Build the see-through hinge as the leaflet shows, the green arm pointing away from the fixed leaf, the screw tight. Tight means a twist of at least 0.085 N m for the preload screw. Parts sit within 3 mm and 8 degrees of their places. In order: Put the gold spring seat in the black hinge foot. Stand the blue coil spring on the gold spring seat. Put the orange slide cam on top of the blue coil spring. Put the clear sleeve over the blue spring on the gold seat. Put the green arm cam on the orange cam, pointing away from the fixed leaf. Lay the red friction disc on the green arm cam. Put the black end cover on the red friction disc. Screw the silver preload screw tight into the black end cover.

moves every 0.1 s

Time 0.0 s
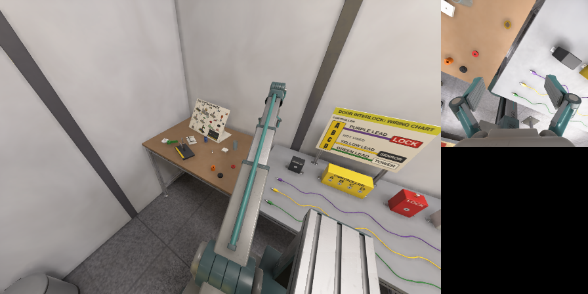C538 R577614452500600502600500498096e569566429

R500500500500500500460
R499506504501500500460
R496516511502500500460
R493531519506501499500
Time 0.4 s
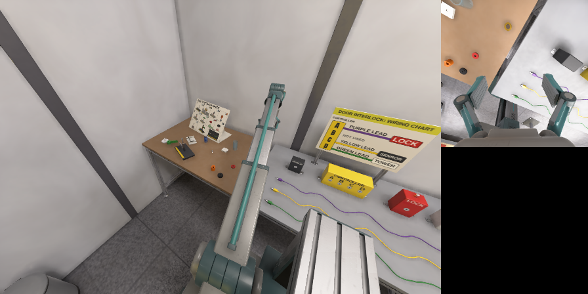C538 R577616453500600503600501498090e569567430

R490543526511501499460
R489552529516502499468
R490556529519502499500
R491559526520502499500
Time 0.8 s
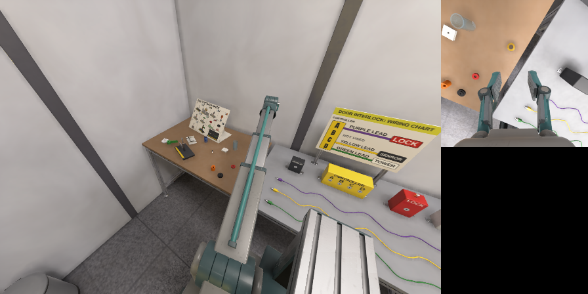C538 R574632462501599517600500497046e565582430

R492561523520502498500
R493562519520502499500
R495563516520503499500
R496562512520502499500
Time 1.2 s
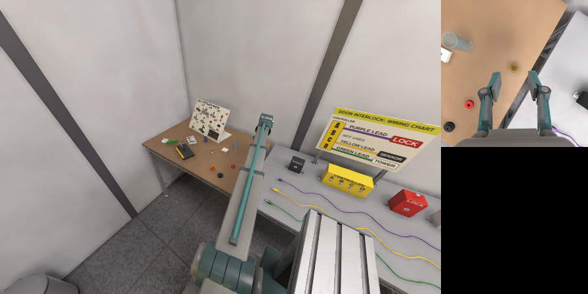C538 R571655470503591541600500493046e561604424

R498562508520502499500
R498554505517502499500
R500544502513502499500
R500529501
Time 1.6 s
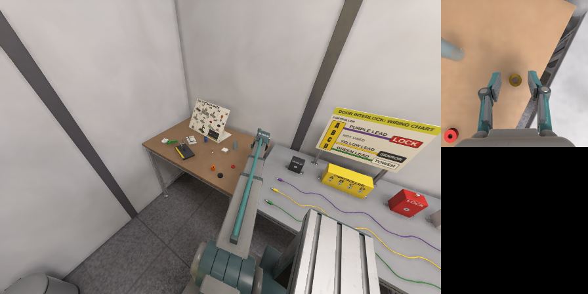C538 R571673472505582557600500491046e559625416

R500515500504500500500
R500506500
hold
hold
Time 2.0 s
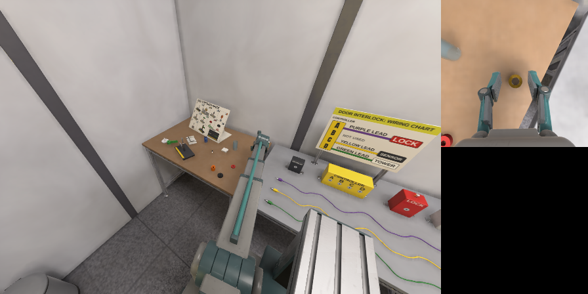C538 R571675472505581559600500492046e559629415

R501508500
R501516500
R501525500
R500529500
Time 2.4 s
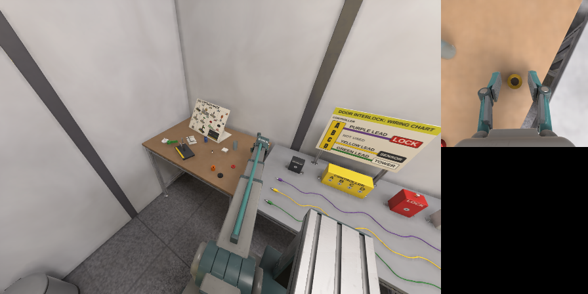C538 R571681472505581559600500492046e559633415

R500527500
R500522500
R500514500
hold
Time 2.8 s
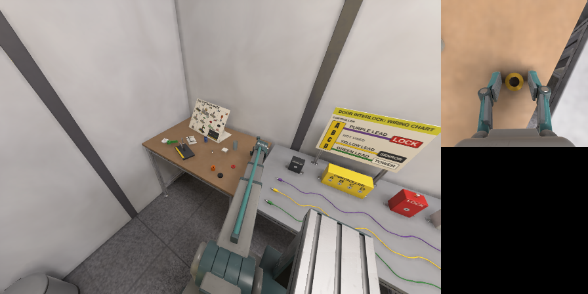C538 R571688472505581559600500492046e559639415

hold
hold
R500500500499500500460
R500500500499500500460
R500500500500500500460
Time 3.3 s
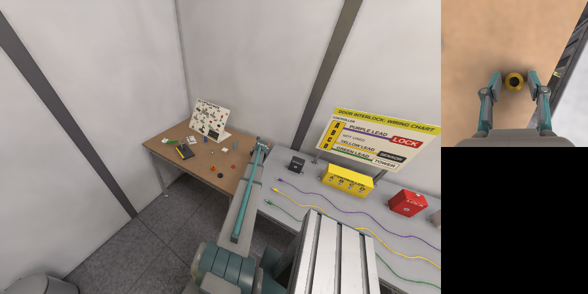C538 R571688472505581558600500492043e559640415

hold
R500500500500500500462
hold
R499498500
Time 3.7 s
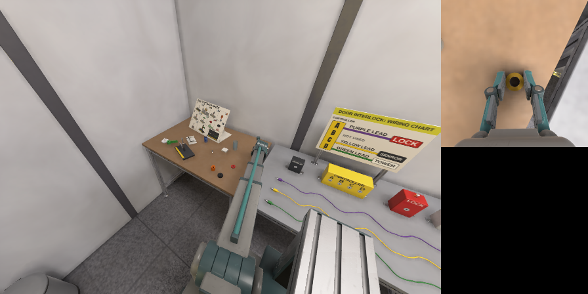C538 R571688472505581558600500492031e559640415

R498486500
R495472500500498500500
R483458501499496500500
R468453502499493500500
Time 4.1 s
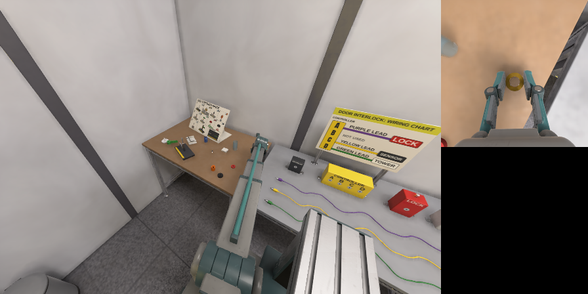C538 R568679472503581558600500494031e558633415

R451459504499492500500
R439470505499491500500
R433479505499491500500
R430483505499490500500
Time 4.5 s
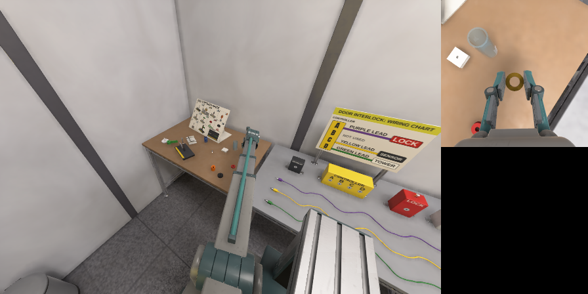C538 R548668473498582557600500504031e545623417

R429484505499490500500
R429485505499490500500
R430485506499490501500
R430485505500491501500
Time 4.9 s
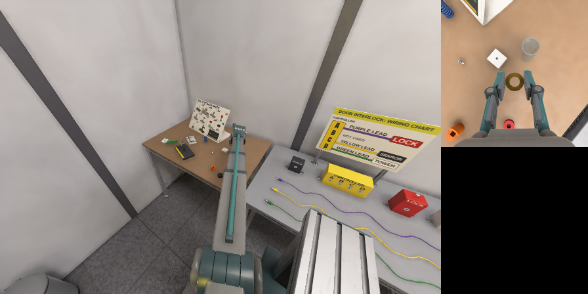C538 R524663475492583555599499516031e528618418

R430485505500491501500
R429485505500491501500
R429484505500490501500
R430484505500490501500
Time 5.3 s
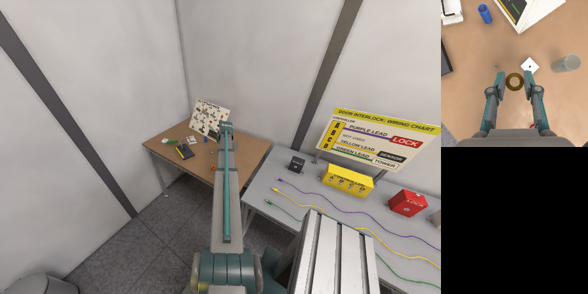C538 R503658477486583554597500524031e511614421

R430485505500490500500
R430485505500490500500
R429484505501491501500
R429484505501491501500
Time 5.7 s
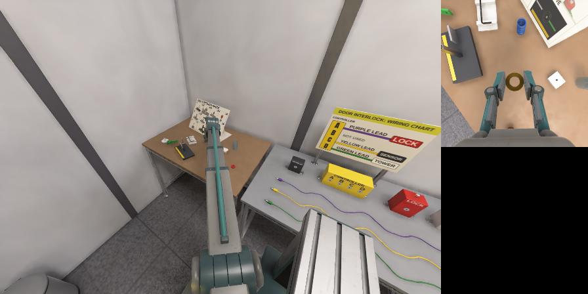C538 R480653478480583552594500535031e493609424

R430484505501491501500
R430485505501490501500
R430485505501490501500
R430485505501490501500
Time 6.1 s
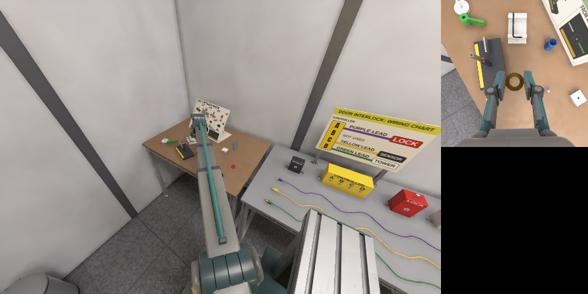C538 R453648480473582551589500546031e476605427

R431488505501491501500
R435493505502491501500
R451506503502493501500
R470517502501495501500
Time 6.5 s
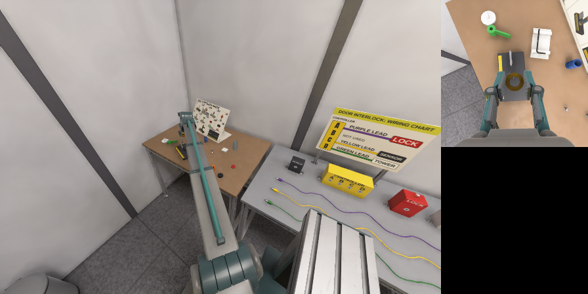C538 R433646482468581549584500555031e459603430

R488518501
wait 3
R500500500
hold
R499502501
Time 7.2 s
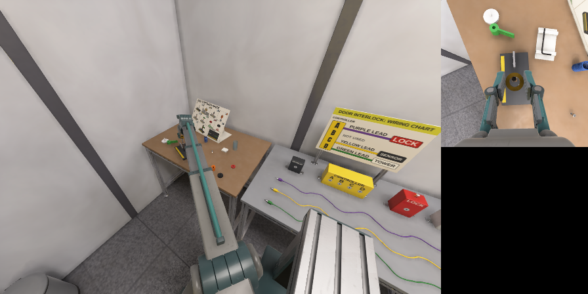C538 R431650482467581549583500556031e457607430

R497504503
R496511503
R497521503
R499529501
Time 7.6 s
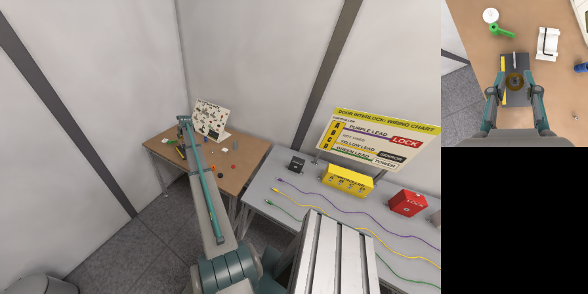C538 R430652483467581549583500556031e456610431

R500532500
R500530499
R500525500
R500525500
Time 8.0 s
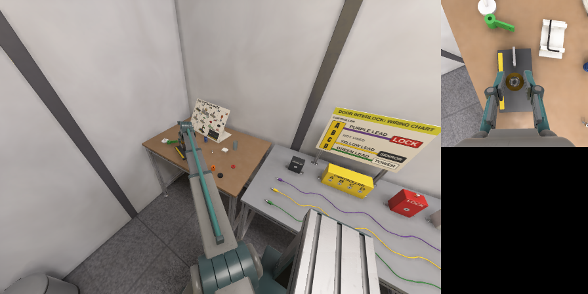C538 R430664483467581549583500556031e456619431

R500528500
R500535500
R500541499
R500539500
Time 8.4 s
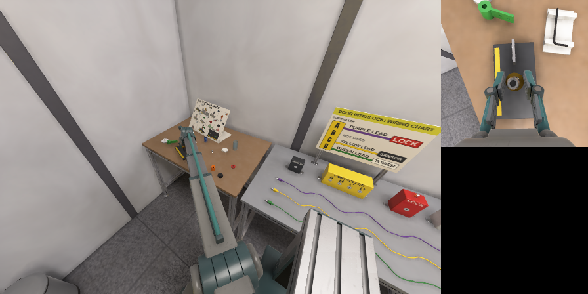C538 R430674483467581549583500556031e456628431

R501533500
R501522500
hold
hold
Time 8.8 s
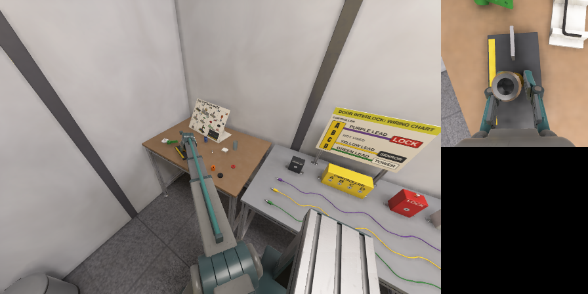C538 R430684483467581549583500556031e457636431

hold
R500501500500500500514
R500501500500500500513
hold
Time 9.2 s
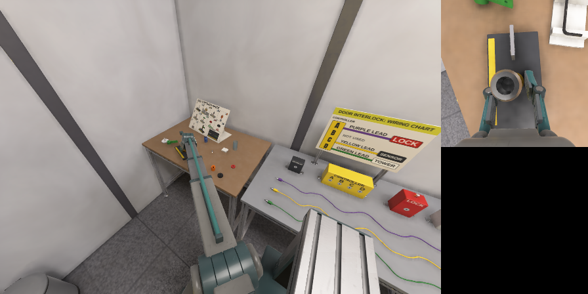C538 R430684483467581549583500556039e456636431

hold
hold
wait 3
R504488493
R510475486499501500500
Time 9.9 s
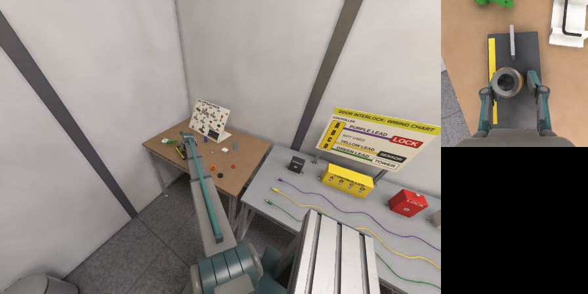C538 R430682482467581549583500556044e457636431

R519459479498502499500
R527450479497504499500
R536450489497505498500
R543454505497506498500
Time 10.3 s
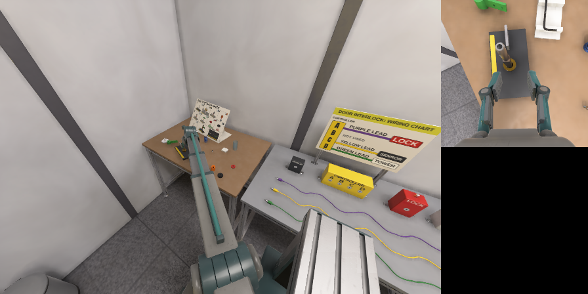C538 R438668476470582548585501553044e463622425

R546468526497505498500
R544483543496505498500
R541498555496505498500
R537507560496506498500
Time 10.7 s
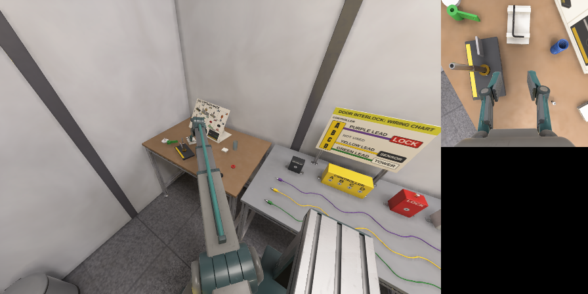C538 R454661490475585546588501547044e473614437

R534512561497506498500
R533514562497506498500
R532515561497505498500
R531517558497505498500
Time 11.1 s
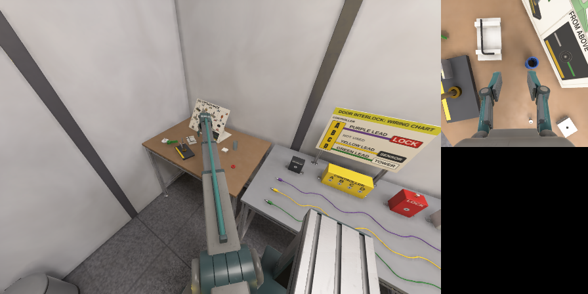C538 R466665511480588544591501541044e480616458

R523522543498504498500
R514525527499503499500
R506519511500502499500
R502511504
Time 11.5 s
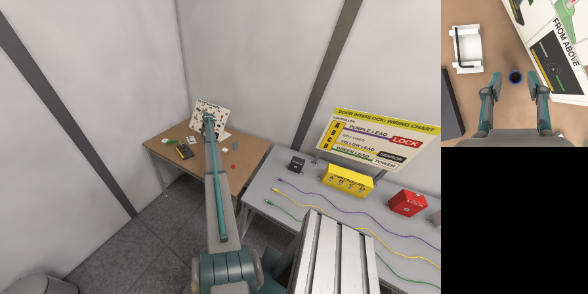C538 R471673520482589543593500538044e484622471

hold
hold
hold
R499509500
R499519501
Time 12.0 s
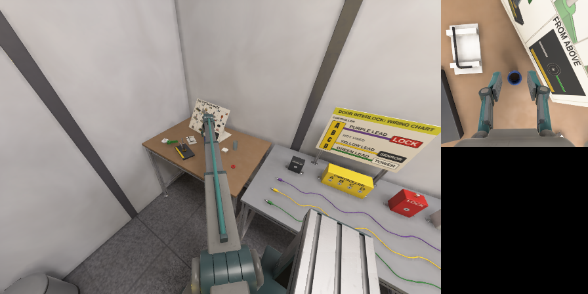C538 R471673520483588543593500537044e483623471

R499526501
R500526501
R500518500
hold
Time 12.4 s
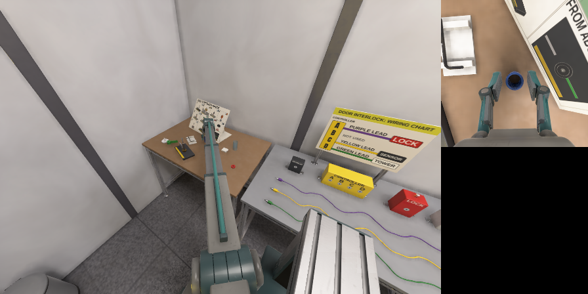C538 R470682520483588543593500537044e483631471

hold
hold
R500500500499500500460
R500500500499500500460
R500500500500500500460
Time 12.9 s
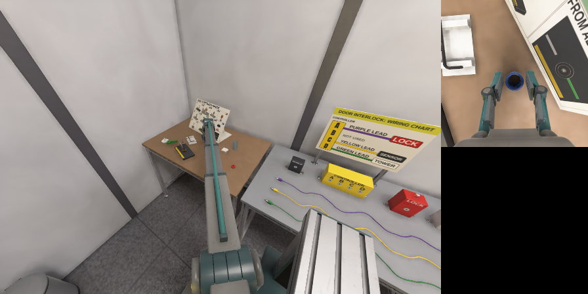C538 R470682520483589543593500537033e483631471

R500500500500500500461
hold
hold
R500498500
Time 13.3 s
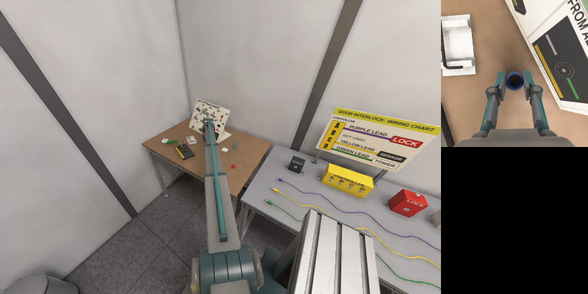C538 R470682520483589543593500537028e483631471

R500486500
R500470500500499500500
R498451498500497500500
R496438496500495500500
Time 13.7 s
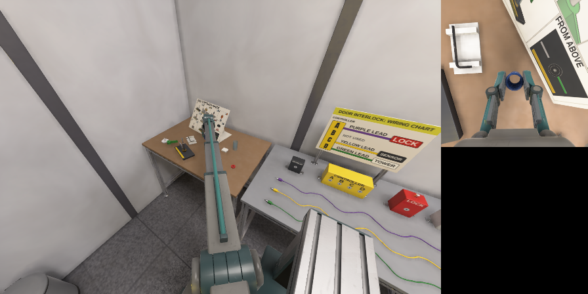C538 R470672520482589542592500539028e483624471

R490433490500493500500
R483434484500493500500
R472443475500493500500
R464452467500493500500
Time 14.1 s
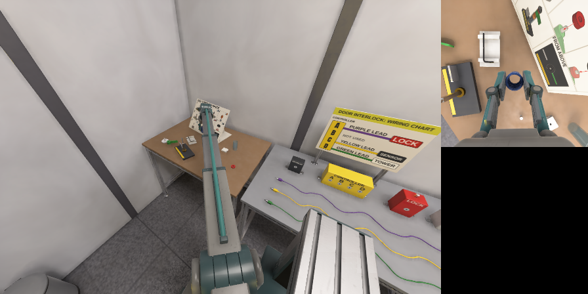C538 R464650514479589541589500546028e481605468

R456466460500493500500
R452476455500493500500
R449485452500493500500
R448491451500493501500
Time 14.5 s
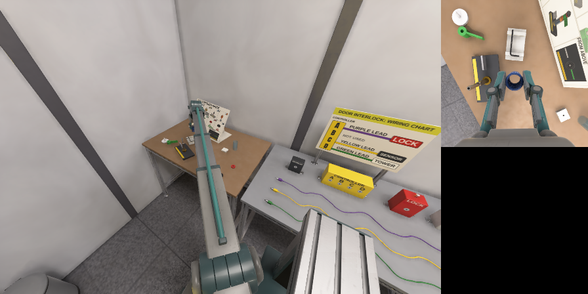C538 R450642501476589539585499552028e469596455

R448494451500493501500
R450496454500493501500
R460503463500495500500
R473511475500496500500
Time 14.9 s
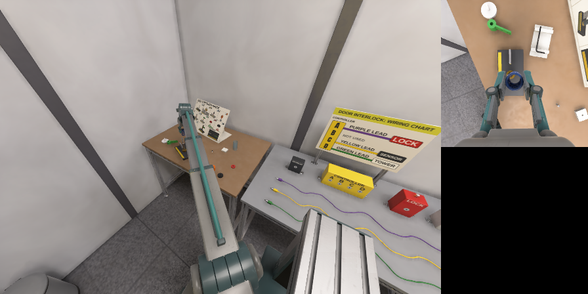C538 R432641485473589538581500559028e456595441

R487512488
hold
hold
hold
hold
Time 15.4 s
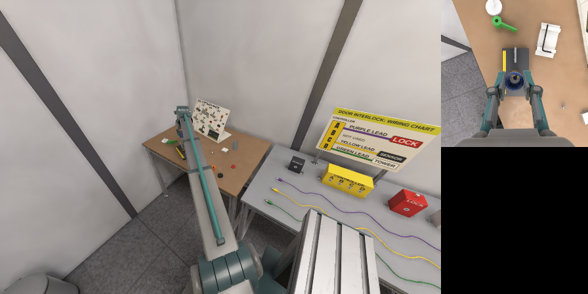C538 R430644483472589537580500560028e454598438

R500508500
R500517499
R500530499
R500539500
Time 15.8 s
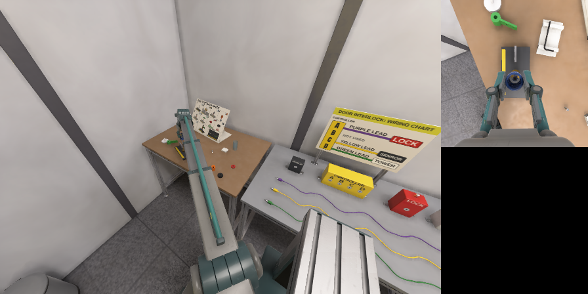C538 R430650482472589537580500560028e454602438

R500542500
R500543500
R500544500
R500545500
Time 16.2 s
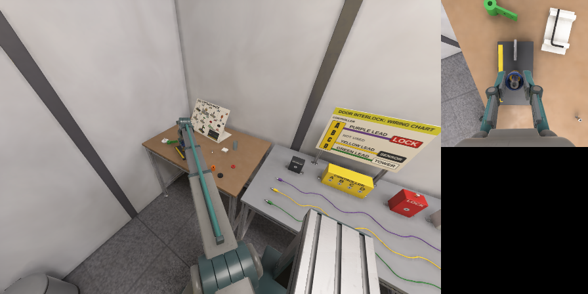C538 R430665483472589537580500560028e454615438

R500539500
R500530500
R501518499
hold
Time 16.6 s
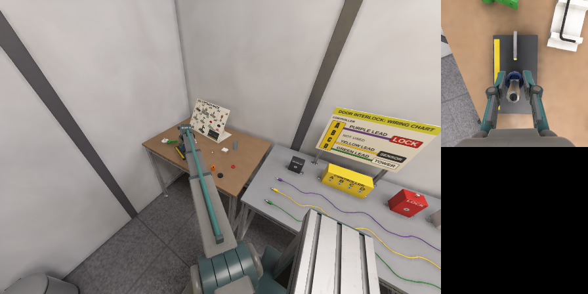C538 R430675483472589537580500560028e454625438

hold
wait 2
R500501500500500500518
hold
hold
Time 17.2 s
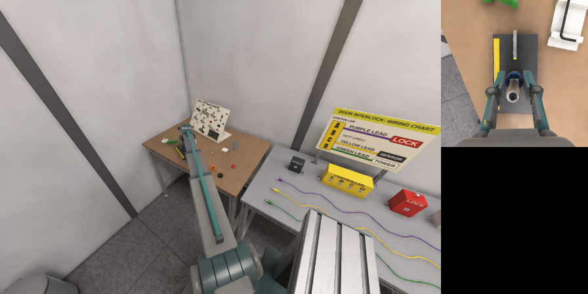C538 R430675482472588537580500560033e454625438

hold
hold
hold
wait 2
R505488494500499500500
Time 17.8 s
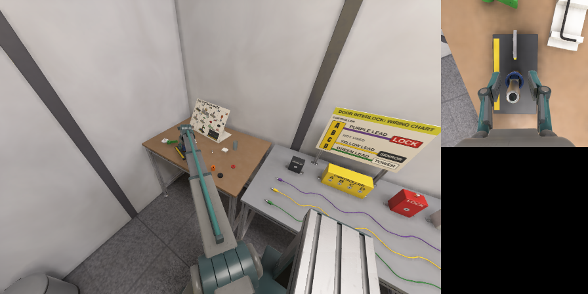C538 R430675482472588537580500560046e454625438

R512476487500498499500
R525468475499495499500
R537471466499492498500
R547484459498490498500
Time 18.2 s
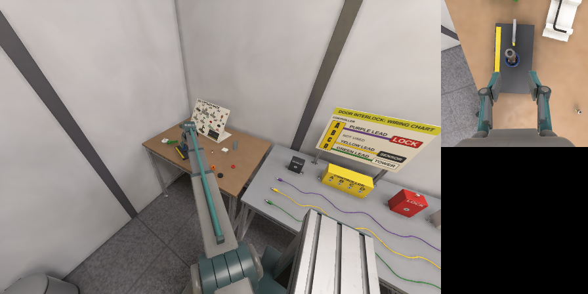C538 R437667476471589535577499564046e460618432

R554495457498489498500
R556504457498488498500
R557508458498488498500
R557509457498488498500
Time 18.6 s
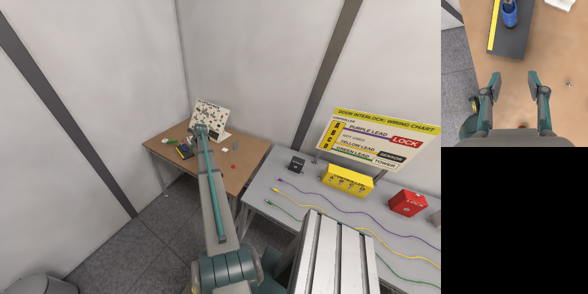C538 R457667460469590529566499575046e478617420

R557510457498488498500
R557509457498489498500
R557510457498489498500
R556510458498489498500
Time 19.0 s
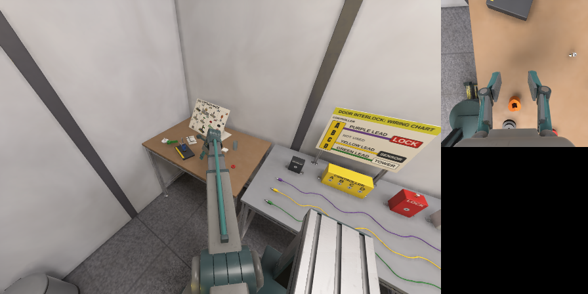C538 R477670445467592523556499583046e495619409

R553512460498489499500
R540518470498491499500
R525522481499494499500
R511519491
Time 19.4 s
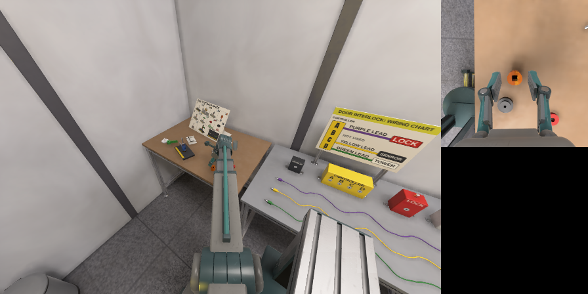C538 R489676435466592518547500588046e508623400

hold
hold
hold
hold
R499511501500499500500
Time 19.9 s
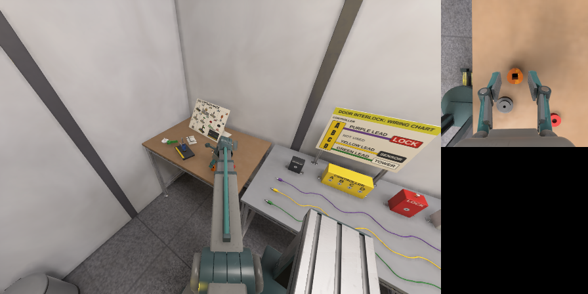C538 R490678435466592518547500588046e509625399

R499521501
R499529501
R500527501
R500518500
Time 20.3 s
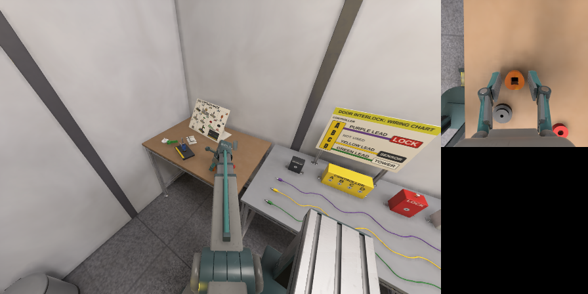C538 R490686435466592518546500589046e509632400

R500509500
hold
hold
hold
R500500500500500500460
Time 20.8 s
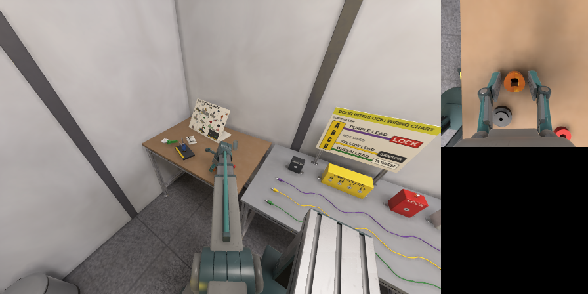C538 R490688435466592518546500589046e509634400

R500500500500500500460
R500500500500500500460
R500500500500500500461
hold
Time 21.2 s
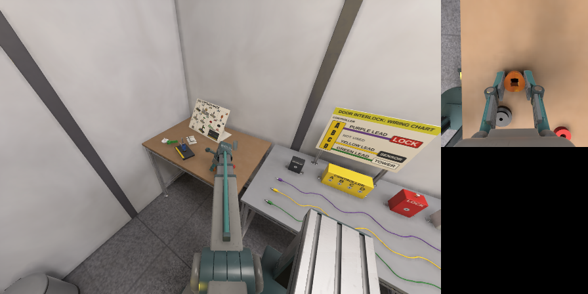C538 R490688435466592518546500589031e509634400

hold
R500493500
R499479501499501500500
R493463506499504500500
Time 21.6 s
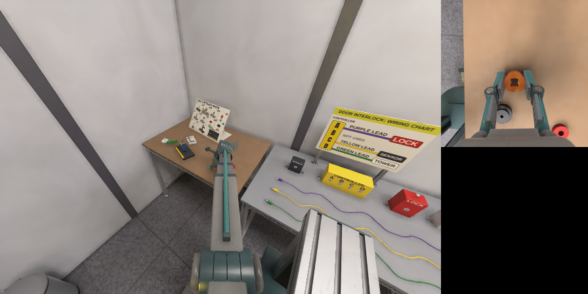C538 R490684435466592518547500589031e509632400

R483450514500507500500
R471449523500509499500
R459456532500510499500
R453465538500510500500
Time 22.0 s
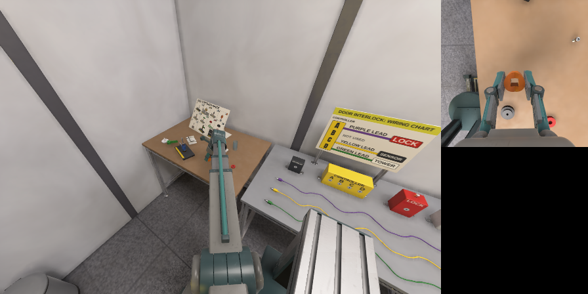C538 R482669442469593520554500584031e501618405

R448471541500510500500
R448472542500510501500
R447473541500511500500
R447473541500511500500
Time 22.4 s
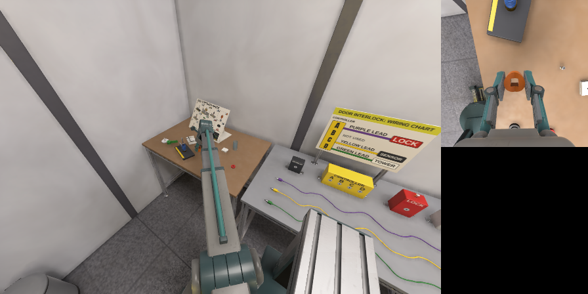C538 R462659457472593524565500576031e485610418

R447473541501511500500
R447473541501510501500
R447473542501510501500
R447474542501510501500
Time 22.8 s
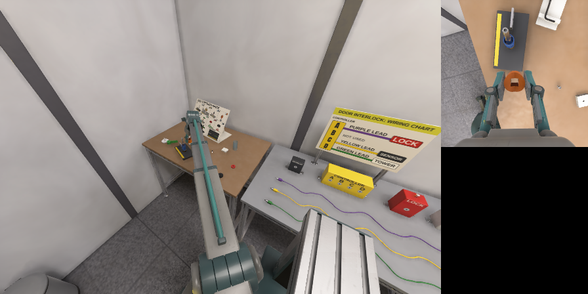C538 R447651469475593527573500568031e468602430

R447477542501511501500
R456489535501509501500
R470505524501507501500
R484515512
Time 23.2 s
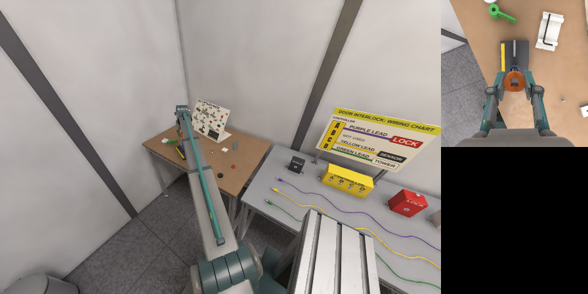C538 R431647482477592531580500559031e452598441

R494514504
R498506501500501500500
hold
hold
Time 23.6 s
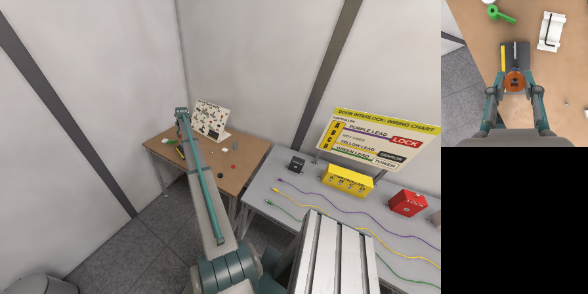C538 R429650483477592531581500558031e450601442

R501500500
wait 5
R501504500
R501508499
R501515499500499500500
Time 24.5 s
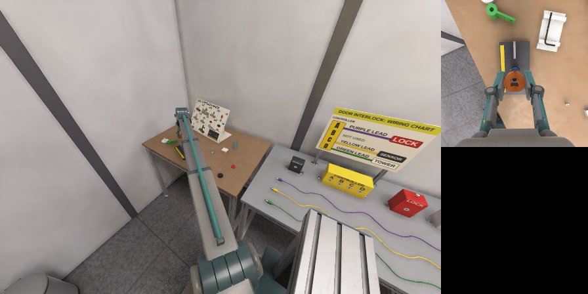C538 R430651483478592531581500558031e451602442

R500520500
R500526500
R500530500
R500528500
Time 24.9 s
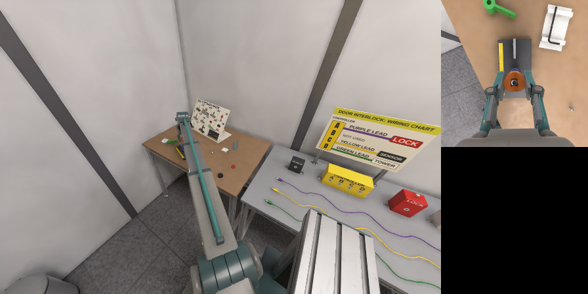C538 R430658483477592531581500559031e451609442

R500523500
R500520500
R500517500
R500512500
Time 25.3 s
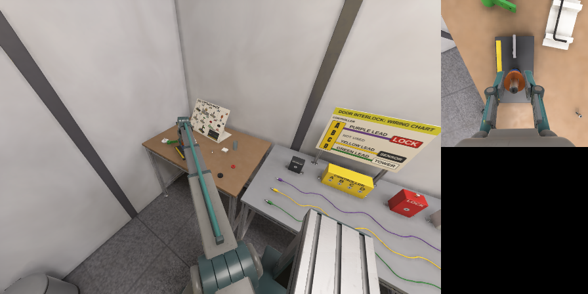C538 R430666483477592531581500559031e451615442

hold
hold
hold
R500501500500500500522
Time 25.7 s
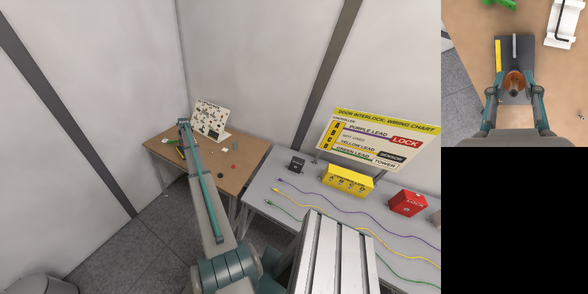C538 R430668483477592531581500559031e451617442

hold
hold
hold
hold
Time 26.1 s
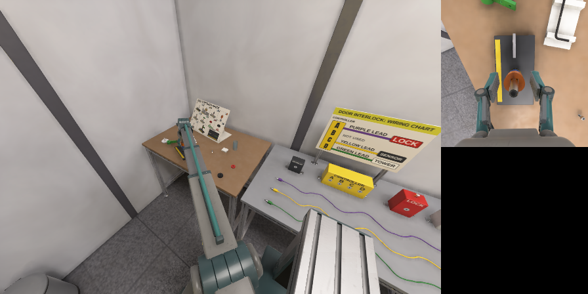C538 R430668483477592531581500559053e451617442

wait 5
R500499500
hold
hold
hold
R503487495500501500500
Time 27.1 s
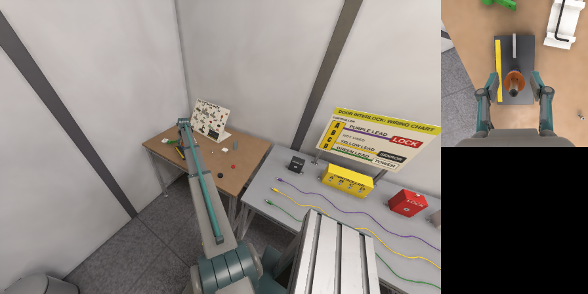C538 R430668483477592531581500559053e451617442

R507473491500502500500
R515456486500504500500
R523448484500506500500
R534446485500508500500
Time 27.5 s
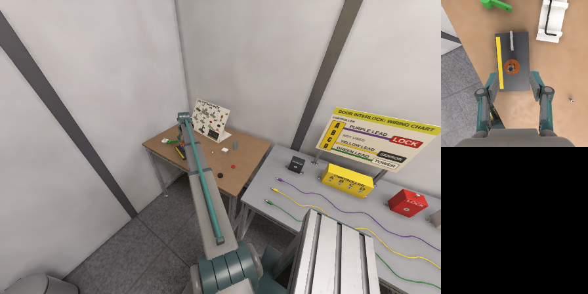C538 R435654479479592532584500555053e454607437

R544450488501508500500
R554460493501508500500
R562472499501508500500
R566486505500509500500
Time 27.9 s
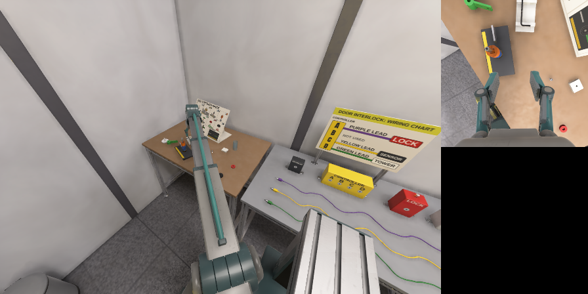C538 R453641476482592535588500547053e467594433

R568496510500509499500
R568505513500509499500
R568509515501508500500
R568512515501508500500
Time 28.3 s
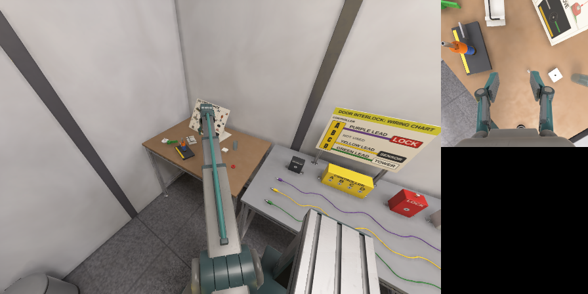C538 R476642481485592537593500538053e485594435

R568513516501508500500
R568513515501509500500
R568514516501509500500
R568513516501509500500
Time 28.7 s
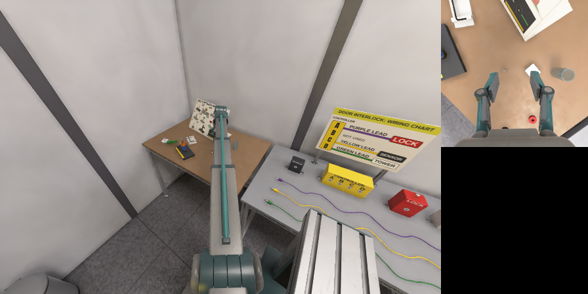C538 R499646486489591539596500528053e504598438

R568513516501508500500
R568513516502508500500
R567516515502508500500
R560525513502509500500
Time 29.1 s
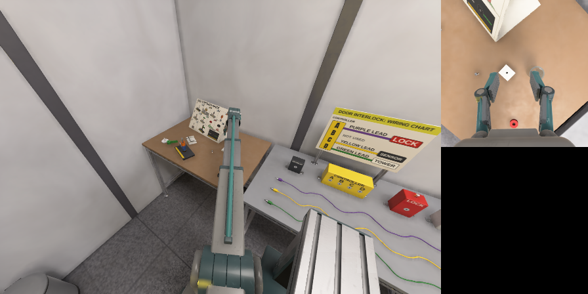C538 R522651491492591542598500519053e522602442

R550535511502508500500
R533539507501507500500
R518536504
R507524501
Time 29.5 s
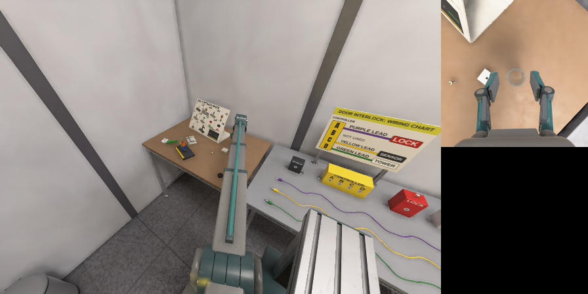C538 R533664494495590543599500512053e532613444

hold
hold
hold
hold
R500513501
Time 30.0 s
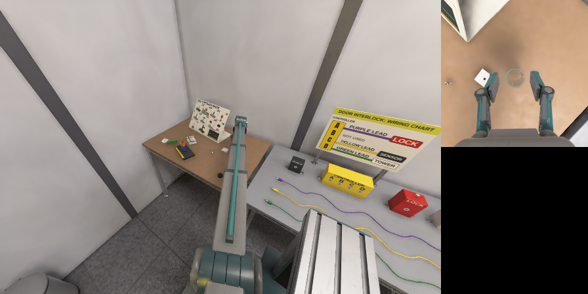C538 R533665494495590543599500512053e532616444

R500525501
R500534501500501500500
R500531500
R500521500
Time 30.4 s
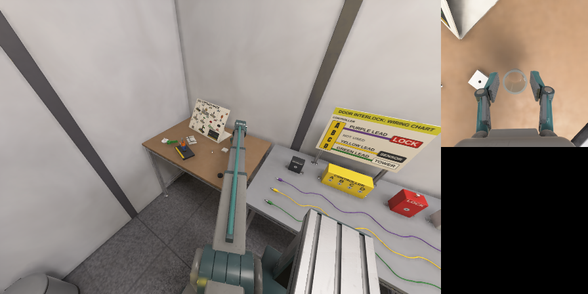C538 R533673494495590543599500511053e532624444

hold
R500503500
hold
hold
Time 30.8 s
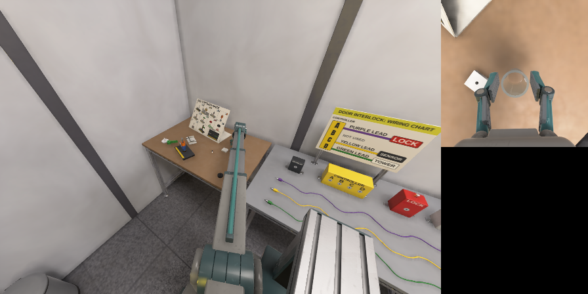C538 R533677494495590543599500511053e532626444

R500500500500500500460
R500500500500500500460
R500500500500500500460
R500500500500500500460
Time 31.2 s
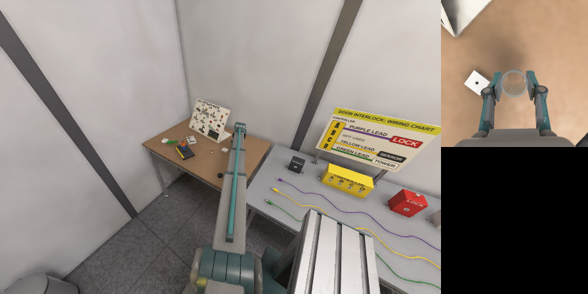C538 R533677494495590543599500511039e532626444

R500500500500500500490
R500500500500500500490
R498493500500499500490
R495481499
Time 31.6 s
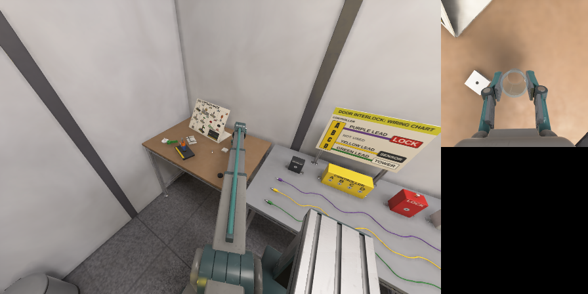C538 R533676494495590543599500511039e532626444

R482470498500497500500
R464466496500494500500
R447468495499492500500
R438472494499491500500
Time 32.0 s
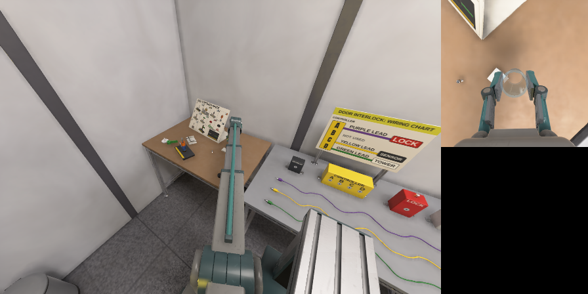C538 R521665493493590542598500518039e525617444

R435474493499491500500
R434475493500490500500
R433475493500490500500
R433476493500490500500
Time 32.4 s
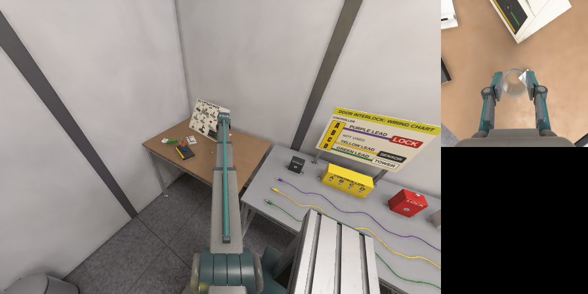C538 R499657490488590541596499529039e508609442

R433476493499490501500
R434476493500490501500
R434476493500490501500
R433476493500490500500
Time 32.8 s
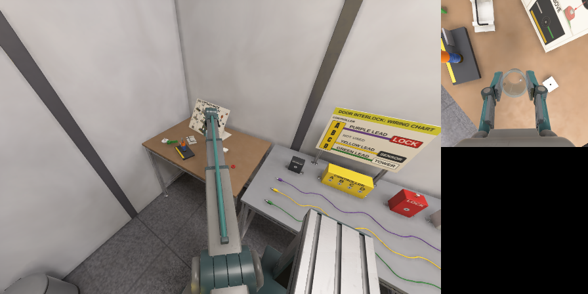C538 R476649488483590539592500539039e491602441

R433475493500491500500
R433476493500491500500
R434475493500491501500
R434475493500490501500
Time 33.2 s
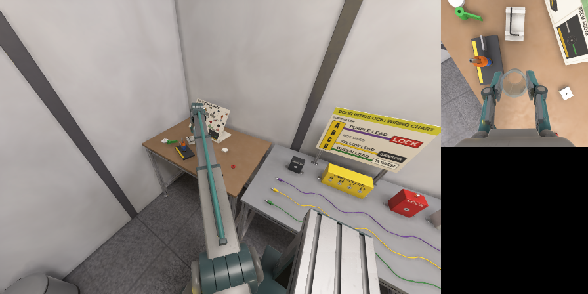C538 R454640485480590537587500549039e473595440

R434478493500490501500
R434481493501490501500
R444491494501492501500
R462507496501494501500
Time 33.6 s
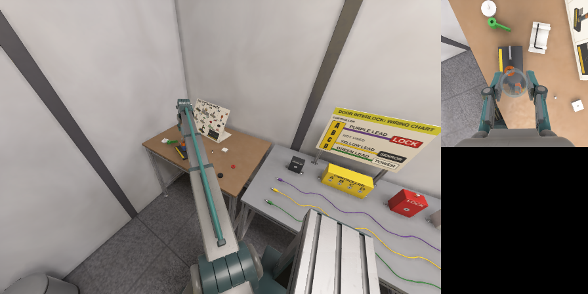C538 R435635483476590536582500557039e456589440

R480516498
R492514500500498500500
R498506500500499500500
hold
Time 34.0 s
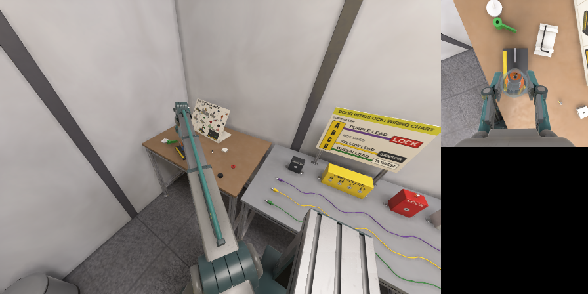C538 R429639483474590535580500560039e452593440

hold
hold
R501508499
R501516499
R501526499
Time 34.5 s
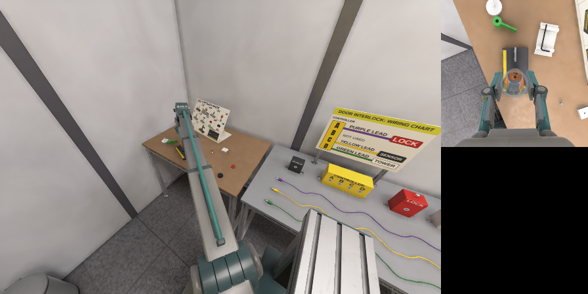C538 R430641483474590535580500560039e452594440

R500530500
R500529500
R500526500
R500530500
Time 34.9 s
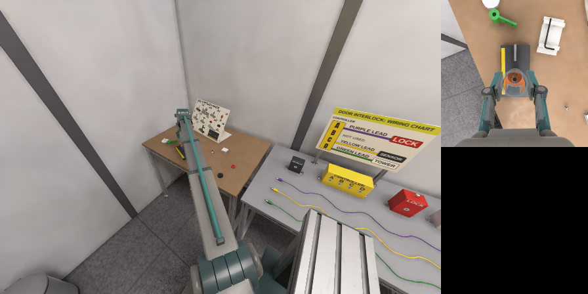C538 R430651483474590535580500560039e453603439

R500536500
R500545500
R500547500
R500541500
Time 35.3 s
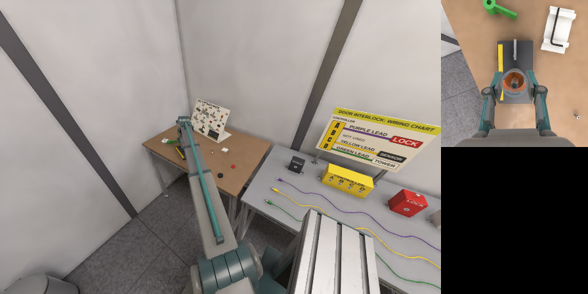C538 R430662483474590535580500560039e453615439

R500531500
R500518500
hold
hold
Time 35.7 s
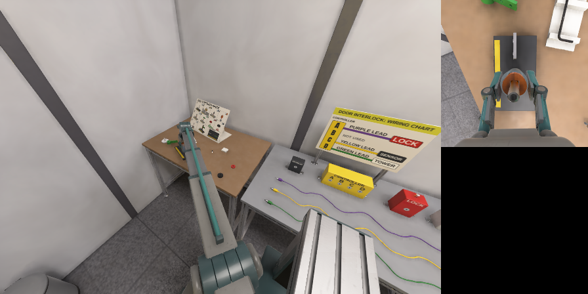C538 R430673483474590535580500560039e453622439

hold
R500501500500500500515
R500501500500500500513
hold
hold
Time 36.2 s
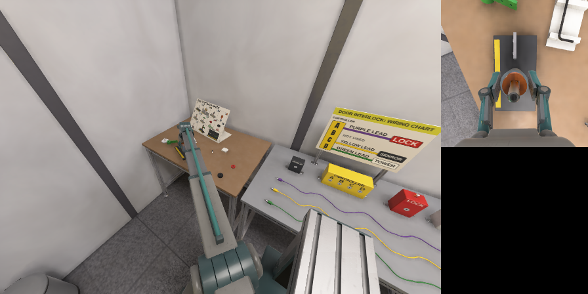C538 R430673483474590535580500560051e453622439

hold
hold
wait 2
R504487495500499500500
R507474490500498500500
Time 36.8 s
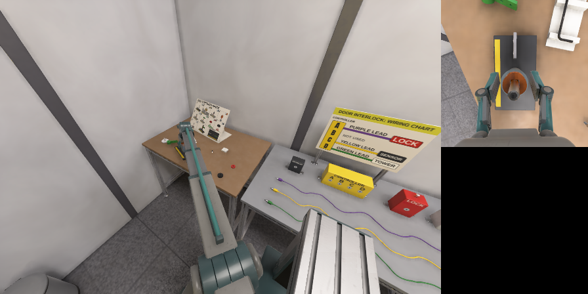C538 R430671482474590535580500560052e453622439

R510455487500494500500
R509444487499491500500
R503437494499488500500
R493437502499487500500
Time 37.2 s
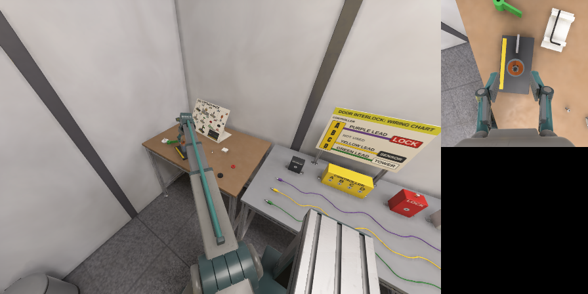C538 R433652479470590532573500568052e457607437

R477452517499486500500
R462470530500486500500
R450487539500486500500
R445495542500487501500
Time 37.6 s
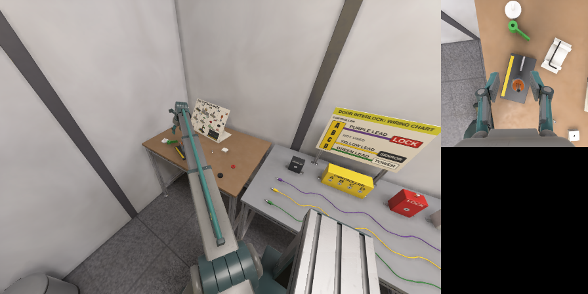C538 R420642488466590526561500579052e450595448

R445501543500487501500
R446507542500487501500
R449518541501487501500
R453529537501487502500
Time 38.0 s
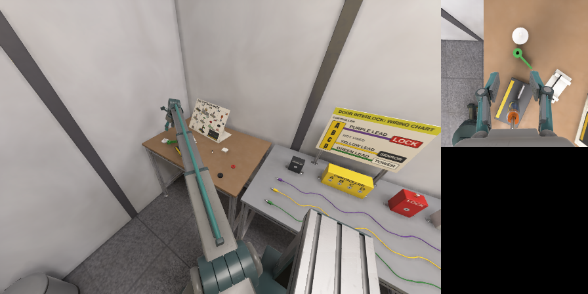C538 R402645502462590521548501587052e435596465

R462543530501487502500
R470553523501487502500
R481561514502487502500
R490563507502488502500
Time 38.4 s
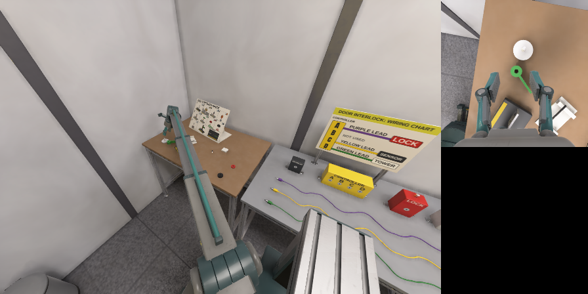C538 R392663510457589515534500594052e426611477

R496555503501491502500
R499543500501494502500
R500526500
hold
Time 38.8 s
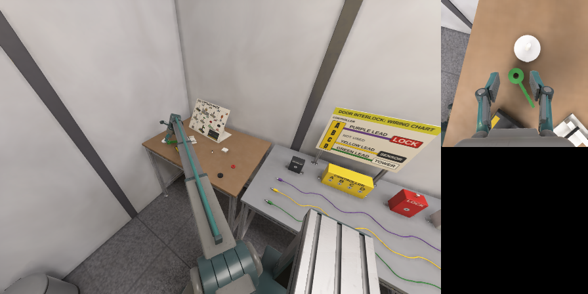C538 R392677510454588513528500596052e427626479

R500503500500499500500
hold
hold
hold
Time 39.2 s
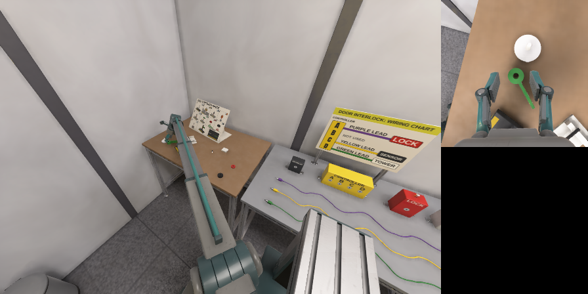C538 R392677510454588513527500596052e427627480

R498509502500500500494
R496517503
R496523504
R497522503
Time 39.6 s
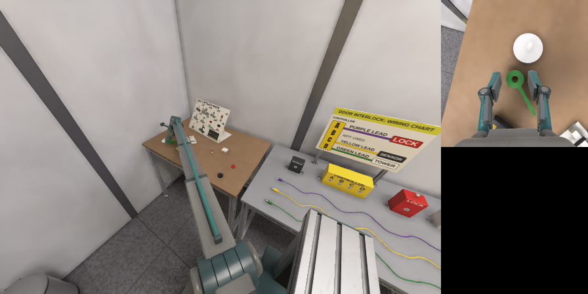C538 R391682511454588513527500596046e426631480

R499514501
hold
hold
hold
R500501500500500500460
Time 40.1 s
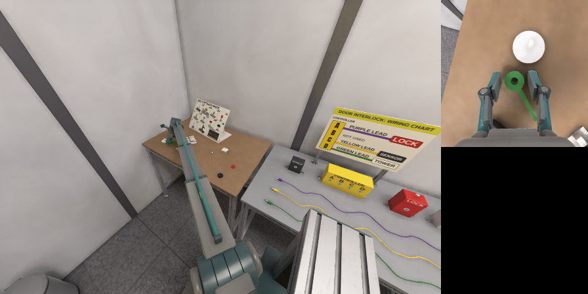C538 R390685511454588513527500596046e426634481

R500501500500500500460
R500500500500500500460
hold
R500500500500500500460
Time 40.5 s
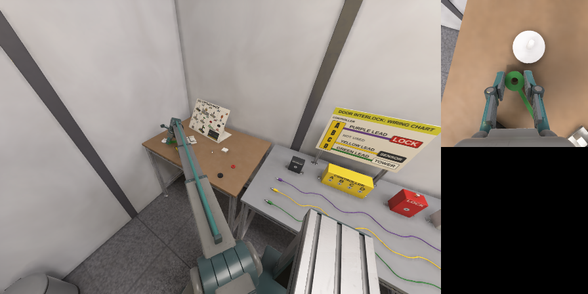C538 R390685511454588513527500596031e426634481

R500500500
R500498500
R500489500502497499500
R500479500505491497500
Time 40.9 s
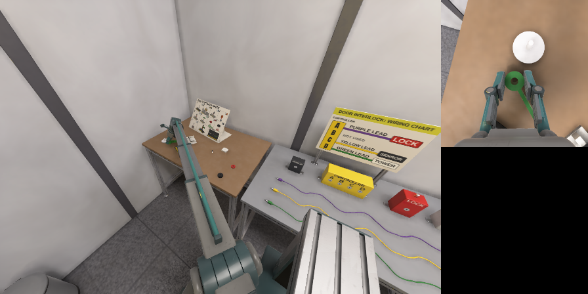C538 R391684511454588513525499597031e426634480

R500471500512480494500
R501470500518469492500
R501472500523461490500
R501473500524457489500
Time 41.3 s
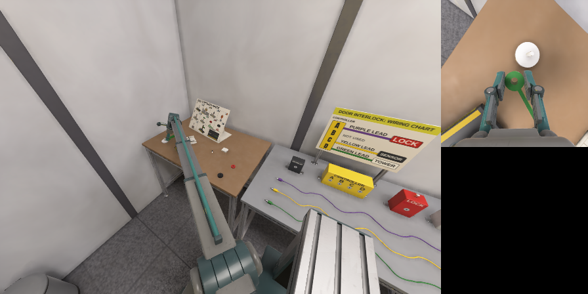C538 R391674511457589516489478597031e425625479

R501474500524456488500
R502473500524456487500
R503474499523457486500
R504474497522456486500
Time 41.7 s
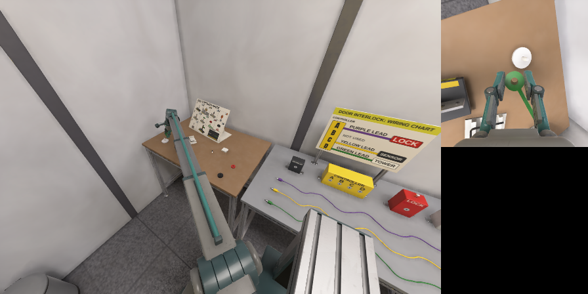C538 R391666511462590520441460570031e423617477

R505474496522456486500
R506474495521456485500
R508476494521456485500
R509476493520456484500
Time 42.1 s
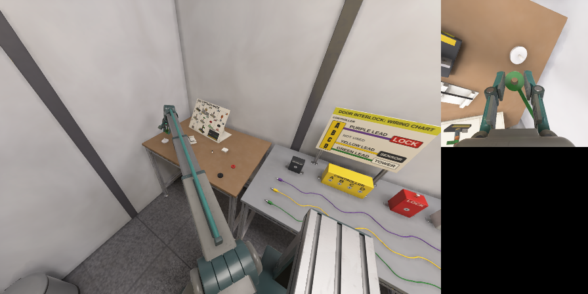C538 R393657509466591524410461520031e423608474

R511478492520455484500
R513479490519455483500
R514481489519455483500
R516482488518455482500
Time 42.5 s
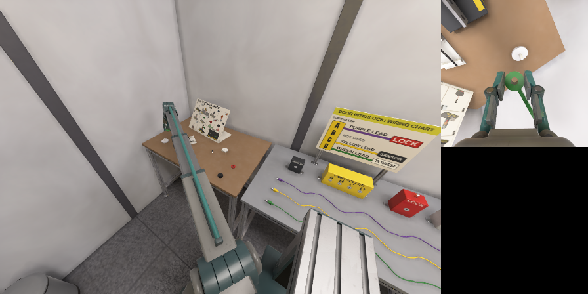C538 R397651507470591527407478471031e424602468

R517485487518456482500
R518487487517456481500
R519488486516456481500
R519489486516455480500
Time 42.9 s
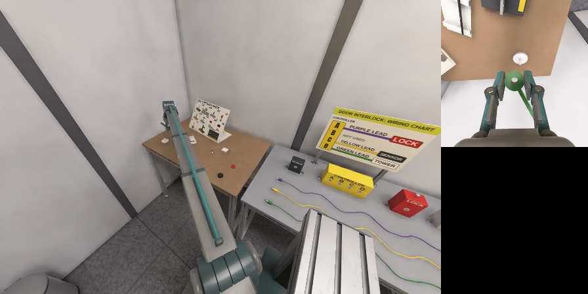C538 R404646502475592532438510422031e427598462

R520491485515455480500
R520493485515455479500
R520494485514456479500
R520495485514456478500
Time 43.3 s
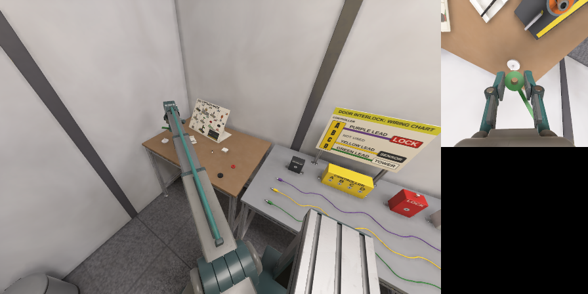C538 R410644497479591535483532407031e431596455

R520495484513456478500
R521495484512455477500
R521495484511455477500
R521495485511456476500
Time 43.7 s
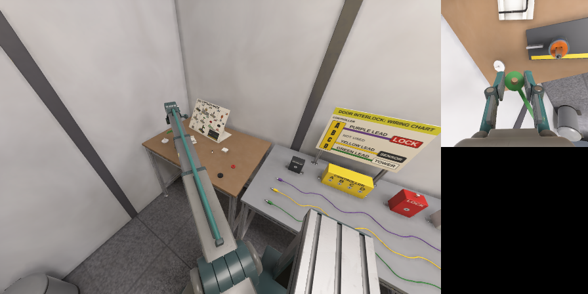C538 R417643492484591539540542419031e436595447

R521495485511456476500
R521495485510456476500
R521496484509456475500
R520498485509457475500
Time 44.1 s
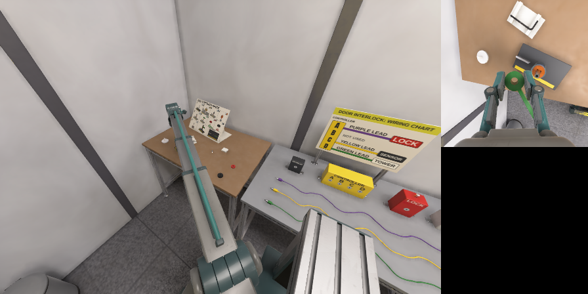C538 R425641486489590543588529462031e440595440

R518503486509457474500
R516509488508459475500
R511516492506467479500
R507518495504477485500
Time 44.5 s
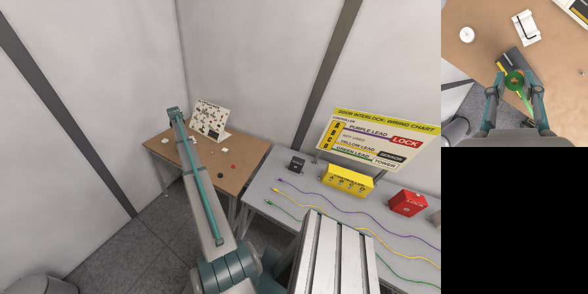C538 R429644483493588547600507503031e443598433

R503513498502487492500
R501507499
hold
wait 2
R500503500
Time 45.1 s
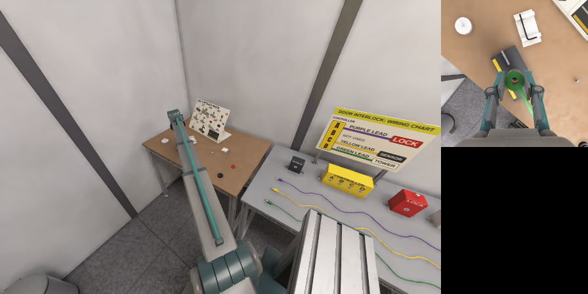C538 R430647482493588548599500514031e443601433

R500507500
R499512500
R500515500
R500520499
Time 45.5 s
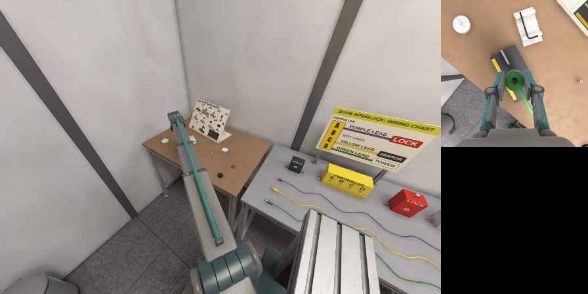C538 R430650483493588547599500514031e443604433

R500525499
R500525500
R500520500
R500512500
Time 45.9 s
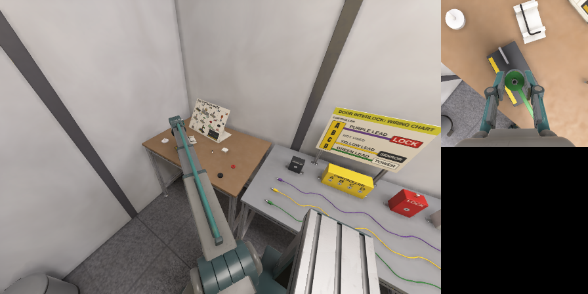C538 R430659483493588548599500514031e443611432

hold
hold
hold
R500500500500500500514
hold
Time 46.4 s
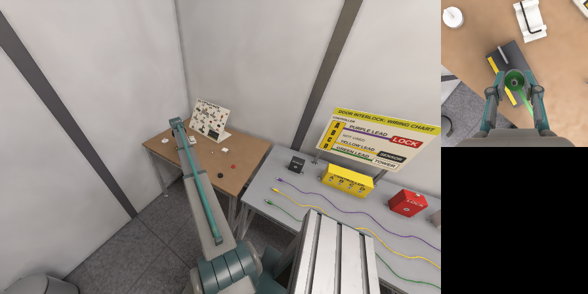C538 R430660483493588548599500514031e443612432

hold
hold
hold
hold
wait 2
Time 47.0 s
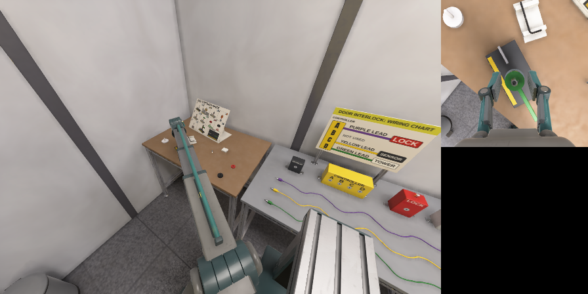C538 R430660483493588548599500514046e443612432

R502488493499501500500
R504475485499502500500
R513461474499504500500
R523456468498506500500
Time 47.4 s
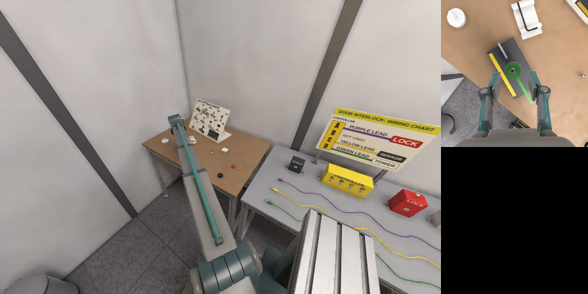C538 R432652477495588547599500511046e444607429

R538462465498507500500
R550474467498508501500
R560491470498508500500
R564502475498508500500
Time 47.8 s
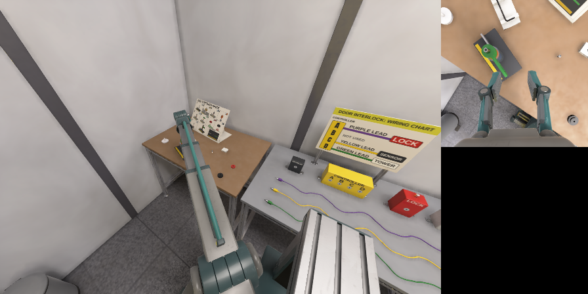C538 R449643466498589545600501502046e456597418

R566510477497508500500
R567512479498508500500
R567513479498508500500
R567514479498508500500
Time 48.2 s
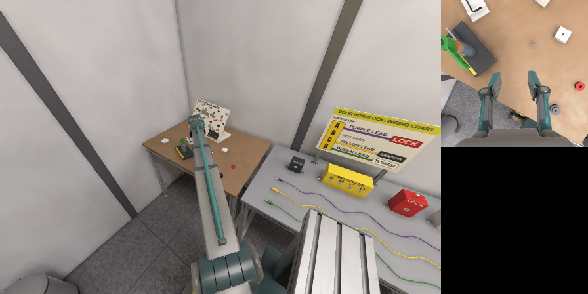C538 R471647459502590543600501493046e474600411

R567514479498509500500
R567514480498509500500
R567513480498509499500
R567514480499508499500
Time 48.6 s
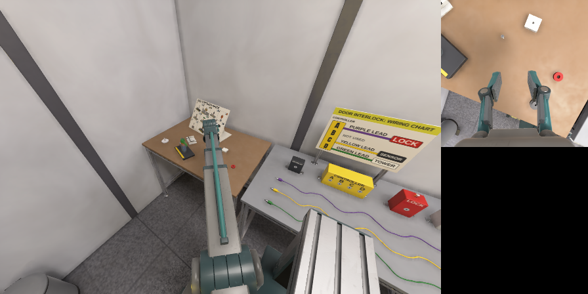C538 R494652452506591541599501483046e491604405

R567515479499508499500
R566518479499508500500
R562526481498509500500
R555536483498509500500
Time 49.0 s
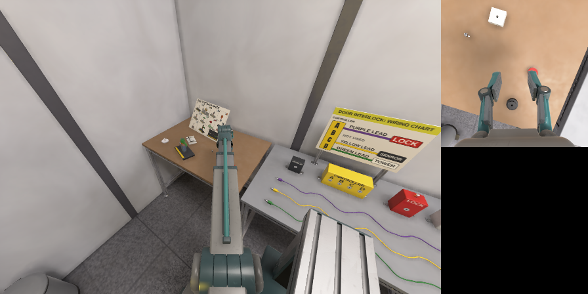C538 R514658446509592539597501475046e508609399

R543548487499509499500
R531555490499508499500
R517552494499506499500
R508542497499504499500
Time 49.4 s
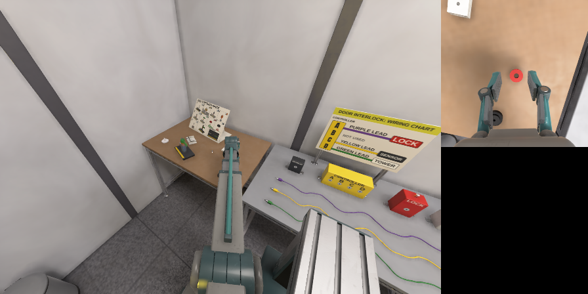C538 R526677442513592537594501465046e517623397

R503526499
hold
hold
hold
hold
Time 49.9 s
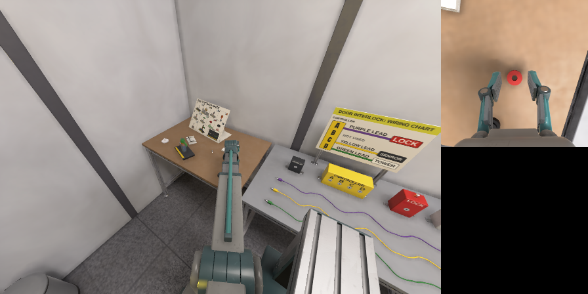C538 R527681442514592536593500464046e517628397

R499507499
R499515499
R499520499
R500519500
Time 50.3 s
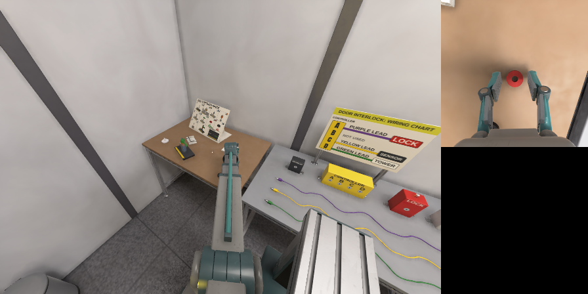C538 R526686442514592536593500464045e516631396

R500513500
hold
hold
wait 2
R500500500500501500460
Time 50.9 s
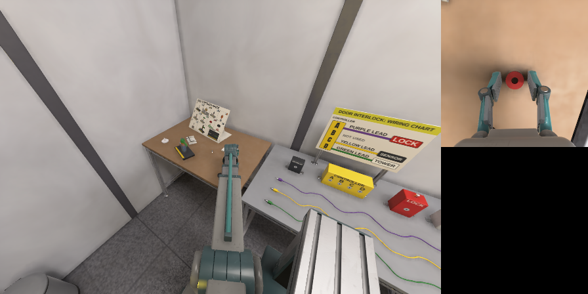C538 R526688442514592536593500464046e516634397

R500500500500501500460
R500500500500500500460
hold
R500500500500500500462
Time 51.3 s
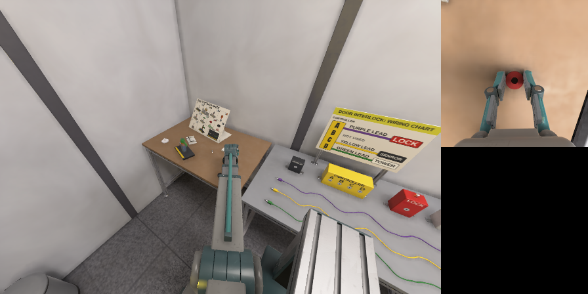C538 R526688442514592536593500464031e516634397

hold
hold
hold
R498493501
R495480502500499500500
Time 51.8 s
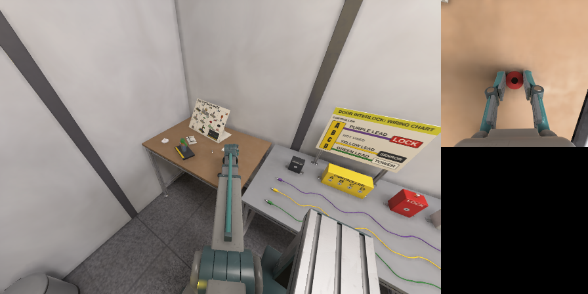C538 R526688442514592536593500464030e516634397

R483469507500497500500
R467466514500495500500
R451469521500493500500
R442472525500492500500
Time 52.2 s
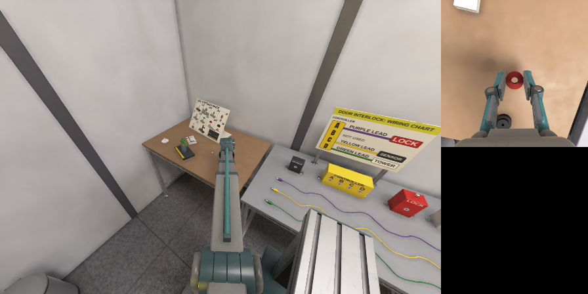C538 R517677446513592537595499468030e509625400

R439474526500491501500
R438475526499491501500
R438476527499491501500
R438476527500491501500
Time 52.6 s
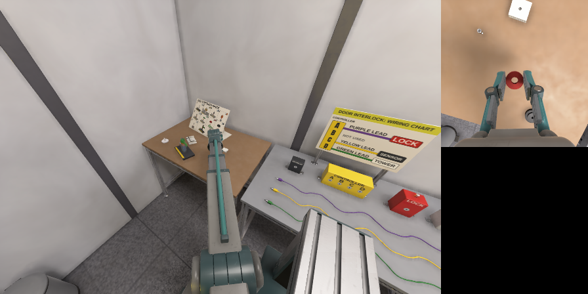C538 R497669455509593537598499478030e494618409

R438476527500491500500
R438476526500491500500
R438476526500491500500
R438476526500491501500
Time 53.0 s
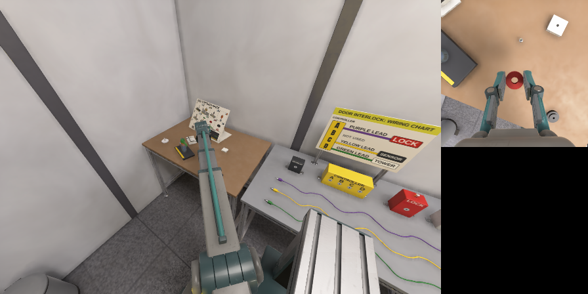C538 R478662463506593537599499487030e478611418

R438476526500491501500
R438476526500492501500
R438476526501492500500
R439475527501492500500
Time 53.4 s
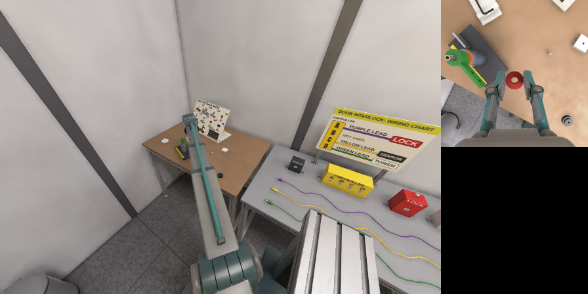C538 R457654471502593538600500497030e461604427

R438477527501491500500
R439481526501491500500
R448492522500492500500
R464507515500494501500
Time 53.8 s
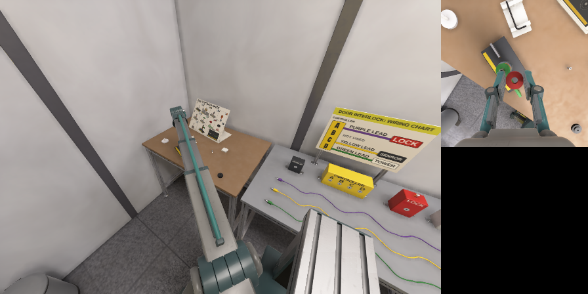C538 R437646480498592539600499507030e445598436

R481516508
hold
hold
hold
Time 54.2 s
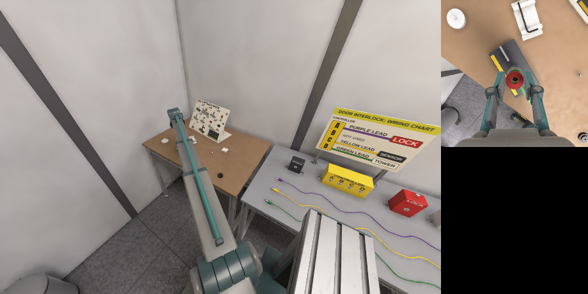C538 R430650483496592538599500511030e441601438

R501500500
hold
R500501500
R500503500
R500506500501500499500
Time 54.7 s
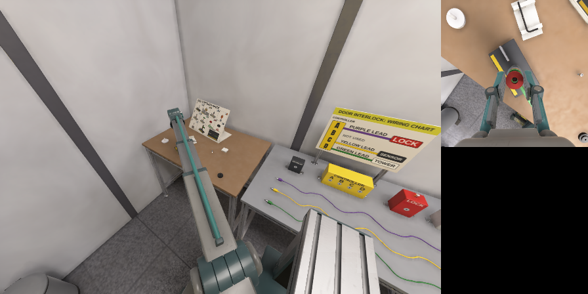C538 R430650483496592538599500511030e442601438

R501508500
R501509500
R500510500500500500500
R500511500
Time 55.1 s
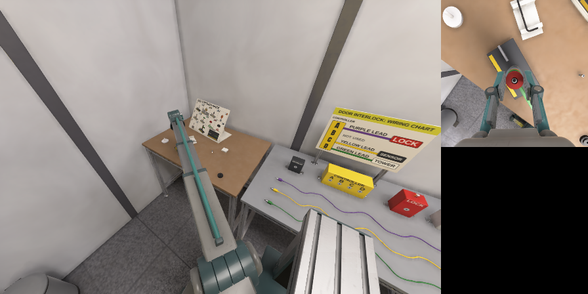C538 R430653483496592539599499511030e441604438

R500509500
hold
hold
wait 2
R500501500500500500523
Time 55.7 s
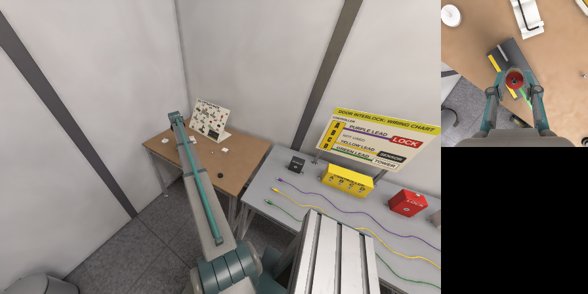C538 R430655483496592539599499511030e441606438

hold
hold
R500500500
hold
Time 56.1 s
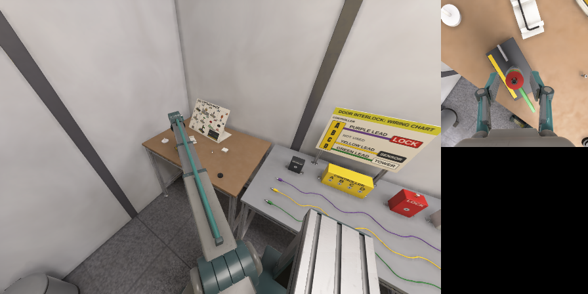C538 R430655483496592539599499511053e441606438

hold
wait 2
R502488494
R506476485500501500500
R518472472500503500500
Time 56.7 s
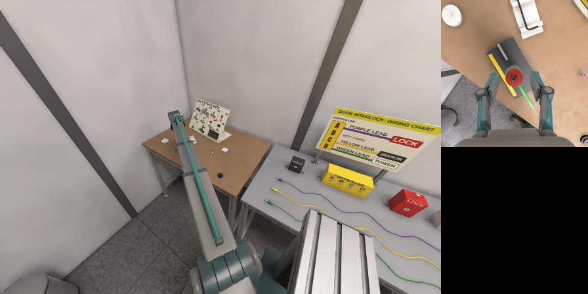C538 R430654482496592539599499511053e442603436

R532479461499504500500
R545496457499505500500
R551511456499506500500
R553521458499506500500
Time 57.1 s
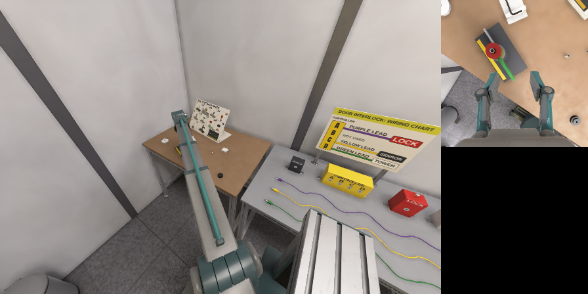C538 R443649468498592538600500505053e453600423

R554524458499506500500
R554525459500505500500
R554525458500506500500
R553525458500506500500
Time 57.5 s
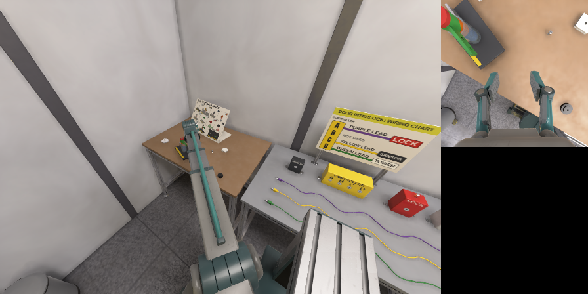C538 R461657454500592538600500499053e468608408

R554524458499506500500
R554524458499506500500
R554525458499506500500
R554525459499506499500
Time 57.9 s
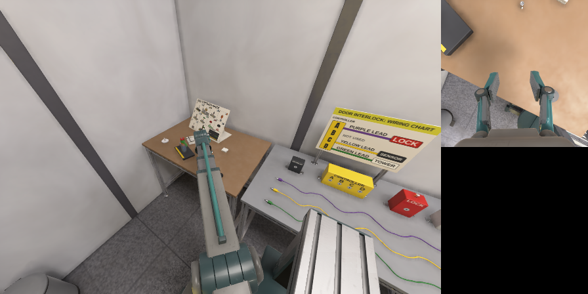C538 R480665440503593538600501492053e483615394

R553525459500505499500
R553525459500505499500
R550526461500505500500
R538528471499505500500
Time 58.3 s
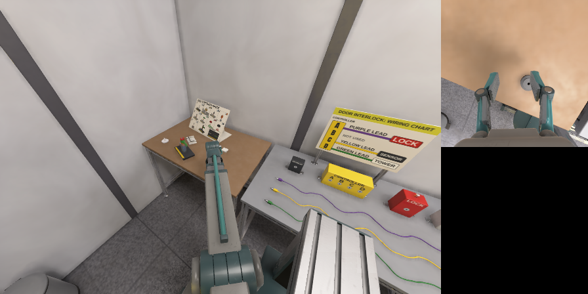C538 R495673428505593537599500487053e497622380

R523528482
R510521492
R503511497500501499500
hold
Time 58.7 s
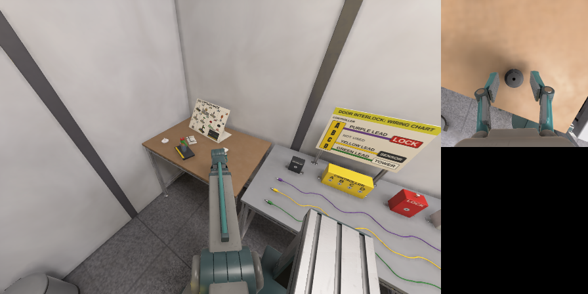C538 R504681421506593537599500483053e502628376

hold
hold
R499508500
R498515499
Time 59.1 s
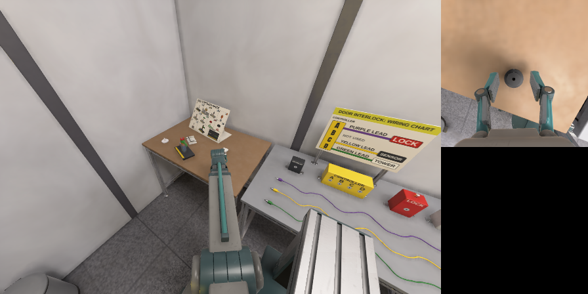C538 R503682421507593537598500483053e501628376

R498520499
R499519499
R499512499
hold
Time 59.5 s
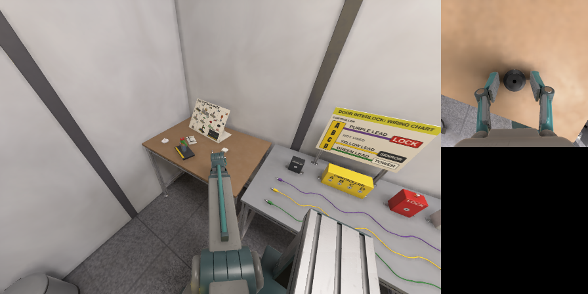C538 R503688421507593537598500483053e501633375

R500502500
hold
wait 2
R500500500500500500460
R500500500500500500460
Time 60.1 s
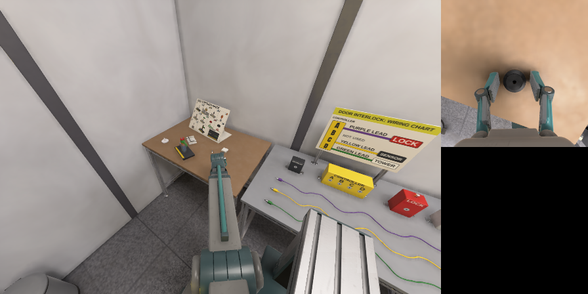C538 R503689421507593537598500483053e501634375

R500500500500500500460
hold
R500500500500500500460
R500500500500500500490
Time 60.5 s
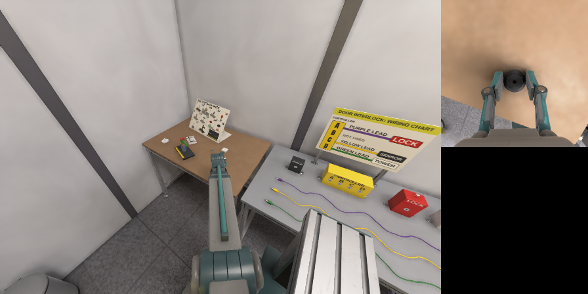C538 R503688421507593537598500483039e501634375

R500498500500500500490
R500486500500500500490
R498471502500499500500
R494454506500497500500
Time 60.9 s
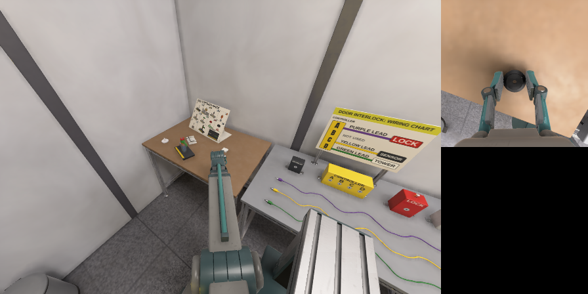C538 R503685421506593537599500483038e501631375

R487444511500496500500
R477443519500495500500
R468448527500495500500
R459459536500495500500
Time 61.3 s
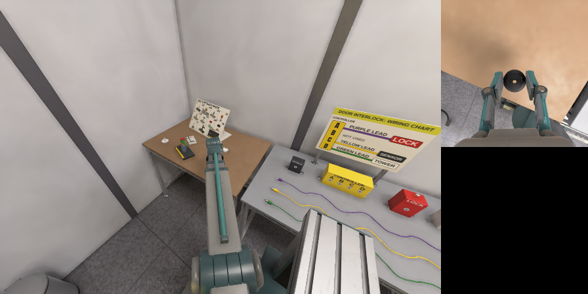C538 R495664428504593537599500489038e496616381

R453469541500495500500
R448478544500495500500
R447483545500495500500
R447485546500495500500
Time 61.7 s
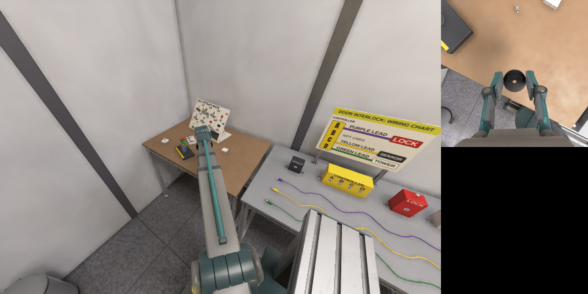C538 R480657440503593537600499494038e483608395

R447485546500495501500
R447485545500494501500
R447485545500494501500
R447485545500494500500
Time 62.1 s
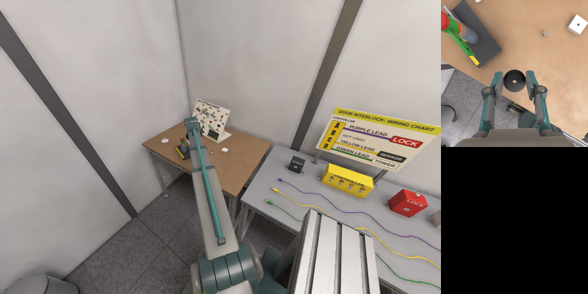C538 R460652458500593537600500501038e469603411

R447485545501495500500
R447485545501495500500
R447486545501495500500
R448489545500495500500
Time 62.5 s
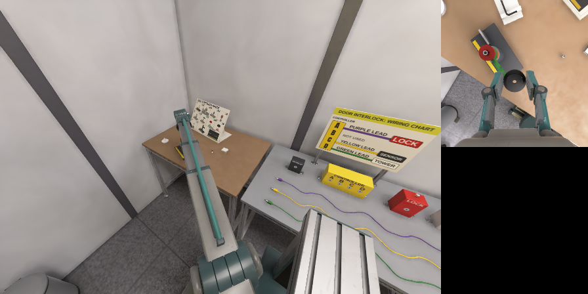C538 R442647473498593537600499506038e454599427

R450494542500495500500
R463506531
R478517519501497501500
R491518507
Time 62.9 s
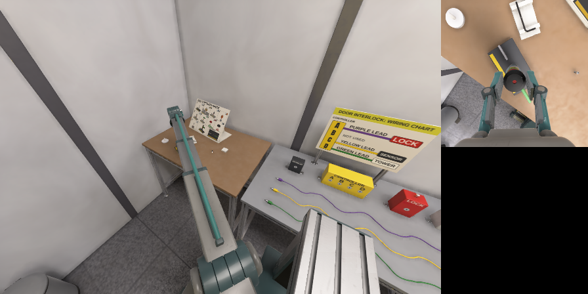C538 R430649483497593537599499511038e442599439

hold
hold
R500500500
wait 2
R500503500
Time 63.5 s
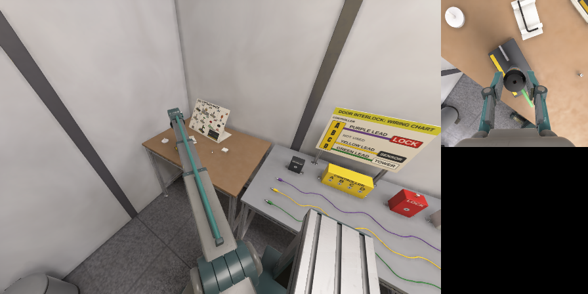C538 R430651483496593537599500511038e441602439

R500505500
R500508500
R500508500
R500506500
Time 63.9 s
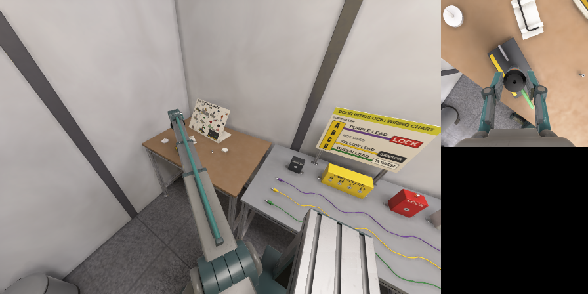C538 R430653483496593537599500511038e441603439

hold
hold
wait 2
R500501500500500500515
R500501500500500500513
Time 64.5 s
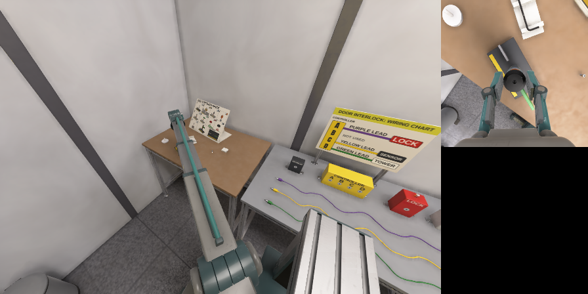C538 R430653483496593537599500511038e441604439

hold
hold
hold
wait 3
R503487495499500500500
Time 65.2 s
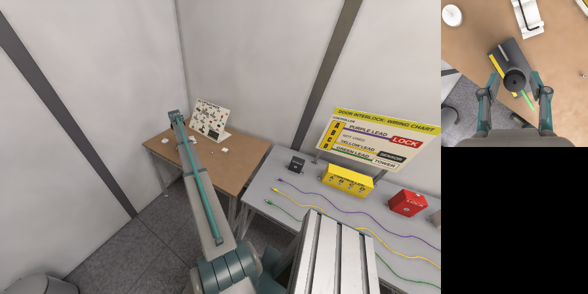C538 R430654483496593537599500511052e441604439

R508476490498501500500
R524471488495502500500
R541476490493504500500
R556492496490505501500
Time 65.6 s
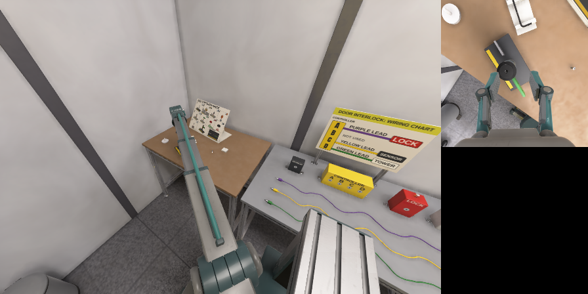C538 R436646480497594533600500509051e447597438

R564505501490506501500
R567515504489505500500
R567519506490505500500
R566521507490506500500
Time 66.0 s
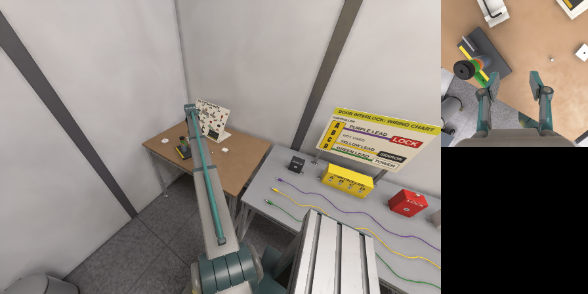C538 R458649481498598522600502503051e465597444

R565524507490507500500
R560532506489507499500
R554541505489507499500
R541551503490505499500
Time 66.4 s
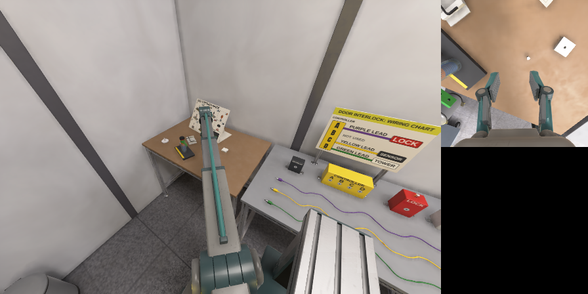C538 R479659483499599510600502495051e483605453

R529557502491504499500
R516553501493503499500
R508542500495502499500
R502526500
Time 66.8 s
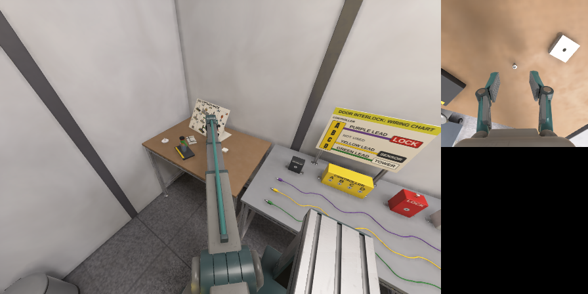C538 R486675483500600502600500491051e489620458

hold
hold
R500500500
hold
hold
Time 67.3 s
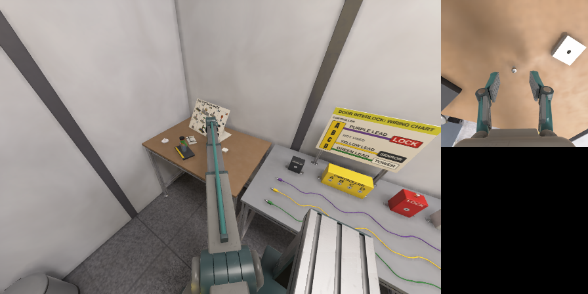C538 R486680483500600500600500490052e489623458

R500507500500500500473
R499514500
R499520500
R499519500
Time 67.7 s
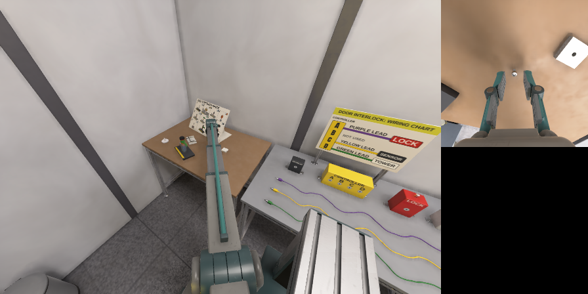C538 R486683483500600500600500490031e489626458

R500513500
hold
hold
hold
R500500500500500501476
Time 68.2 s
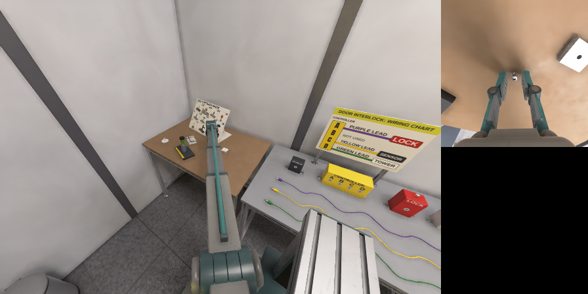C538 R486686483500600500600500490024e489629458

hold
hold
hold
hold
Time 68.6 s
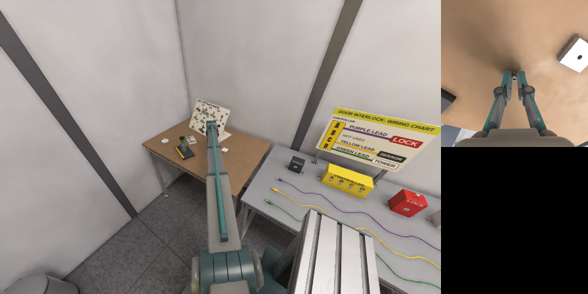C538 R486686483500600500600500490009e489629458

hold
R500498500
R500486500
R498471500
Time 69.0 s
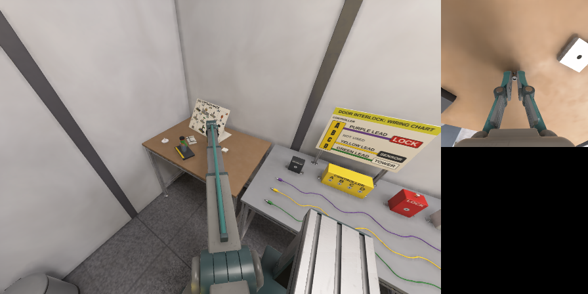C538 R486686483500600500600501490009e489628458

R493453500500498499500
R485443499
R474440500500496500500
R464443499500495500500
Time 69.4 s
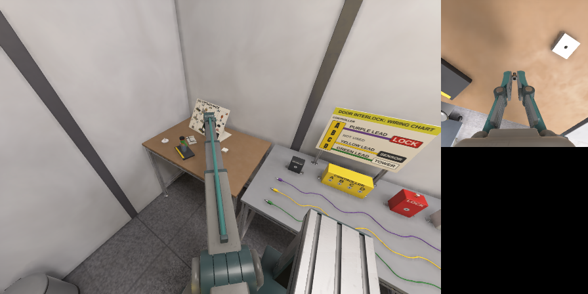C538 R483671483500600500600500492009e485613458

R452452500499493500500
R444460499499492500500
R438467500500492500500
R436472500500491500500
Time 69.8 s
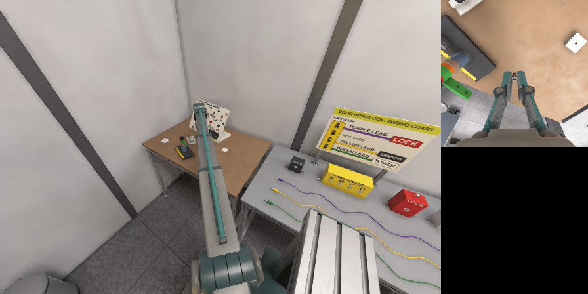C538 R465653483500600500600500501009e470600459

R434474499500492500500
R434476499500492500500
R434478499500493500500
R438483500500493501500
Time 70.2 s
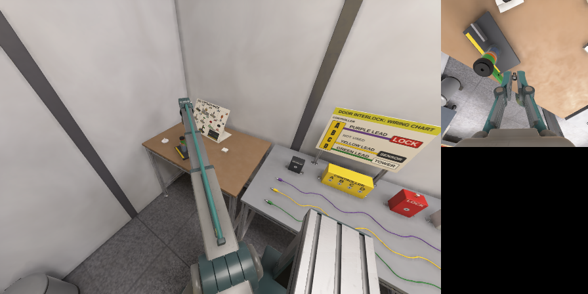C538 R445646483501600500600499509009e450592459

R453498500500495501500
R472513500500496501500
R488517500
R496511500500499500500
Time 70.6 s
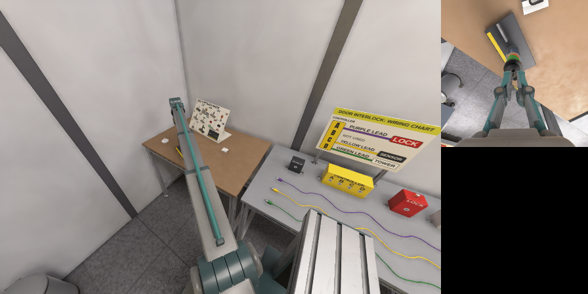C538 R430646483500600500599500516009e439594460

hold
hold
hold
R501501500
R501502499
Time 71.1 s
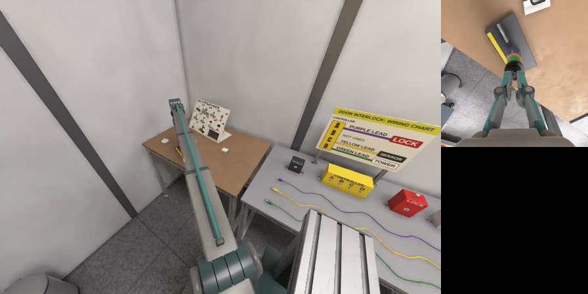C538 R430647483500600500599500516009e438594460

R500504500
R500504500
R500505500
R500505500
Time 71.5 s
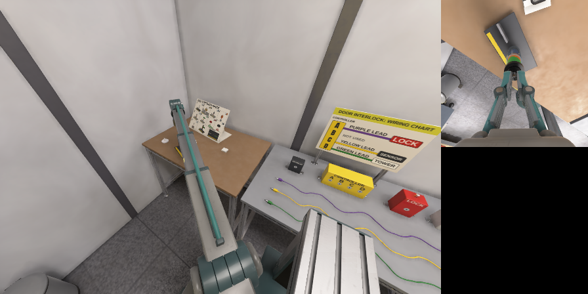C538 R430648483500600500599500516009e438595460

R500506500
R500506500
hold
hold
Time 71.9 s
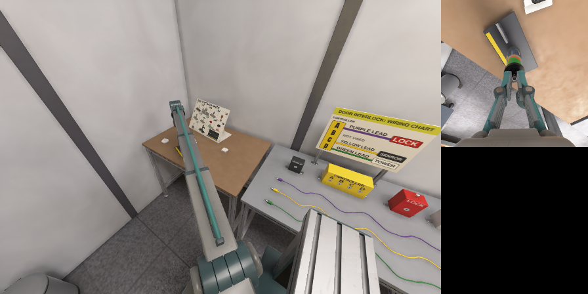C538 R430650483500600500599500516009e438597460

hold
R500500500500507500500
R500500500500516500500
R500501500500535500500
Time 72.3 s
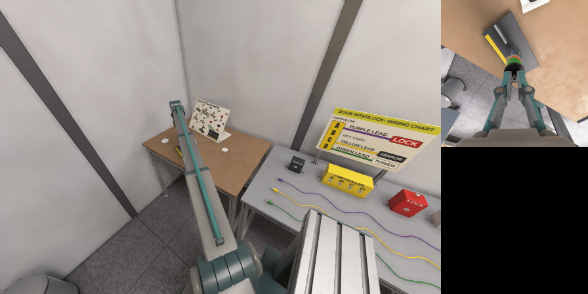C538 R430650483500600500600500509009e438597460

R500501500500552500500
R500501500500565500500
R500501500500569500500
R501501500500571500500
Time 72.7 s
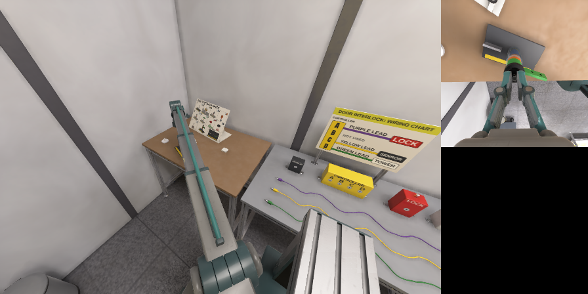C538 R430650483500600500584500446009e438597460

R501501500500571500500
R501501500500571500500
R500501500500571500500
R500501500500571500500
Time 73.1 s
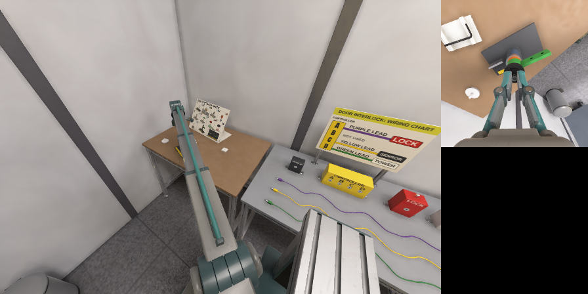C538 R430650483500600500507500400009e438597460

R500501500500571500500
R500501500500571500500
R501501500500572500500
R501501500500572501500
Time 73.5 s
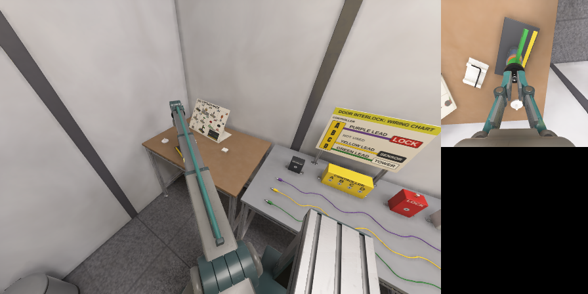C538 R430650483500600500431500427009e438597460

R500501500500571501500
R500501500500571500500
R500501500500571500500
R500501500500571500500
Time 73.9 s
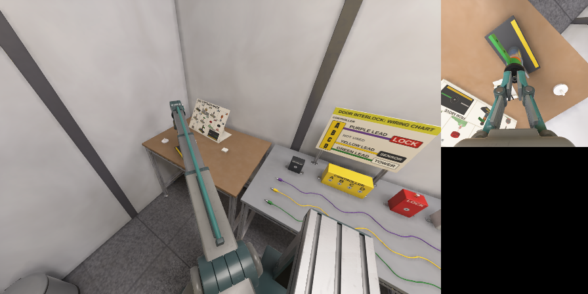C538 R430650483500600500400500501009e439597460

R500501500500571500500
R500501500500571500500
R500501500500571500500
R500501500500571500500
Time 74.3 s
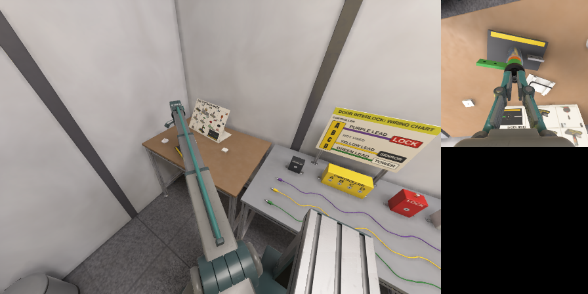C538 R430651483500600500433500574009e439597459

R500501500500571500500
R500501500500572500500
R500501500500572500500
R500501500500571500500
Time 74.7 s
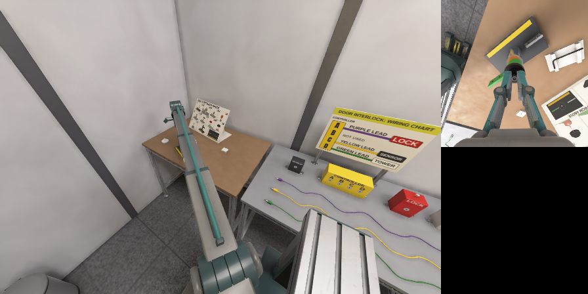C538 R430651483500600500500500600009e439597459

R500501500500571500500
R500501500500571500500
R500501500500568500500
R500501500500548500500
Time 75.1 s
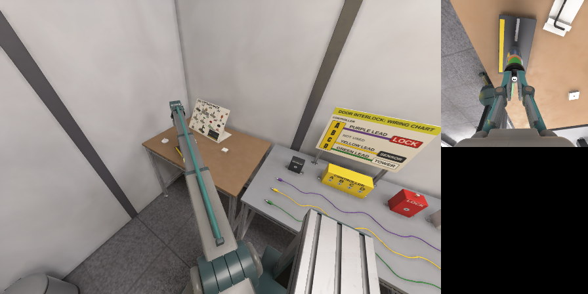C538 R430651483500600500579500562009e439597460

R500501500500526500500
hold
hold
hold
R500501500500498500515
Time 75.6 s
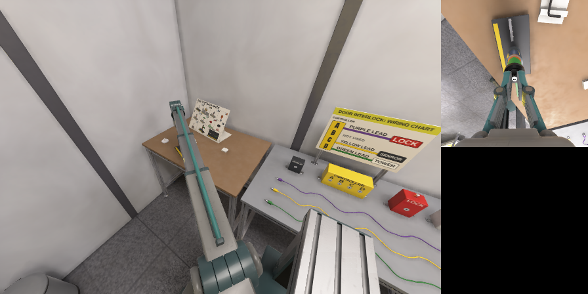C538 R430651483500600500587500550009e438597459

R500501500500496500509
R500501500500490500500
R500501500500481500500
R500499500500463500500
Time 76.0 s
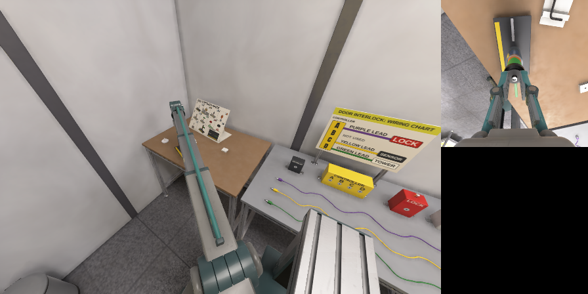C538 R430651483500600500583500555018e438598459

R500499500500446500500
R500500500500434500500
R500500500500430500500
R500500500500429500500
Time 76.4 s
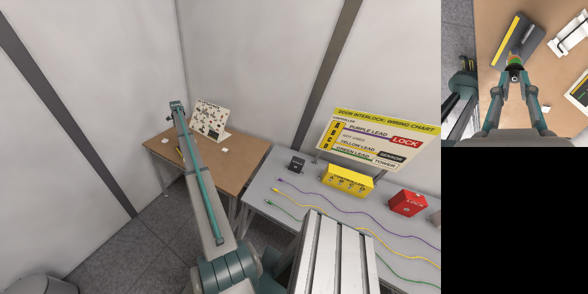C538 R430651483500600500527500596018e439598459

R500500500500429500500
R500500500500429500500
R500500500500429500500
R500500500500429500500
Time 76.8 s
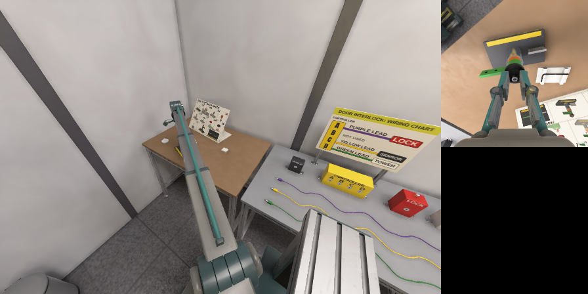C538 R430651483500600500447499585018e439598459

R500500500500429500500
R500500500500429500500
R500500500500429500500
R500500500500429500500
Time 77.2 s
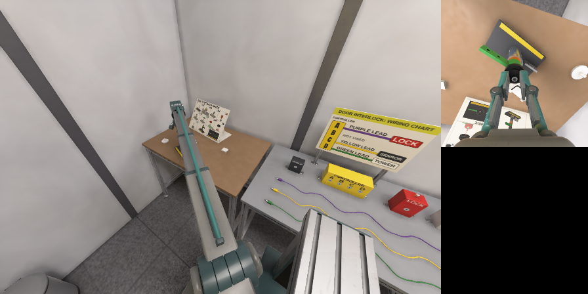C538 R430651483499600500402499519018e439597459

R500500500500429500500
R500500500500429500500
R500500500500429500500
R500500500500429500500
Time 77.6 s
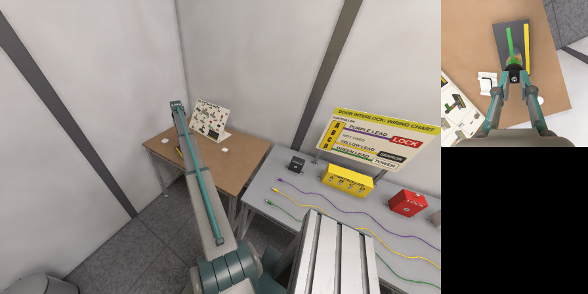C538 R430651483499600500419499441018e439597460

R500500500500429500500
R500500500500429500500
R500500500500428500500
R500500500501428500500
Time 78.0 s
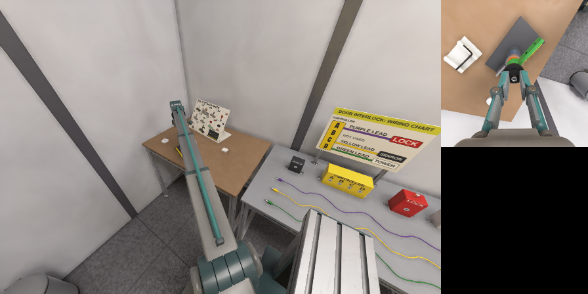C538 R430651483500600499489499401018e439597460

R500500500501429500500
R500500500501429500500
R500500500500429500500
R500500500500429500500
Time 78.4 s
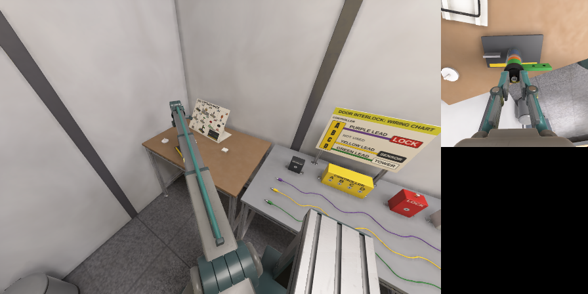C538 R430651483500600500566500425018e439597460

R500500500500429500500
R500500500500429500500
R500500500500432500500
R500500500500452500500
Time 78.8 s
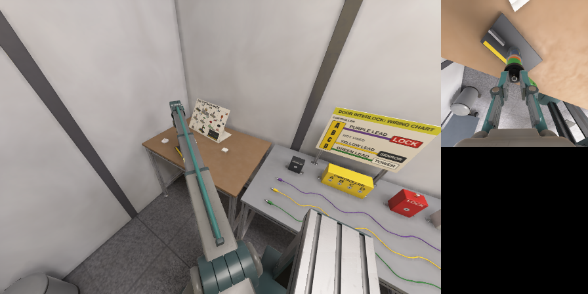C538 R430651483500600500600500497018e438597460

R500500500500474500500
hold
hold
hold
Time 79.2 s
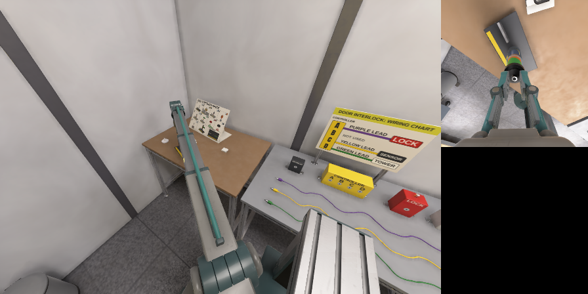C538 R430651483500600500598500520018e438597460

R500500500500507500482
R500500500500516500500
R500500500500535500500
R500500500500553500500
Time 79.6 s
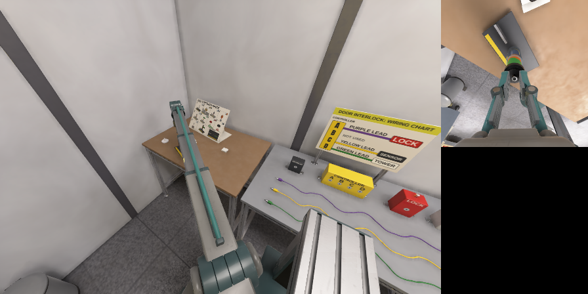C538 R430651483500600500600500504013e438597460

R500500500500565500500
R500500500500570500500
R500500500500571500500
R501500500500572500500
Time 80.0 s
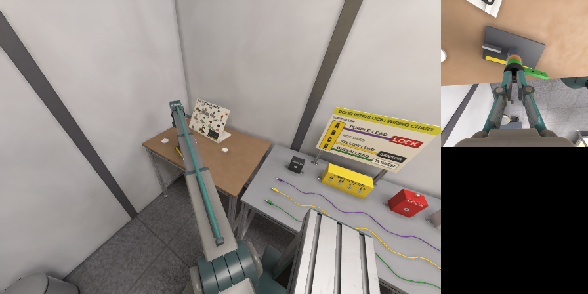C538 R430651483500600500574500433009e439597460

R501500500500572500500
R501500500500572500500
R500500500500572500500
R500500500500572500500
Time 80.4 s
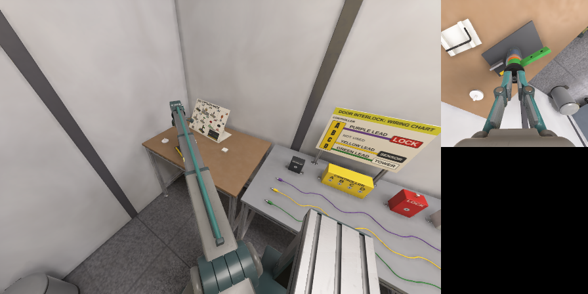C538 R430651483500600500500500400009e439597460

R500500500499572500500
R500500500499571500500
R501500500499571500500
R501501500500571500500
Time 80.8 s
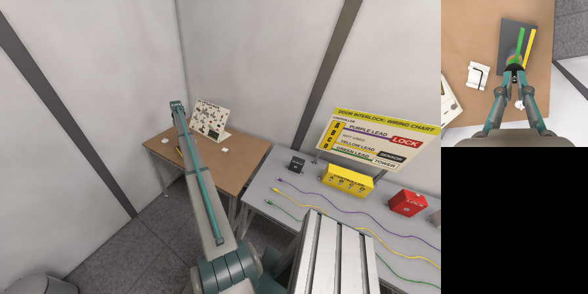C538 R430651483500600500426499433009e439598460

R500501500500572500500
R500501500500572500500
R500501500500572500500
R500501500500572500500
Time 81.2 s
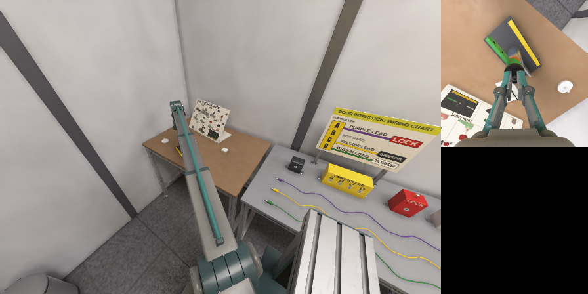C538 R430651483499600500400499510009e439598460

R500501500500572500500
R500501500500572500500
R500501500500572500500
R500501500500571500500
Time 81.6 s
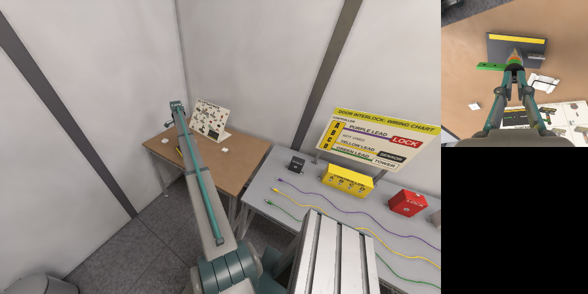C538 R430651483500600500441499580009e439598459

R500501500500571500500
R500501500500571500500
R500501500500572500500
R500501500500572500500
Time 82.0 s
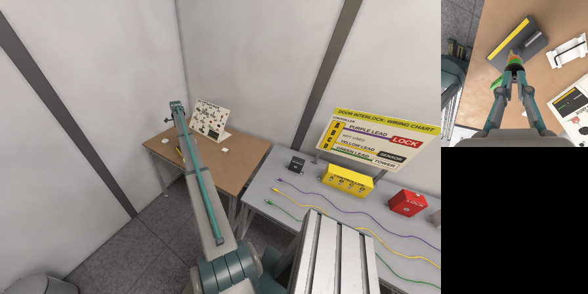C538 R430651483500600500519499598009e439598459

R500501500500572500500
R500501500500568500500
R500501500500549500500
hold
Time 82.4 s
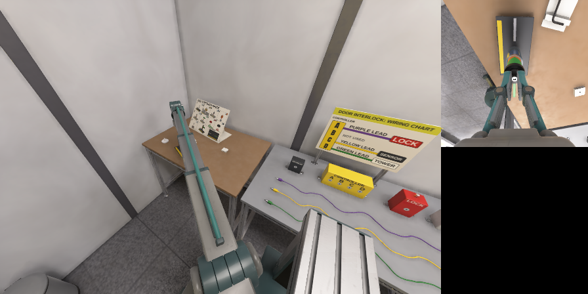C538 R430651483500600500582500557009e438598459

hold
hold
hold
R500501500500499500515
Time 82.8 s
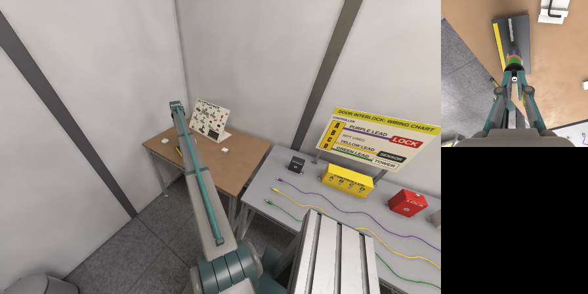C538 R430651483500600500586500550009e438598459

R500501500500497500509
R500501500500490500500
R500501500500480500500
R500501500500462500500
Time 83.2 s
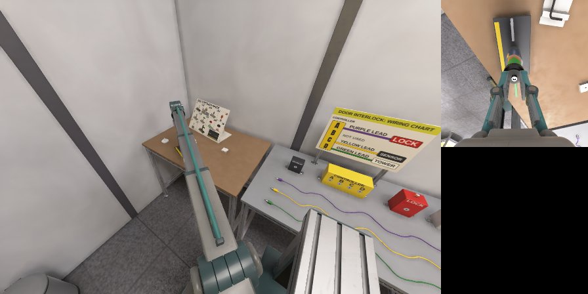C538 R430651483500600500584499555018e438598459

R500501500500446500500
R500501500500434500500
R500501500500430500500
R500501500500429500500
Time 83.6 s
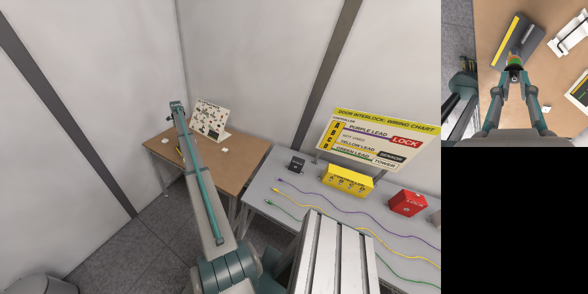C538 R430651483500600501527499596018e439598459

R500501500500429500500
R500501500500429500500
R500501500500429500500
R500501501500428500500
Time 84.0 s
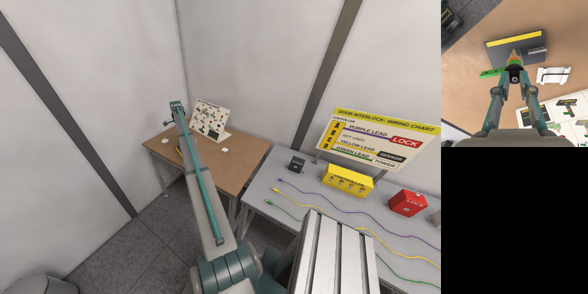C538 R430651483499600500448499585018e439598459

R500501501500428500500
R500501501500429500500
R500501500500429500500
R500501500500429500500
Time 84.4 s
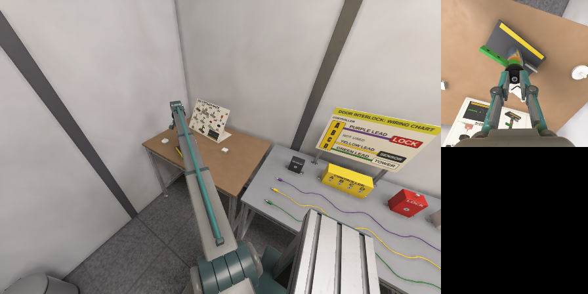C538 R430651483499600500402499519018e439598460

R500501500500429500500
R500501501500429500500
R500501501500429500500
R500501501500429500500
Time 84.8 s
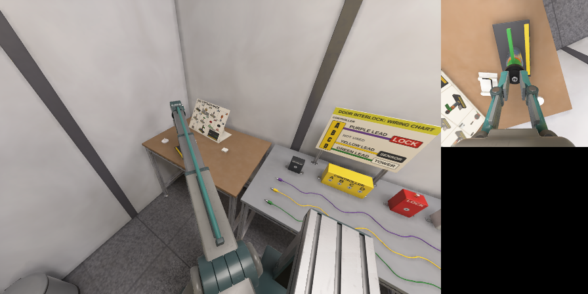C538 R430651483500600499419499441018e439598460

R500501500500429500500
R499501500500428500500
R499501500500428500500
R499501500500428500500
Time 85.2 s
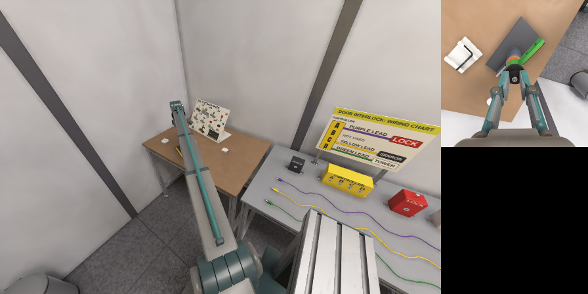C538 R430651483500600500489500401018e438598460

R500501500500429500500
R500501500500429500500
R500501500500429500500
R500501500500429500500
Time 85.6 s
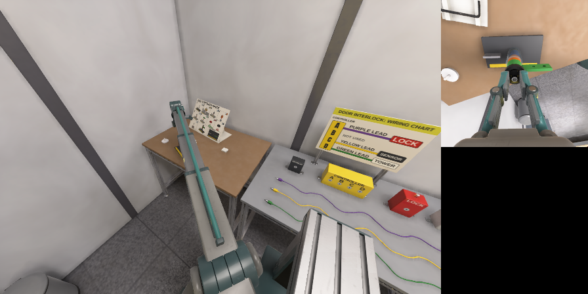C538 R430651483500600500566500425018e438598460

R500501499500429500500
R500501499500429500500
R500501500500433500500
R500501500500452500500
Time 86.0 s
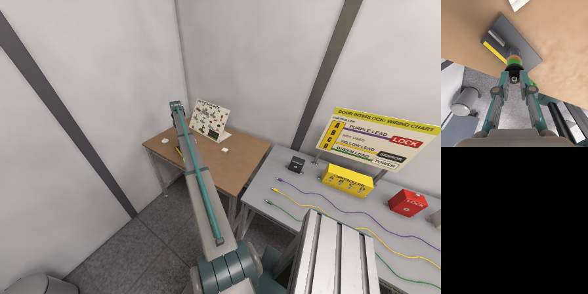C538 R430651483500600500599500487018e439598459

R500501500500474500500
hold
hold
hold
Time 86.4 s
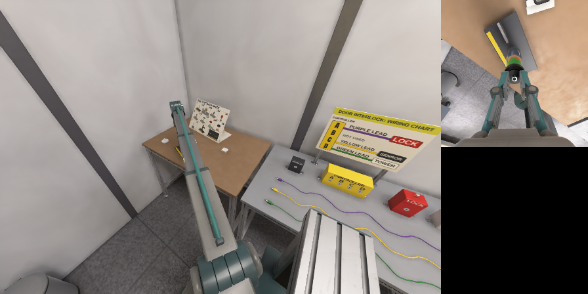C538 R430651483500600500598500520018e439598459

R500501500500507500491
R500501500500516500491
R500501500500536500491
R500501500500553500486
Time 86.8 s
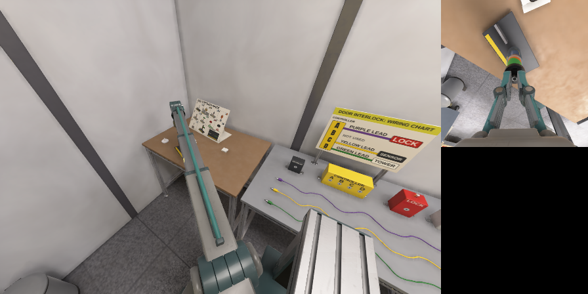C538 R430651483500600500600500504009e439598459

R500500500500566500500
R500500500499570500500
R500500500499572500500
R501500500500572500500
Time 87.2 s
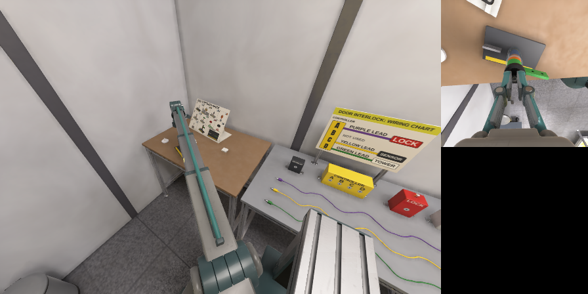C538 R430651483500600500581500441009e439598460

R501500500500572499500
R501500500500572499500
R501500500499572500500
R500500500500572500500
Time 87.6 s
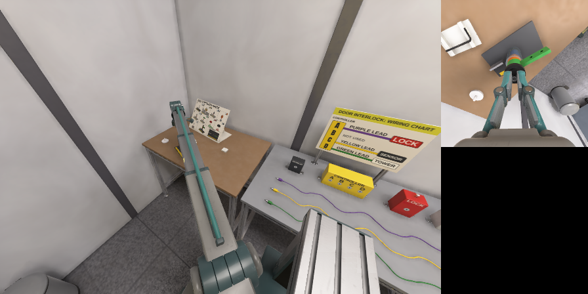C538 R430651483500600500500500400009e439598460

R500500500500572500500
R500500500500572500500
R501500500499572500500
R501500500499572500500
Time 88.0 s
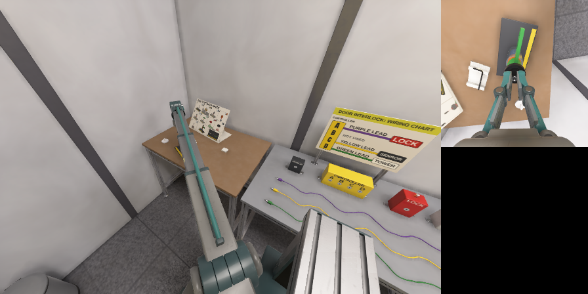C538 R430651483500600500426500433009e439598460

R501500500500572500500
R500500500500572500500
R500500500500572500500
R500500500500572500500
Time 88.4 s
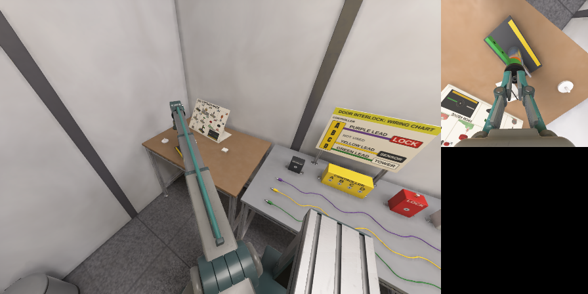C538 R430651483500600500401500510009e439598460

R500500500500571500500
R500500500500571500500
R500500500500572500500
R500500500500572500500
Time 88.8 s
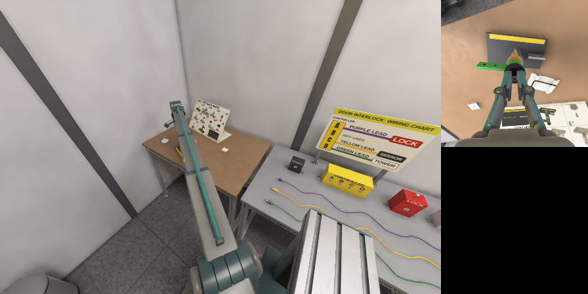C538 R430651483500600500440500580009e439598460

R500500500500572500500
R500500500500572500500
R500500500500572500500
R500500500501572500500
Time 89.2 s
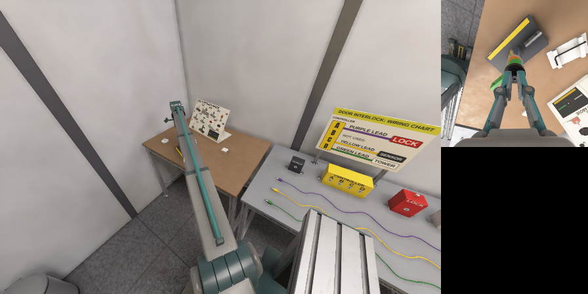C538 R430651483500600500509500600009e439598460

R500500500501572500500
R500500500500568500500
R500500500500549500500
hold
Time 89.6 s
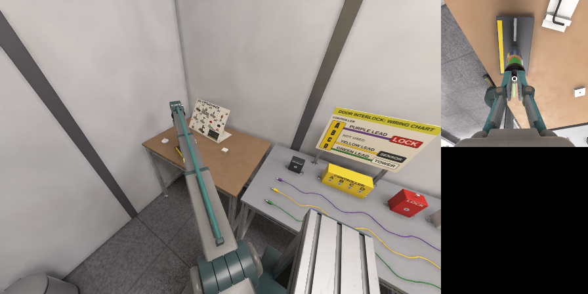C538 R430651483500600500582500557009e439598460

hold
hold
R500500500500501500500
hold
hold
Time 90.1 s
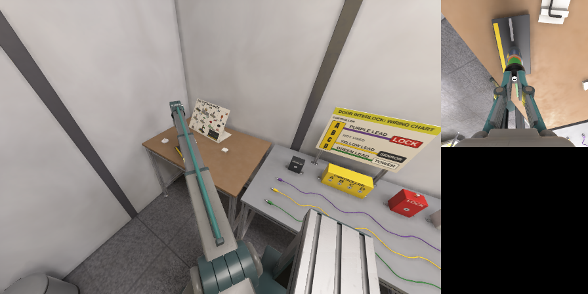C538 R430651483500600500586500551009e439598459

hold
R500500500500499500514
R500500500500497500509
R500500500500490500500
R500500500500481500500
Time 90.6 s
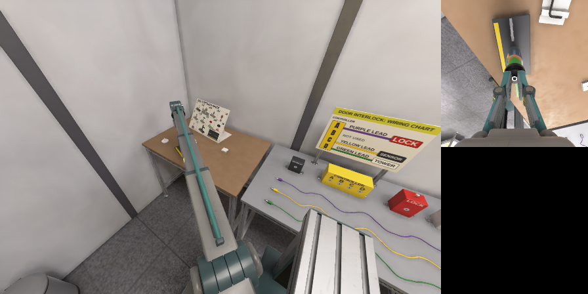C538 R430651483500600500584500554015e439598460

R500500500500463500500
R500501500500447500500
R500501500500435500500
R500501500500430500500
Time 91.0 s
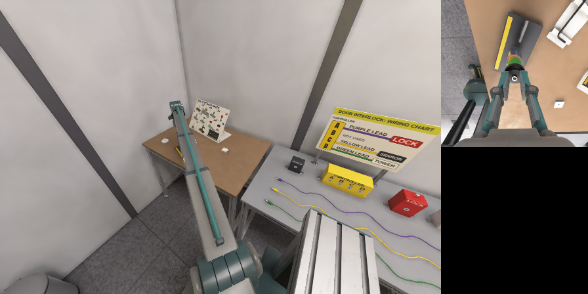C538 R430651483500600500546500589018e439598460

R500501500500429500500
R500501500500429500500
R500501500500429500500
R500501501500429500500
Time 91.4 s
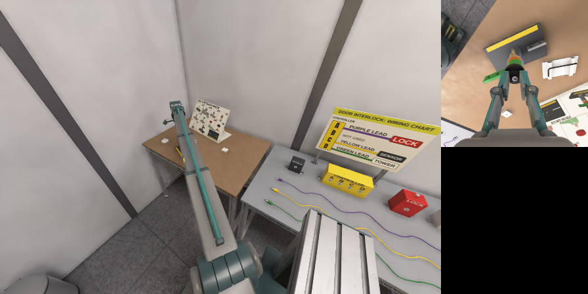C538 R430651483500600500476500597018e439598459

R500501501500429500500
R500501501500429500500
R500501500500429500500
R500501500500429500500
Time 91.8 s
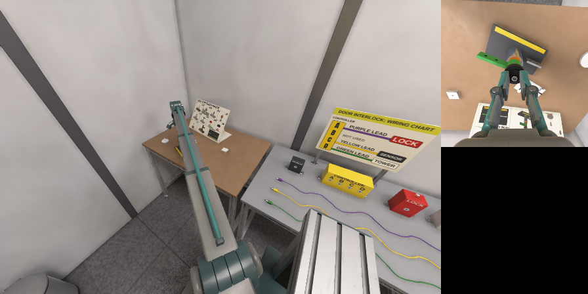C538 R430651483500600500408500539018e439598460

R500501500500429500500
R500501500500429500500
R500501500500429500500
R500501500500429500500
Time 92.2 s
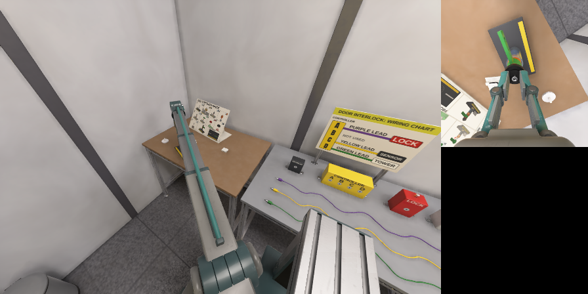C538 R430651483500600500409500459018e439598460

R500501501500429500500
R500501501500428500500
R500501500500428500500
R500501500500429500500
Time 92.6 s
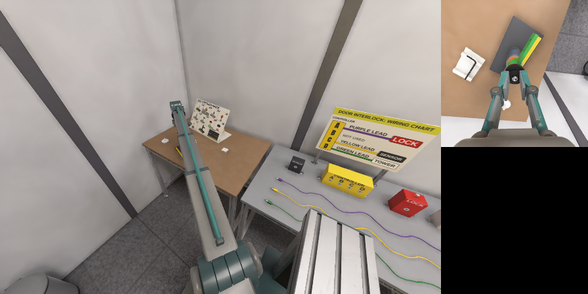C538 R430651483500600500459500409018e439598460

R500501500500429500500
R499501500500429500500
R499501500500429500500
R499501500500429500500
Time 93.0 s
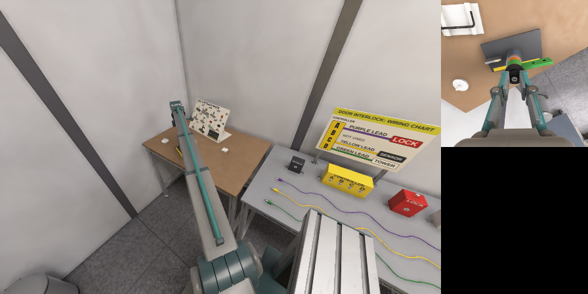C538 R430651483500600500540500408018e439598460

R500501500500429500500
R500501500500429500500
R500501500500429500500
R500501500500432500500
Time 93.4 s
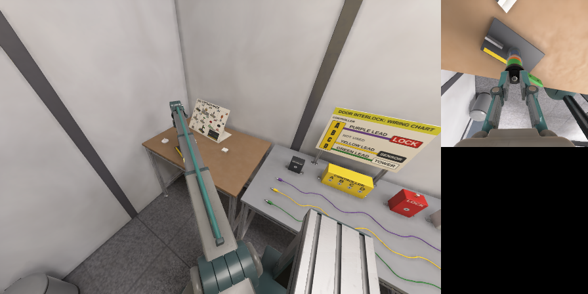C538 R430651483500600500597500477018e439598460

R500501500500451500500
hold
hold
hold
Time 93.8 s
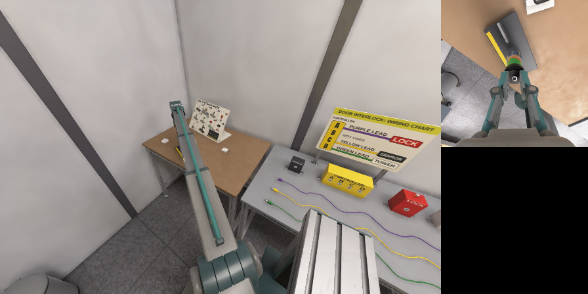C538 R430651483500600500598500519018e439598460

hold
R500501500500507500491
R500501500500516500491
R500501500500536500491
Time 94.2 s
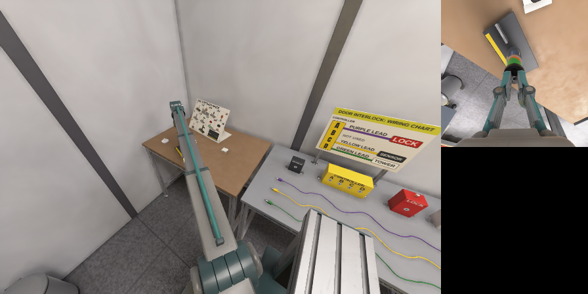C538 R430651483500600500600500509009e439598460

R500500500500553500489
R500500500500566500500
R500500500500570500500
R500500500500571500500
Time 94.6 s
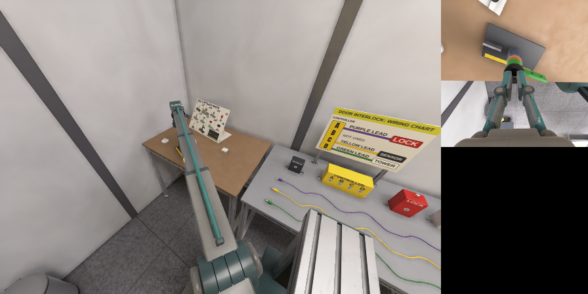C538 R430651483500600500586500449009e439598459

R500500500500572500500
R500500500499572500500
R501500500499572500500
R501500500499572500500
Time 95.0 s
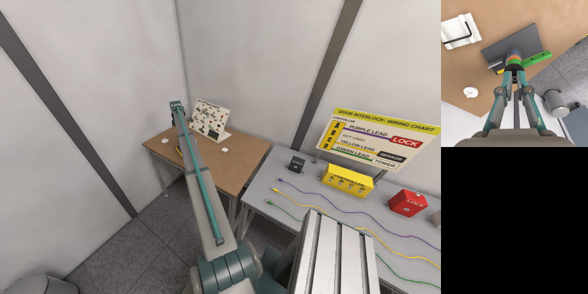C538 R430651483500600500521500402009e439598460

R501500500500572500500
R500500500500572500500
R500500500499572500500
R500500500499572500500
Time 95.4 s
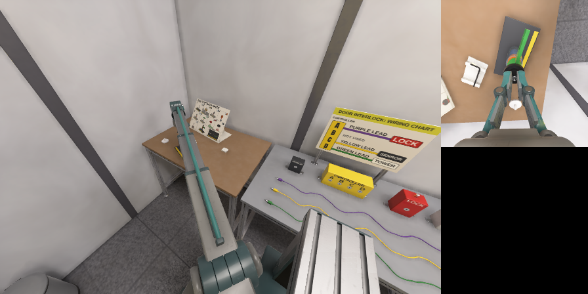C538 R430651483500600500433500425009e439598460

R500500500499572500500
R500500500500572500500
R500500500500572500500
R500500500500573500500
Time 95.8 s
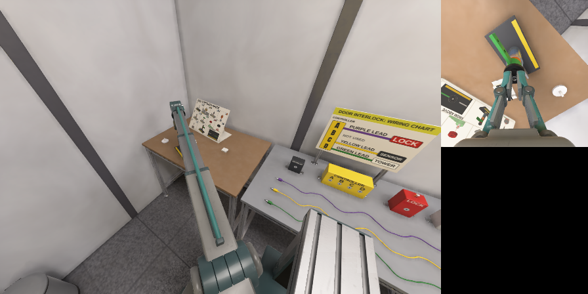C538 R430651483500600500400500499009e439598460

R500500500500573500500
R500500500500572500500
R500500500500572501500
R500500500500572501500
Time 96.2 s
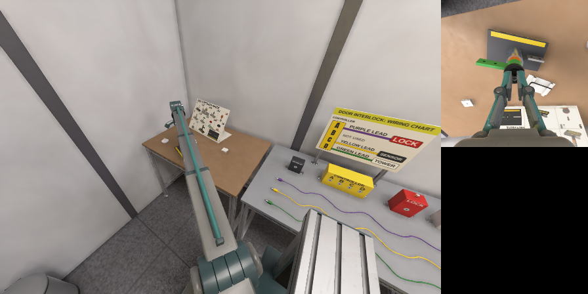C538 R430651483500600500432500573009e439598460

R500500500500572500500
R500500500500572500500
R500500500500572500500
R500500500500572500500
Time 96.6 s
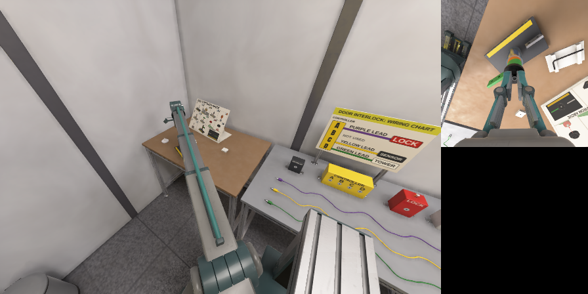C538 R430651483500600500509500600009e439598460

R500500500500572500500
R500500500500573500500
R500500500500569500500
R500500500500549500500
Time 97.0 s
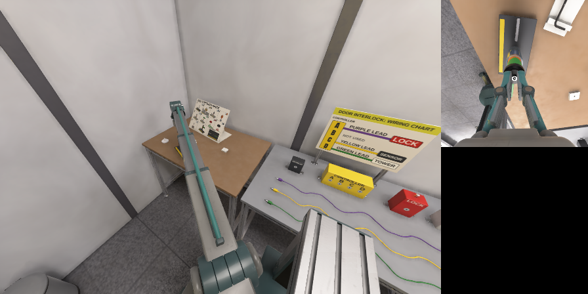C538 R430651483500600500573500569008e439598460

R500500500500526500500
hold
hold
hold
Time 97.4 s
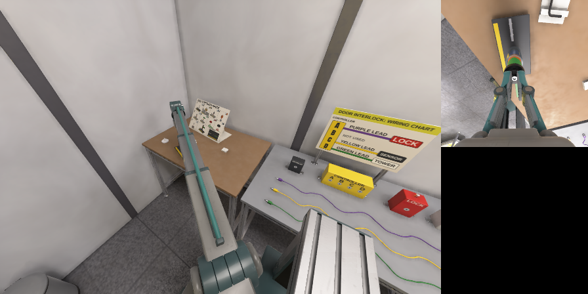C538 R430651483500600500586500550008e439598460

R500500500500499500514
R500500500500497500509
R500500500500490500500
R500500500500481500500
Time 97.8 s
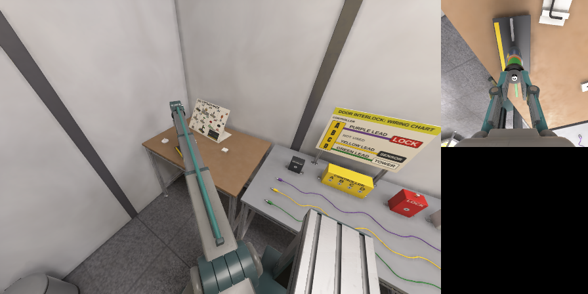C538 R430651483500600500583500555018e439598460

R500500500500463500500
R500500500500447500500
R500500500500435500500
R500500500500430500500
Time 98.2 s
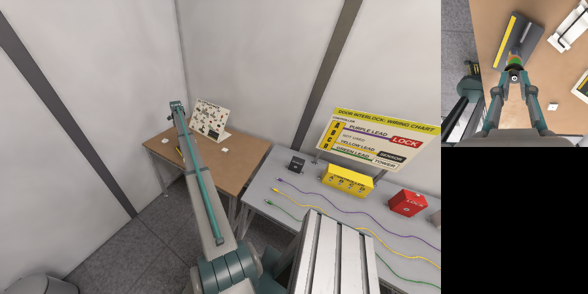C538 R430651483500600500537500593018e439598460

R500500500500429500500
R500500500500429500500
R500500500500429500500
R500500500500429500500
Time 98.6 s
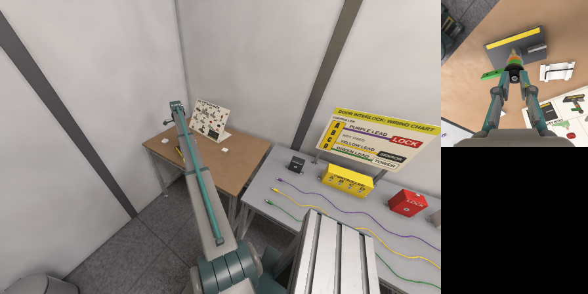C538 R430651483500600500457500590018e439598459

R500500500500429500500
R500500500500429500500
R500500500500429500500
R500500500500429500500
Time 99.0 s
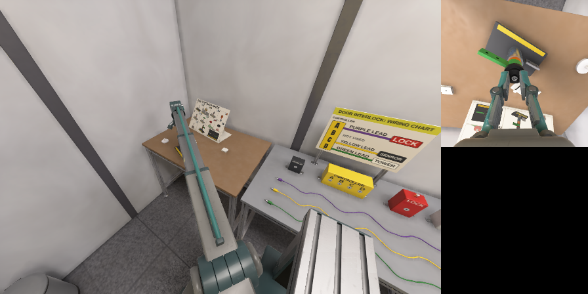C538 R430651483500600500404500530018e439598459

R500500500500429500500
R500500500500428500500
R500500500500428500500
R500500500500429500500
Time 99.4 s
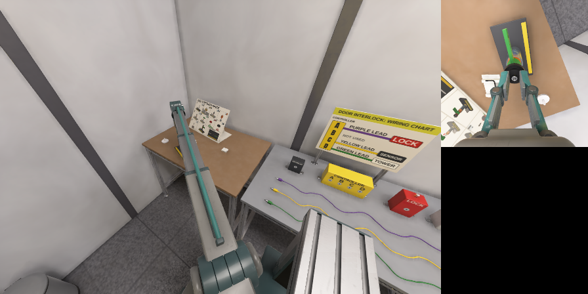C538 R430651483500600500414500449018e439598460

R500500500500429500500
R500500500500429500500
R500500500500429500500
R500500500500429500500
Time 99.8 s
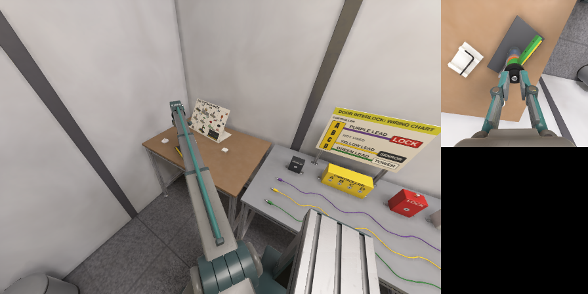C538 R430651483500600500479500402018e439598460

R500500500500429500500
R500500500500429500500
R500500500500429500500
R500500500500429500500
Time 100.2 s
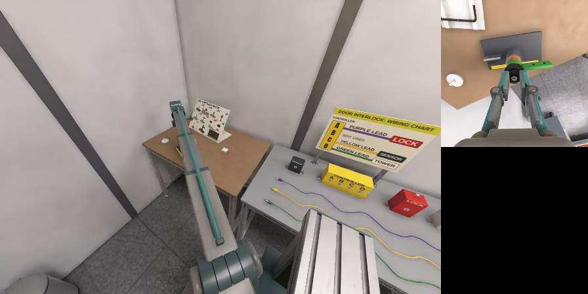C538 R430651483500600499557500418018e439598460

R500500500500429500500
R500500500500429500500
R500500500500429500500
R500500500500432500500
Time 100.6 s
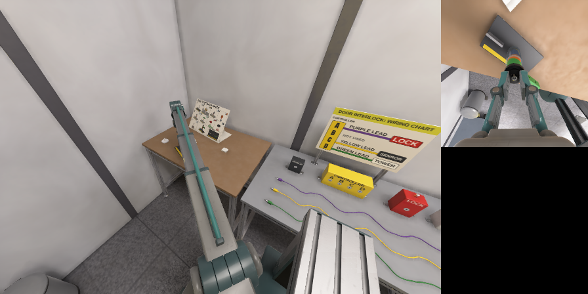C538 R430651483500600500599499487018e438598460

R500500500500452500500
R500500500500474500500
hold
hold
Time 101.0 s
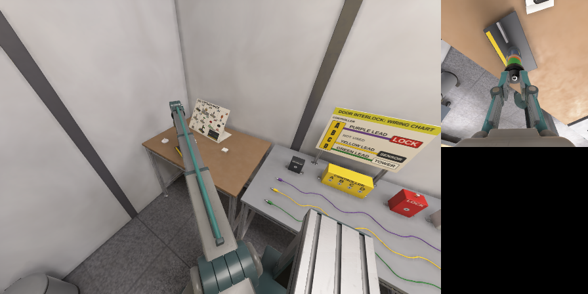C538 R430651483501600500598499519018e438598460

hold
R500500500500507500482
R500500500500516500500
R500500500500534500500
R500500500500549500500
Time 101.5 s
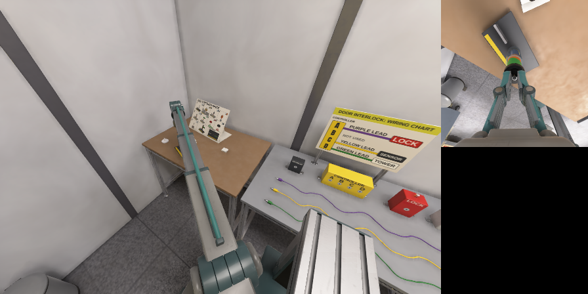C538 R430651483501600500600499503009e438598460

R500500500500561500500
R500500500500565500500
R501500500500566500500
R501501500500566500500
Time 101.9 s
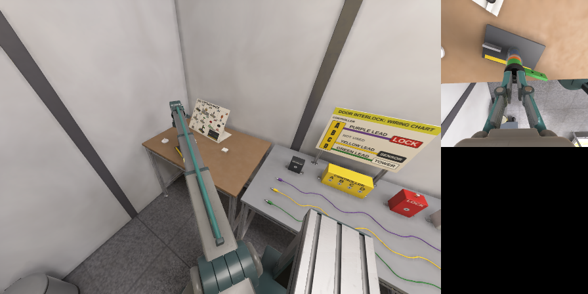C538 R430651483500600499583500444008e438598460

R501501500500567500500
R500501500500567499500
R500501500500567499500
R500501500500566499500
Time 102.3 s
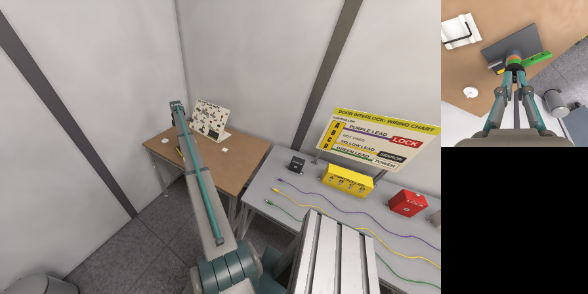C538 R430651483500600500511500401008e439598460

R501501500500567500500
R501501500500567500500
R501501500500567500500
R500501500500567500500
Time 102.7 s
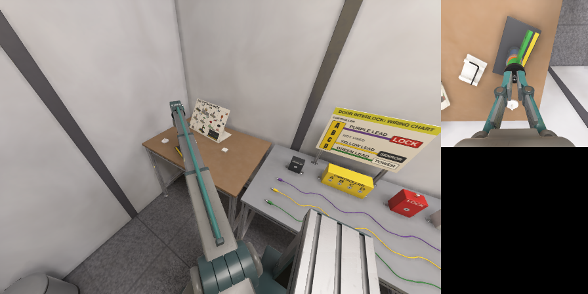C538 R430651483500600500446500416008e439598460

R500500500500567500500
R500500500500567500500
R500500500500567500500
R500500500500567500500
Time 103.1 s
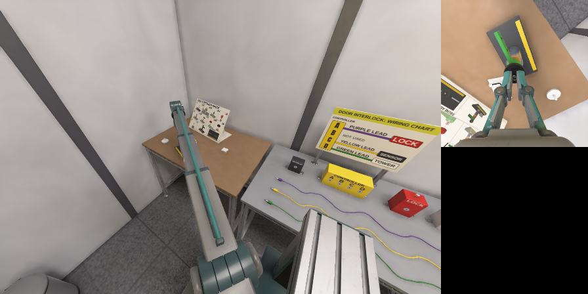C538 R430651483500600500403500477008e439598460

R500500500500567500500
R500501500500567501500
R500501500500567501500
R500501500500563500500
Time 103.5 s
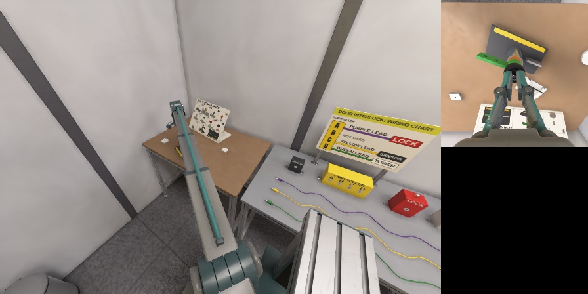C538 R430651483499600500420499560008e439598460

R500501500500545500500
R500501500500525500500
hold
hold
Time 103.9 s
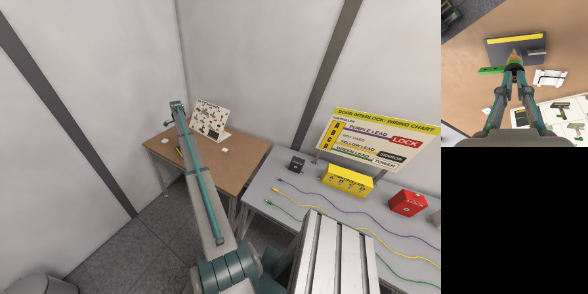C538 R430651483499600500449499586008e439598459

hold
hold
R500501500500507500500
R500501500500515500500
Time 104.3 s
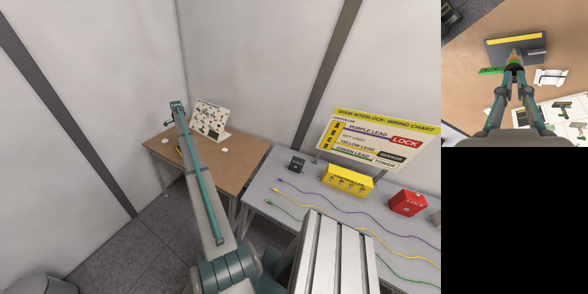C538 R430651483499600500451499587008e439598459

R500501500500530500500
R500501500500543500500
R500501500500553500500
R500501500500554500500
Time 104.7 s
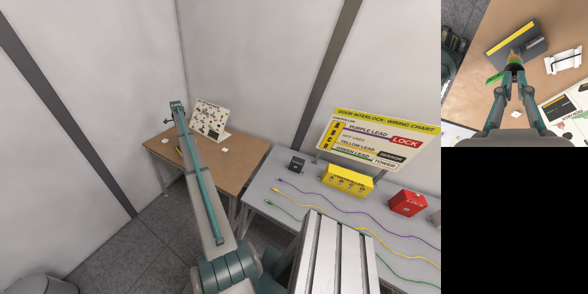C538 R430651483500600501499499600009e439598459

R500501500500539500500
hold
hold
R499501500500501500500
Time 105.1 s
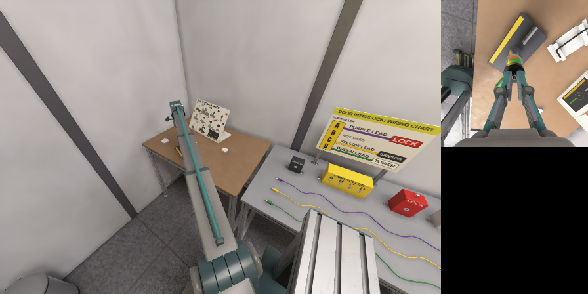C538 R430651483500600501525499597008e439598459

hold
hold
R499501500500506500500
R499501501500515500500
R500501501500530500500
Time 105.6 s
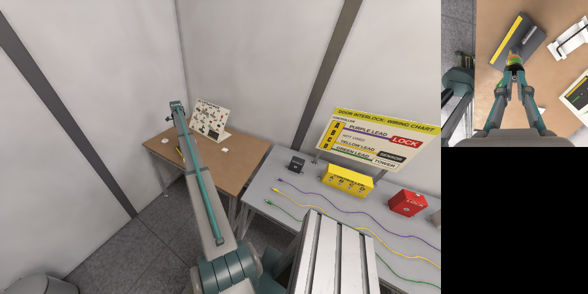C538 R430651483500600501531499595008e438598459

R500501501500543500500
R500501500500553500500
R500501500500554500500
R500501500500540500500
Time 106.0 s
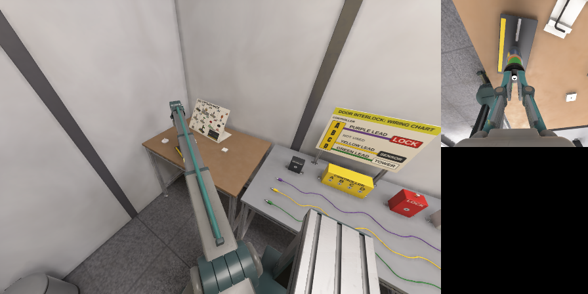C538 R430651483500600500570500572009e438598460

hold
hold
hold
hold
R500501501500500500531
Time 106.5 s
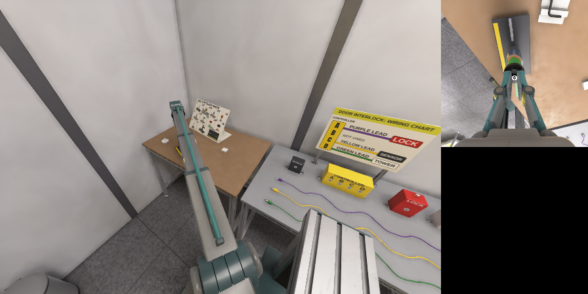C538 R430651483500600500586500551009e438598460

hold
hold
hold
hold
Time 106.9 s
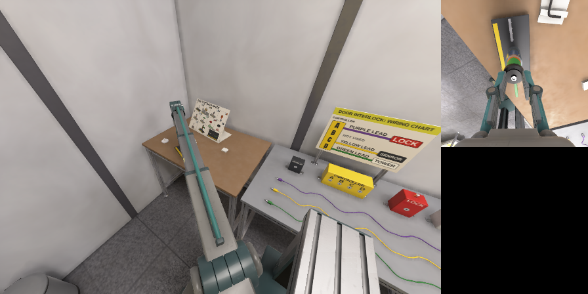C538 R430651483500600500586500551035e438598460

hold
hold
hold
R501486497502500501500
R503473493504500502500
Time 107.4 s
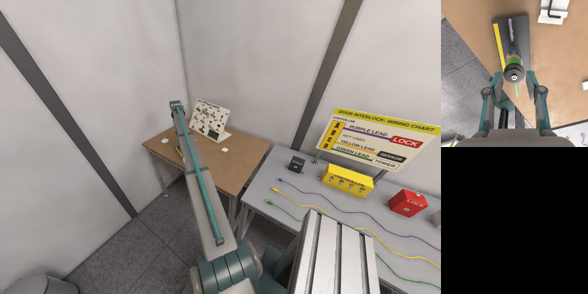C538 R430650483500600500586500551040e439597459

R506465483510500506500
R509467474515500509500
R511472468519500511500
R512476468520500511500
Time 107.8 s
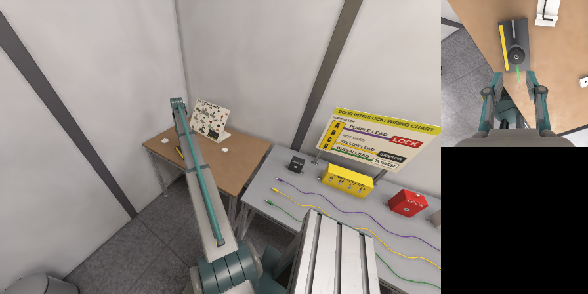C538 R433638474490598518586499551040e446588444

R510480472517500510500
R508486479513500508500
R504491488508500505500
R502496494
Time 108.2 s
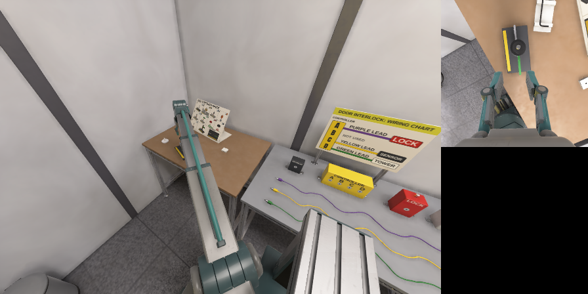C538 R435633467482593532586499551040e454587427

hold
hold
hold
hold
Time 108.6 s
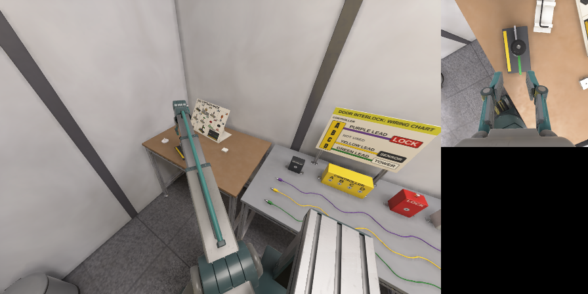C538 R436633467482593532586500551040e454587426

hold
hold
hold
hold
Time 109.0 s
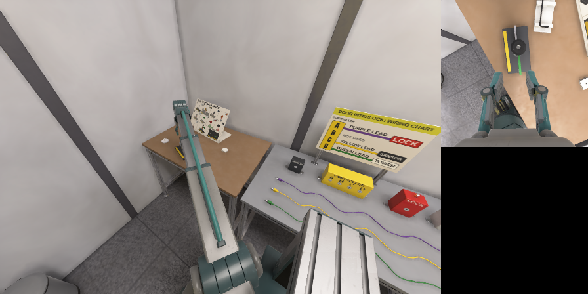C538 R436633467482593532586500551040e454587426

done
